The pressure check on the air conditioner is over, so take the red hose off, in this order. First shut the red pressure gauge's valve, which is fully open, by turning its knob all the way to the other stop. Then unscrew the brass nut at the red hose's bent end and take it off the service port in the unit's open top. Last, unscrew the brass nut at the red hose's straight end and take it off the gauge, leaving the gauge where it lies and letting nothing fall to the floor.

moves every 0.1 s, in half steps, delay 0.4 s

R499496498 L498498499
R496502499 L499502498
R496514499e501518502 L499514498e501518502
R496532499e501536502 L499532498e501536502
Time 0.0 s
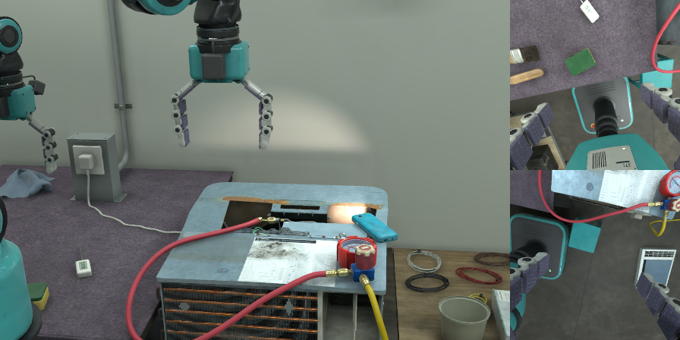C520 R485578490500600500599500484116e407486423 L384602533500600500599500484116e333490457

R499552498e503550503 L498552499e503552505
R499560498e505554504 L498562499e504558507
R499560498e505556504 L496560499e505558506
R498556499e503556503 L497558497e501558502
R496552499e502556501 L497552497e500556500
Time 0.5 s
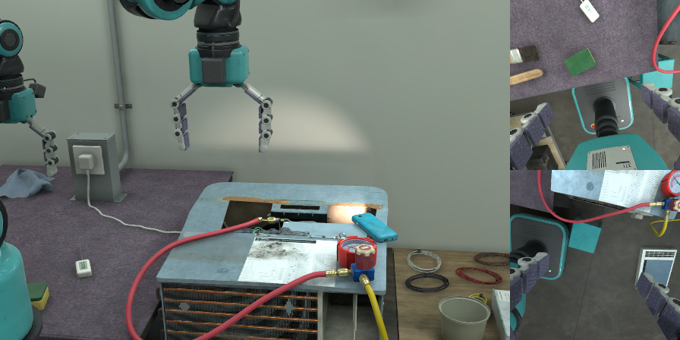C520 R485581490500600500599500484116e408488423 L384604533500600500599500484116e333492457

R496548499e500556500 L499548498e500556500
R499536498e497554497 L498536499e497552495
R499520498e499538498 L498522499e497536495
hold
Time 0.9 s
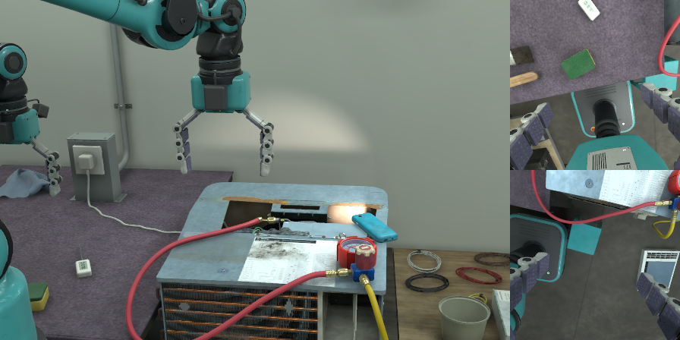C520 R485591490500600500599500484116e408497423 L384615533500600500599500484116e333501458

hold
hold
R502500501500498500460
R521504508500484500460
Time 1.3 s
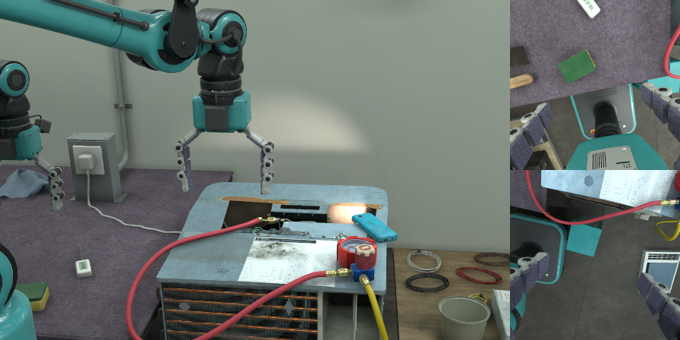C520 R485598490500600500599500484116e408506423 L384622533500600500599500484116e333510457

R546510520500466500460
R578516533500444500460
R602522543501428498462
R615528548501418498500
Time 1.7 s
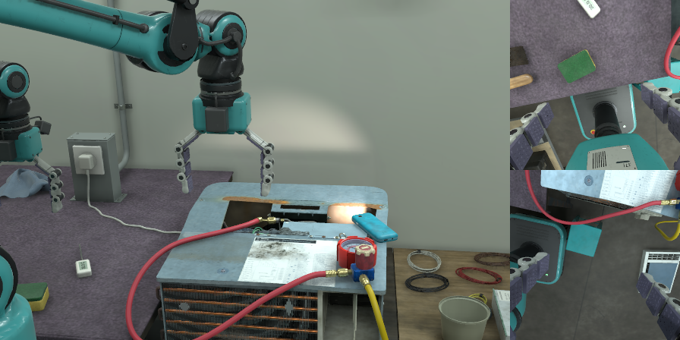C520 R485598490500600500599500485116e408506423 L384622533500600500599500484116e333510457

R619530550501414498500
R619534550501414498500
R619536550501412498500
R619540550502412499500
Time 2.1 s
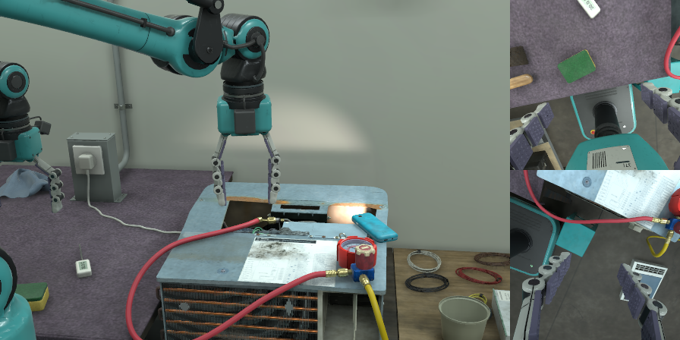C520 R495601495499600500599501510061e417507430 L384622533500600500599500484116e333510457

R619542548502412499500
R617548547502412499500
R612554545501414498500
R596560541501420498500
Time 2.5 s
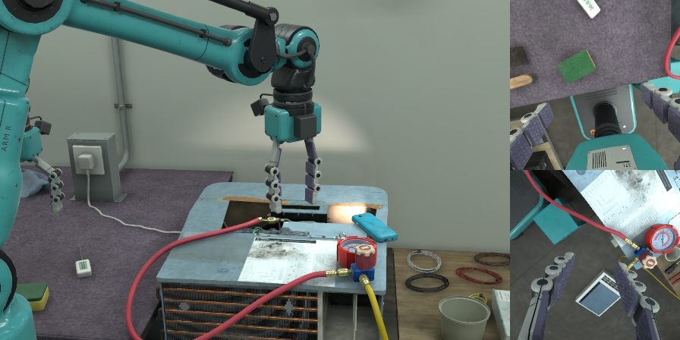C520 R515607503500600500583501555058e433513442 L384622533500600500599500484116e333510457

R576562533501432498500
R552556522501454498500
R530546513501474498500
R513528504
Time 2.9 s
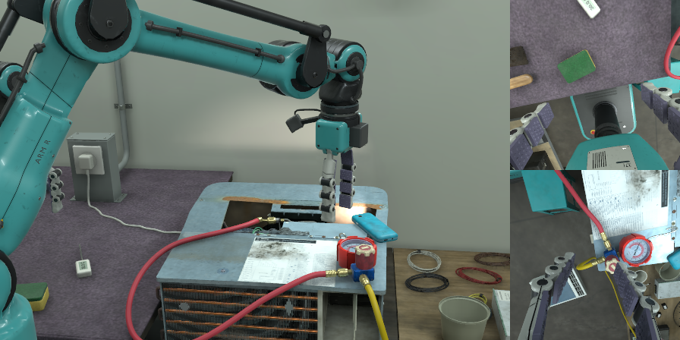C520 R534615511499600500547500588058e450524452 L384622533500600500599500484116e332510457

R504514501
hold
hold
hold
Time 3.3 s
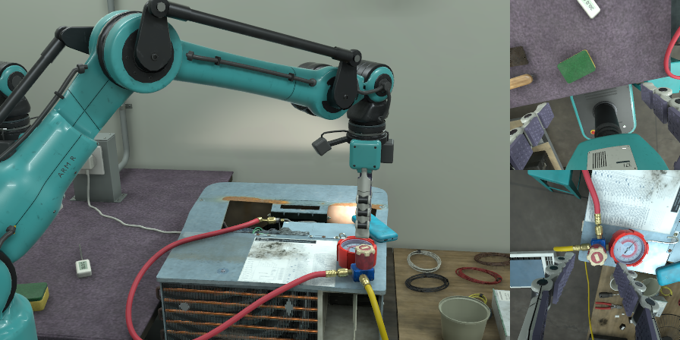C520 R545625515499600500518501598058e460534458 L384622533500600500599500484116e332510457

hold
hold
hold
R497492497
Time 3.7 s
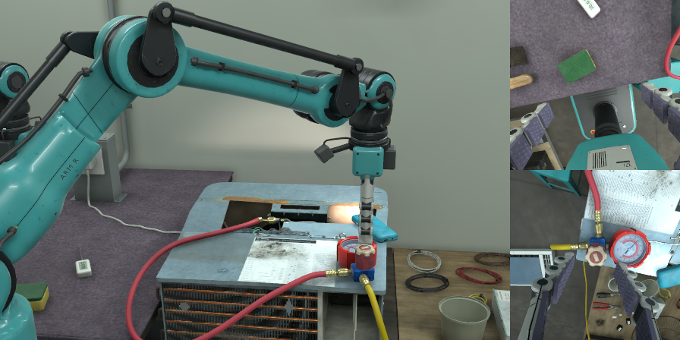C520 R546627516500600500517500599058e460536458 L384622533500600500599500484116e332510457

R497490497
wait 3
R496500499
R498520501
R497544503
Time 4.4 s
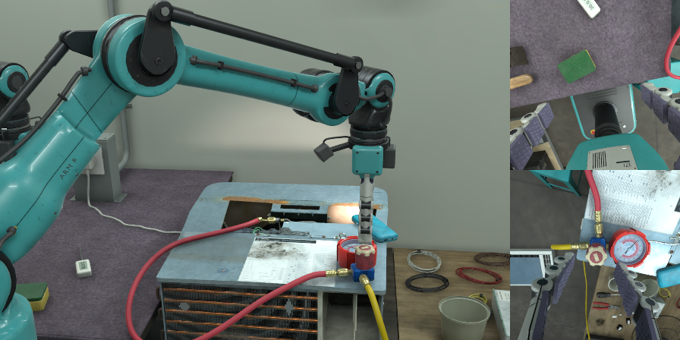C520 R546626515500600500517500599058e460535458 L384622533500600500599500484116e332510457

R499554504
R498552501
R498538499
R498526499502500499460
R498514499502500499460
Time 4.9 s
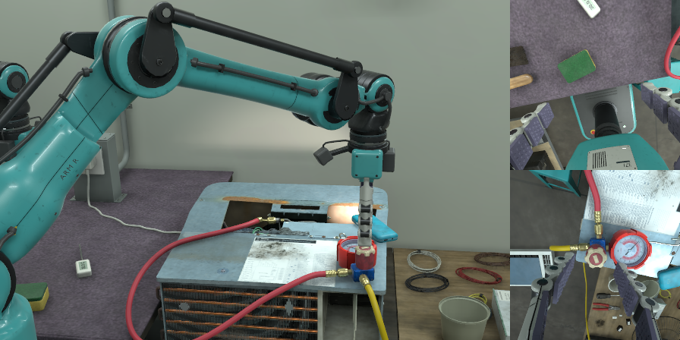C520 R546629516500600500517500599058e461536459 L384622533500600500599500484116e332510457

R498504499500500500460
R499498498500500500500
R499496498500500500460
R498496499500500500490
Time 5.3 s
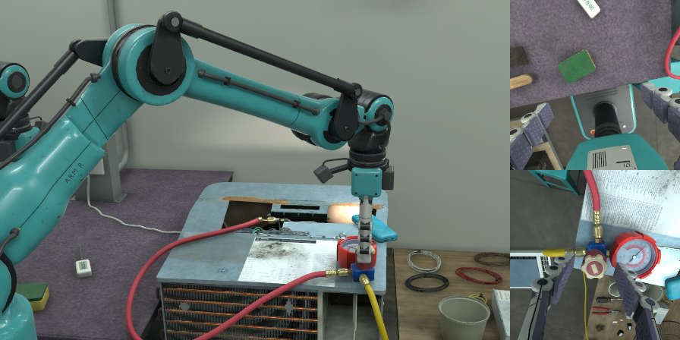C520 R546637516500600500517500599058e463539460 L384622533500600500599500484116e332510457

R498498499500500500490
R498504499500500500490
R498510499
R498516499
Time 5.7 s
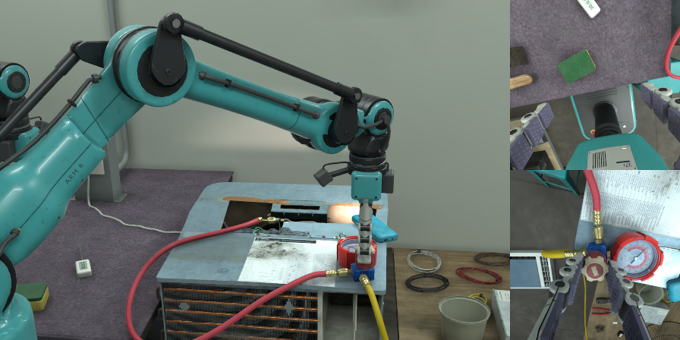C520 R546638516500600500517500599033e463539460 L384622533500600500599500484116e332510457

R498520499500502500500
R498522499500516500500
R498522499500534500500
R498522499502560501500
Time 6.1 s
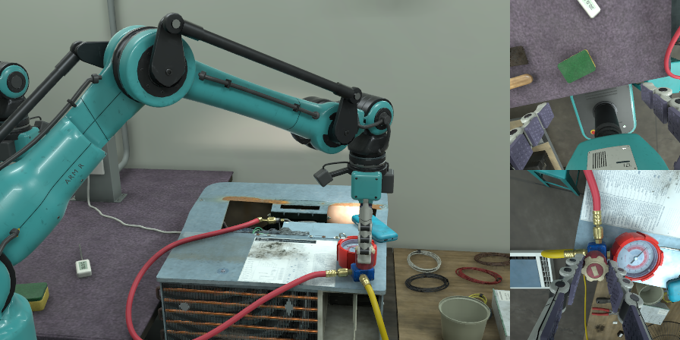C520 R546638516500600500517500599033e463539460 L384622533500600500599500484116e333510457

R498522499502574501500
R498522499502562501500
hold
R498522499500518500500
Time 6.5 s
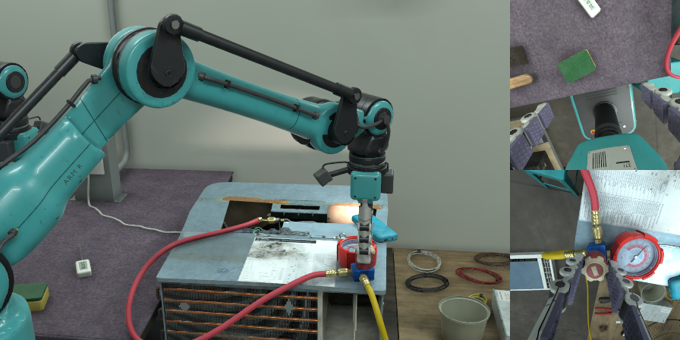C520 R546638516500600500523500597033e463540460 L384622533500600500599500484116e333510457

hold
hold
hold
R498522499500534500500
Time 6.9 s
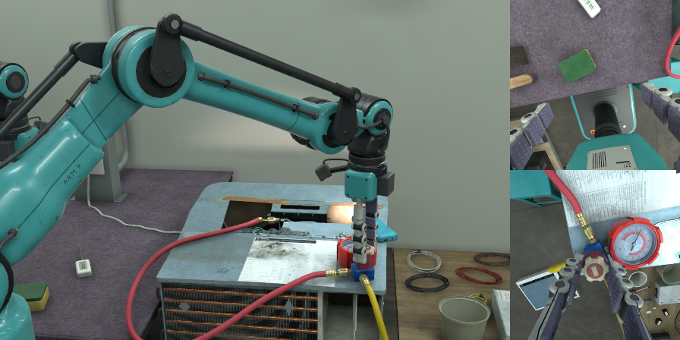C520 R546638516501600500552499585033e463540460 L384622533500600500599500484116e333510457

R498522499500568500500
R498522499501604502500
R498522499501628502500
R498522499501642502500
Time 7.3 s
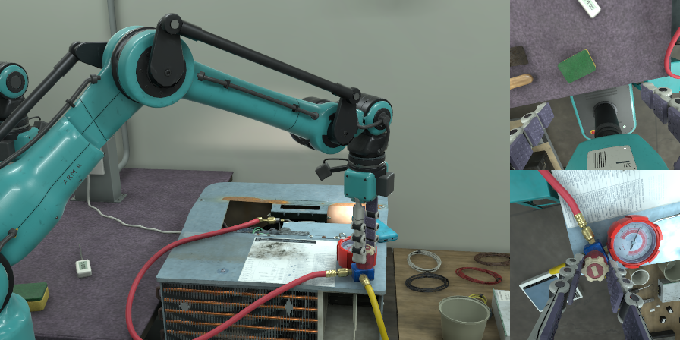C520 R546638516501600500555499584033e463540460 L384622533500600500599500484116e333510457

R498522499502648501500
R496522499502650501500
R496522499501650502500
R496522499501650502500
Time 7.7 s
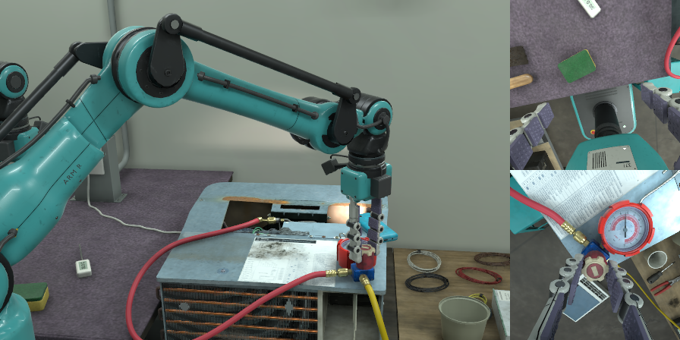C520 R546638516501600500586499551033e463540460 L384622533500600500599500484116e333510457

R496522499501650502500
R496522499501650502500
R496522499501650502500
R496522499501650502500
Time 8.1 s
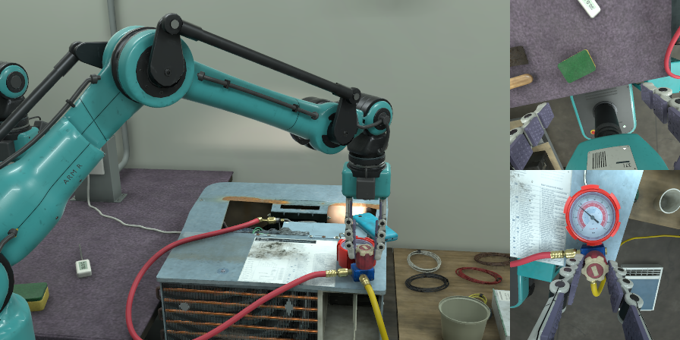C520 R546638516501600500596499473033e463540460 L384622533500600500599500484116e333510457

R496522499501650502500
R496522499501650502500
R496522499501650502500
R496522499503650503500
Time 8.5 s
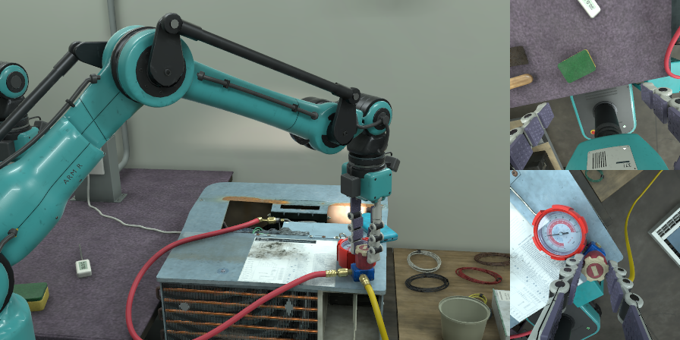C520 R546638516501600500546500411033e463540460 L384622533500600500599500484116e333510457

R496522499503650503500
R496522501503650503500
R496522501501648502500
R496522501502640501500
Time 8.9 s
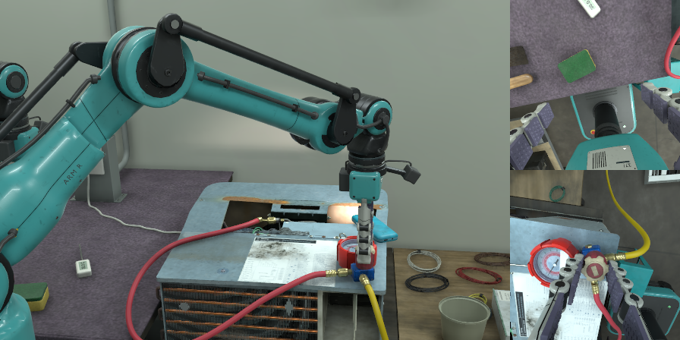C520 R546638516501600500467500406033e463540460 L384622533500600500599500484116e333510457

R496522501502628501500
R498522501502604501500
R498522501502576501500
R498522501502546501500
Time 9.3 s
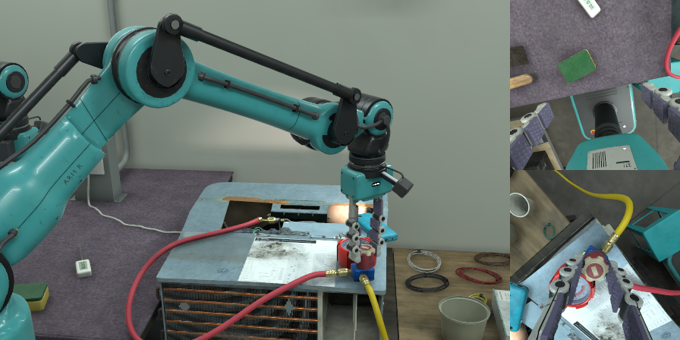C520 R546638516501600500408501460033e463540460 L384622533500600500599500484116e333510457

hold
R498520501
hold
hold
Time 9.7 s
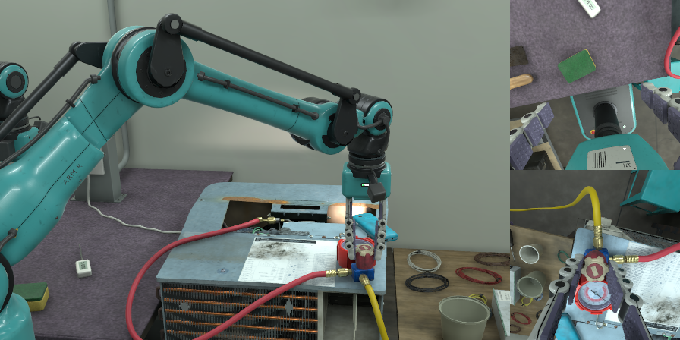C520 R546638516501600500402501519033e463540460 L384622533500600500599500484116e333510457

hold
R498510501
R498500501499506502517
R498496501
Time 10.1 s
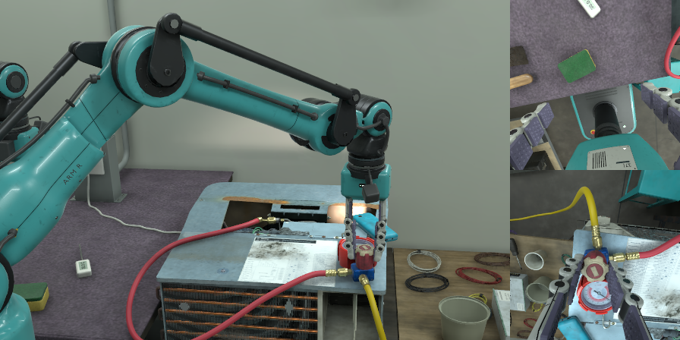C520 R546639516501600500404501527033e463539460 L384622533500600500599500484116e333510457

R498492501
R498478499
R494460498 L497496497
R484444512
R472440531501496498500
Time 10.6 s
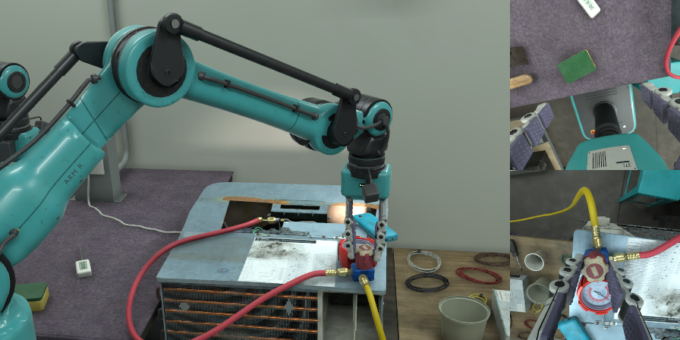C520 R546639516501600500404501528034e463539460 L384622533500600500599500484116e333510457

R450444563500468494500
R430452590498438487478
R416464609495412482500
R409476617492402479500
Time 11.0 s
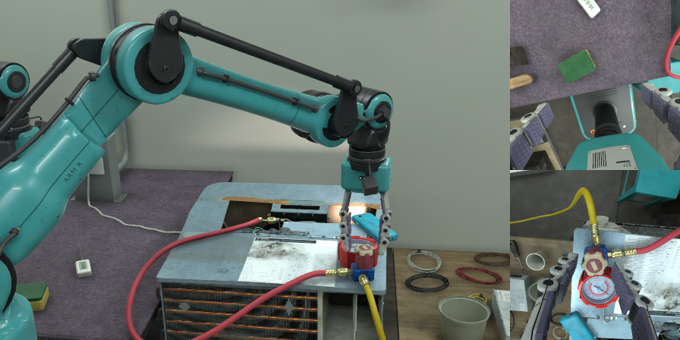C520 R545634517500600500404500529050e462538460 L384622533500600500599500484116e332510457

R408488621490398478500
R408494623487398480500
R408500623483398478500
R408506623481398480500
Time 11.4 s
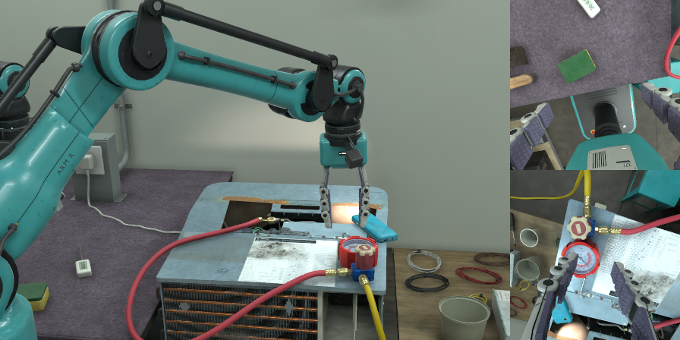C520 R536627529506600500400506503050e454534463 L384622533500600500599500484116e332510457

R408512623477398479500
R409518623475400480500
R412526622471400479500
R417536619468404480500
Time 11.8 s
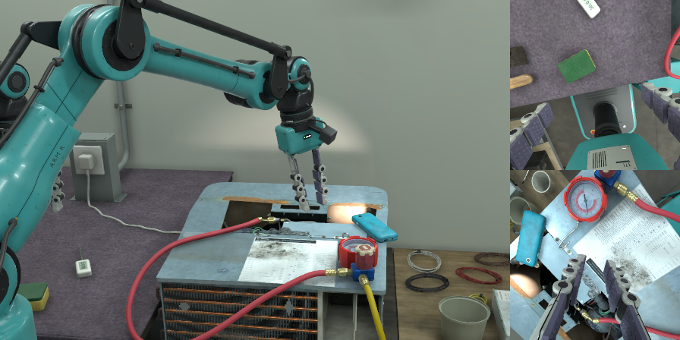C520 R522626549518598499416515448028e446533471 L384622533500600500599500484116e332510457

R427546606473424484500
R441552589481446488500
R462552560
R479548537497486497500
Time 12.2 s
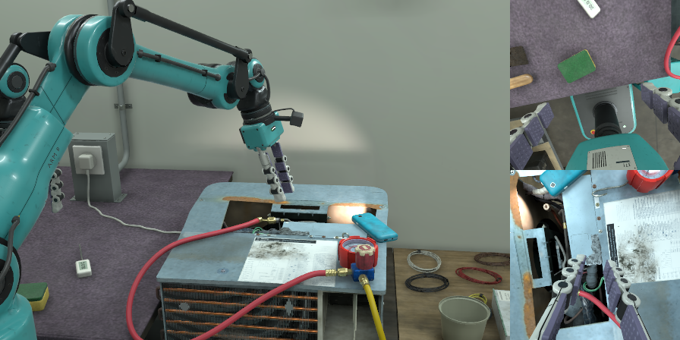C520 R507629569530595499460512409028e439538481 L384622533500600500599500484116e332510457

R493532517
hold
hold
hold
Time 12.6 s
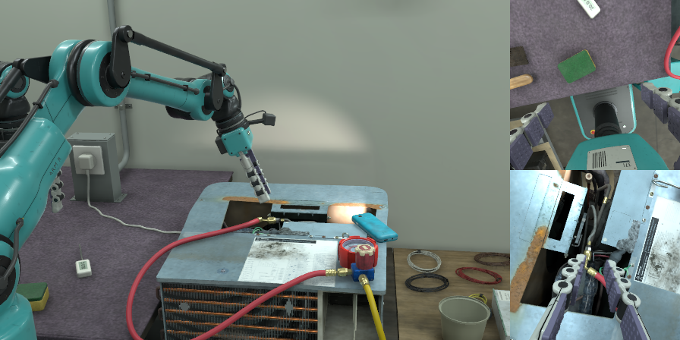C520 R497637585537593499495501400028e435549491 L384622533500600500599500484116e332510457

hold
R504510493515500500497
R508526486529500500496
R513538483550500500500
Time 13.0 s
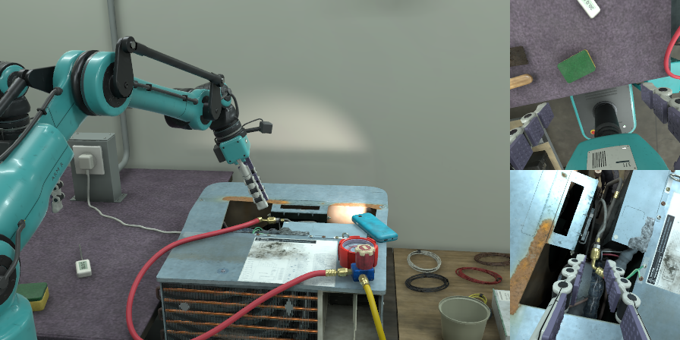C520 R497642588538593499497500400028e435552493 L384622533500600500599500484116e332510457

R514542481565500498500
R513536485571502498500
R510528488571502498500
R506518493561500499500
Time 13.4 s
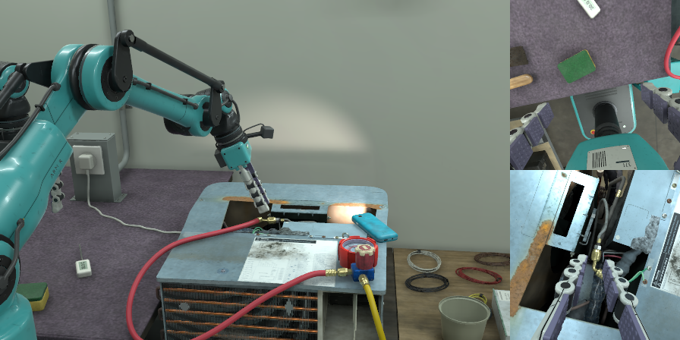C520 R498645587538592508497510401024e435549492 L384622533500600500599500484116e332510457

R504510495546500499497
R501504496527500500500
hold
hold
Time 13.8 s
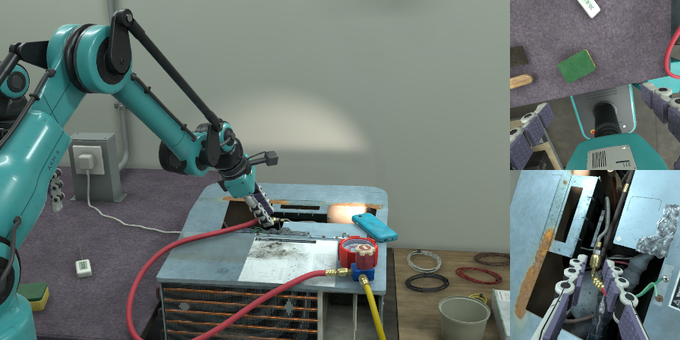C520 R500652585539582542497546412024e437541484 L384622533500600500599500484116e332510457

hold
hold
hold
hold
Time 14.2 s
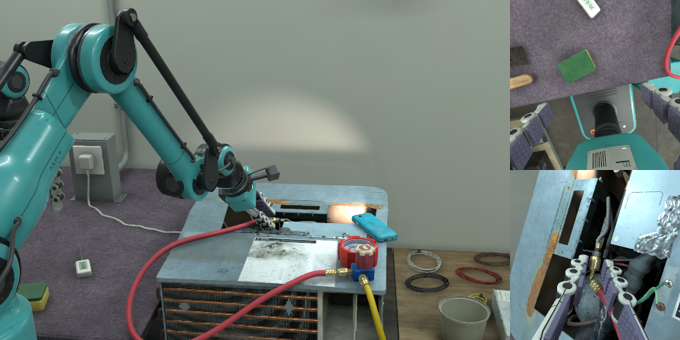C520 R500653585539574554497560420021e439540483 L384622533500600500599500484116e332510457

R499496502
R499498502501498498479
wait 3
R498496499496500501500
R499496502475500501500
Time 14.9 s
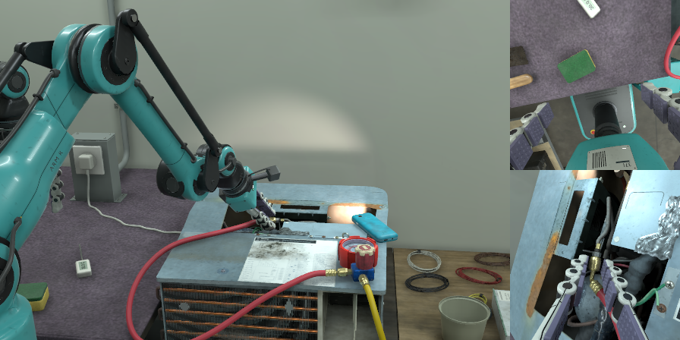C520 R501653585539574554497560420017e439541483 L384622533500600500599500484116e332510457

R498494506448500501500
R499494510420500502500
R500494513405500503500
R500496513405498503500
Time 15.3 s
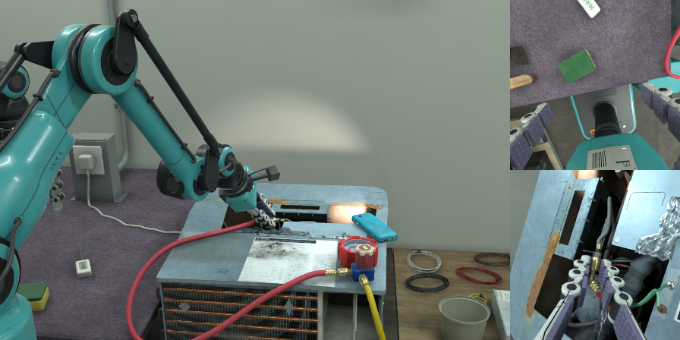C520 R501653585539575554498559419015e439541483 L384622533500600500599500484116e332510457

R500496513416498502500
R500496508437498500500
R499496504461498499510
R500496500485498500507
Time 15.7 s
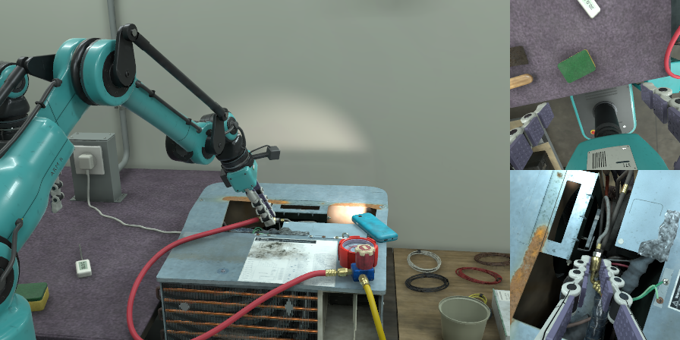C520 R501652587538591516496519402015e437547489 L384622533500600500599500484116e333510457

R499496498504498499500
R499496496530498498500
R498496493553500497500
R497496489574500497500
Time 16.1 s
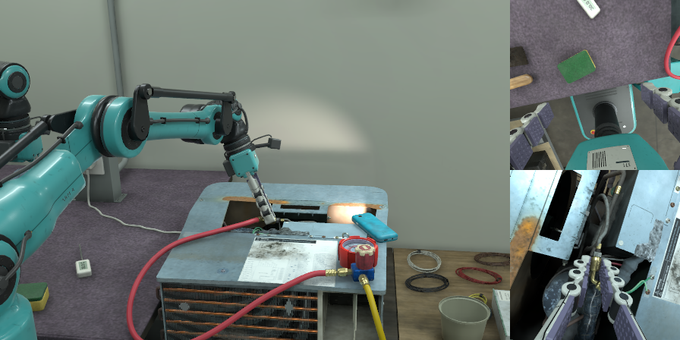C520 R501652588537592483497483401015e438572501 L384622533500600500599500484116e332510457

R497496482590500497500
R495496482592500498500
R494496484588500499500
R495494488567500499500
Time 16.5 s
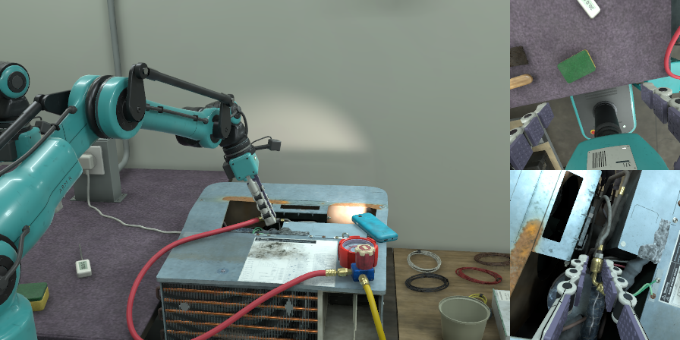C520 R501653588538593499497500400022e438563498 L384622533500600500599500484116e332510457

R498494491546500501478
R497494495521500500500
R499494498500500500500
R499494502473500500500
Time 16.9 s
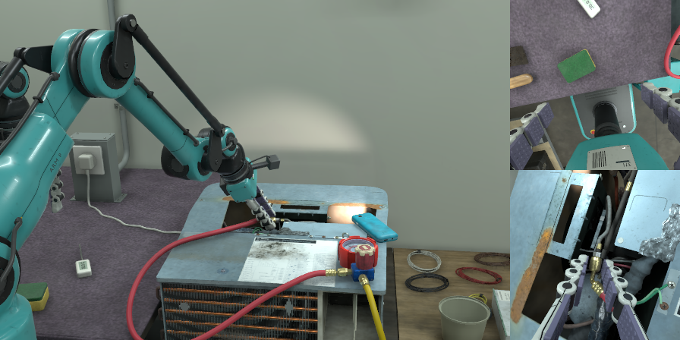C520 R501653586539581543498548412022e438543486 L384622533500600500599500484116e332510457

R498494506448500501500
R499494510424500503500
R500494513410500503500
R500494513410500503500
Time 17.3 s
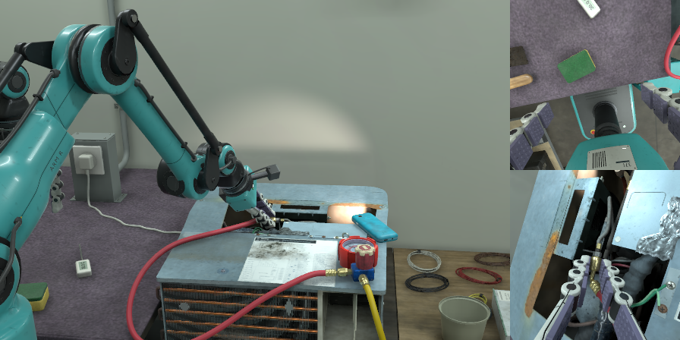C520 R501653585539576552498558418015e439541483 L384622533500600500599500484116e332510457

R500496513418498501500
R500496508437498500500
R499496504461498499510
R500496500484498497508
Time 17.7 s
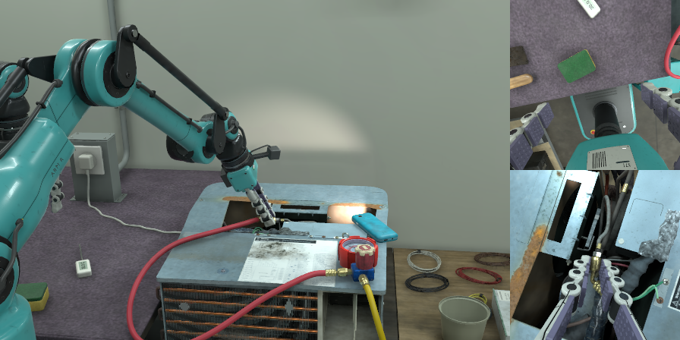C520 R501653587538591516497518402015e437547489 L384622533500600500599500484116e333510457

R499496498505498497500
R499496496528498498500
R500496494551500498500
R499498489571500498500
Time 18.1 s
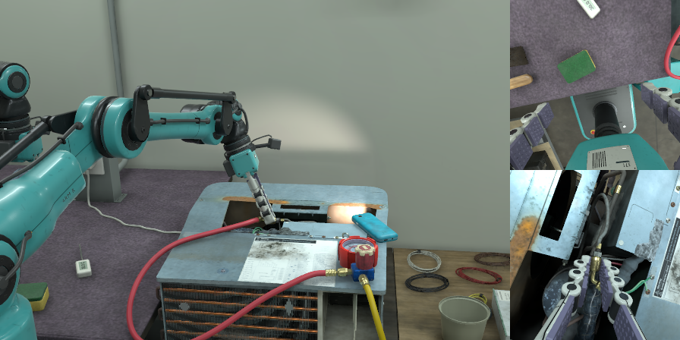C520 R501653588536592484497484401014e438572501 L384622533500600500599500484116e332510457

R496496484588500499500
R495494482592500498500
R494494484588500499500
R496494486571500498500
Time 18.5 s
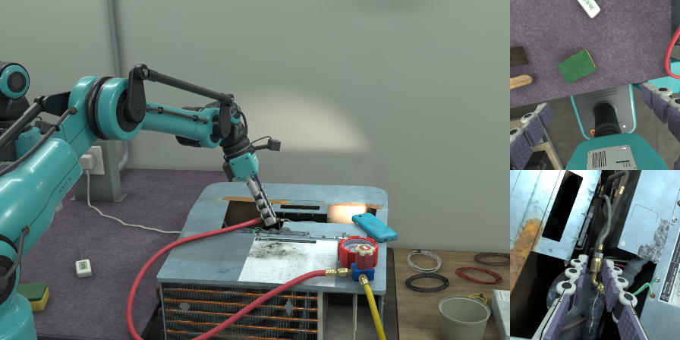C520 R501653588538593498497499400023e438563498 L384622533500600500599500484116e332510457

R497494489548500500477
R497494495523500500500
R499494498502500501500
R499494504477500501500
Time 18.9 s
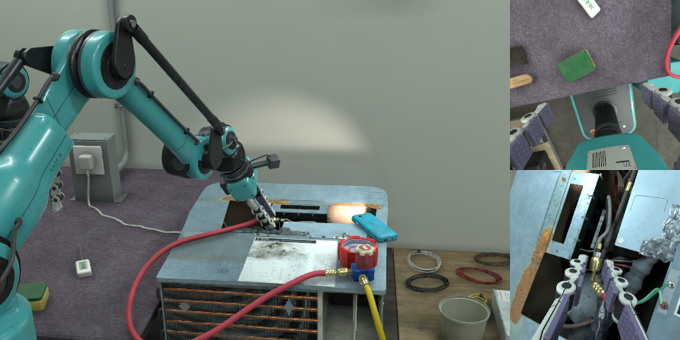C520 R501653586539582542498546411023e438543486 L384622533500600500599500484116e332510457

R500494506450500500500
R500494508427500501500
R500494513412500501500
R500494513408500502500
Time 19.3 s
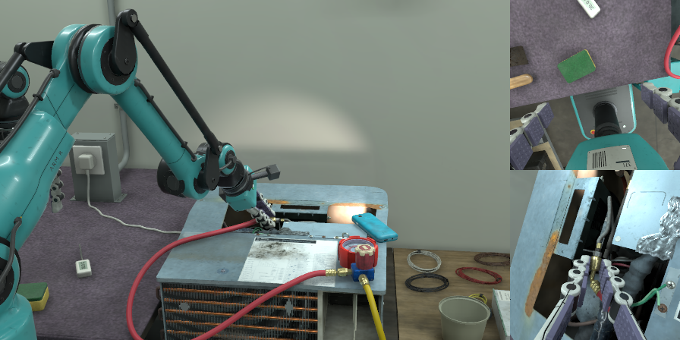C520 R500653585539576552498558418015e439541483 L384622533500600500599500484116e332510457

R500496513414500502500
R500496508435498502500
R501496504458498500510
R500496500482498499507
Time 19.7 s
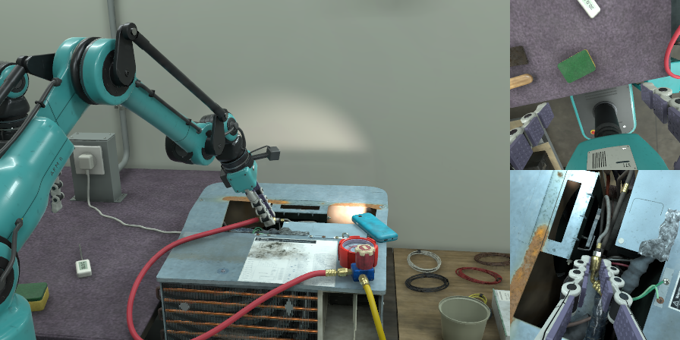C520 R500653587538591518497520402015e437546489 L384622533500600500599500484116e333510457

R499496498501498498500
R497496495526498497500
R496496493549500498500
R498496487571500498500
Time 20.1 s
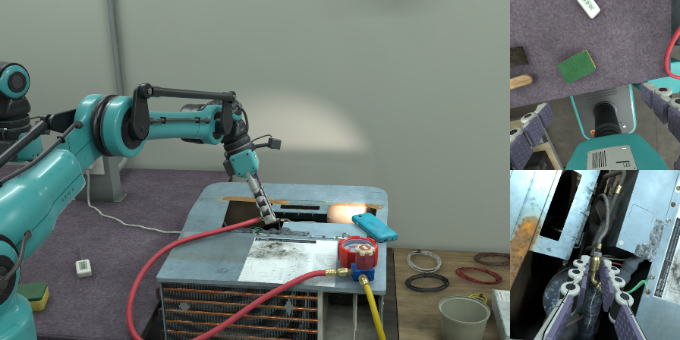C520 R501652588536592484497484401022e438571501 L384622533500600500599500484116e332510457

R496496484586500498500
R497496482592500498500
R494494484588500499500
R496494486571500498500
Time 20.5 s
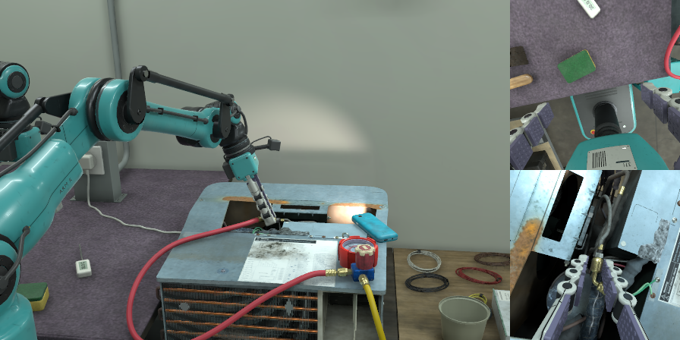C520 R501653588538593497497498400022e438564498 L384622533500600500599500484116e332510457

R497492489550500500500
R497494495525500499478
R499494498504500501500
R499496502479500500500
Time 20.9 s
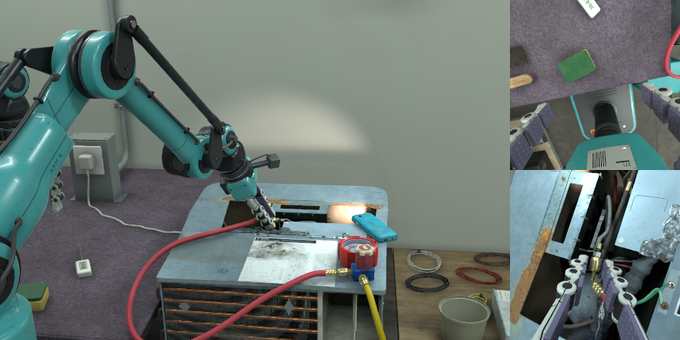C520 R501654586539582541498546411022e438543486 L384622533500600500599500484116e332510457

R500494506454500501500
R500494508429500502500
R500494513412500501500
R500494513408500502500
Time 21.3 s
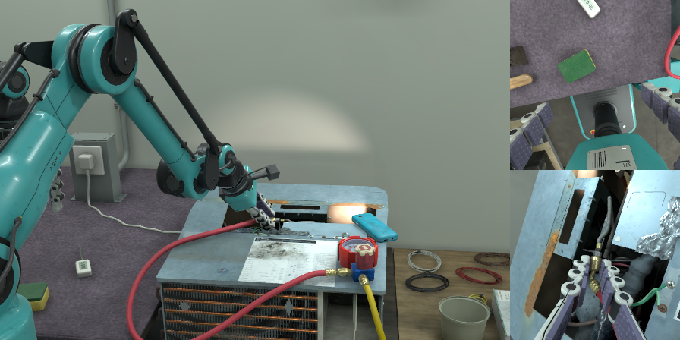C520 R500653585539576553498558418015e439541483 L384622533500600500599500484116e332510457

R500496513414500502500
R500496508433498501500
R501496504454498499500
R499496502475498499500
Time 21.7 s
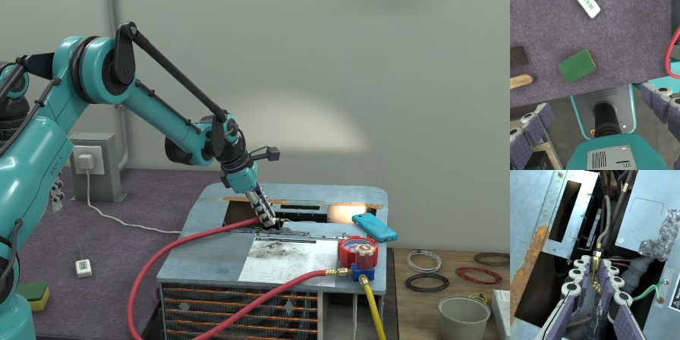C520 R500653586538591519497521402014e437546488 L384622533500600500599500484116e333510457

hold
hold
hold
hold
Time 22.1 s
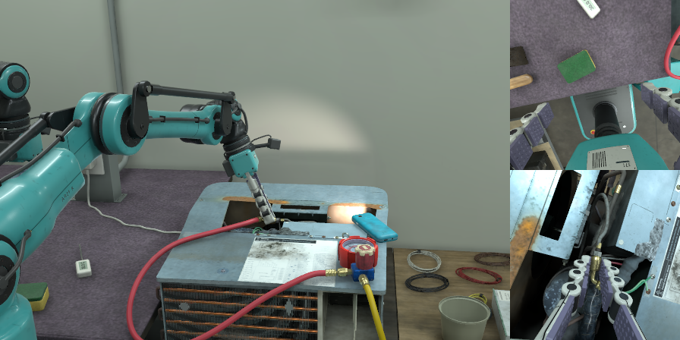C520 R500652588537592484496484401014e438570500 L384622533500600500599500484116e332510457

hold
R501496498507498498510
R499496498517498499508
R499496496536498498500
R498496491557500498500
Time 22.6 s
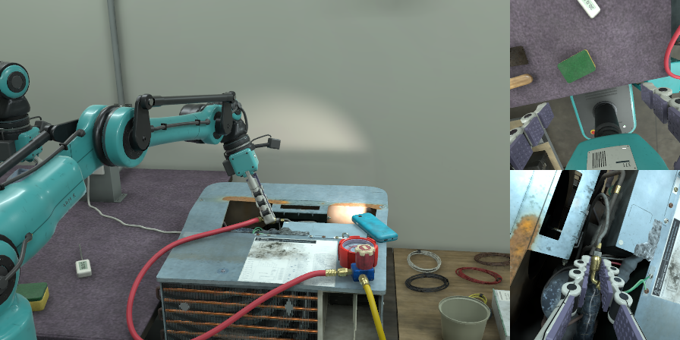C520 R500652588537591481497481402014e438576502 L384622533500600500599500484116e332510457

R498496485578500498500
R497496482590500497500
R495496482592500498500
R494494484584500500500
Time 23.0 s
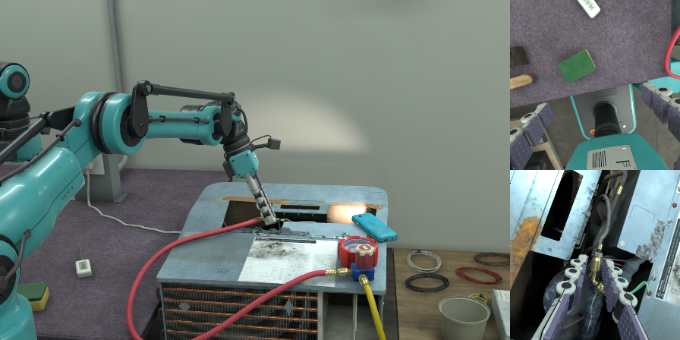C520 R501653588537592489497489401023e438568500 L384622533500600500599500484116e332510457

R495492488563500500500
R498492491540500499478
R497494495515500500500
R498496499496500501500
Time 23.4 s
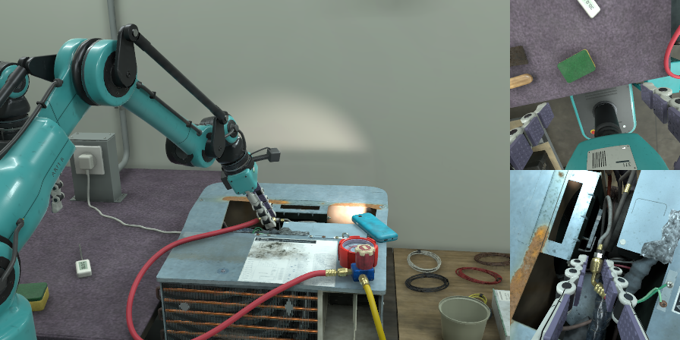C520 R501654586539587530498534406023e438545487 L384622533500600500599500484116e332510457

R499494504468500501500
R500494506444500500500
R499494510422500502500
R500494513410500503500
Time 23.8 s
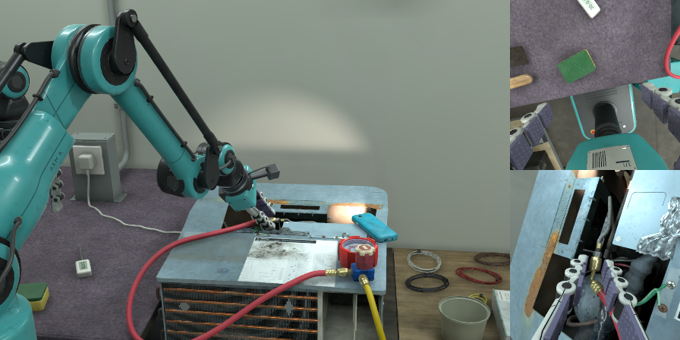C520 R500653585539575553498559419022e439541483 L384622533500600500599500484116e332510457

R500496513410500503500
R500496513418498501500
R500496508442498500500
R499496504465498500510
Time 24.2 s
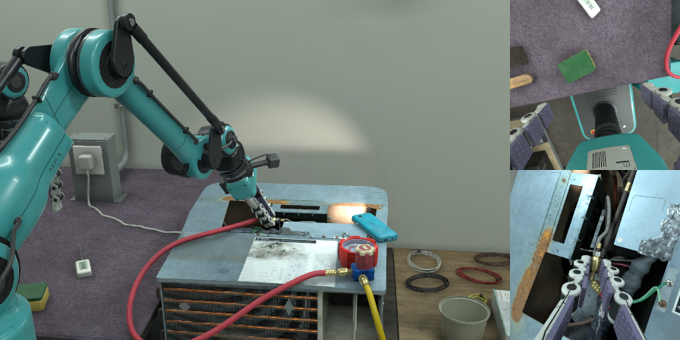C520 R500653586539586533497536407014e438544487 L384622533500600500599500484116e332510457

R500496500488498499508
R499496498509498498500
R498496493532498497500
R497496491555498497500
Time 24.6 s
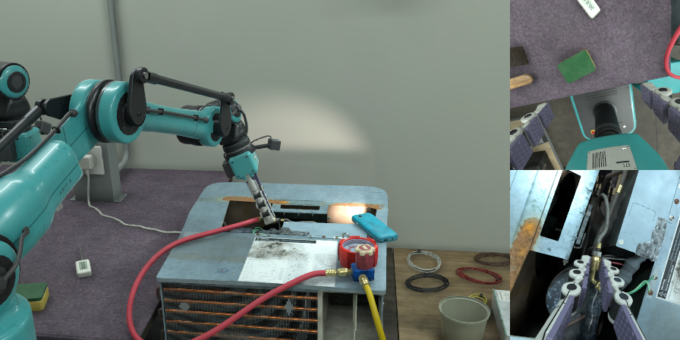C520 R500652588536592488496489401014e438568499 L384622533500600500599500484116e332510457

R498496487576498497500
R497496482590500497500
R497496482592500498500
R494494484585500500500
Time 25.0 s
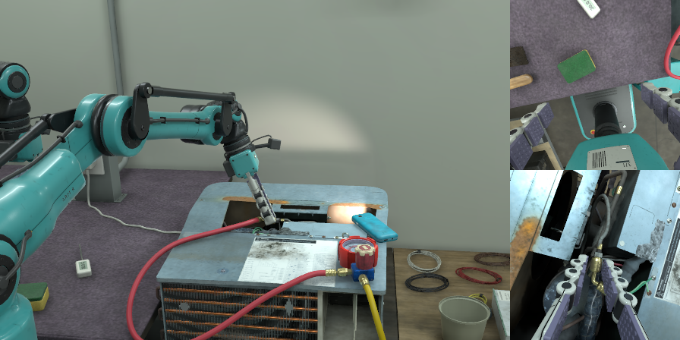C520 R501653588537592488497488401023e438568500 L384622533500600500599500484116e332510457

R495494488565500500500
R498494491544500500478
R499494496519500499500
R500494500498500499500
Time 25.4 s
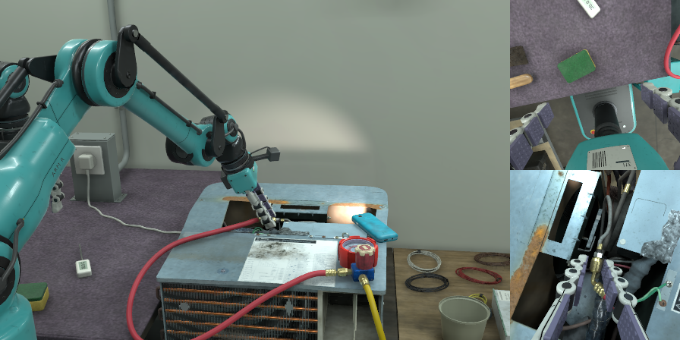C520 R501653586539587529498533406023e438545488 L384622533500600500599500484116e332510457

R499494504470500502500
R498494506446500501500
R499494510422500502500
R499494512410500503500
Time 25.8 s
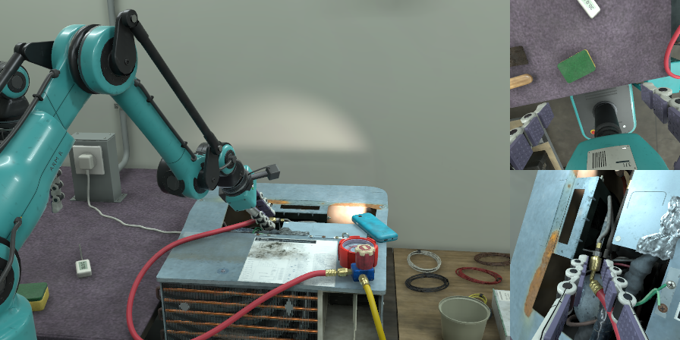C520 R500653585539575554498559419016e439541483 L384622533500600500599500484116e332510457

R500494513410498503500
R500496513418498501500
R500496508439498501500
R499496504461498499510
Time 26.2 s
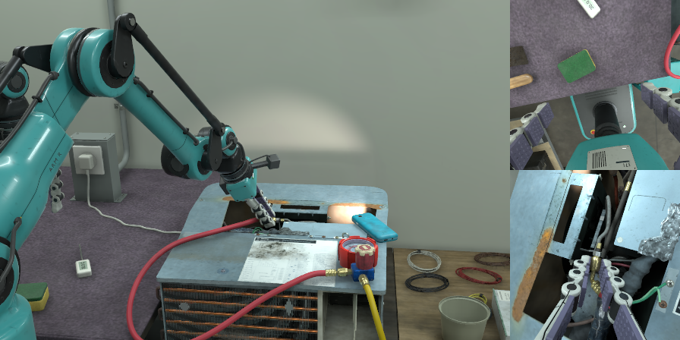C520 R500653586538586533497537407015e438544486 L384622533500600500599500484116e332510457

R500496500486498498508
R499496498505498497500
R497496495530498498500
R497494491553498497500
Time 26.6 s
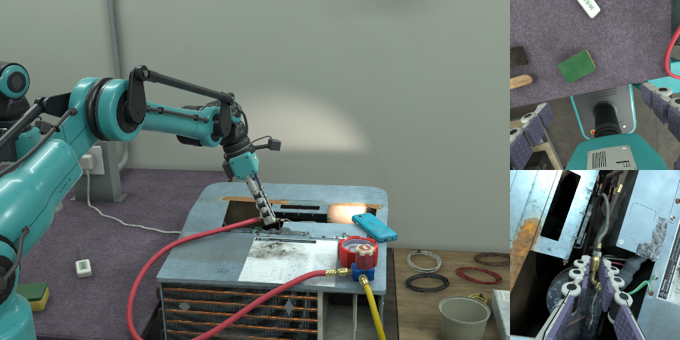C520 R501653588536593489496490401014e438567499 L384622533500600500599500484116e332510457

R498496487576498497500
R497496482590500497500
R497496482592500498500
R494494484585500500500
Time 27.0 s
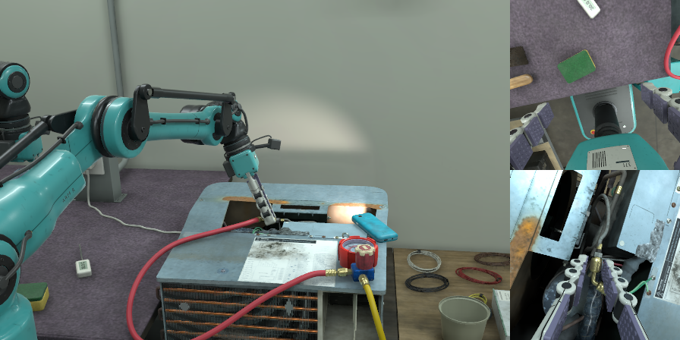C520 R501653588537592487497487401023e438569500 L384622533500600500599500484116e332510457

R495494488567500499500
R498492491546500501477
R497494495521500500500
R499494498500500500500
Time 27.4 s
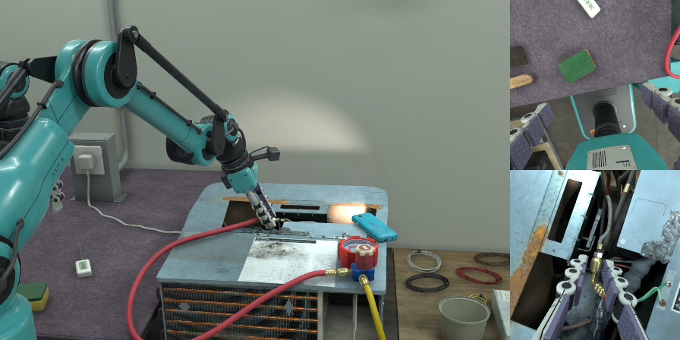C520 R501653586539588528498532405023e438545488 L384622533500600500599500484116e332510457

R499496504473500500500
R498494506448500501500
R499494510425500501500
R500494513410500503500
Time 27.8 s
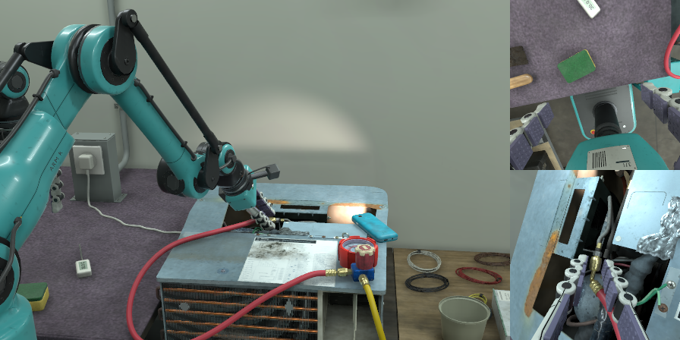C520 R500653585539575553498559419021e439541483 L384622533500600500599500484116e332510457

R500494513408500502500
R500496513416498502500
R500496508437498500500
R499496504461498499510
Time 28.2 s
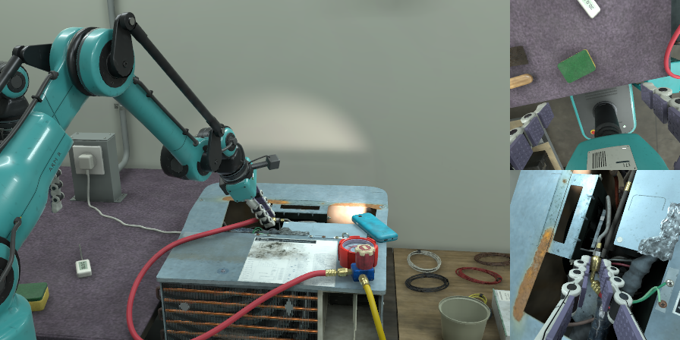C520 R500653586539585535497539408014e438543486 L384622533500600500599500484116e332510457

R500496500484498497508
R499496498502498499500
R497496495528498498500
R498496493551498498500
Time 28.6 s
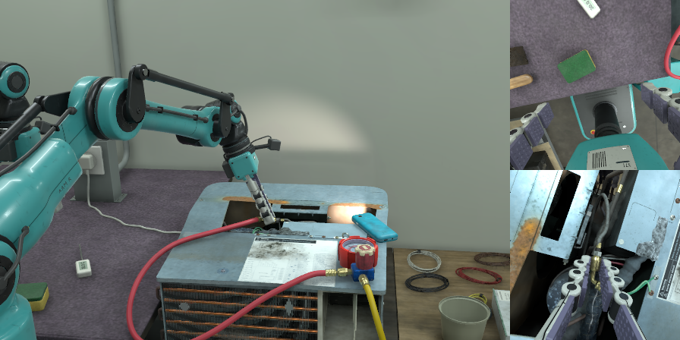C520 R500652588536593489496490401014e438567499 L384622533500600500599500484116e332510457

R498496487573498499500
R497496482588500499500
R495494482592500498500
R494494484588500499500
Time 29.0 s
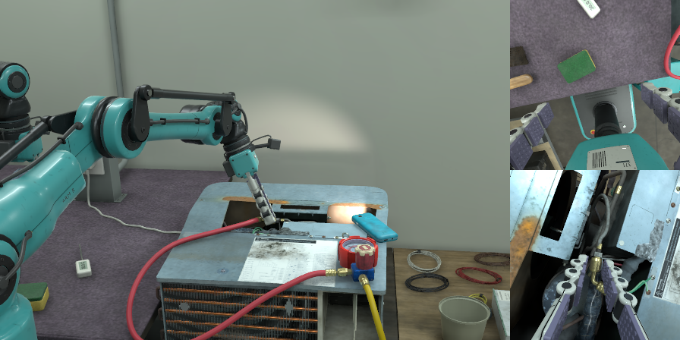C520 R501653588537592487497487401023e438570500 L384622533500600500599500484116e332510457

R496494486569500499500
R498494491548500500478
R499494496523500500500
R499494498502500501500
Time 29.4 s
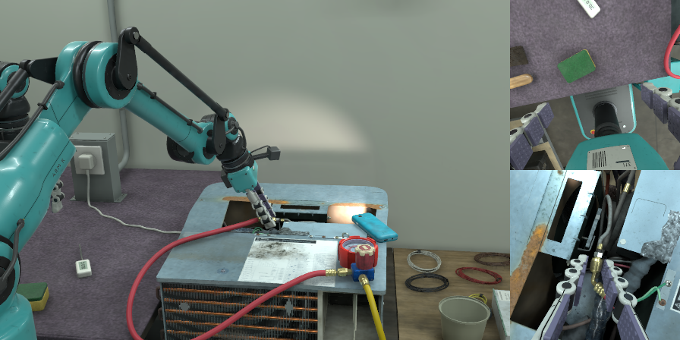C520 R501653587538588527498530405023e438546488 L384622533500600500599500484116e332510457

R499494502477500501500
R498494506450500500500
R500494508427500501500
R499494512412500501500
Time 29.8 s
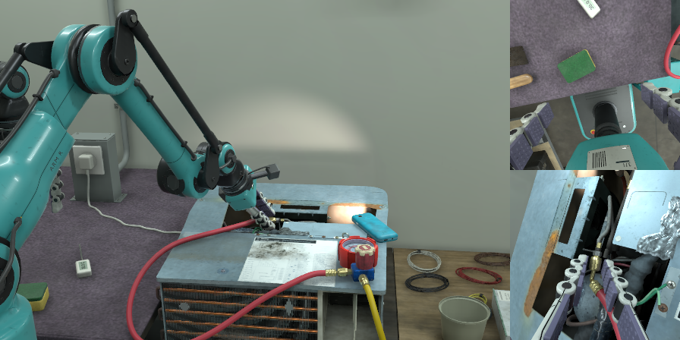C520 R500653585539575553498559419019e439541483 L384622533500600500599500484116e332510457

R500494513408500502500
R500496513416498502500
R500496508435498500500
R499496504458498500500
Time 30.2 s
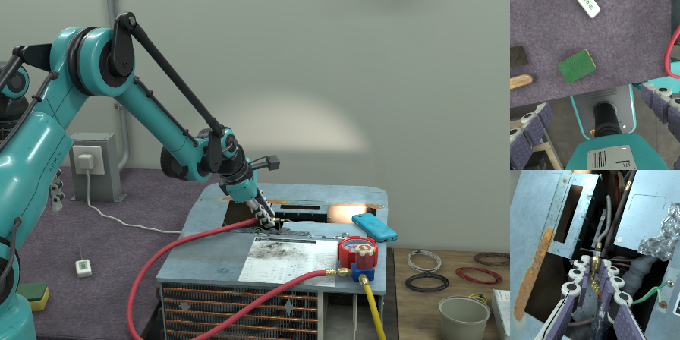C520 R500653586538585536497540408015e438543486 L384622533500600500599500484116e332510457

R499496502478498498500
hold
R499496498496498499500
hold
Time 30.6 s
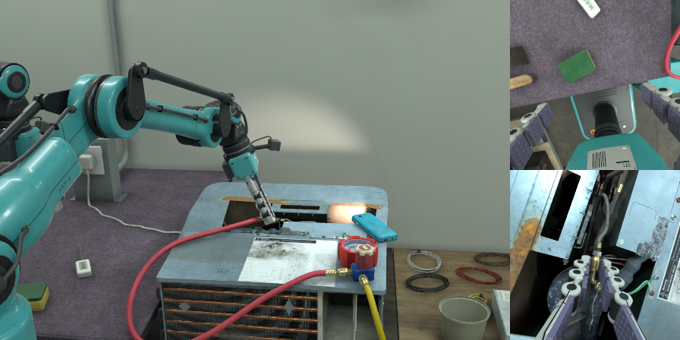C520 R500653588536593490496491400014e438566499 L384622533500600500599500484116e332510457

hold
hold
R498496499
R498496499502498499510
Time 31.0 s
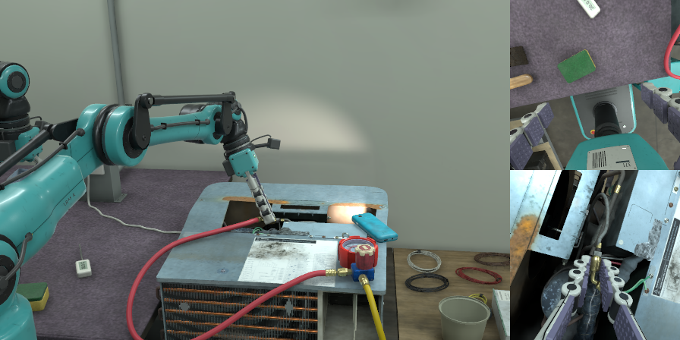C520 R500653588537591481497481402014e438576502 L384622533500600500599500484116e332510457

R499496498509498498508
R499496498521500498500
R498496493544500498500
R497496489565500500500
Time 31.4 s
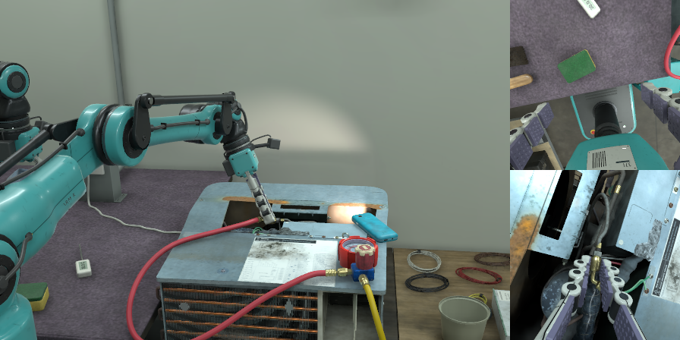C520 R500653588537591481497481402014e438576502 L384622533500600500599500484116e332510457

R496496484584500500500
R497496482598500500500
R495494482592500498500
R496492484570500498500
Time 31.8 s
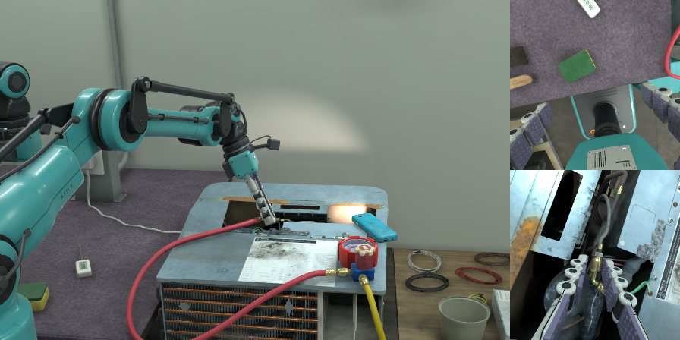C520 R501653588538592491497491400023e438566499 L384622533500600500599500484116e332510457

R497490491538500499478
R499492498506500500500
R499494504473500500500
R500496508439500503500
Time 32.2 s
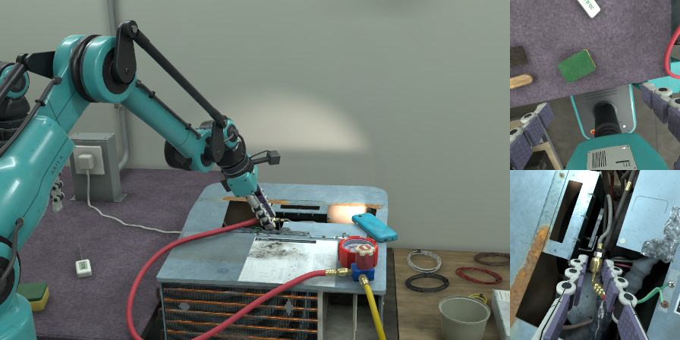C520 R501654586539585535497539408023e438544486 L384622533500600500599500484116e332510457

R499494512416500502500
R499494512410500503500
R499496512414498502500
R499496510431498501500
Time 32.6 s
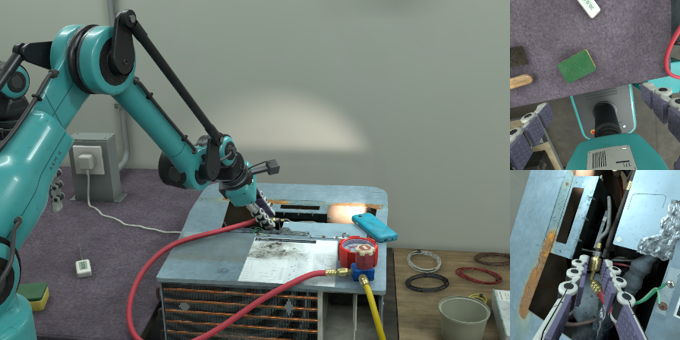C520 R500653585539580545498550413015e438541484 L384622533500600500599500484116e332510457

R498496506452498500510
R499496502480498498508
R499496498504498499500
R499496496532498499500
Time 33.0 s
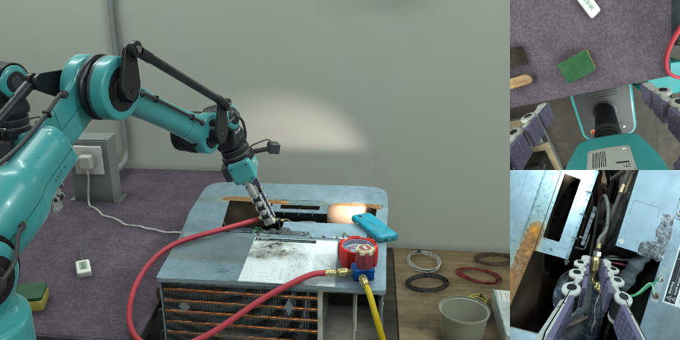C520 R500652587537593501496503400014e438557495 L384622533500600500599500484116e333510457

R498496491557498498500
R498496487576498497500
R497496482592500498500
R495496482599500498500
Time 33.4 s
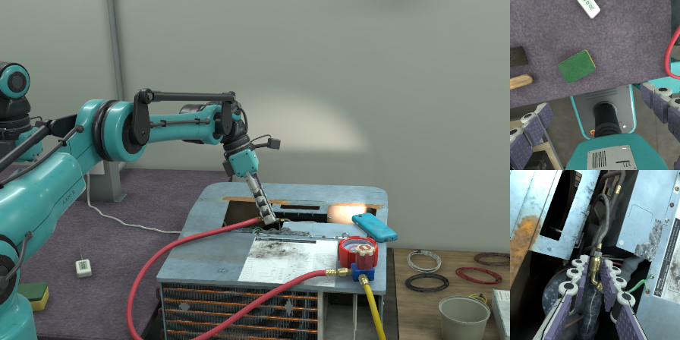C520 R501653588537591483496483402019e438573501 L384622533500600500599500484116e332510457

R494494484580500498500
R495492488552500499478
R498492493518500501500
R498494501489500501500
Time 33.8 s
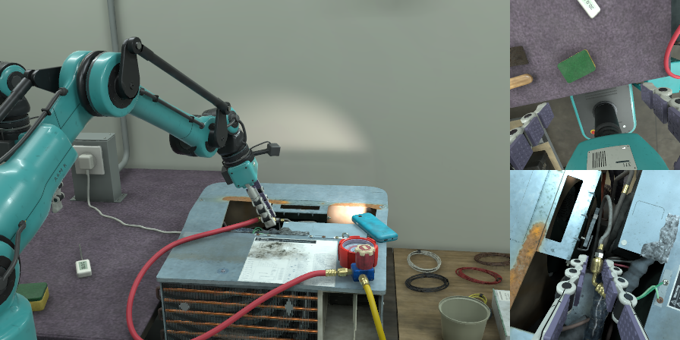C520 R501653587538591518498520402023e437549491 L384622533500600500599500484116e332510457

R500494506451500502500
R499494510422500502500
R500494513410500501500
R500496513410500501500
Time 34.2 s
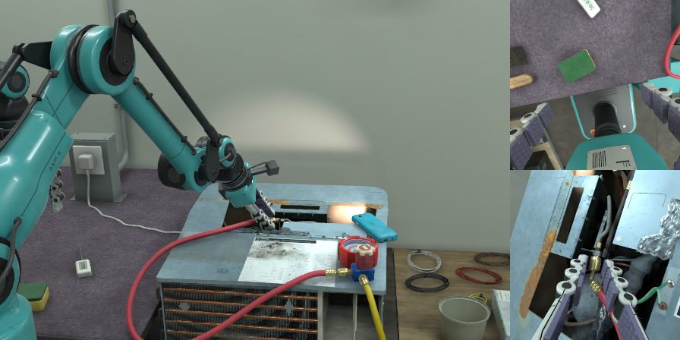C520 R500653585539578548498553415021e438541484 L384622533500600500599500484116e332510457

R499496510423498500500
R500496506444498500500
R499496502469498499510
R500496500494498500507
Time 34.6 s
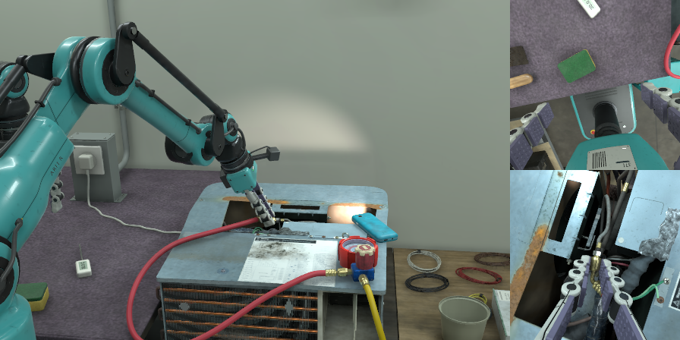C520 R500653586538591519497521402015e437548490 L384622533500600500599500484116e333510457

R499496496519498499500
R498496493546498499500
R497496489568498497500
R496496484587500496500
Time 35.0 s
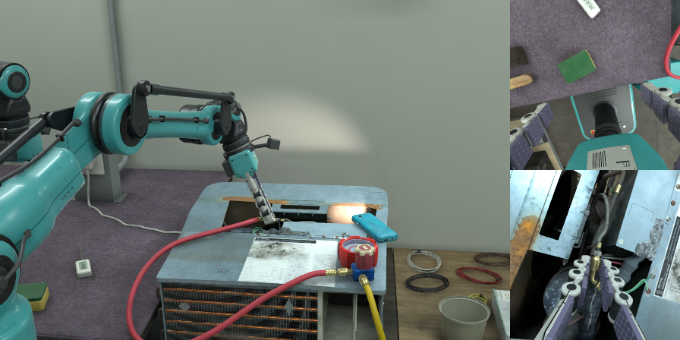C520 R500652588537592484496484401015e438572501 L384622533500600500599500484116e332510457

R497496482601500498500
R495494482590500499500
R496492484565500500478
R497492491530500498500
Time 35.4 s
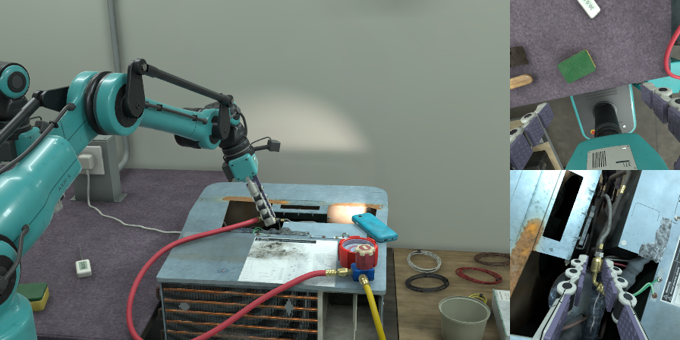C520 R501653588538593502497503400022e437558495 L384622533500600500599500484116e332510457

R499492498500500500500
R497492503465500500500
R498492508430500502500
R499492510412500501500
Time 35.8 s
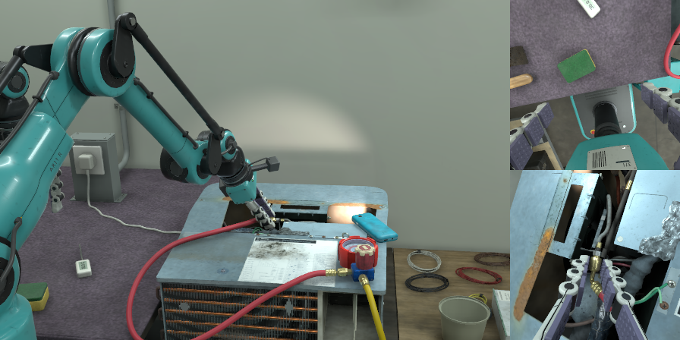C520 R500653586539580545498550413016e438542484 L384622533500600500599500484116e332510457

R499492512412500501500
R499492510418498501500
R500494508437498502500
R499494504458498500510
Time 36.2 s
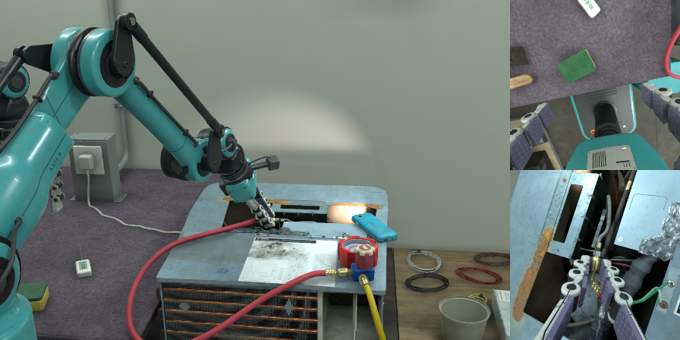C520 R500653586539586535497539408015e438543486 L384622533500600500599500484116e332510457

R500494500485498500507
R499494498509498498500
R499494496536498498500
R497496491559498497500
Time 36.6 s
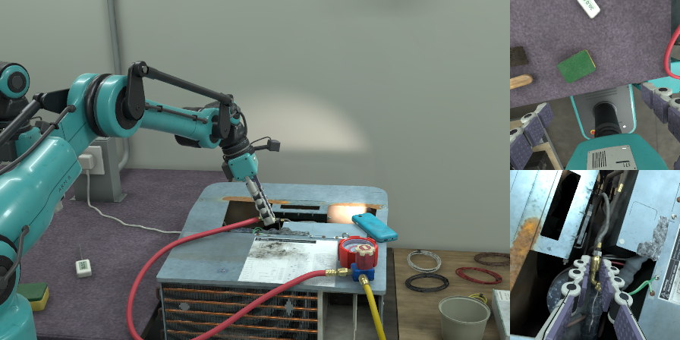C520 R500653588537593490496491400015e438565499 L384622533500600500599500484116e332510457

R498496487578500496500
R497498482595500497500
R495496482596500499500
R496492484575500499500
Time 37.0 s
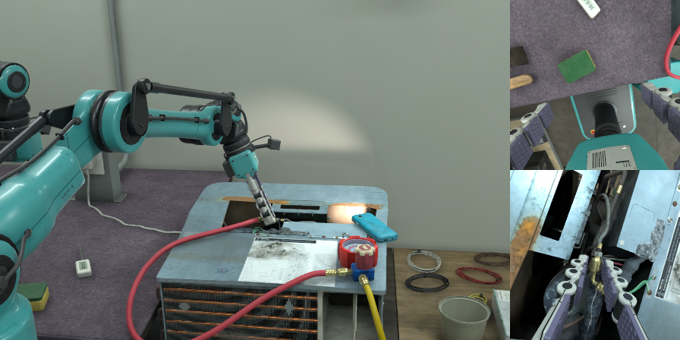C520 R501653588537592490497490401022e438567499 L384622533500600500599500484116e332510457

R497490491546500501478
R497492495513500500500
R498496501481500501500
R498496508445500503500
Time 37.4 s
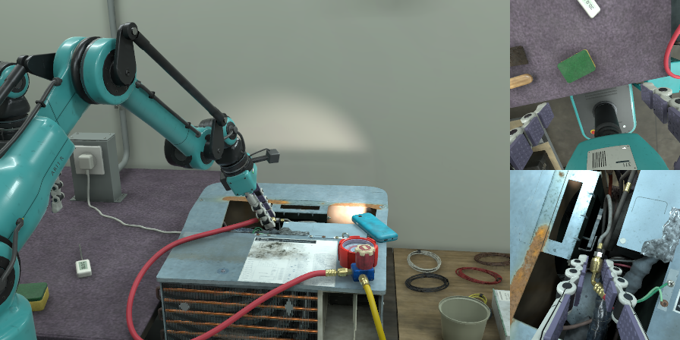C520 R501654586539586533498536407022e438544487 L384622533500600500599500484116e332510457

R499494510418500503500
R499494512410500503500
R500496513412498501500
R499496510429498502500
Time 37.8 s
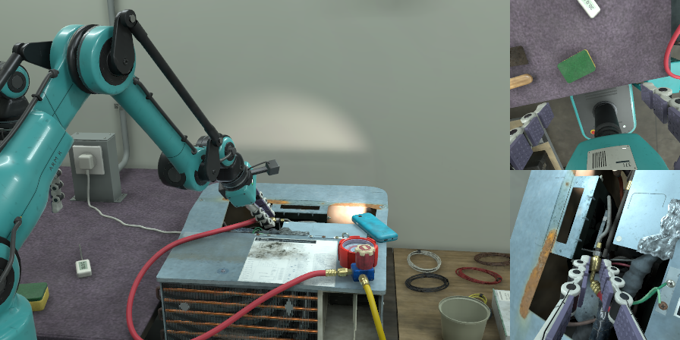C520 R500653585539580546497551414015e438541484 L384622533500600500599500484116e332510457

R498496506448498499500
R499496502469498499500
hold
hold
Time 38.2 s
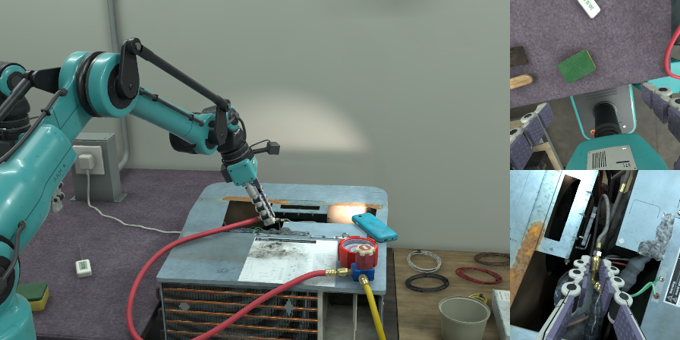C520 R500652587537593504496505400015e437556494 L384622533500600500599500484116e333510457

R499496498
hold
hold
hold
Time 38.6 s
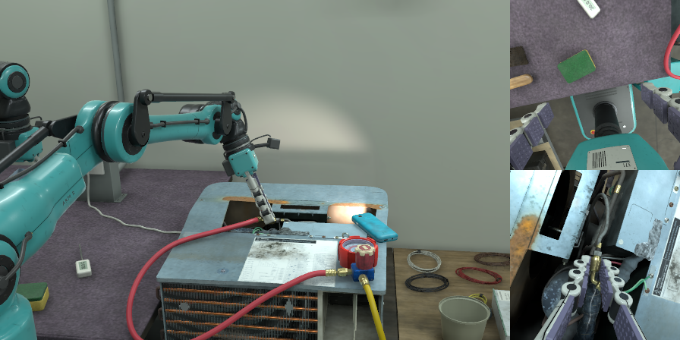C520 R500652588537591482497482402015e438575502 L384622533500600500599500484116e332510457

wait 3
R499496496508500500510
R499498496521500500507
R500498494542498498500
R499498489563498498500
R498496485582500497500
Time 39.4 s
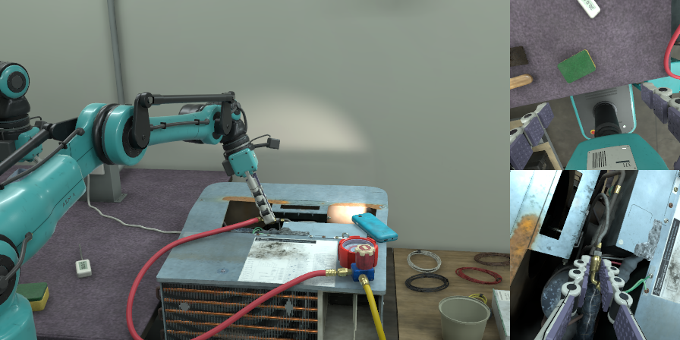C520 R500652588537591482497481402015e438575502 L384622533500600500599500484116e332510457

R495496482599500498500
R495494482596500499500
R496492484573500499500
R497490489542500500478
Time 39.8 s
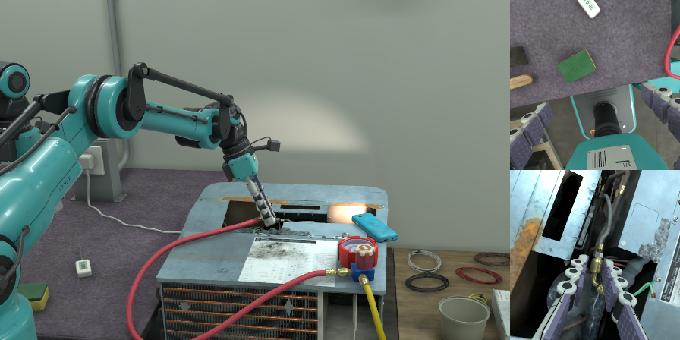C520 R501653588538593499497500400022e438559496 L384622533500600500599500484116e332510457

R497492495510500501500
R497494503477500501500
R500496508441500501500
R499496510416500502500
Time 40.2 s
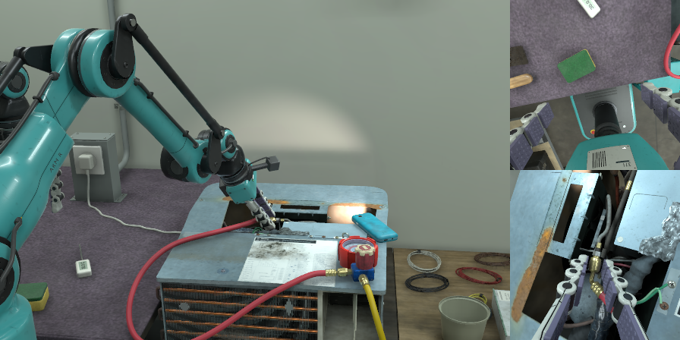C520 R500653585539581544498549413022e438542485 L384622533500600500599500484116e332510457

R499496512408500502500
R500498513410500503500
R500498508425500501500
R499498504448498501510
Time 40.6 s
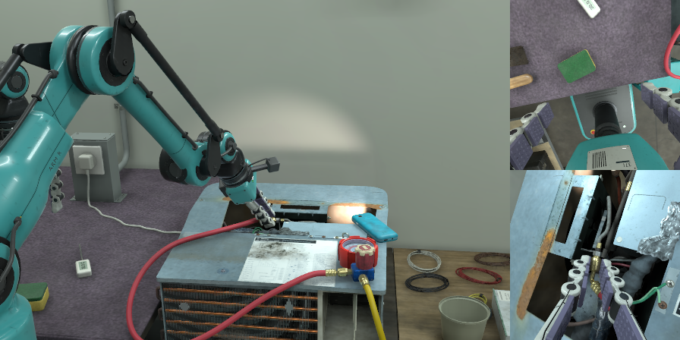C520 R500653586539583540498544410015e438542485 L384622533500600500599500484116e332510457

R500498500477498500507
R499498498501498498500
R500498494530500498500
R498494491555500497500
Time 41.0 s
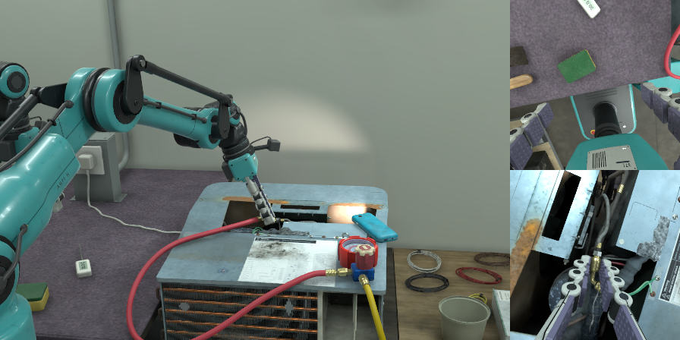C520 R500652587537593498497499400015e438563498 L384622533500600500599500484116e333510457

R498494487576500497500
R496496484592500498500
R495496482601500498500
R494494484584500500500
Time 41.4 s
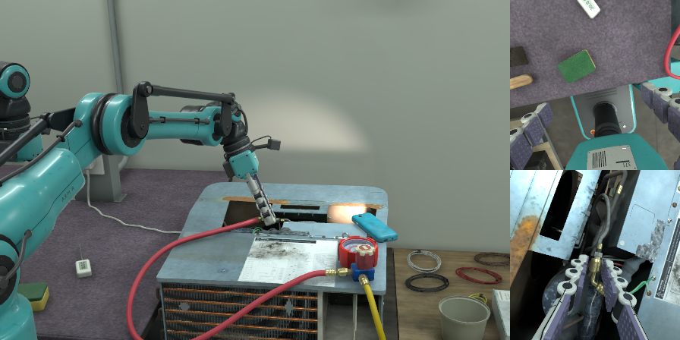C520 R501653588537592488497488401022e438568500 L384622533500600500599500484116e332510457

R496492486556500500478
R498492493521500500500
R498494499492500500500
R499496504454500501500
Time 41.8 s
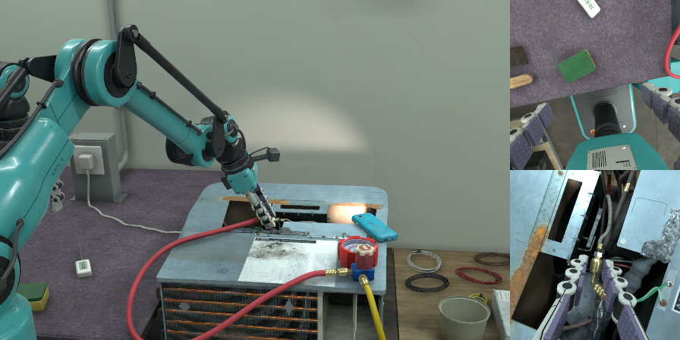C520 R501654586539587530498534406022e438545488 L384622533500600500599500484116e332510457

R499494510422500502500
R499494512408500502500
R500496513408500502500
R499496510420498502500
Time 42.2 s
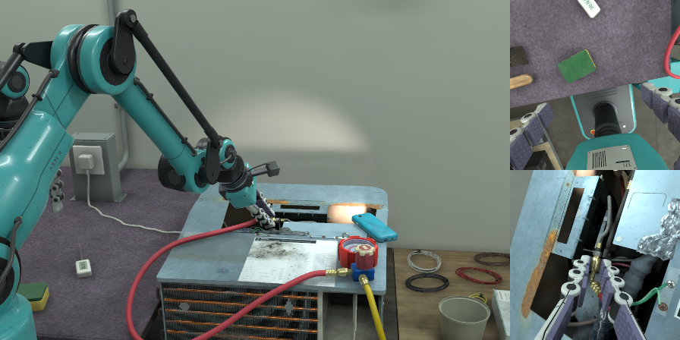C520 R500653585539579548498553415015e438541484 L384622533500600500599500484116e332510457

R500496506441498501500
R499498502465498500510
R499496498492498498508
R499496496517498499500
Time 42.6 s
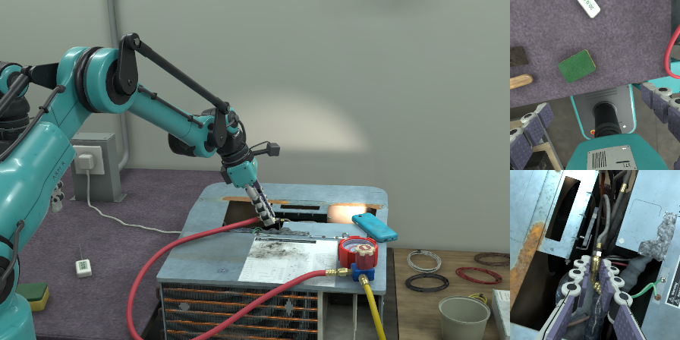C520 R500652587538592508496510401014e437553493 L384622533500600500599500484116e333510457

R498496491544498498500
R497494489565498498500
R498496485587500496500
R497498482601500496500
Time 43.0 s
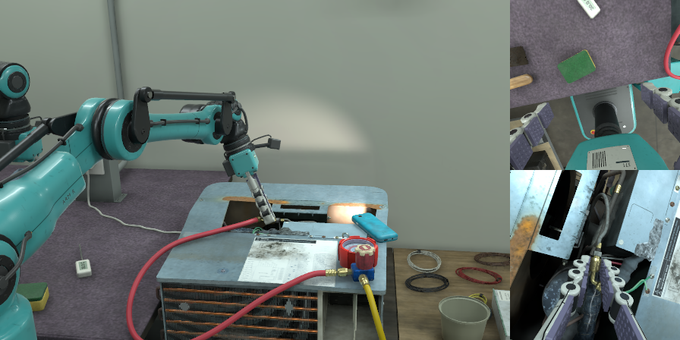C520 R501653588537592483497484401022e438573501 L384622533500600500599500484116e332510457

R495496482592500498500
R496492486569500499478
R496490493535500500500
R497492497506500502500
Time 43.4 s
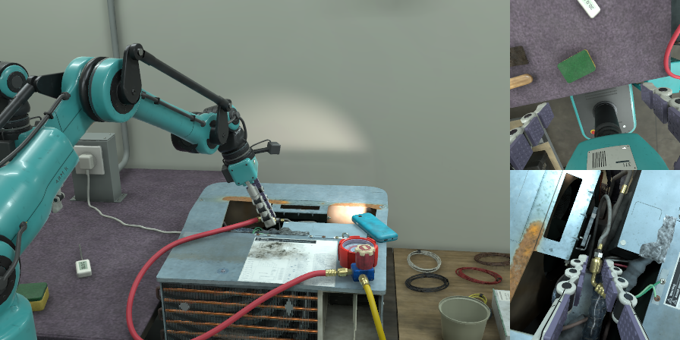C520 R501653587538592512498514401023e437552492 L384622533500600500599500484116e332510457

R498496501468500501500
R498494508433500501500
R499494510412500501500
R499494512408500502500
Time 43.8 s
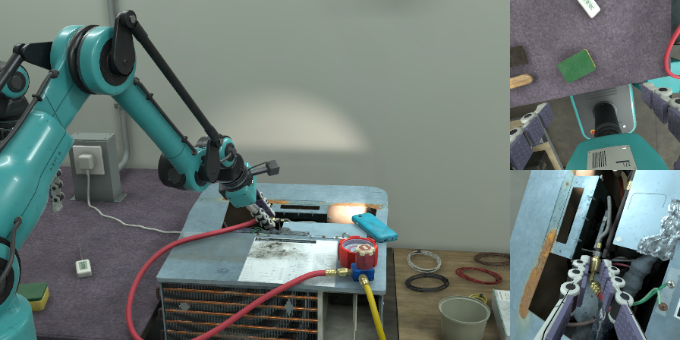C520 R500653585539578549498554416015e439541484 L384622533500600500599500484116e332510457

R499496512414498502500
R500496508433498501500
R499496504454498501510
R498496499481498501507
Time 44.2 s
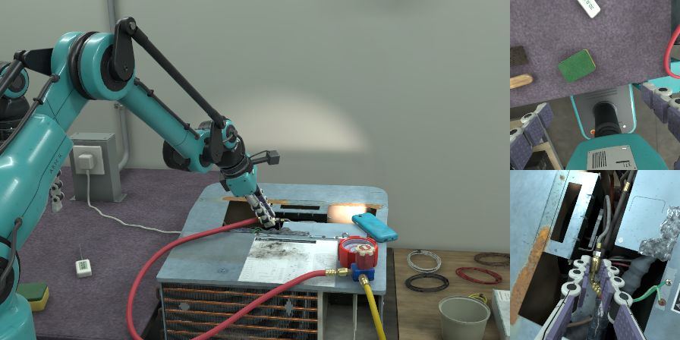C520 R500653586538589525497529404015e437546488 L384622533500600500599500484116e332510457

R499496498504498499500
R498496493534498498500
R498496491559498497500
R498496487580498498500
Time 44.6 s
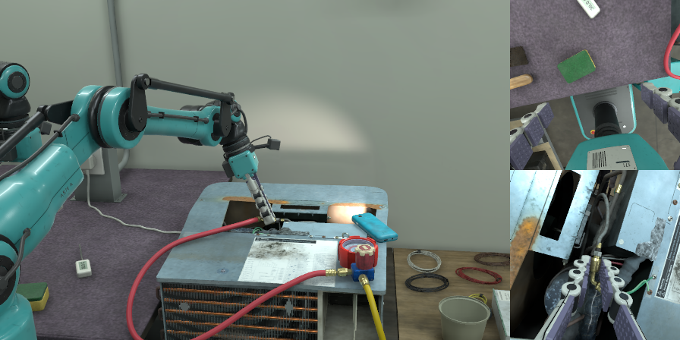C520 R500653588537592486496486401015e438570500 L384622533500600500599500484116e332510457

R497496482596500499500
R495496482599500498500
R496492484580500498500
R495492488550500500478
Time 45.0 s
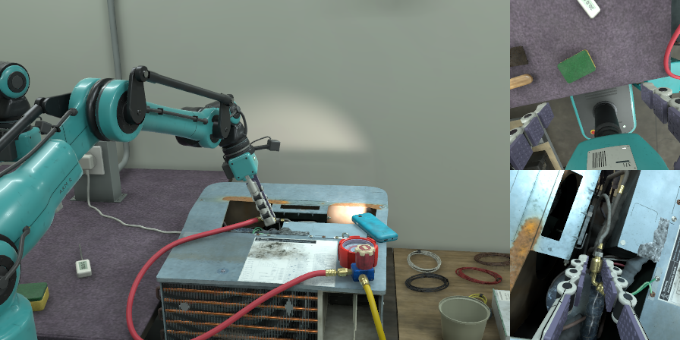C520 R501653588538593497497498400022e437560497 L384622533500600500599500484116e332510457

R497492495516500501500
R498494501483500501500
R498496506446500501500
R499494510418500501500
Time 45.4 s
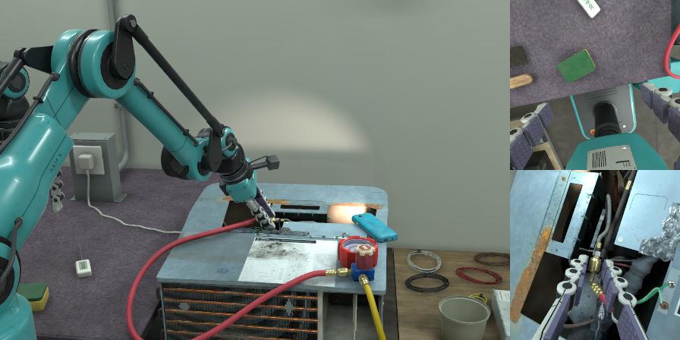C520 R500654586539582543498547412022e438542485 L384622533500600500599500484116e332510457

R499494512408500502500
R500496513410500503500
R499496510424498503500
R500496506446498501500
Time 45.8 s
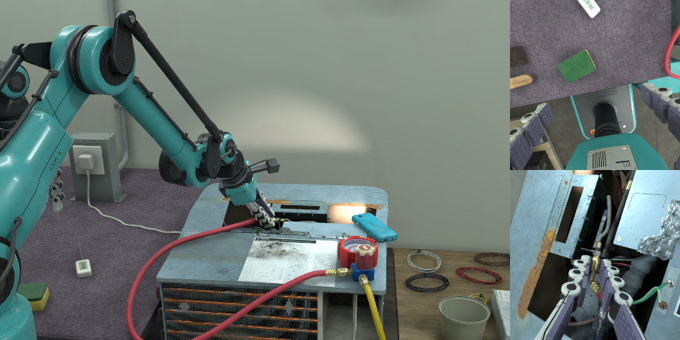C520 R500653585539580545498550413015e438542485 L384622533500600500599500484116e332510457

R499496502467496499500
R498496499484498499500
R499496498
hold
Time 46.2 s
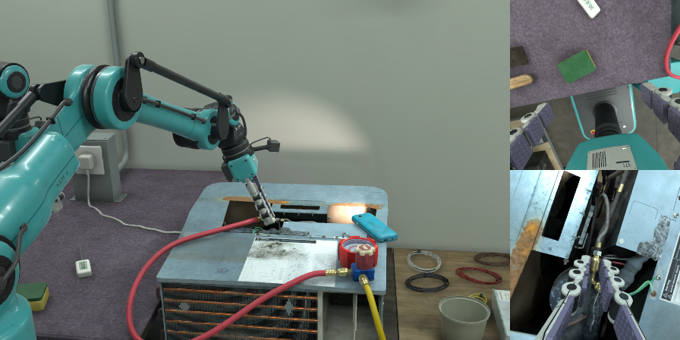C520 R500652587537593495496496400014e438562497 L384622533500600500599500484116e333510457

hold
hold
R499496498506498500510
R499496496517498499508
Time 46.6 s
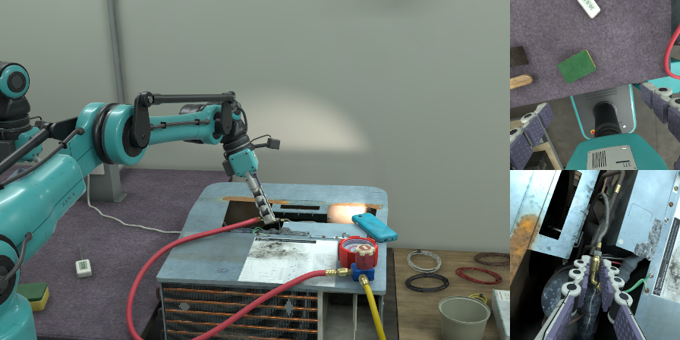C520 R500653588537591482496482402015e438575502 L384622533500600500599500484116e332510457

R500496494538498499500
R498496491559498499500
R496496486580500498500
R495496482592500498500
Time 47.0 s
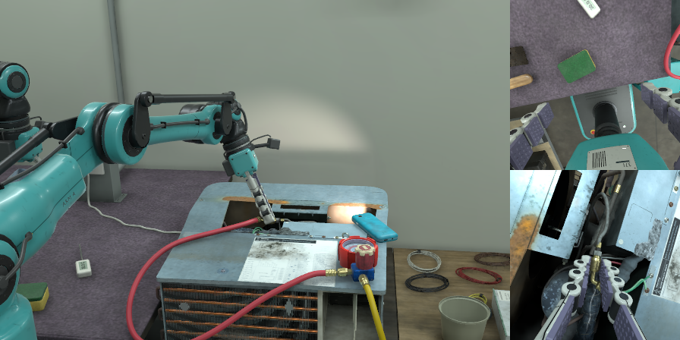C520 R500653588537591483497483402018e438575502 L384622533500600500599500484116e332510457

R495496482592500498500
R496494484582500499500
R497494489561500499500
R498492491538500499477
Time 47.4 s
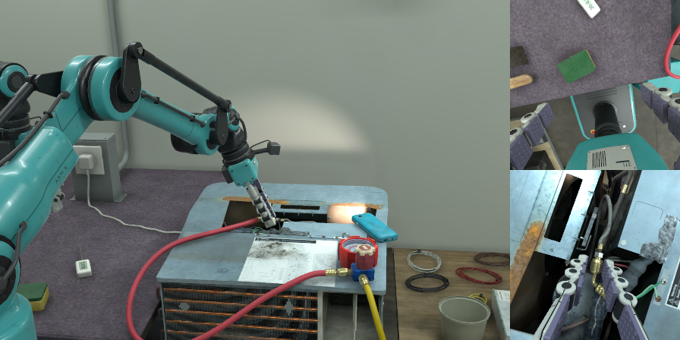C520 R501653587538591514497516401023e437554493 L384622533500600500599500484116e332510457

R497494497515500500500
R498494499492500500500
R499496504464500502500
R498494506441500501500
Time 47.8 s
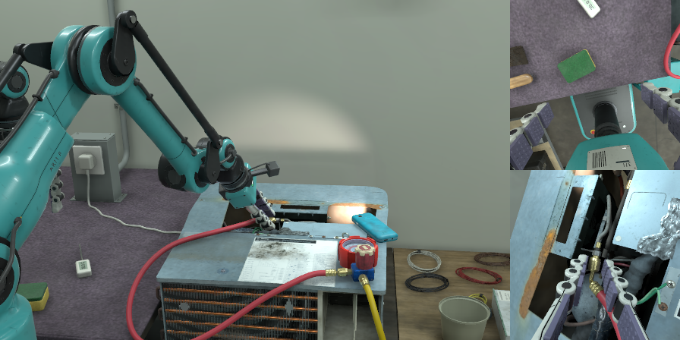C520 R500653585539577551498556417023e439541484 L384622533500600500599500484116e332510457

R499494510420500502500
R499496512408500502500
R497496512410498503500
R497496510420498502500
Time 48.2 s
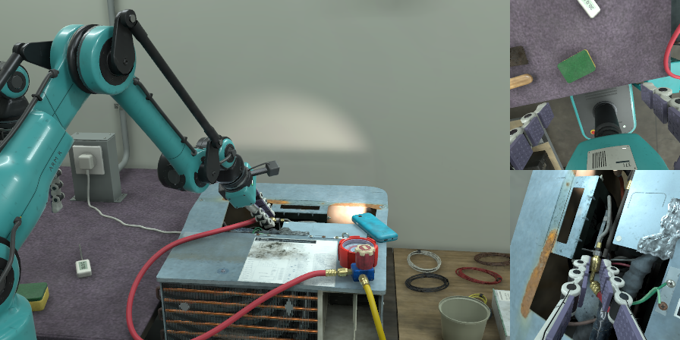C520 R500653585539580545497550414015e438541484 L384622533500600500599500484116e332510457

R496498507444498500500
R495498503465498500500
hold
R494496498
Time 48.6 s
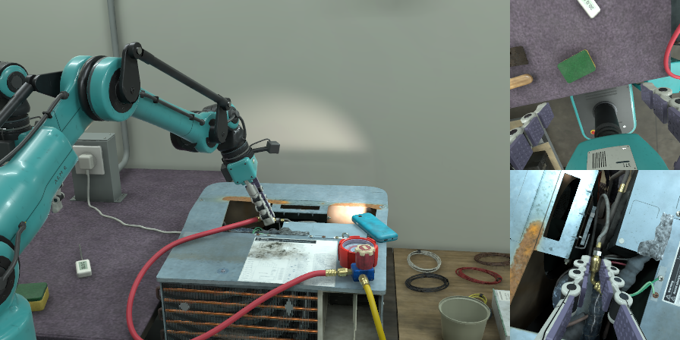C520 R500652587537593500496502400015e437554494 L384622533500600500599500484116e333510457

hold
hold
hold
R497496497506498500510
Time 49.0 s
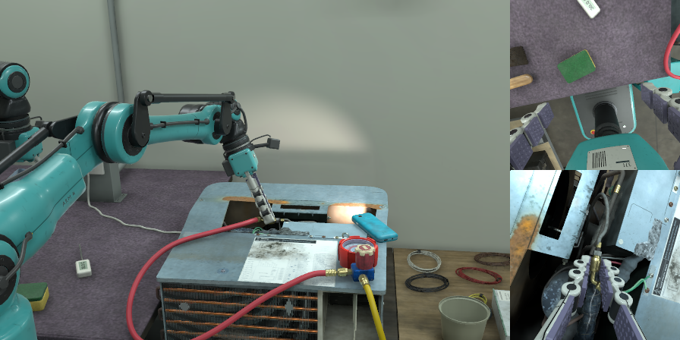C520 R500652588537591482496482402015e438574502 L384622533500600500599500484116e332510457

R499496496515498500507
R500498494537498501500
R500498492559498499500
R498496487580500498500
R495496482592500498500
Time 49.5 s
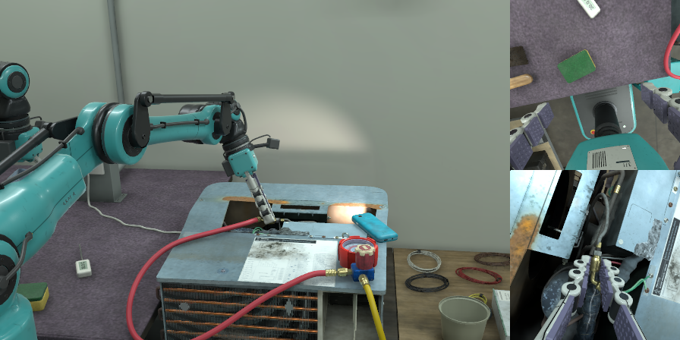C520 R500652588537591482496482402015e438574502 L384622533500600500599500484116e332510457

R495494482592500498500
R497494482584500500500
R498494487561500499500
R498494491538500499478
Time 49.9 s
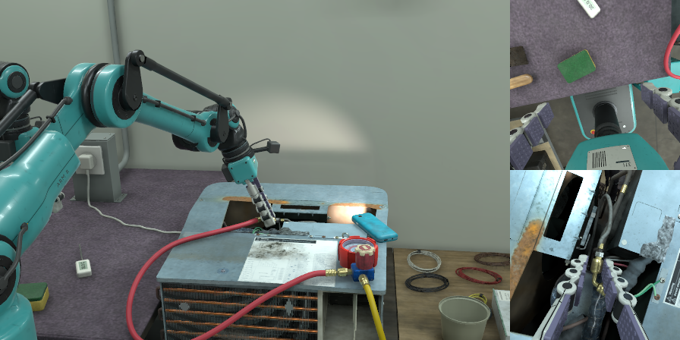C520 R501653588538592507497509400022e437554494 L384622533500600500599500484116e332510457

R497494495519500499500
R497494497508500500500
hold
R499496498
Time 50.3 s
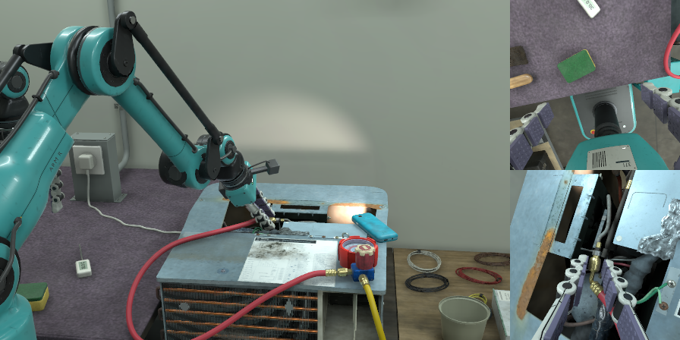C520 R500653585539578548498553415022e439541484 L384622533500600500599500484116e332510457

hold
R499496498496500501500
R498496501473500500500
R498494506448500501500
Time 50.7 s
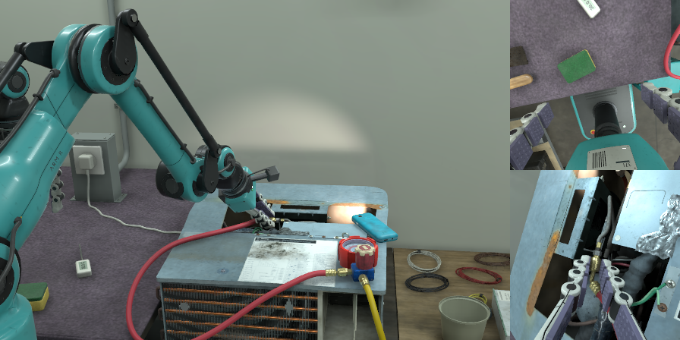C520 R500653585539574555498560420015e439541483 L384622533500600500599500484116e332510457

R499494510420500502500
R499494512406498501500
R499496512404498501500
R497496512414498502500
R494496507435498502500
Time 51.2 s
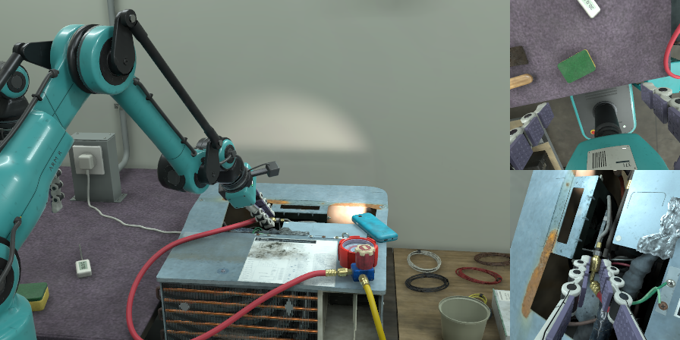C520 R500653585539580545497550414014e438541484 L384622533500600500599500484116e332510457

R493496502458498500500
R492496500477498500500
R492496498
hold
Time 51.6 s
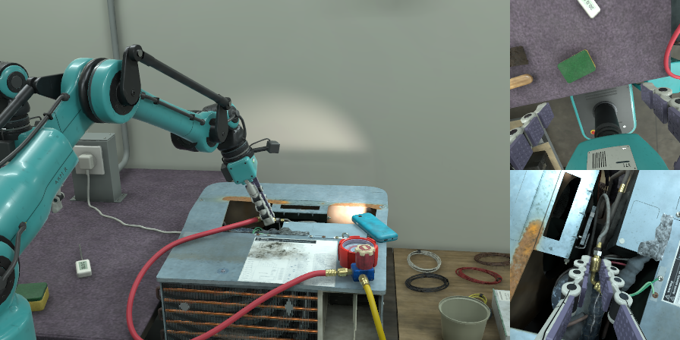C520 R500653587537593505497506400014e437559496 L384622533500600500599500484116e333510457

hold
hold
R494496498
R490496499
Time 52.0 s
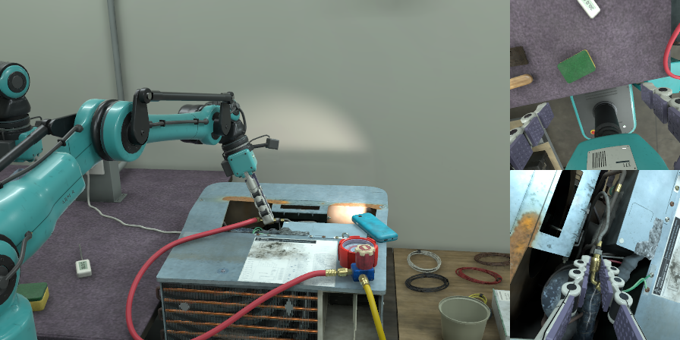C520 R500653588537591482497482402015e437574502 L384622533500600500599500484116e332510457

R484496497
R482494499
R479484500506500500500
R480470505513498500500
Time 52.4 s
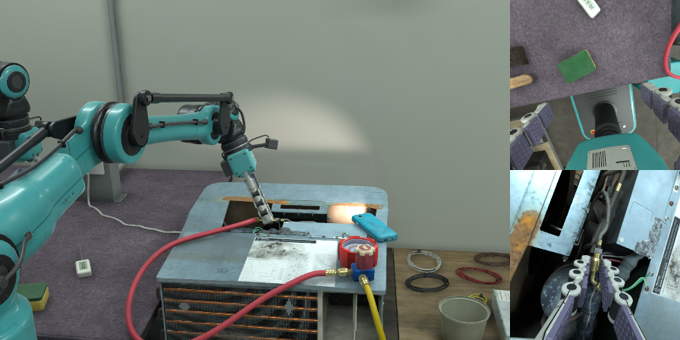C520 R499653588537591481497481402014e437575502 L384622533500600500599500484116e332510457

R481454515521498500500
R483442528527496502500
R485436550533496501500
R488438569539494501500
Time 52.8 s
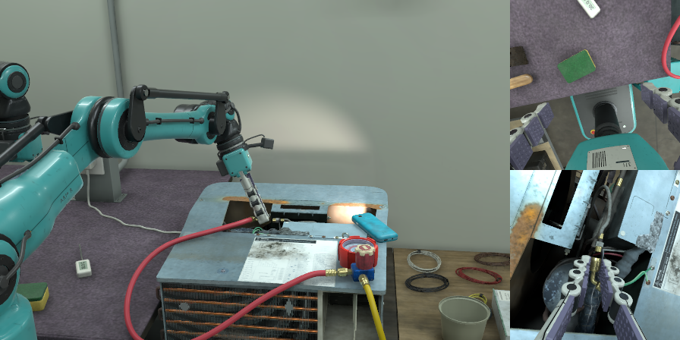C520 R497652588537591483497483402014e436572502 L384622533500600500599500484116e332510457

R491452589542494500500
R492472598544492500500
R494500592537494501500
R495522574529496500500
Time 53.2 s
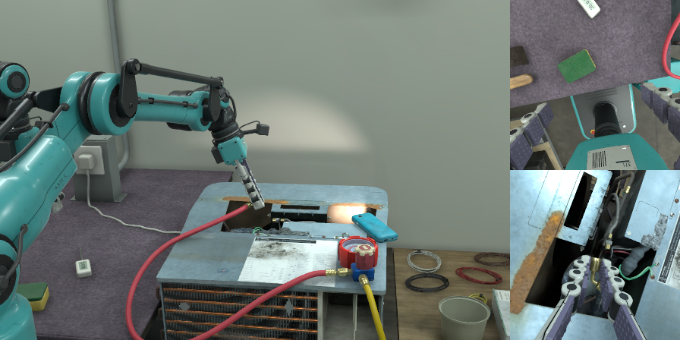C520 R494644594537593497499497400014e434561498 L384622533500600500599500484116e332510457

R495534551
R497538530511498499500
R498532514
R496522505
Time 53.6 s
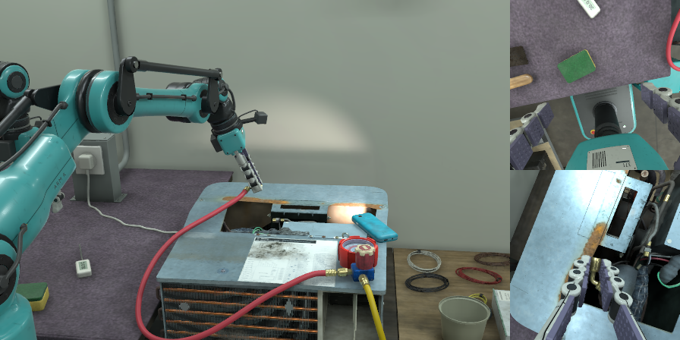C520 R493641609536591518503519402014e434560498 L384622533500600500599500484116e332510457

R498510501500500500500
hold
hold
R499496498
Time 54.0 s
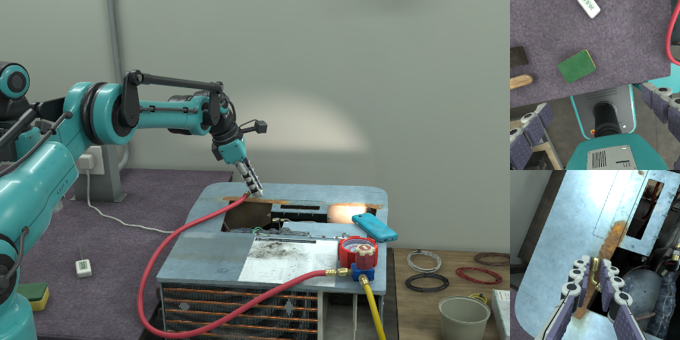C520 R493647614536590524504525403014e434566500 L384622533500600500599500484116e332510457

hold
hold
R499496498501500498513
hold
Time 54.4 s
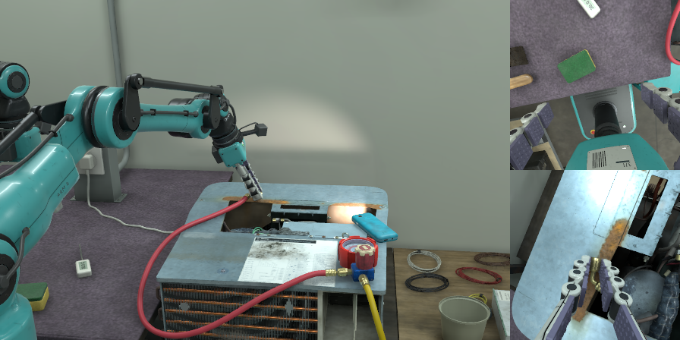C520 R493648614536590524504524403014e435568501 L384622533500600500599500484116e332510457

hold
hold
R495490496
R491480495
R489464486
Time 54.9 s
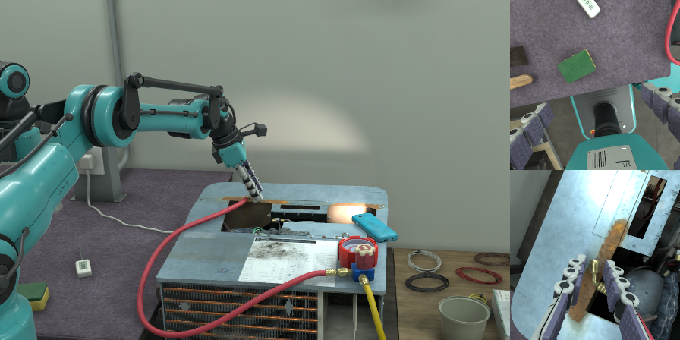C520 R493648614537590524504524403028e434567501 L384622533500600500599500484116e332510457

R493446473499500502500
R504432451497500503500
R517424422493498508500
R530426398492498512500
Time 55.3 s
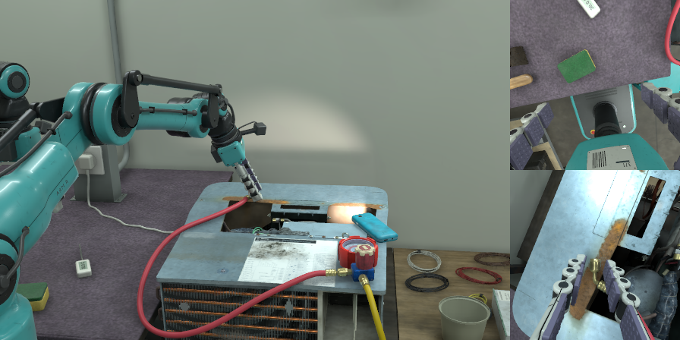C520 R493647614537590524504524403028e434566500 L384622533500600500599500484116e332510457

R541434381490498514500
R547446374490498514500
R550456371487496515500
R554464368487496515500
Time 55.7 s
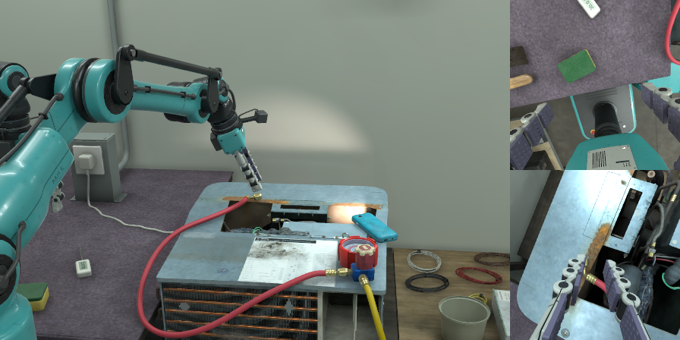C520 R494637606534591523504523403028e434555496 L384622533500600500599500484116e332510457

R555470368487496515500
R558476367489496516500
R558480367489496516500
R560484368489498516500
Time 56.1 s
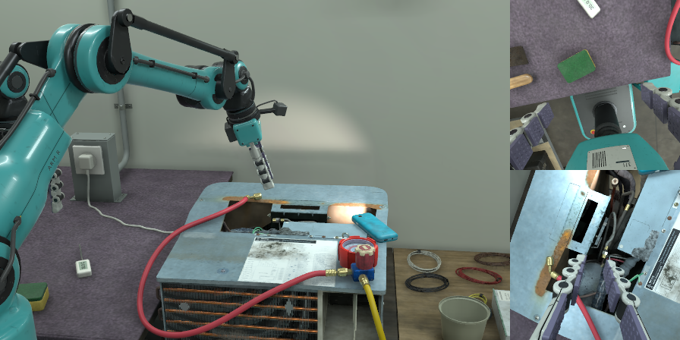C520 R502629586527595518504517402028e437541484 L384622533500600500599500484116e332510457

R560490368487498515500
R560494368487496515500
R560498368488496513500
R562502366490496514500
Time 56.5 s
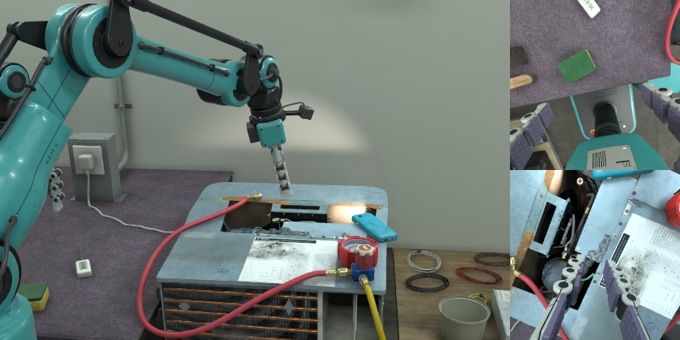C520 R511625564518598513505512401028e441533474 L384622533500600500599500484116e332510457

R562506368489496516500
R559512376490498514500
R551518390490498512500
R541524412493498508500
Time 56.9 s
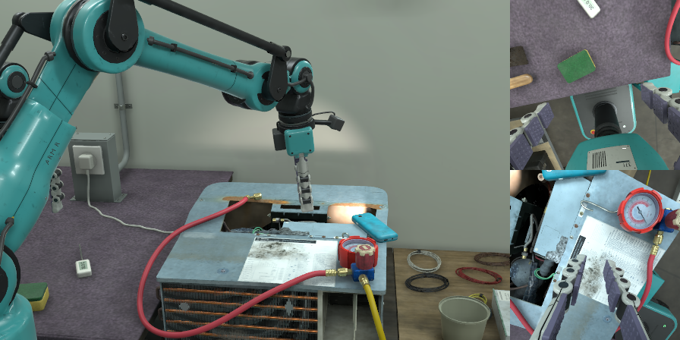C520 R521625543510599507506506400028e446529466 L384622533500600500599500484116e332510457

R529526436
R518524459
hold
R503504490498500499500
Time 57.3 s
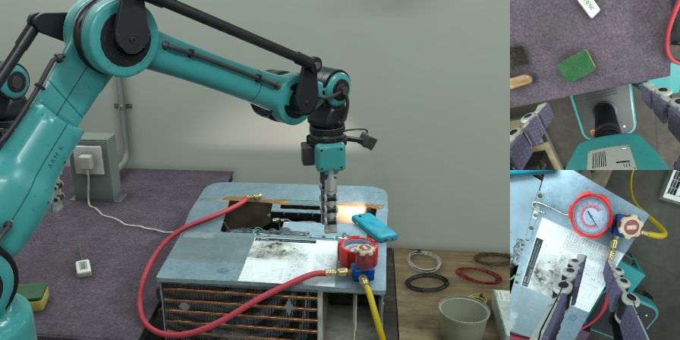C520 R531628524502600502508502400028e451529459 L384622533500600500599500484116e332510457

R499498496
hold
hold
hold
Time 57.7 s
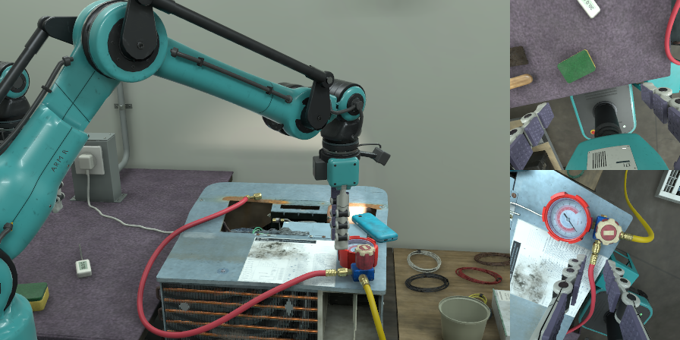C520 R534632517500600501508501400028e454530458 L384622533500600500599500484116e332510457

hold
hold
R496496501
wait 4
R502514492512500501500
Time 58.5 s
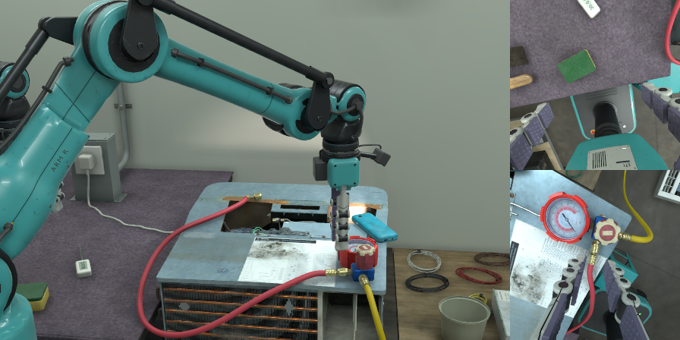C520 R534632517500600500508500400028e455530458 L384622533500600500599500484116e332510457

R504534487526500504496
R506554481544502505500
R503560482559500505495
R500556487565500505500
R498544493565500505500
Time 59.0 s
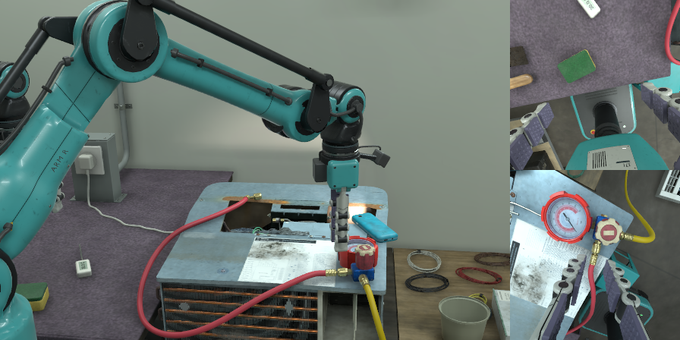C520 R534634517500600503508503400028e455530458 L384622533500600500599500484116e332510457

R499530498555500504500
R500518500541500504500
R498508499524500503500
R498502499
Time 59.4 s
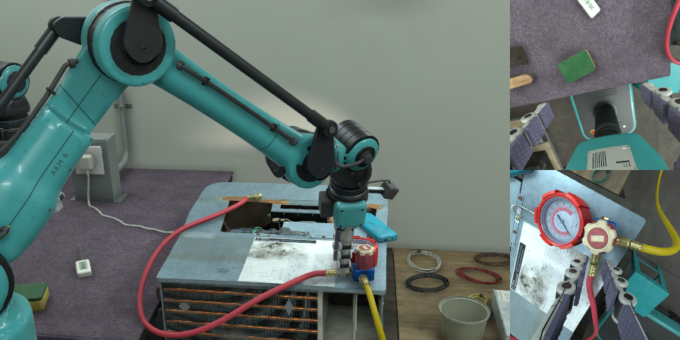C520 R535644515497594534507534406023e458530451 L384622533500600500599500484116e332510457

hold
hold
hold
R498498499501500498500
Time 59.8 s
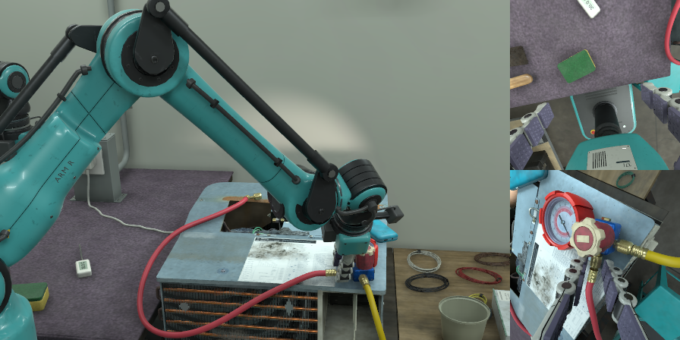C520 R535647515496584553506554416023e463533447 L384622533500600500599500484116e332510457

R498500499501502498477
R498500499
hold
hold
hold
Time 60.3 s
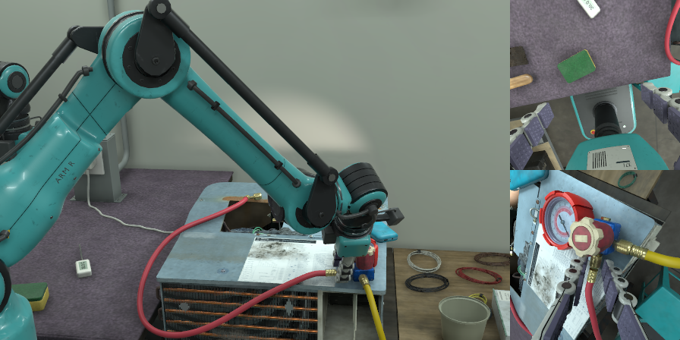C520 R535648515496584554506555416023e464533447 L384622533500600500599500484116e332510457

hold
R499498498496500501500
R498498501473500498500
R496496505447500497500
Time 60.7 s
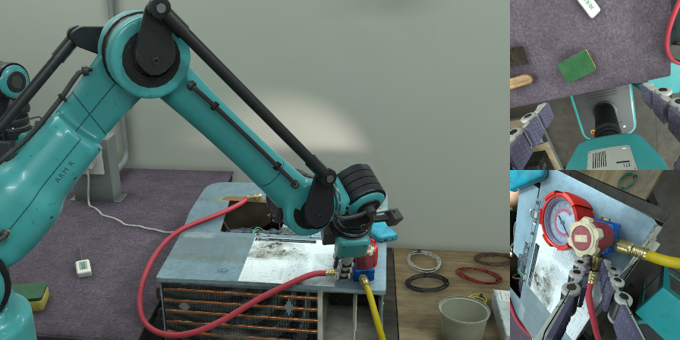C520 R535648515497584555506555417015e464533447 L384622533500600500599500484116e332510457

R497498510416500494500
R496498513396500492500
R497500516386500491500
R498502514386502489500
R498504514399502489500
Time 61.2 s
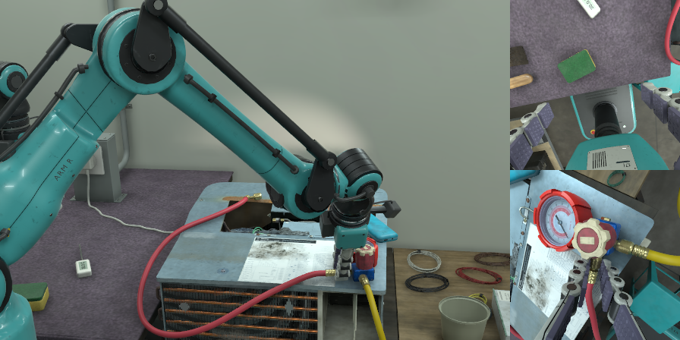C520 R535648515497592540507540408014e462532450 L384622533500600500599500484116e333510457

R499504512417500490500
R497502510443500494500
R496502505466500494510
R495498503492500498508
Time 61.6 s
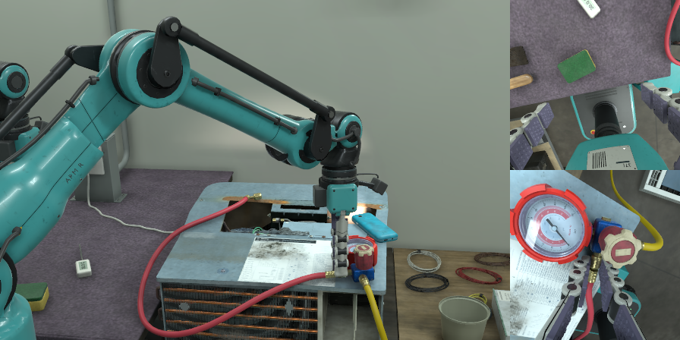C520 R534647517500599485507485401014e460541466 L384622533500600500599500484116e333510457

R496496499515498500500
R498494493547498503500
R500492487577498506500
R499494483606500508500
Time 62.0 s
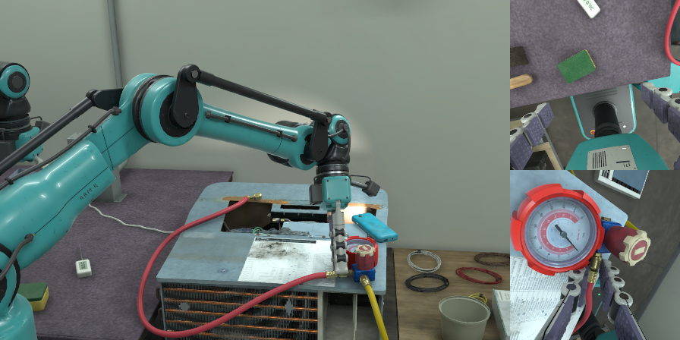C520 R534648519503585448506448415015e462559480 L384622533500600500599500484116e332510457

R499494481622500509500
R499492483621502508500
R500490485608502507500
R501488490582502505500
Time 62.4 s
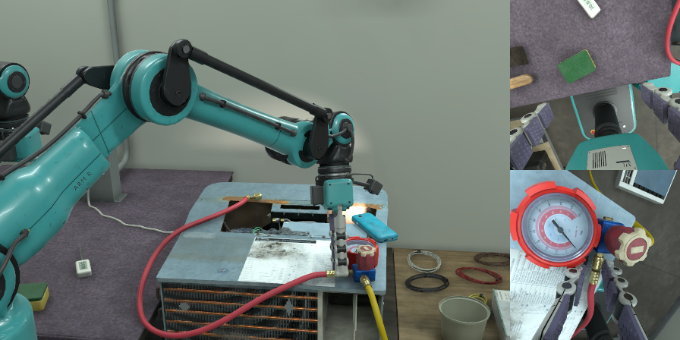C520 R534648518502596471508471405022e461550474 L384622533500600500599500484116e332510457

R500490492551502503478
R499492496521500500500
R498494499492500500500
R496496505457500498500
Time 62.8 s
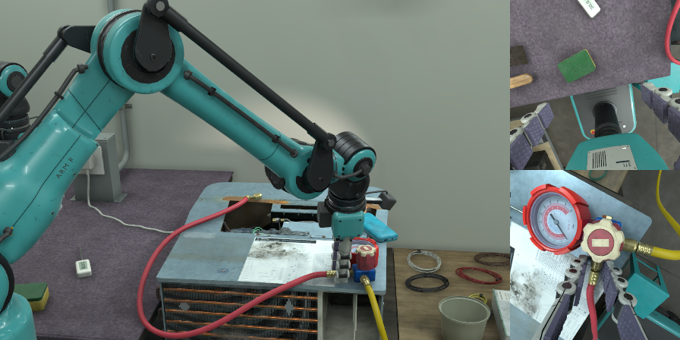C520 R534649516497594533507533406022e461533454 L384622533500600500599500484116e332510457

R497496512424500494500
R497496516396500492500
R497498518380500490500
R499498518382500490500
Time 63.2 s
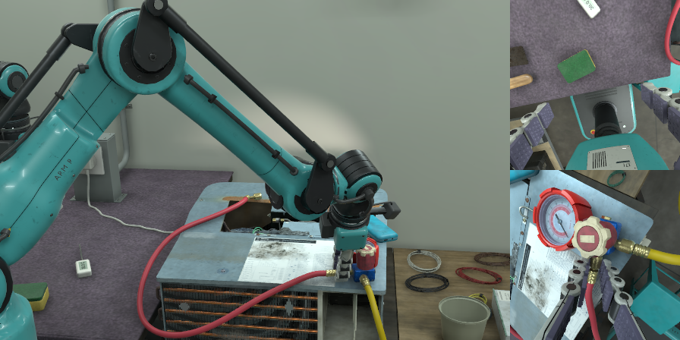C520 R535648515497590543507543410015e462532449 L384622533500600500599500484116e332510457

R499500518395500490500
R496498513426500491500
R496498507454500493510
R495496503485500495508
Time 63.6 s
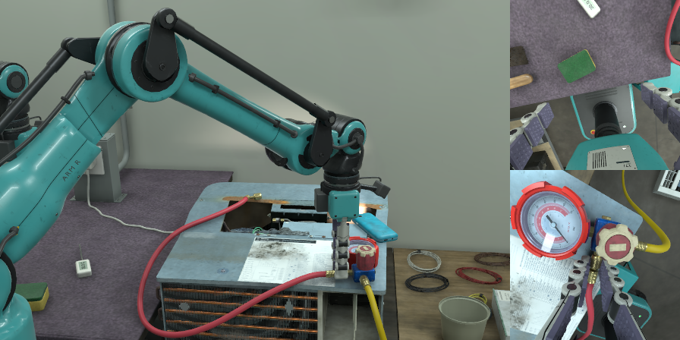C520 R534648517500599487507487401014e460538463 L384622533500600500599500484116e333510457

R497494497511500499500
R498492493545500503500
R500492487577498506500
R499492483606498508500
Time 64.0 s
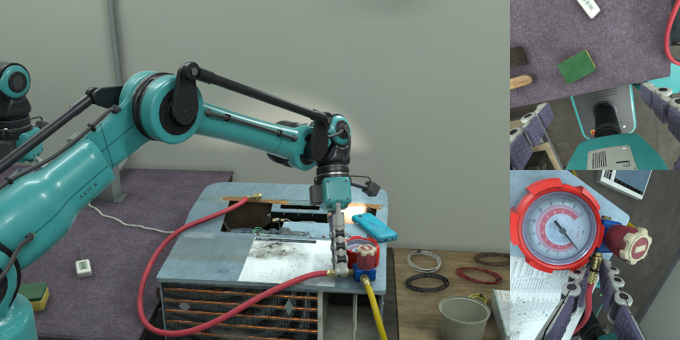C520 R535648519504586448506448415014e462558479 L384622533500600500599500484116e332510457

R497492480621500508500
R497492480621502508500
R499492483608502507500
R501490488582502505500
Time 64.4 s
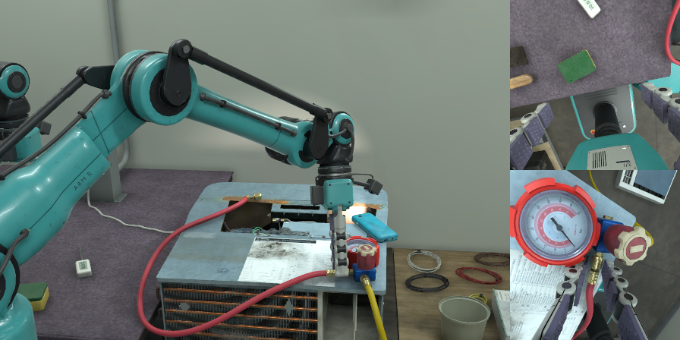C520 R535648518502596471507471405023e461550474 L384622533500600500599500484116e332510457

R502490492551500503478
R501492496520500502500
R498494501492500500500
R496496505457500498500
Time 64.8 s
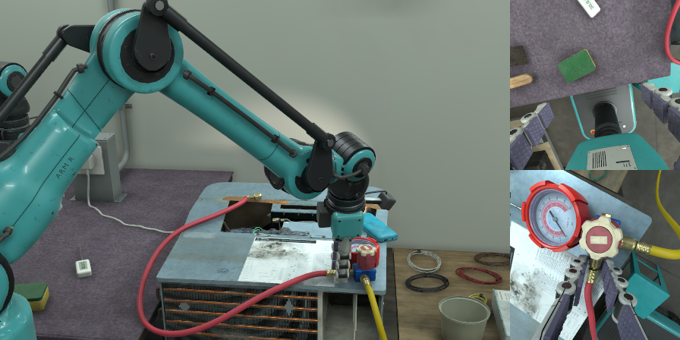C520 R534649516498594533507533406023e460533454 L384622533500600500599500484116e332510457

R497496510424500494500
R496498513396500492500
R497500516380500490500
R497500518382500490500
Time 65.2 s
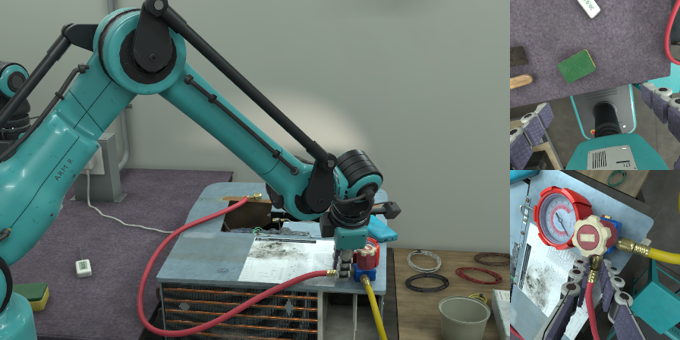C520 R535648515497590543507543410015e462532449 L384622533500600500599500484116e332510457

R497502516395500490500
R498500514425500493500
R496500507456500493510
R495498503487500496507
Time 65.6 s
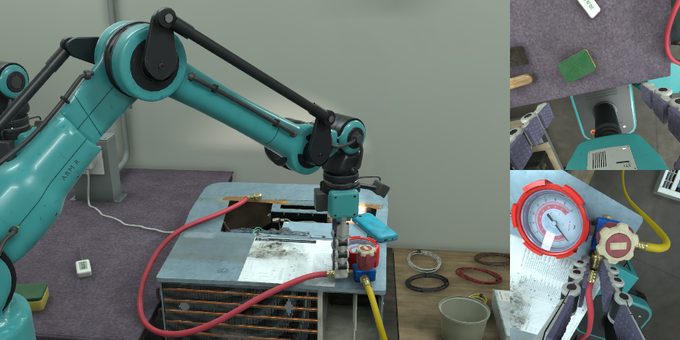C520 R534648517500599487507487401015e460538463 L384622533500600500599500484116e333510457

R497496497513500500500 L497496497
R498492491545500503500
R500492487577500506500
R499492483606500508500
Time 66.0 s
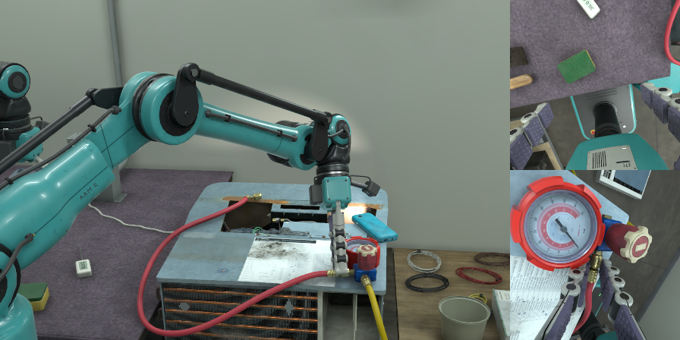C520 R534648519503585448506448415021e462559479 L384622533500600500599500484116e332510457

R497492480621500508500
R499492481621500508500
R500492485608502507500
R501490488582502503500
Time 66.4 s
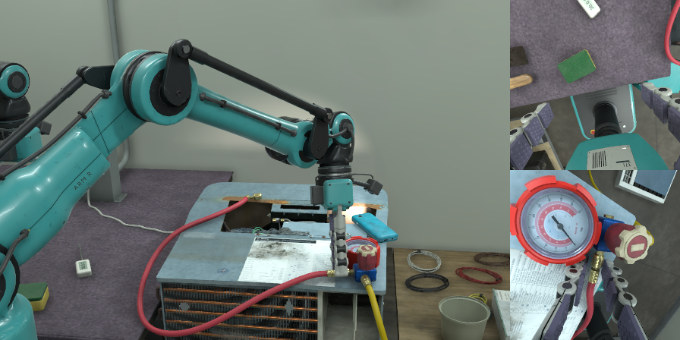C520 R534648518502596471507471405022e461550474 L384622533500600500599500484116e332510457

R502490492551502503478
R499492496521500500500
R498494501492500500500 L496498499
R496496505457500498500
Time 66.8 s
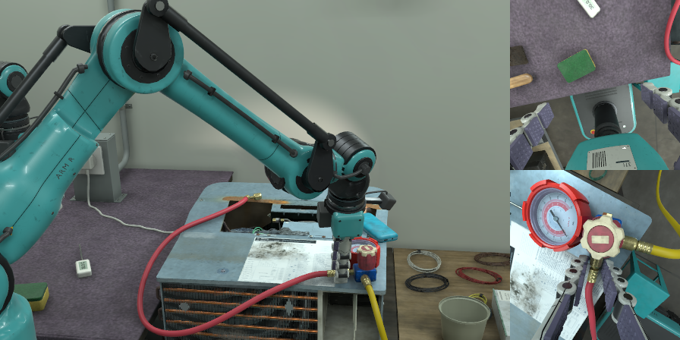C520 R534649516497594533507533406022e461533454 L384622533500600500599500484116e332510457

R497496510424500494500
R496498513396500492500
R497498518380500490500
R499500518382500490500
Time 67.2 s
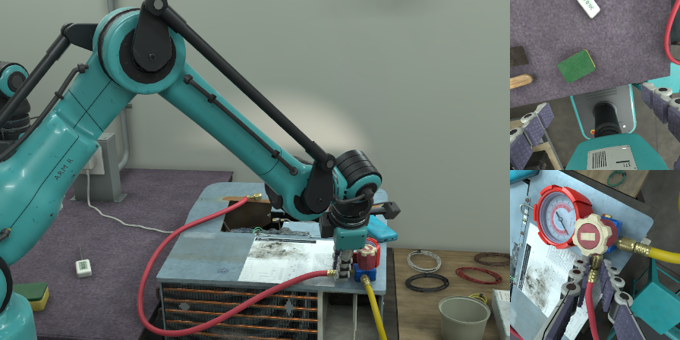C520 R534648515497590543506543410015e462532449 L384622533500600500599500484116e333510457

R499500518397500490500 L500496500
R498500514425500493500
R496498507452500494500 L499496498
hold
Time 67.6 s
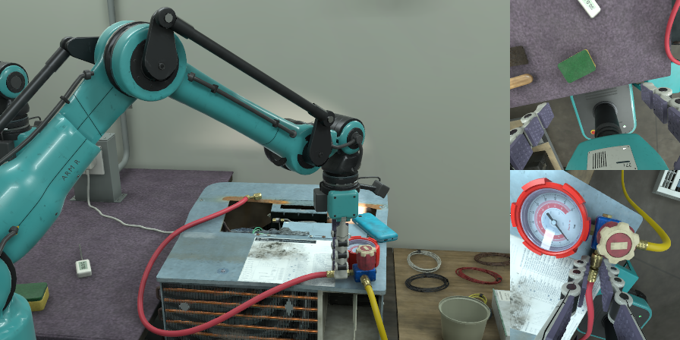C520 R534648517500599487507487401015e460538463 L384622533500600500599500484116e333510457

hold
hold
hold
R496496501
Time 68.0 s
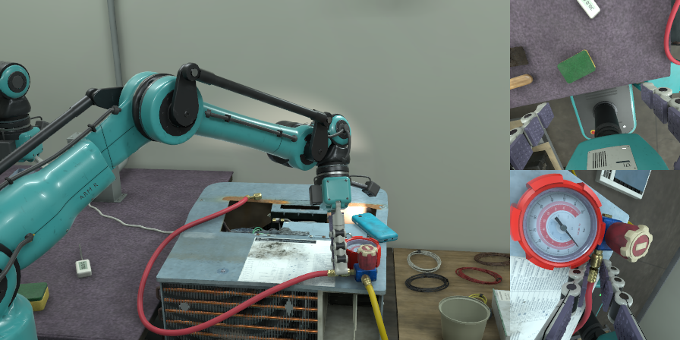C520 R534648519503585448506447415015e462559479 L384622533500600500599500484116e332510457

hold
R498494499504498499510
R502494499512498501507
R506492495532498503500
R505492491562500504500
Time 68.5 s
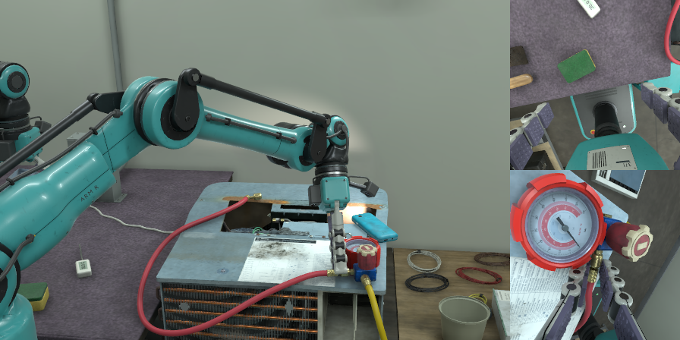C520 R534648519504584446505446416015e462561481 L384622533500600500599500484116e332510457

R503492484592500506500
R499492481614500509500 L497496497
R499492481622500509500
R499492481616502509500
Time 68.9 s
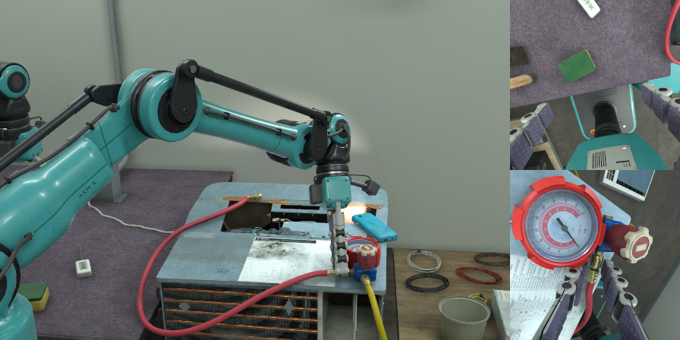C520 R535648519503589455507454411022e462557479 L384622533500600500599500484116e332510457

R500490485596502505500
R501490490566502503500
R502492494535502502478
R499494498506500500500
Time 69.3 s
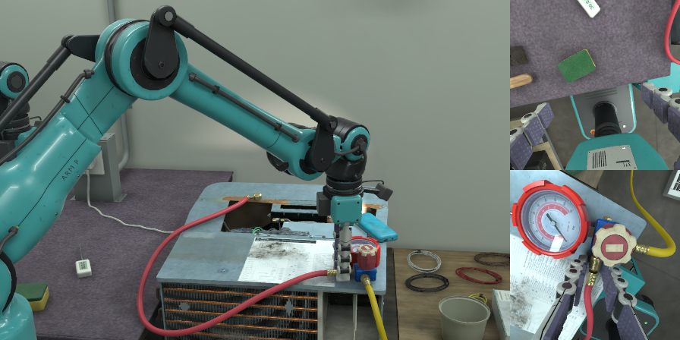C520 R535649517499599512508512401022e460537461 L384622533500600500599500484116e332510457

R498496501473500498500
R498496508440500497500
R497496512410500494500
R497498516388500492500
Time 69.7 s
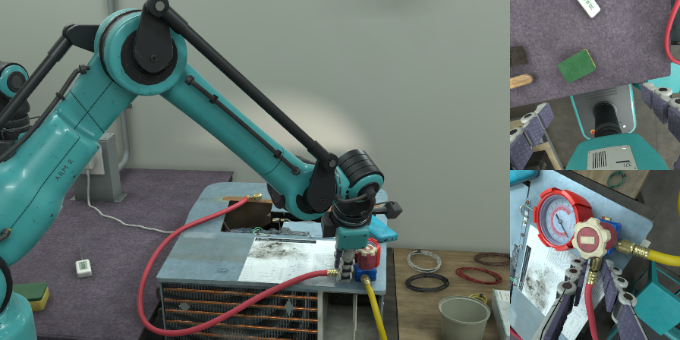C520 R535648515497589546506546411017e462533449 L384622533500600500599500484116e332510457

R497500516380500490500
R497502516388500490500
R498502514411500491500
R497500512440500493500
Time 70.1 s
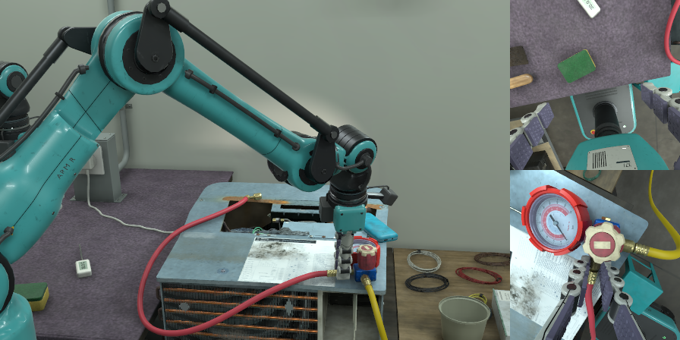C520 R535648516498599514507514401015e461534455 L384622533500600500599500484116e332510457

R496498505472500496510
R496496501499498498507
R497494495529498500500
R499492489562500504500
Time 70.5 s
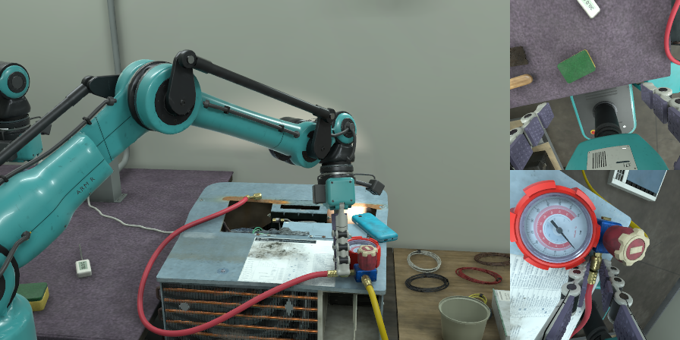C520 R535648518502589454506454411015e462554476 L384622533500600500599500484116e332510457

R500492485592500506500
R499492481614500509500
R497492480622500509500
R499492483616502509500
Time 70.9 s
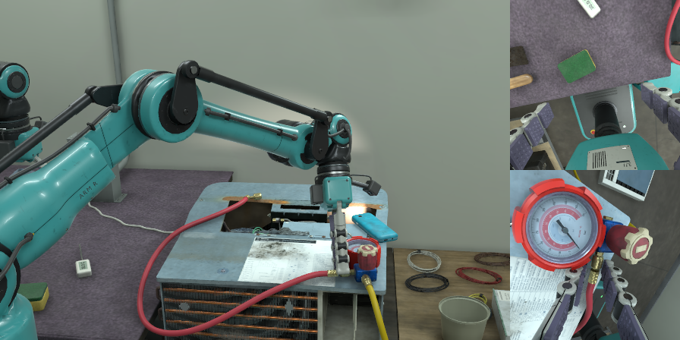C520 R535648519504589454507454411022e462558479 L384622533500600500599500484116e332510457

R500490487596502505500
R501490490566502503500
R500492494535500502478
R499494498506500500500
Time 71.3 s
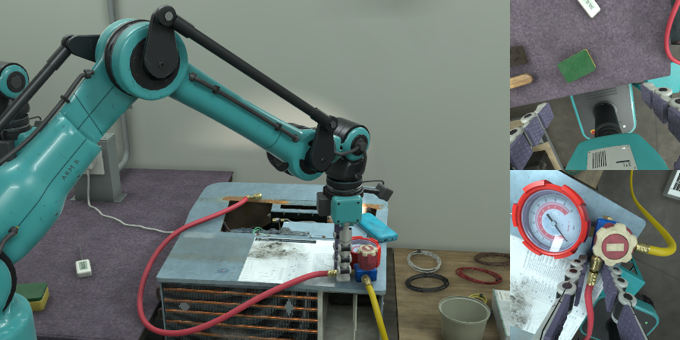C520 R535649516499599512508512401022e460537461 L384622533500600500599500484116e332510457

R499496504473500498500
R498496508440500497500
R499496512410500494500
R497498516388500492500
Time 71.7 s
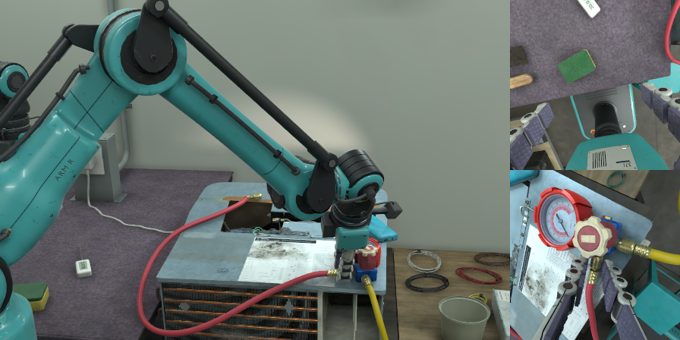C520 R535648515497589546507546411016e462532449 L384622533500600500599500484116e332510457

R499498518380500490500
R499500518387500488500
R497500516411500491500
R495498509440500493500
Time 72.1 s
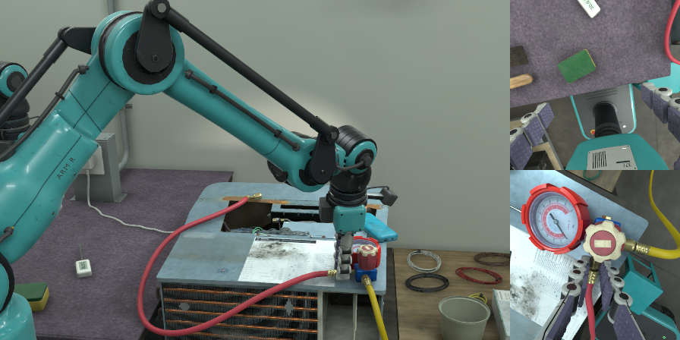C520 R535648516498599514507514401015e461534455 L384622533500600500599500484116e332510457

R494496505470500495510
R496494501497500497508
R497492495529500500500
R499492489562498504500
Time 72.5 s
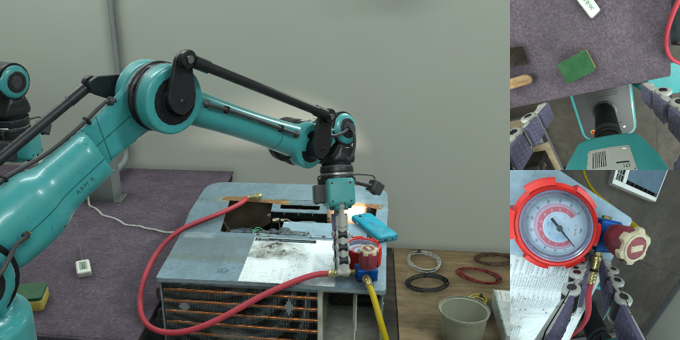C520 R535648519502589455506455411014e462553476 L384622533500600500599500484116e332510457

R501494484591498508500
R499494481614500509500
R499492483622500509500
R499492483617502507500
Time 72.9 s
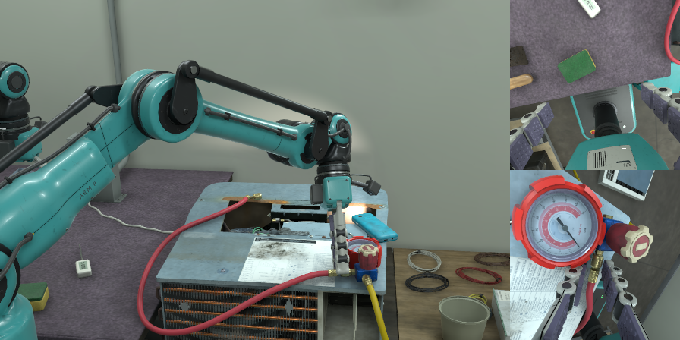C520 R535648519503589455506454411023e462558479 L384622533500600500599500484116e332510457

R500490487594502505500
R501490490566502503500
R500490494535500502478
R499492498506500502500
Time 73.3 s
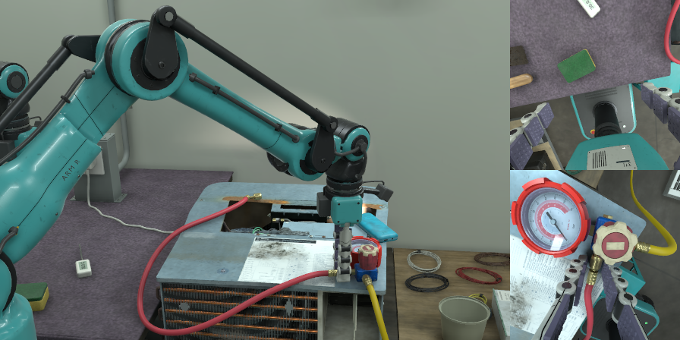C520 R535649516499599512508512401023e461537461 L384622533500600500599500484116e332510457

R497496503473500498500
R498496508440500497500
R496496513410500492500
R497498516388500492500
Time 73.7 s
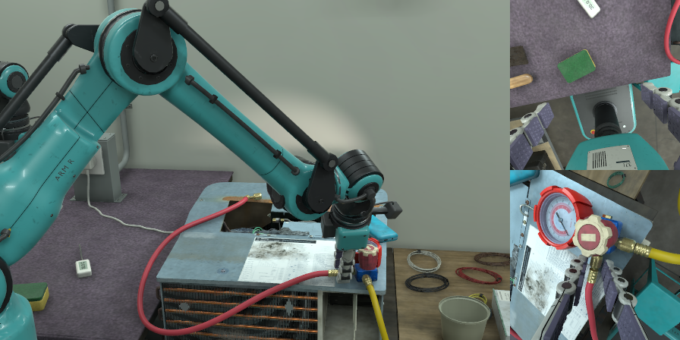C520 R535648515497589546507546411023e462533449 L384622533500600500599500484116e332510457

R497500518380500490500
R499502516386500489500
R498502514409500490500
R497500512440500493500
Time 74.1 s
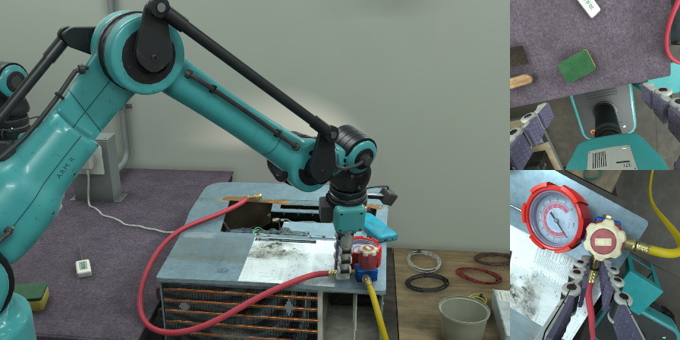C520 R535648516498598522507522403015e460534455 L384622533500600500599500484116e332510457

R496498505472500496510
R496496501499500498508
R497494495529498500500
R498492491562498504500
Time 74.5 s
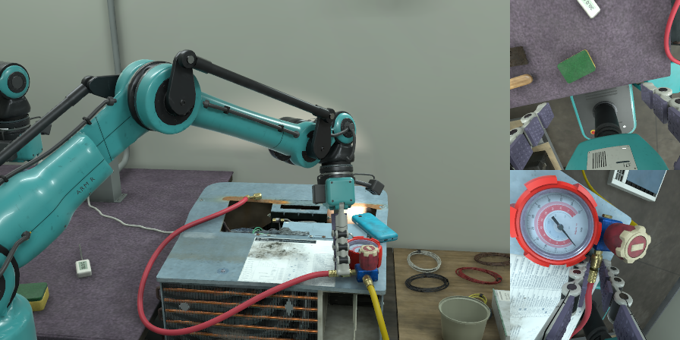C520 R535648518502591459507458409014e462554476 L384622533500600500599500484116e332510457

R498492485592500506500
R499492481616500509500
R497492480622500509500
R499492483617502507500
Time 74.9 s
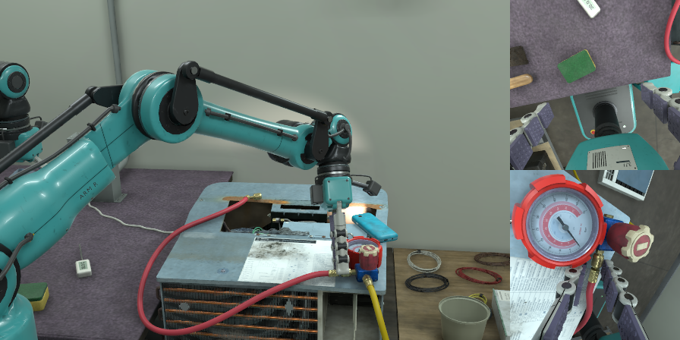C520 R535648519504589454506454411022e462558479 L384622533500600500599500484116e332510457

R500490487594502505500
R501490490566502503500
R502492494535500502478
R499494498506500502500
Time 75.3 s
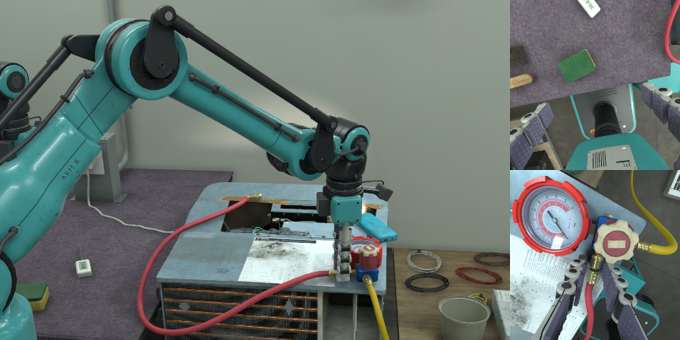C520 R535649516499599512508512401023e460537460 L384622533500600500599500484116e332510457

R497496503475500499500
R498496508440500497500
R497496512410500494500
R497498516386500491500
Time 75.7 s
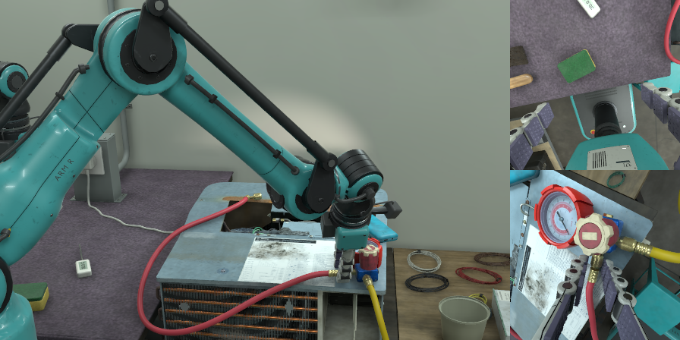C520 R535648515497589546507546411016e462532449 L384622533500600500599500484116e332510457

R497498518380500490500
R499500518388500490500
R497500516411500491500
R497500510440498493500
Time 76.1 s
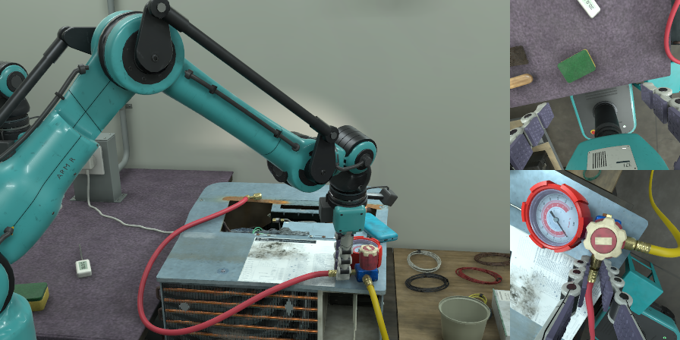C520 R535648516498599514507514401015e461534455 L384622533500600500599500484116e332510457

R496498505466498494500
hold
R496496501494500498500
hold
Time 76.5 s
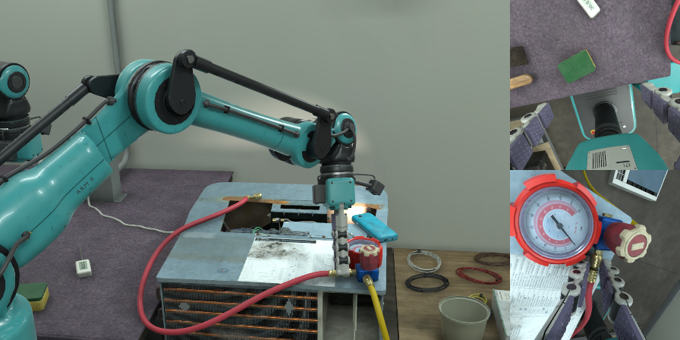C520 R535648519502589455506455411015e462553476 L384622533500600500599500484116e332510457

hold
hold
R500494500508500500510
R504494499522498502507
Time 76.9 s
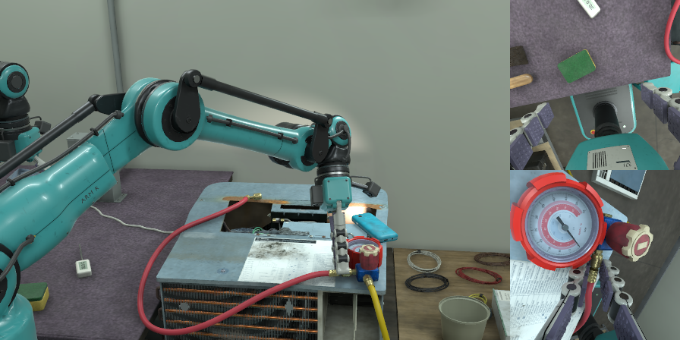C520 R535648519504584446506446416015e463561481 L384622533500600500599500484116e332510457

R506492495549498504500
R504490487577500506500
R501492482606500508500
R498492479622500509500
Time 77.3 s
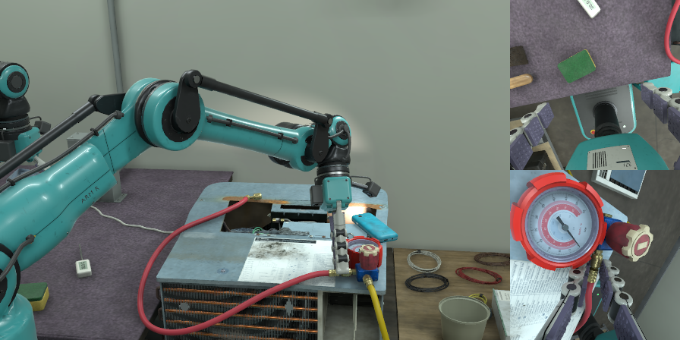C520 R535648519504584446506446416015e463561481 L384622533500600500599500484116e332510457

R497492480621502508500
R499490483608502507500
R501490488582502503500
R502490492552502501478
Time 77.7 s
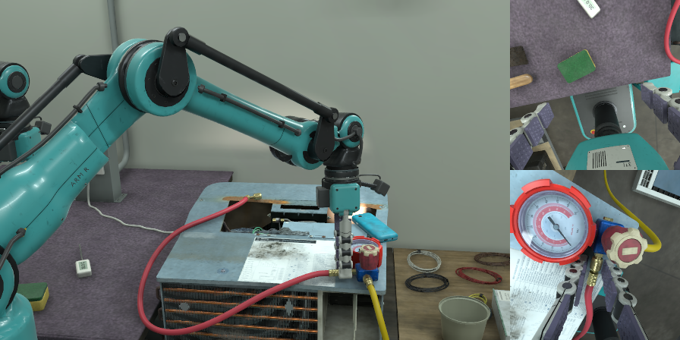C520 R536649518500599487508487401022e462545469 L384622533500600500599500484116e332510457

R499492496519500499500
R498494501492500500500
R496496505457500498500
R497496510424500496500
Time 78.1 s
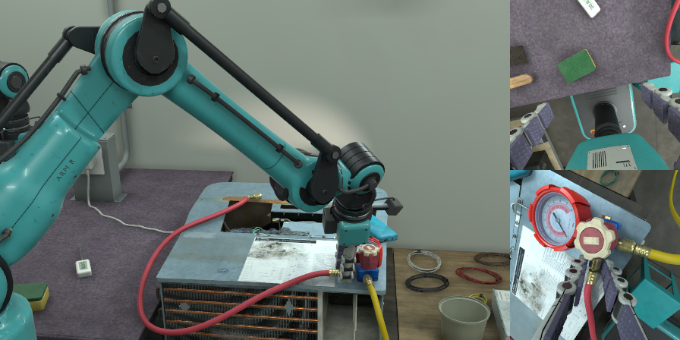C520 R536648515497591542507542410022e462533451 L384622533500600500599500484116e332510457

R496498513396500492500
R497498518380500490500
R497500518382500490500
R497502518397500490500
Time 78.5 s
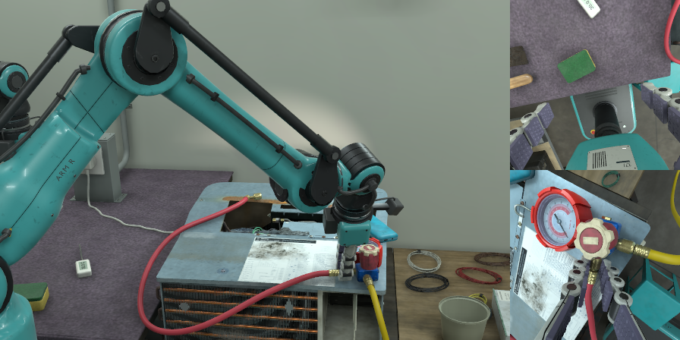C520 R536648516498593535507536407015e462533451 L384622533500600500599500484116e332510457

R496500513425500493500
R496500507454500493510
R497496503486500498508
R497494497513498500500
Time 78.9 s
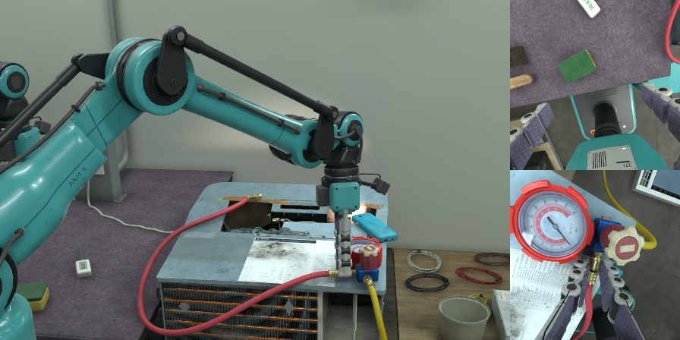C520 R536648518501596471507471404014e462545468 L384622533500600500599500484116e332510457

R498494493547498503500
R500492485577500506500
R499494481606500508500 L499496498
R497492480622500509500
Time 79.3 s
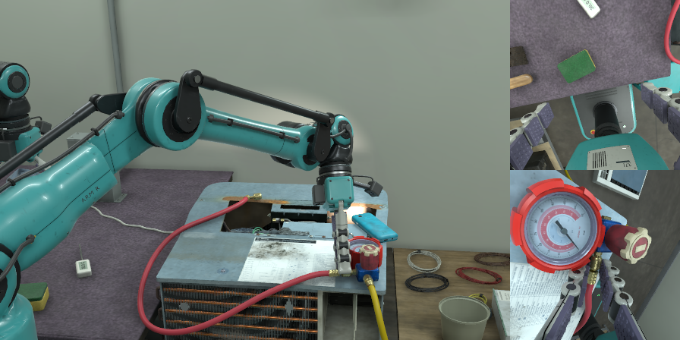C520 R536648519504585448506448415021e463561480 L384622533500600500599500484116e332510457

R497492482622502509500
R500490485610502507500
R501490488582502505500
R502490492551502503478
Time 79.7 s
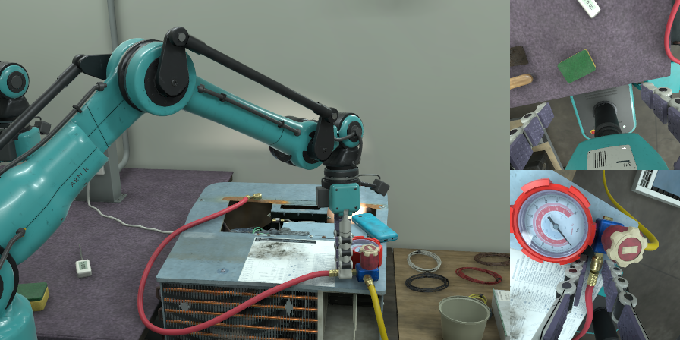C520 R536649517500599487508487401023e462545469 L384622533500600500599500484116e332510457

R499492496519500499500
R498494499492500498500
R496496505455500497500
R497494510424500494500
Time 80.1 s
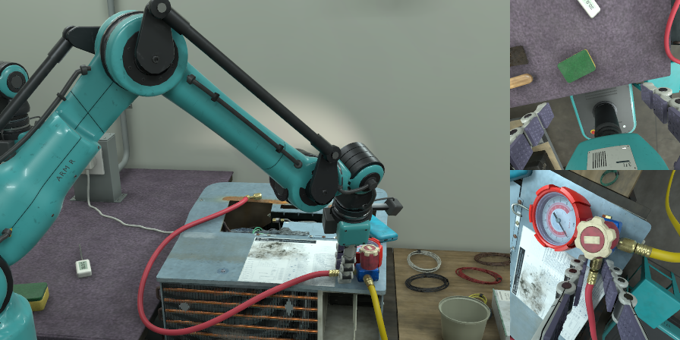C520 R536648515497591542507542410023e462533451 L384622533500600500599500484116e332510457

R498496514396500492500
R497498518380500490500
R499498518382500490500
R499500518397500490500
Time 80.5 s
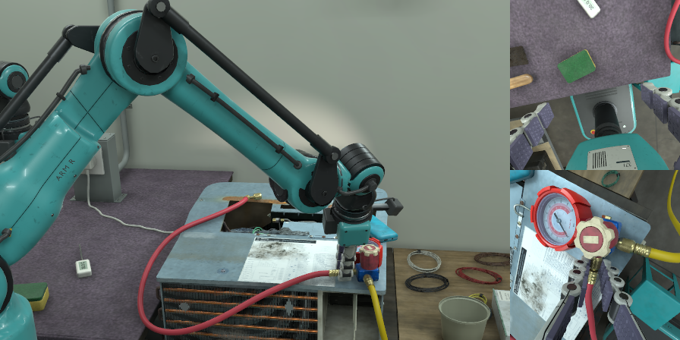C520 R536648516498594535507535407014e462533451 L384622533500600500599500484116e332510457

R498500514425500493500
R496498507454500493510
R494496500485500495508
R495494496511498499500 L497496497
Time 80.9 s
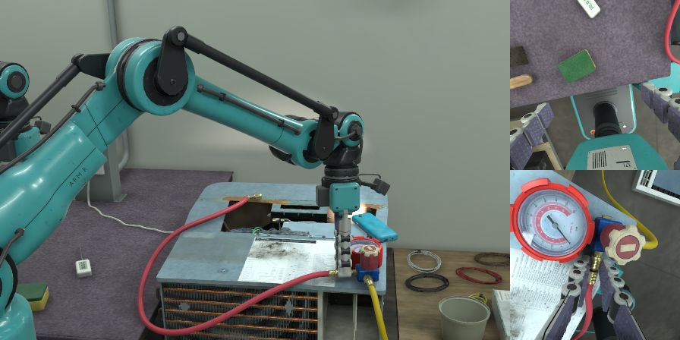C520 R536648518501596472507472404014e462545468 L384622533500600500599500484116e332510457

R498492491545498503500
R500492485577498506500
R499492483606500508500
R497492480622500511500
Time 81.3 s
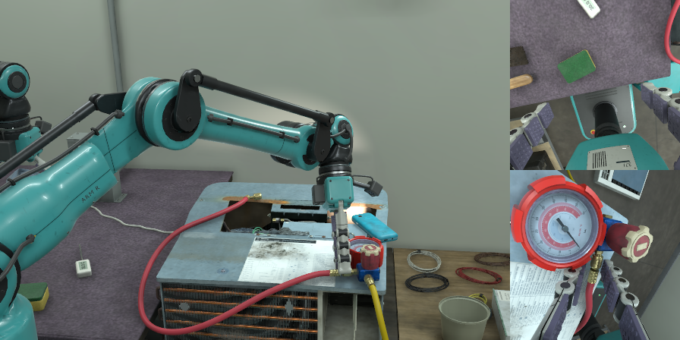C520 R536648519504585448506448415024e463561480 L384622533500600500599500484116e332510457

R497492482622502509500
R500492485610502507500
R501490488582502503500
R502490492551502503478
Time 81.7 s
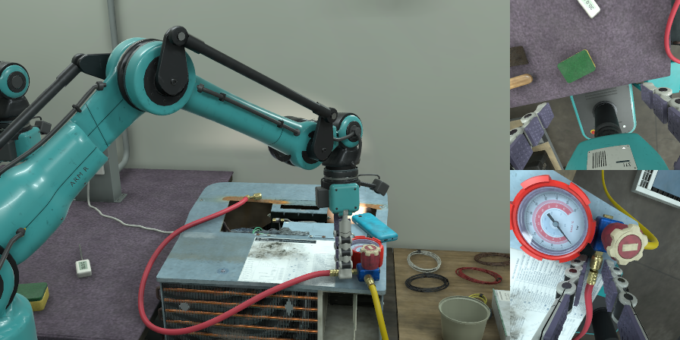C520 R536649517501599487508487401023e461544469 L384622533500600500599500484116e332510457

R501492496518500501500
R498494499492500500500
R496496505457500498500
R497496510424500494500
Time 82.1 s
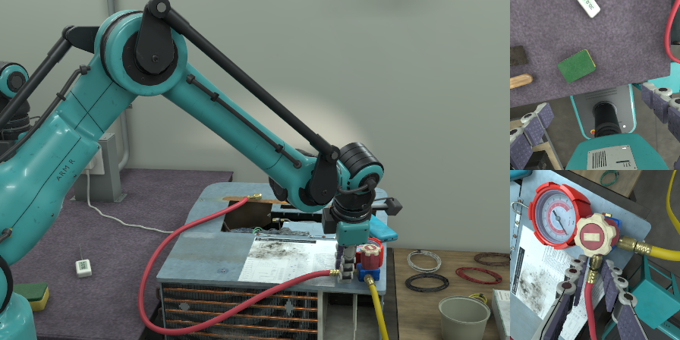C520 R536648515497591542507542410023e462533451 L384622533500600500599500484116e332510457

R496498513396500492500
R497498518380500490500 L498498499
R497500518380500490500
R497502516395500490500
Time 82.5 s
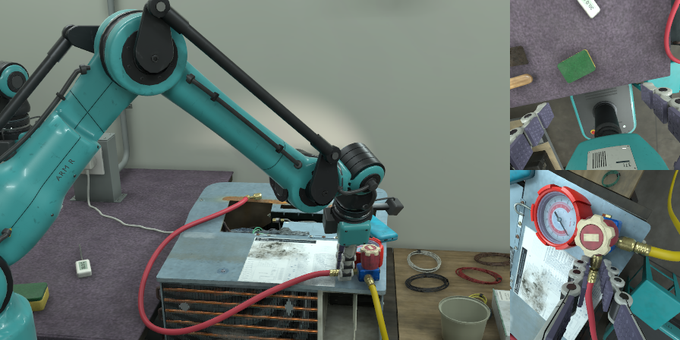C520 R536648516497593535507535407015e462533451 L384622533500600500599500484116e332510457

R498502514425500493500
R496500507456500493510
R497498503487500496507
R497494497513500500500
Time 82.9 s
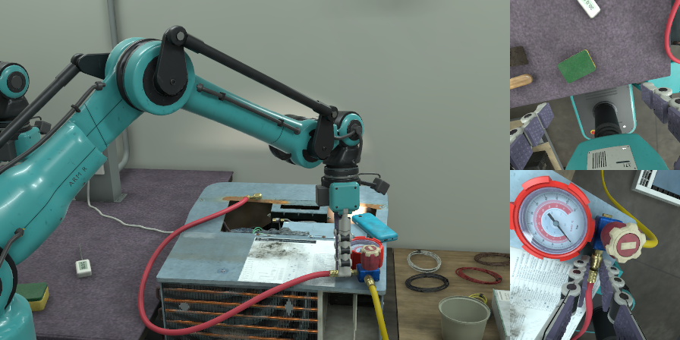C520 R536648518501596471507471405015e462544468 L384622533500600500599500484116e333510457

R498492491545498503500
R500492485577498506500
R499494483606500508500
R497492480622500509500
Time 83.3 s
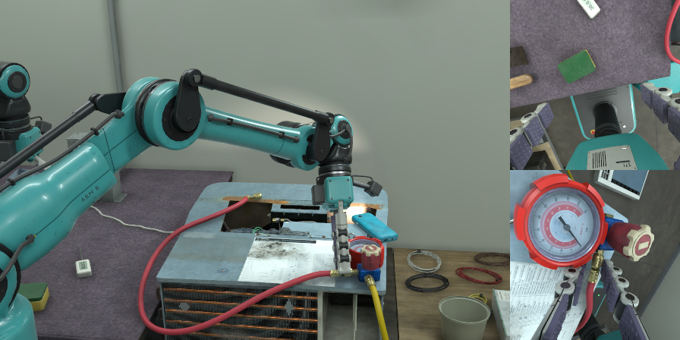C520 R536648519504585448506448415024e463561480 L384622533500600500599500484116e332510457

R497492482622502509500
R498490485610502507500
R501490488582502505500
R502490492551500503478
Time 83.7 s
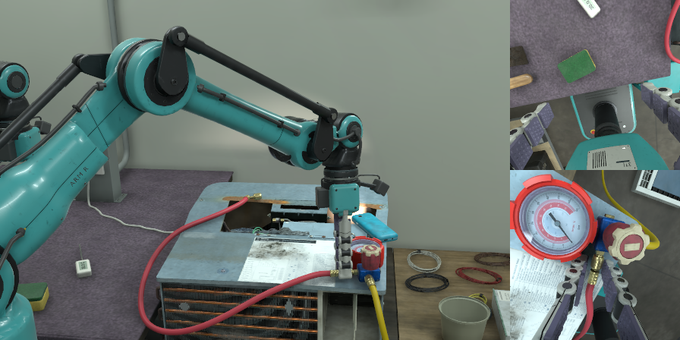C520 R536649517501599487508487401022e461545469 L384622533500600500599500484116e332510457

R501492496519500499500
R498494501492500500500
R496496505455500497500
R497494510424500494500
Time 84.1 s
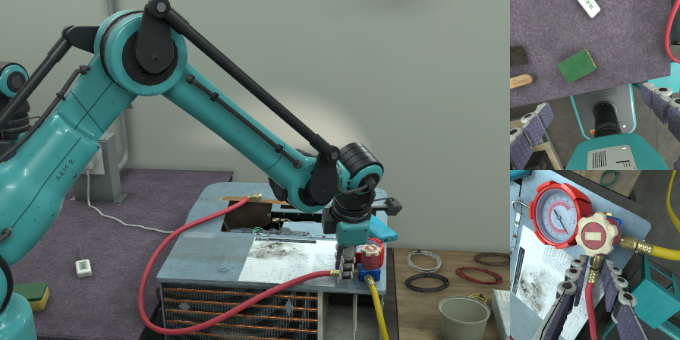C520 R536648515497591542506542410022e462533451 L384622533500600500599500484116e332510457

R495496515396500492500
R495498517380500490500
R495498517382500490500
R495500517397500490500
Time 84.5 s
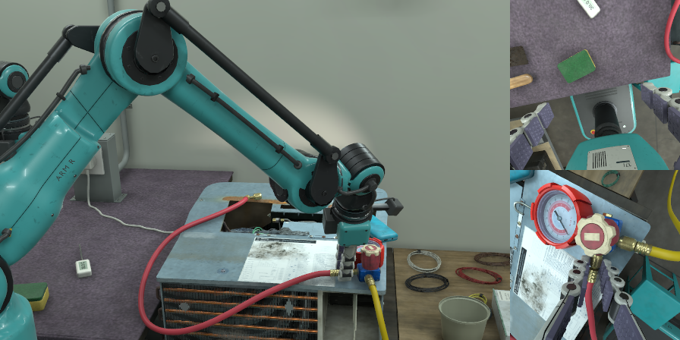C520 R536648516497594535507535407015e462533451 L384622533500600500599500484116e332510457

R494500513425500493500
R493498508452500494500
hold
hold
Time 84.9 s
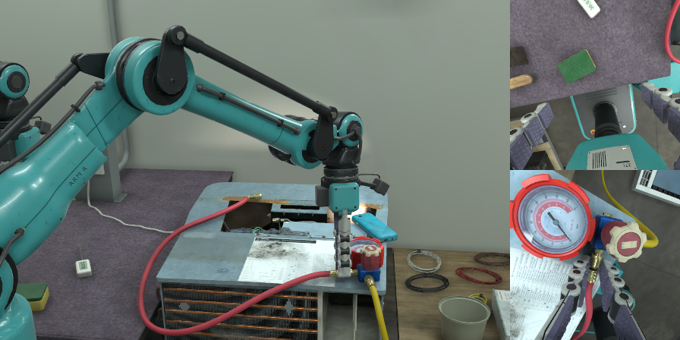C520 R536648518501596471507471404015e461544468 L384622533500600500599500484116e333510457

hold
hold
hold
R500494500508498500510
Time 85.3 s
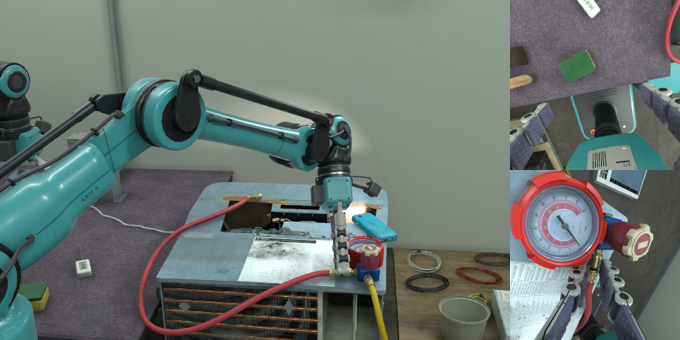C520 R535648519504584446505446416015e463561480 L384622533500600500599500484116e332510457

R503492497522498502507
R506492493551498505500
R504492487581498507500
R501494482610500509500
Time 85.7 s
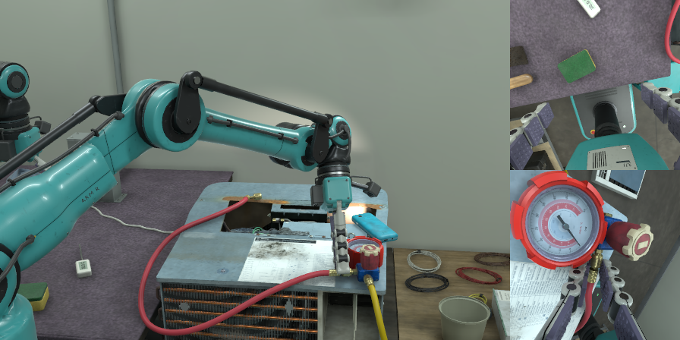C520 R535648519504584446505446416015e463562481 L384622533500600500599500484116e332510457

R498492479629500509500
R497492480629502509500
R499490483615502507500
R501490488586502505500
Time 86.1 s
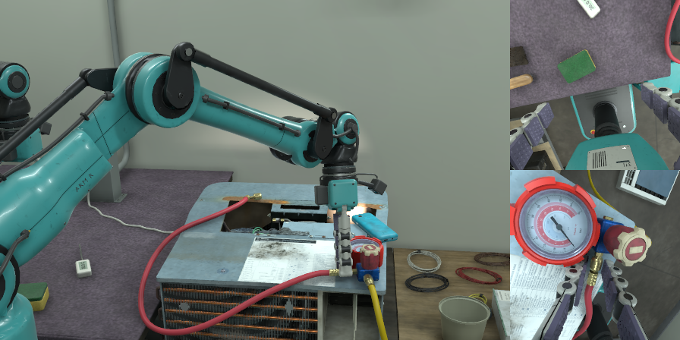C520 R536649518502596473508473404022e462550473 L384622533500600500599500484116e332510457

R502492492556502502478
R501494496529500502500
hold
R499496498504500501500
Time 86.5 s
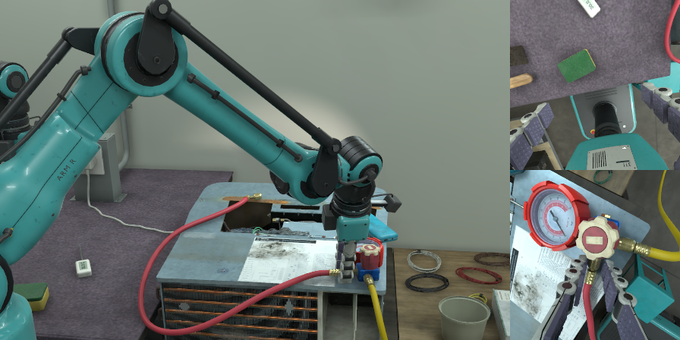C520 R536649515497592538507538408022e462534453 L384622533500600500599500484116e332510457

R499496498498500499500
R498494501476500497500
R496494505447500495500
R495494509418500495500
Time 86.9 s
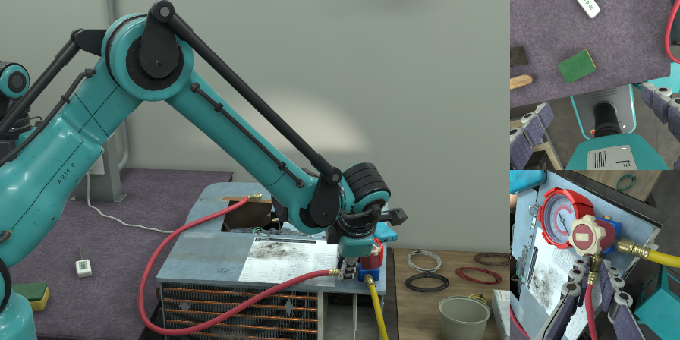C520 R537648515496584554506554416015e465534448 L384622533500600500599500484116e333510457

R496496513398500493500
R495498515388500492500
R495498515386500489500
R494500515399500489500
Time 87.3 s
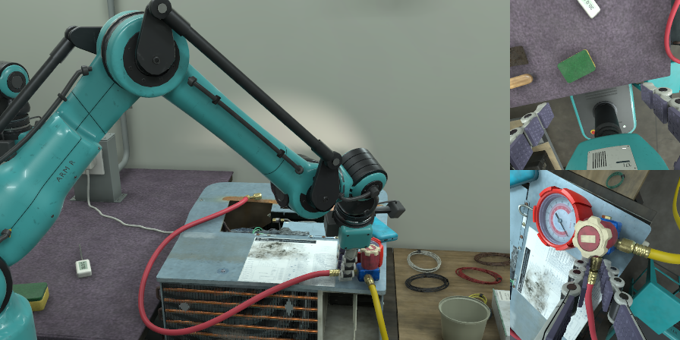C520 R536648516497592539507539408015e463533450 L384622533500600500599500484116e332510457

R494500515417500490500
R491500510443500494500
R490498505466500496500
R491496502482500499500
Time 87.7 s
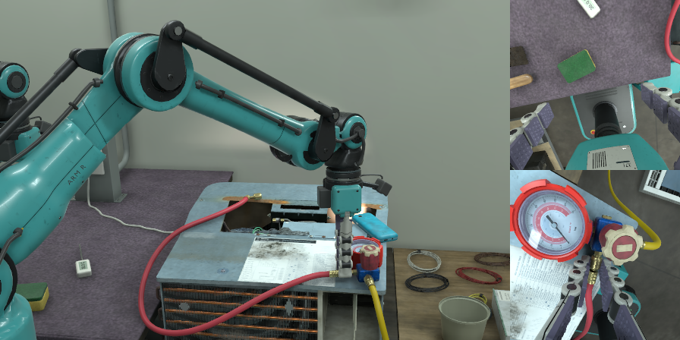C520 R536648517501597477507477403015e461542466 L384622533500600500599500484116e333510457

hold
hold
hold
hold
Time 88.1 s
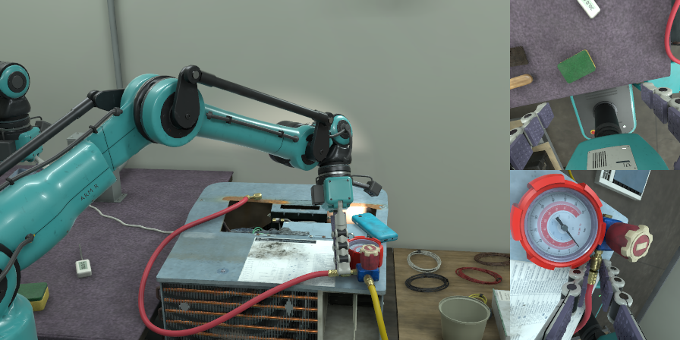C520 R535648519504585448506448415015e463560480 L384622533500600500599500484116e332510457

R497494497516500501500
R497494495533500501500
R496492493553500503500
R495492490565500505500
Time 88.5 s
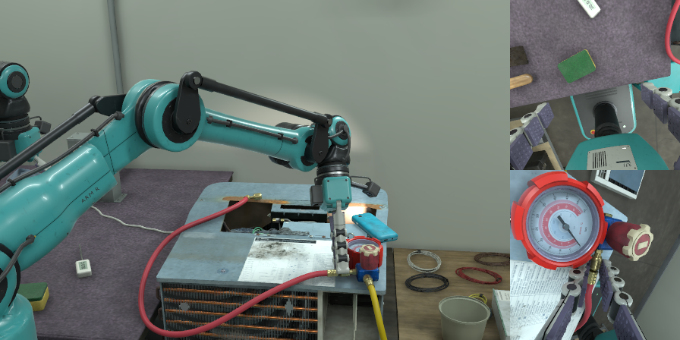C520 R535648519504584446506445416015e463562481 L384622533500600500599500484116e332510457

R495494488571500506500
R493494488574500505500
R493494488565500505500
R491494489551500503500
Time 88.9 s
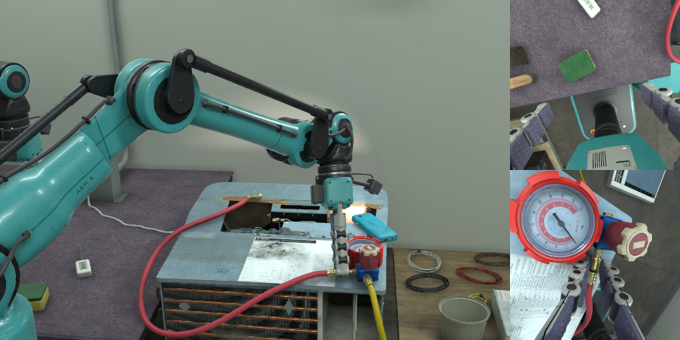C520 R535648519503593462506462408015e462553476 L384622533500600500599500484116e332510457

R490494493537500502500
R489494495525500501500
hold
hold
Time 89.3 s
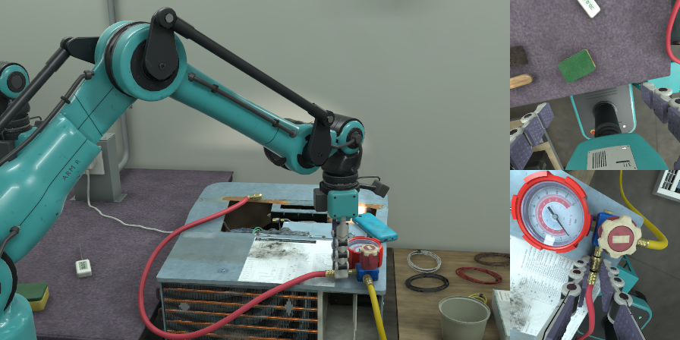C520 R534648517500600500507500400015e460538463 L384622533500600500599500484116e332510457

hold
hold
R487488500
R478476504498502499500
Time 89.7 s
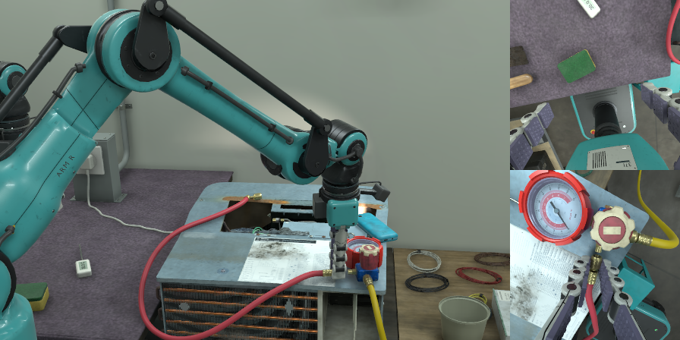C520 R533647516499599514507514401015e459533457 L384622533500600500599500484116e332510457

R469460514496502501500
R465446525494502500500
R467440547492502500500
R470440568490502499500
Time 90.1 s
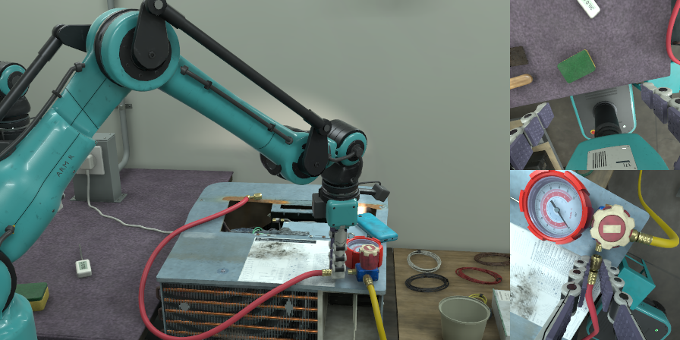C520 R532647516499599514507514401015e458533457 L384622533500600500599500484116e332510457

R476452589487502500500
R483470601487502500500
R490496605490502499500
R495518601492504500500
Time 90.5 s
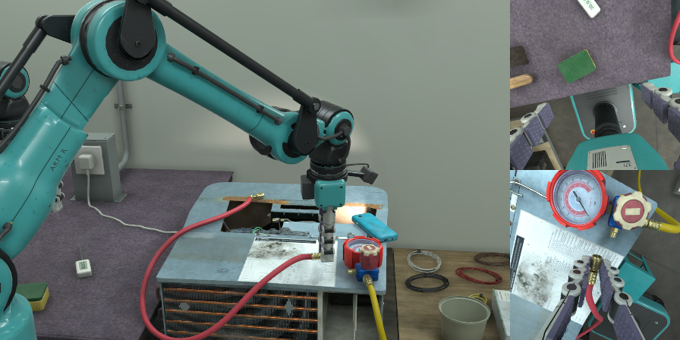C520 R528639521500599510506510401015e454530458 L384622533500600500599500484116e332510457

R500538584494504498500
R504550564496502499500
R505552541
R504546522
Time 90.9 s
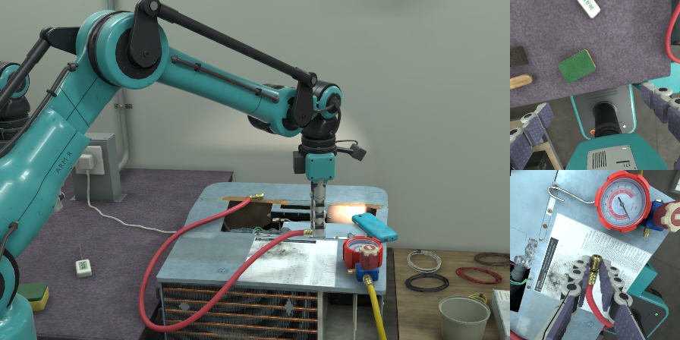C520 R525636537500600503505503400015e453535466 L384622533500600500599500484116e332510457

R502534509
R501522504
R499510502
hold
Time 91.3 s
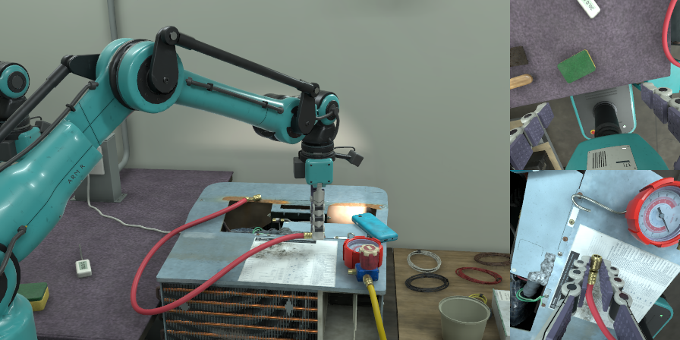C520 R526644548500600500504500400015e457545475 L384622533500600500599500484116e332510457

hold
hold
hold
R499496498500500500512
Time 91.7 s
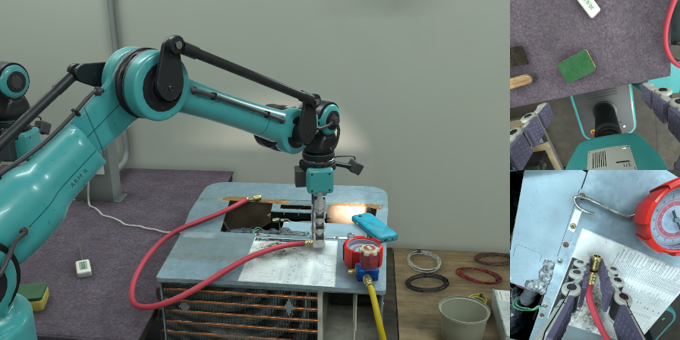C520 R527648549500600500504500400015e458549476 L384622533500600500599500484116e332510457

hold
hold
hold
R498490499500500500504
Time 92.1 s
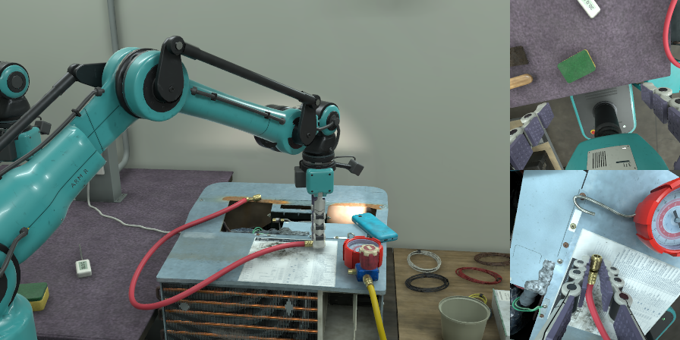C520 R527648549500600500504500400015e458549476 L384622533500600500599500484116e332510457

R498478499
R499460498500500500539
R497440497
R492418491
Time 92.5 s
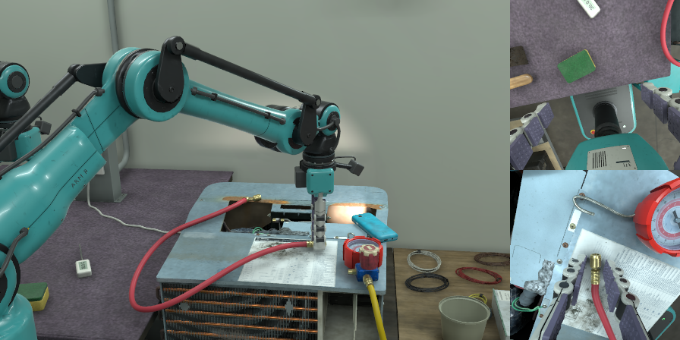C520 R527648549500600500504500400030e458549476 L384622533500600500599500484116e332510457

R484398485
R474384474
R463380462
R451386448
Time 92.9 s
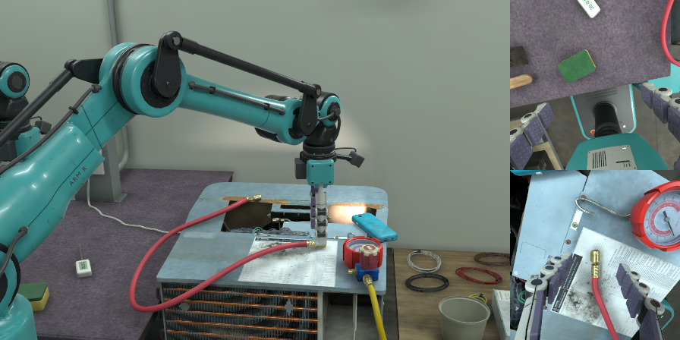C520 R527642549499600500504500400070e457547476 L384622533500600500599500484116e332510457

R441398437
R434412433
R436430433
R443448439
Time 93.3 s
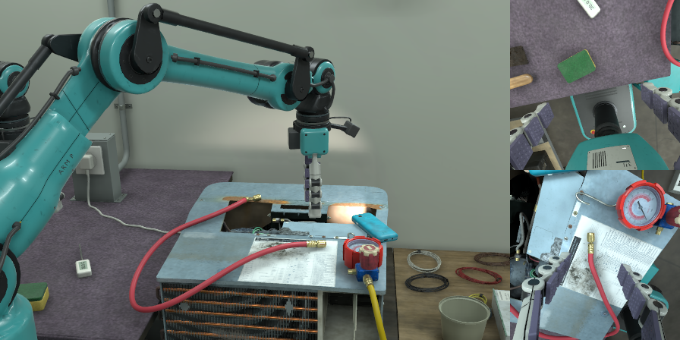C520 R523625545500600500504500400070e452537470 L384622533500600500599500484116e332510457

R452464450
R466476465
R481486480
R490492491
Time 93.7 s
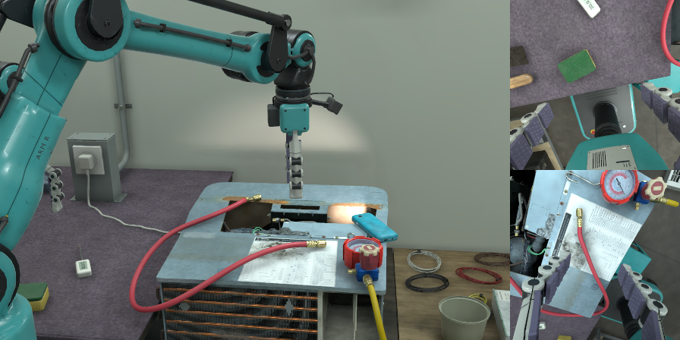C520 R513611534500600500504500400070e442524460 L384622533500600500599500484116e332510457

hold
hold
hold
hold
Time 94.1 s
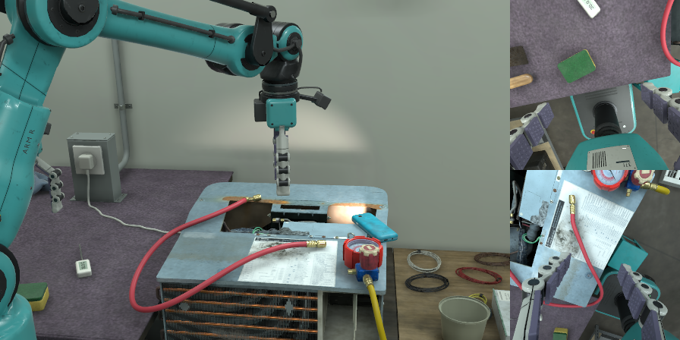C520 R508608529500600500504500400070e437518454 L384622533500600500599500484116e333510457

hold
hold
hold
hold
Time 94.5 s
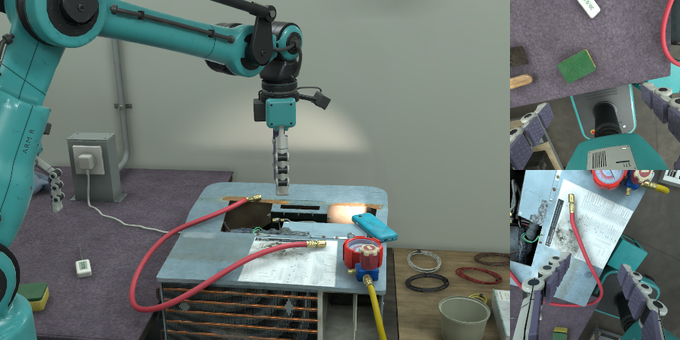C520 R508608529500600500504500400070e437518454 L384622533500600500599500484116e332510457

hold
hold
hold
hold
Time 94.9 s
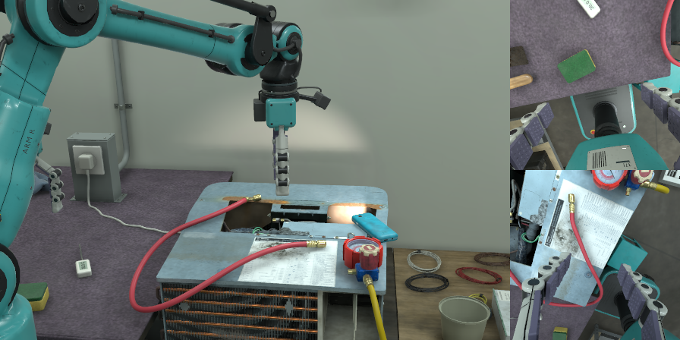C520 R508608529500600500504500400070e437518454 L384622533500600500599500484116e332510457

done
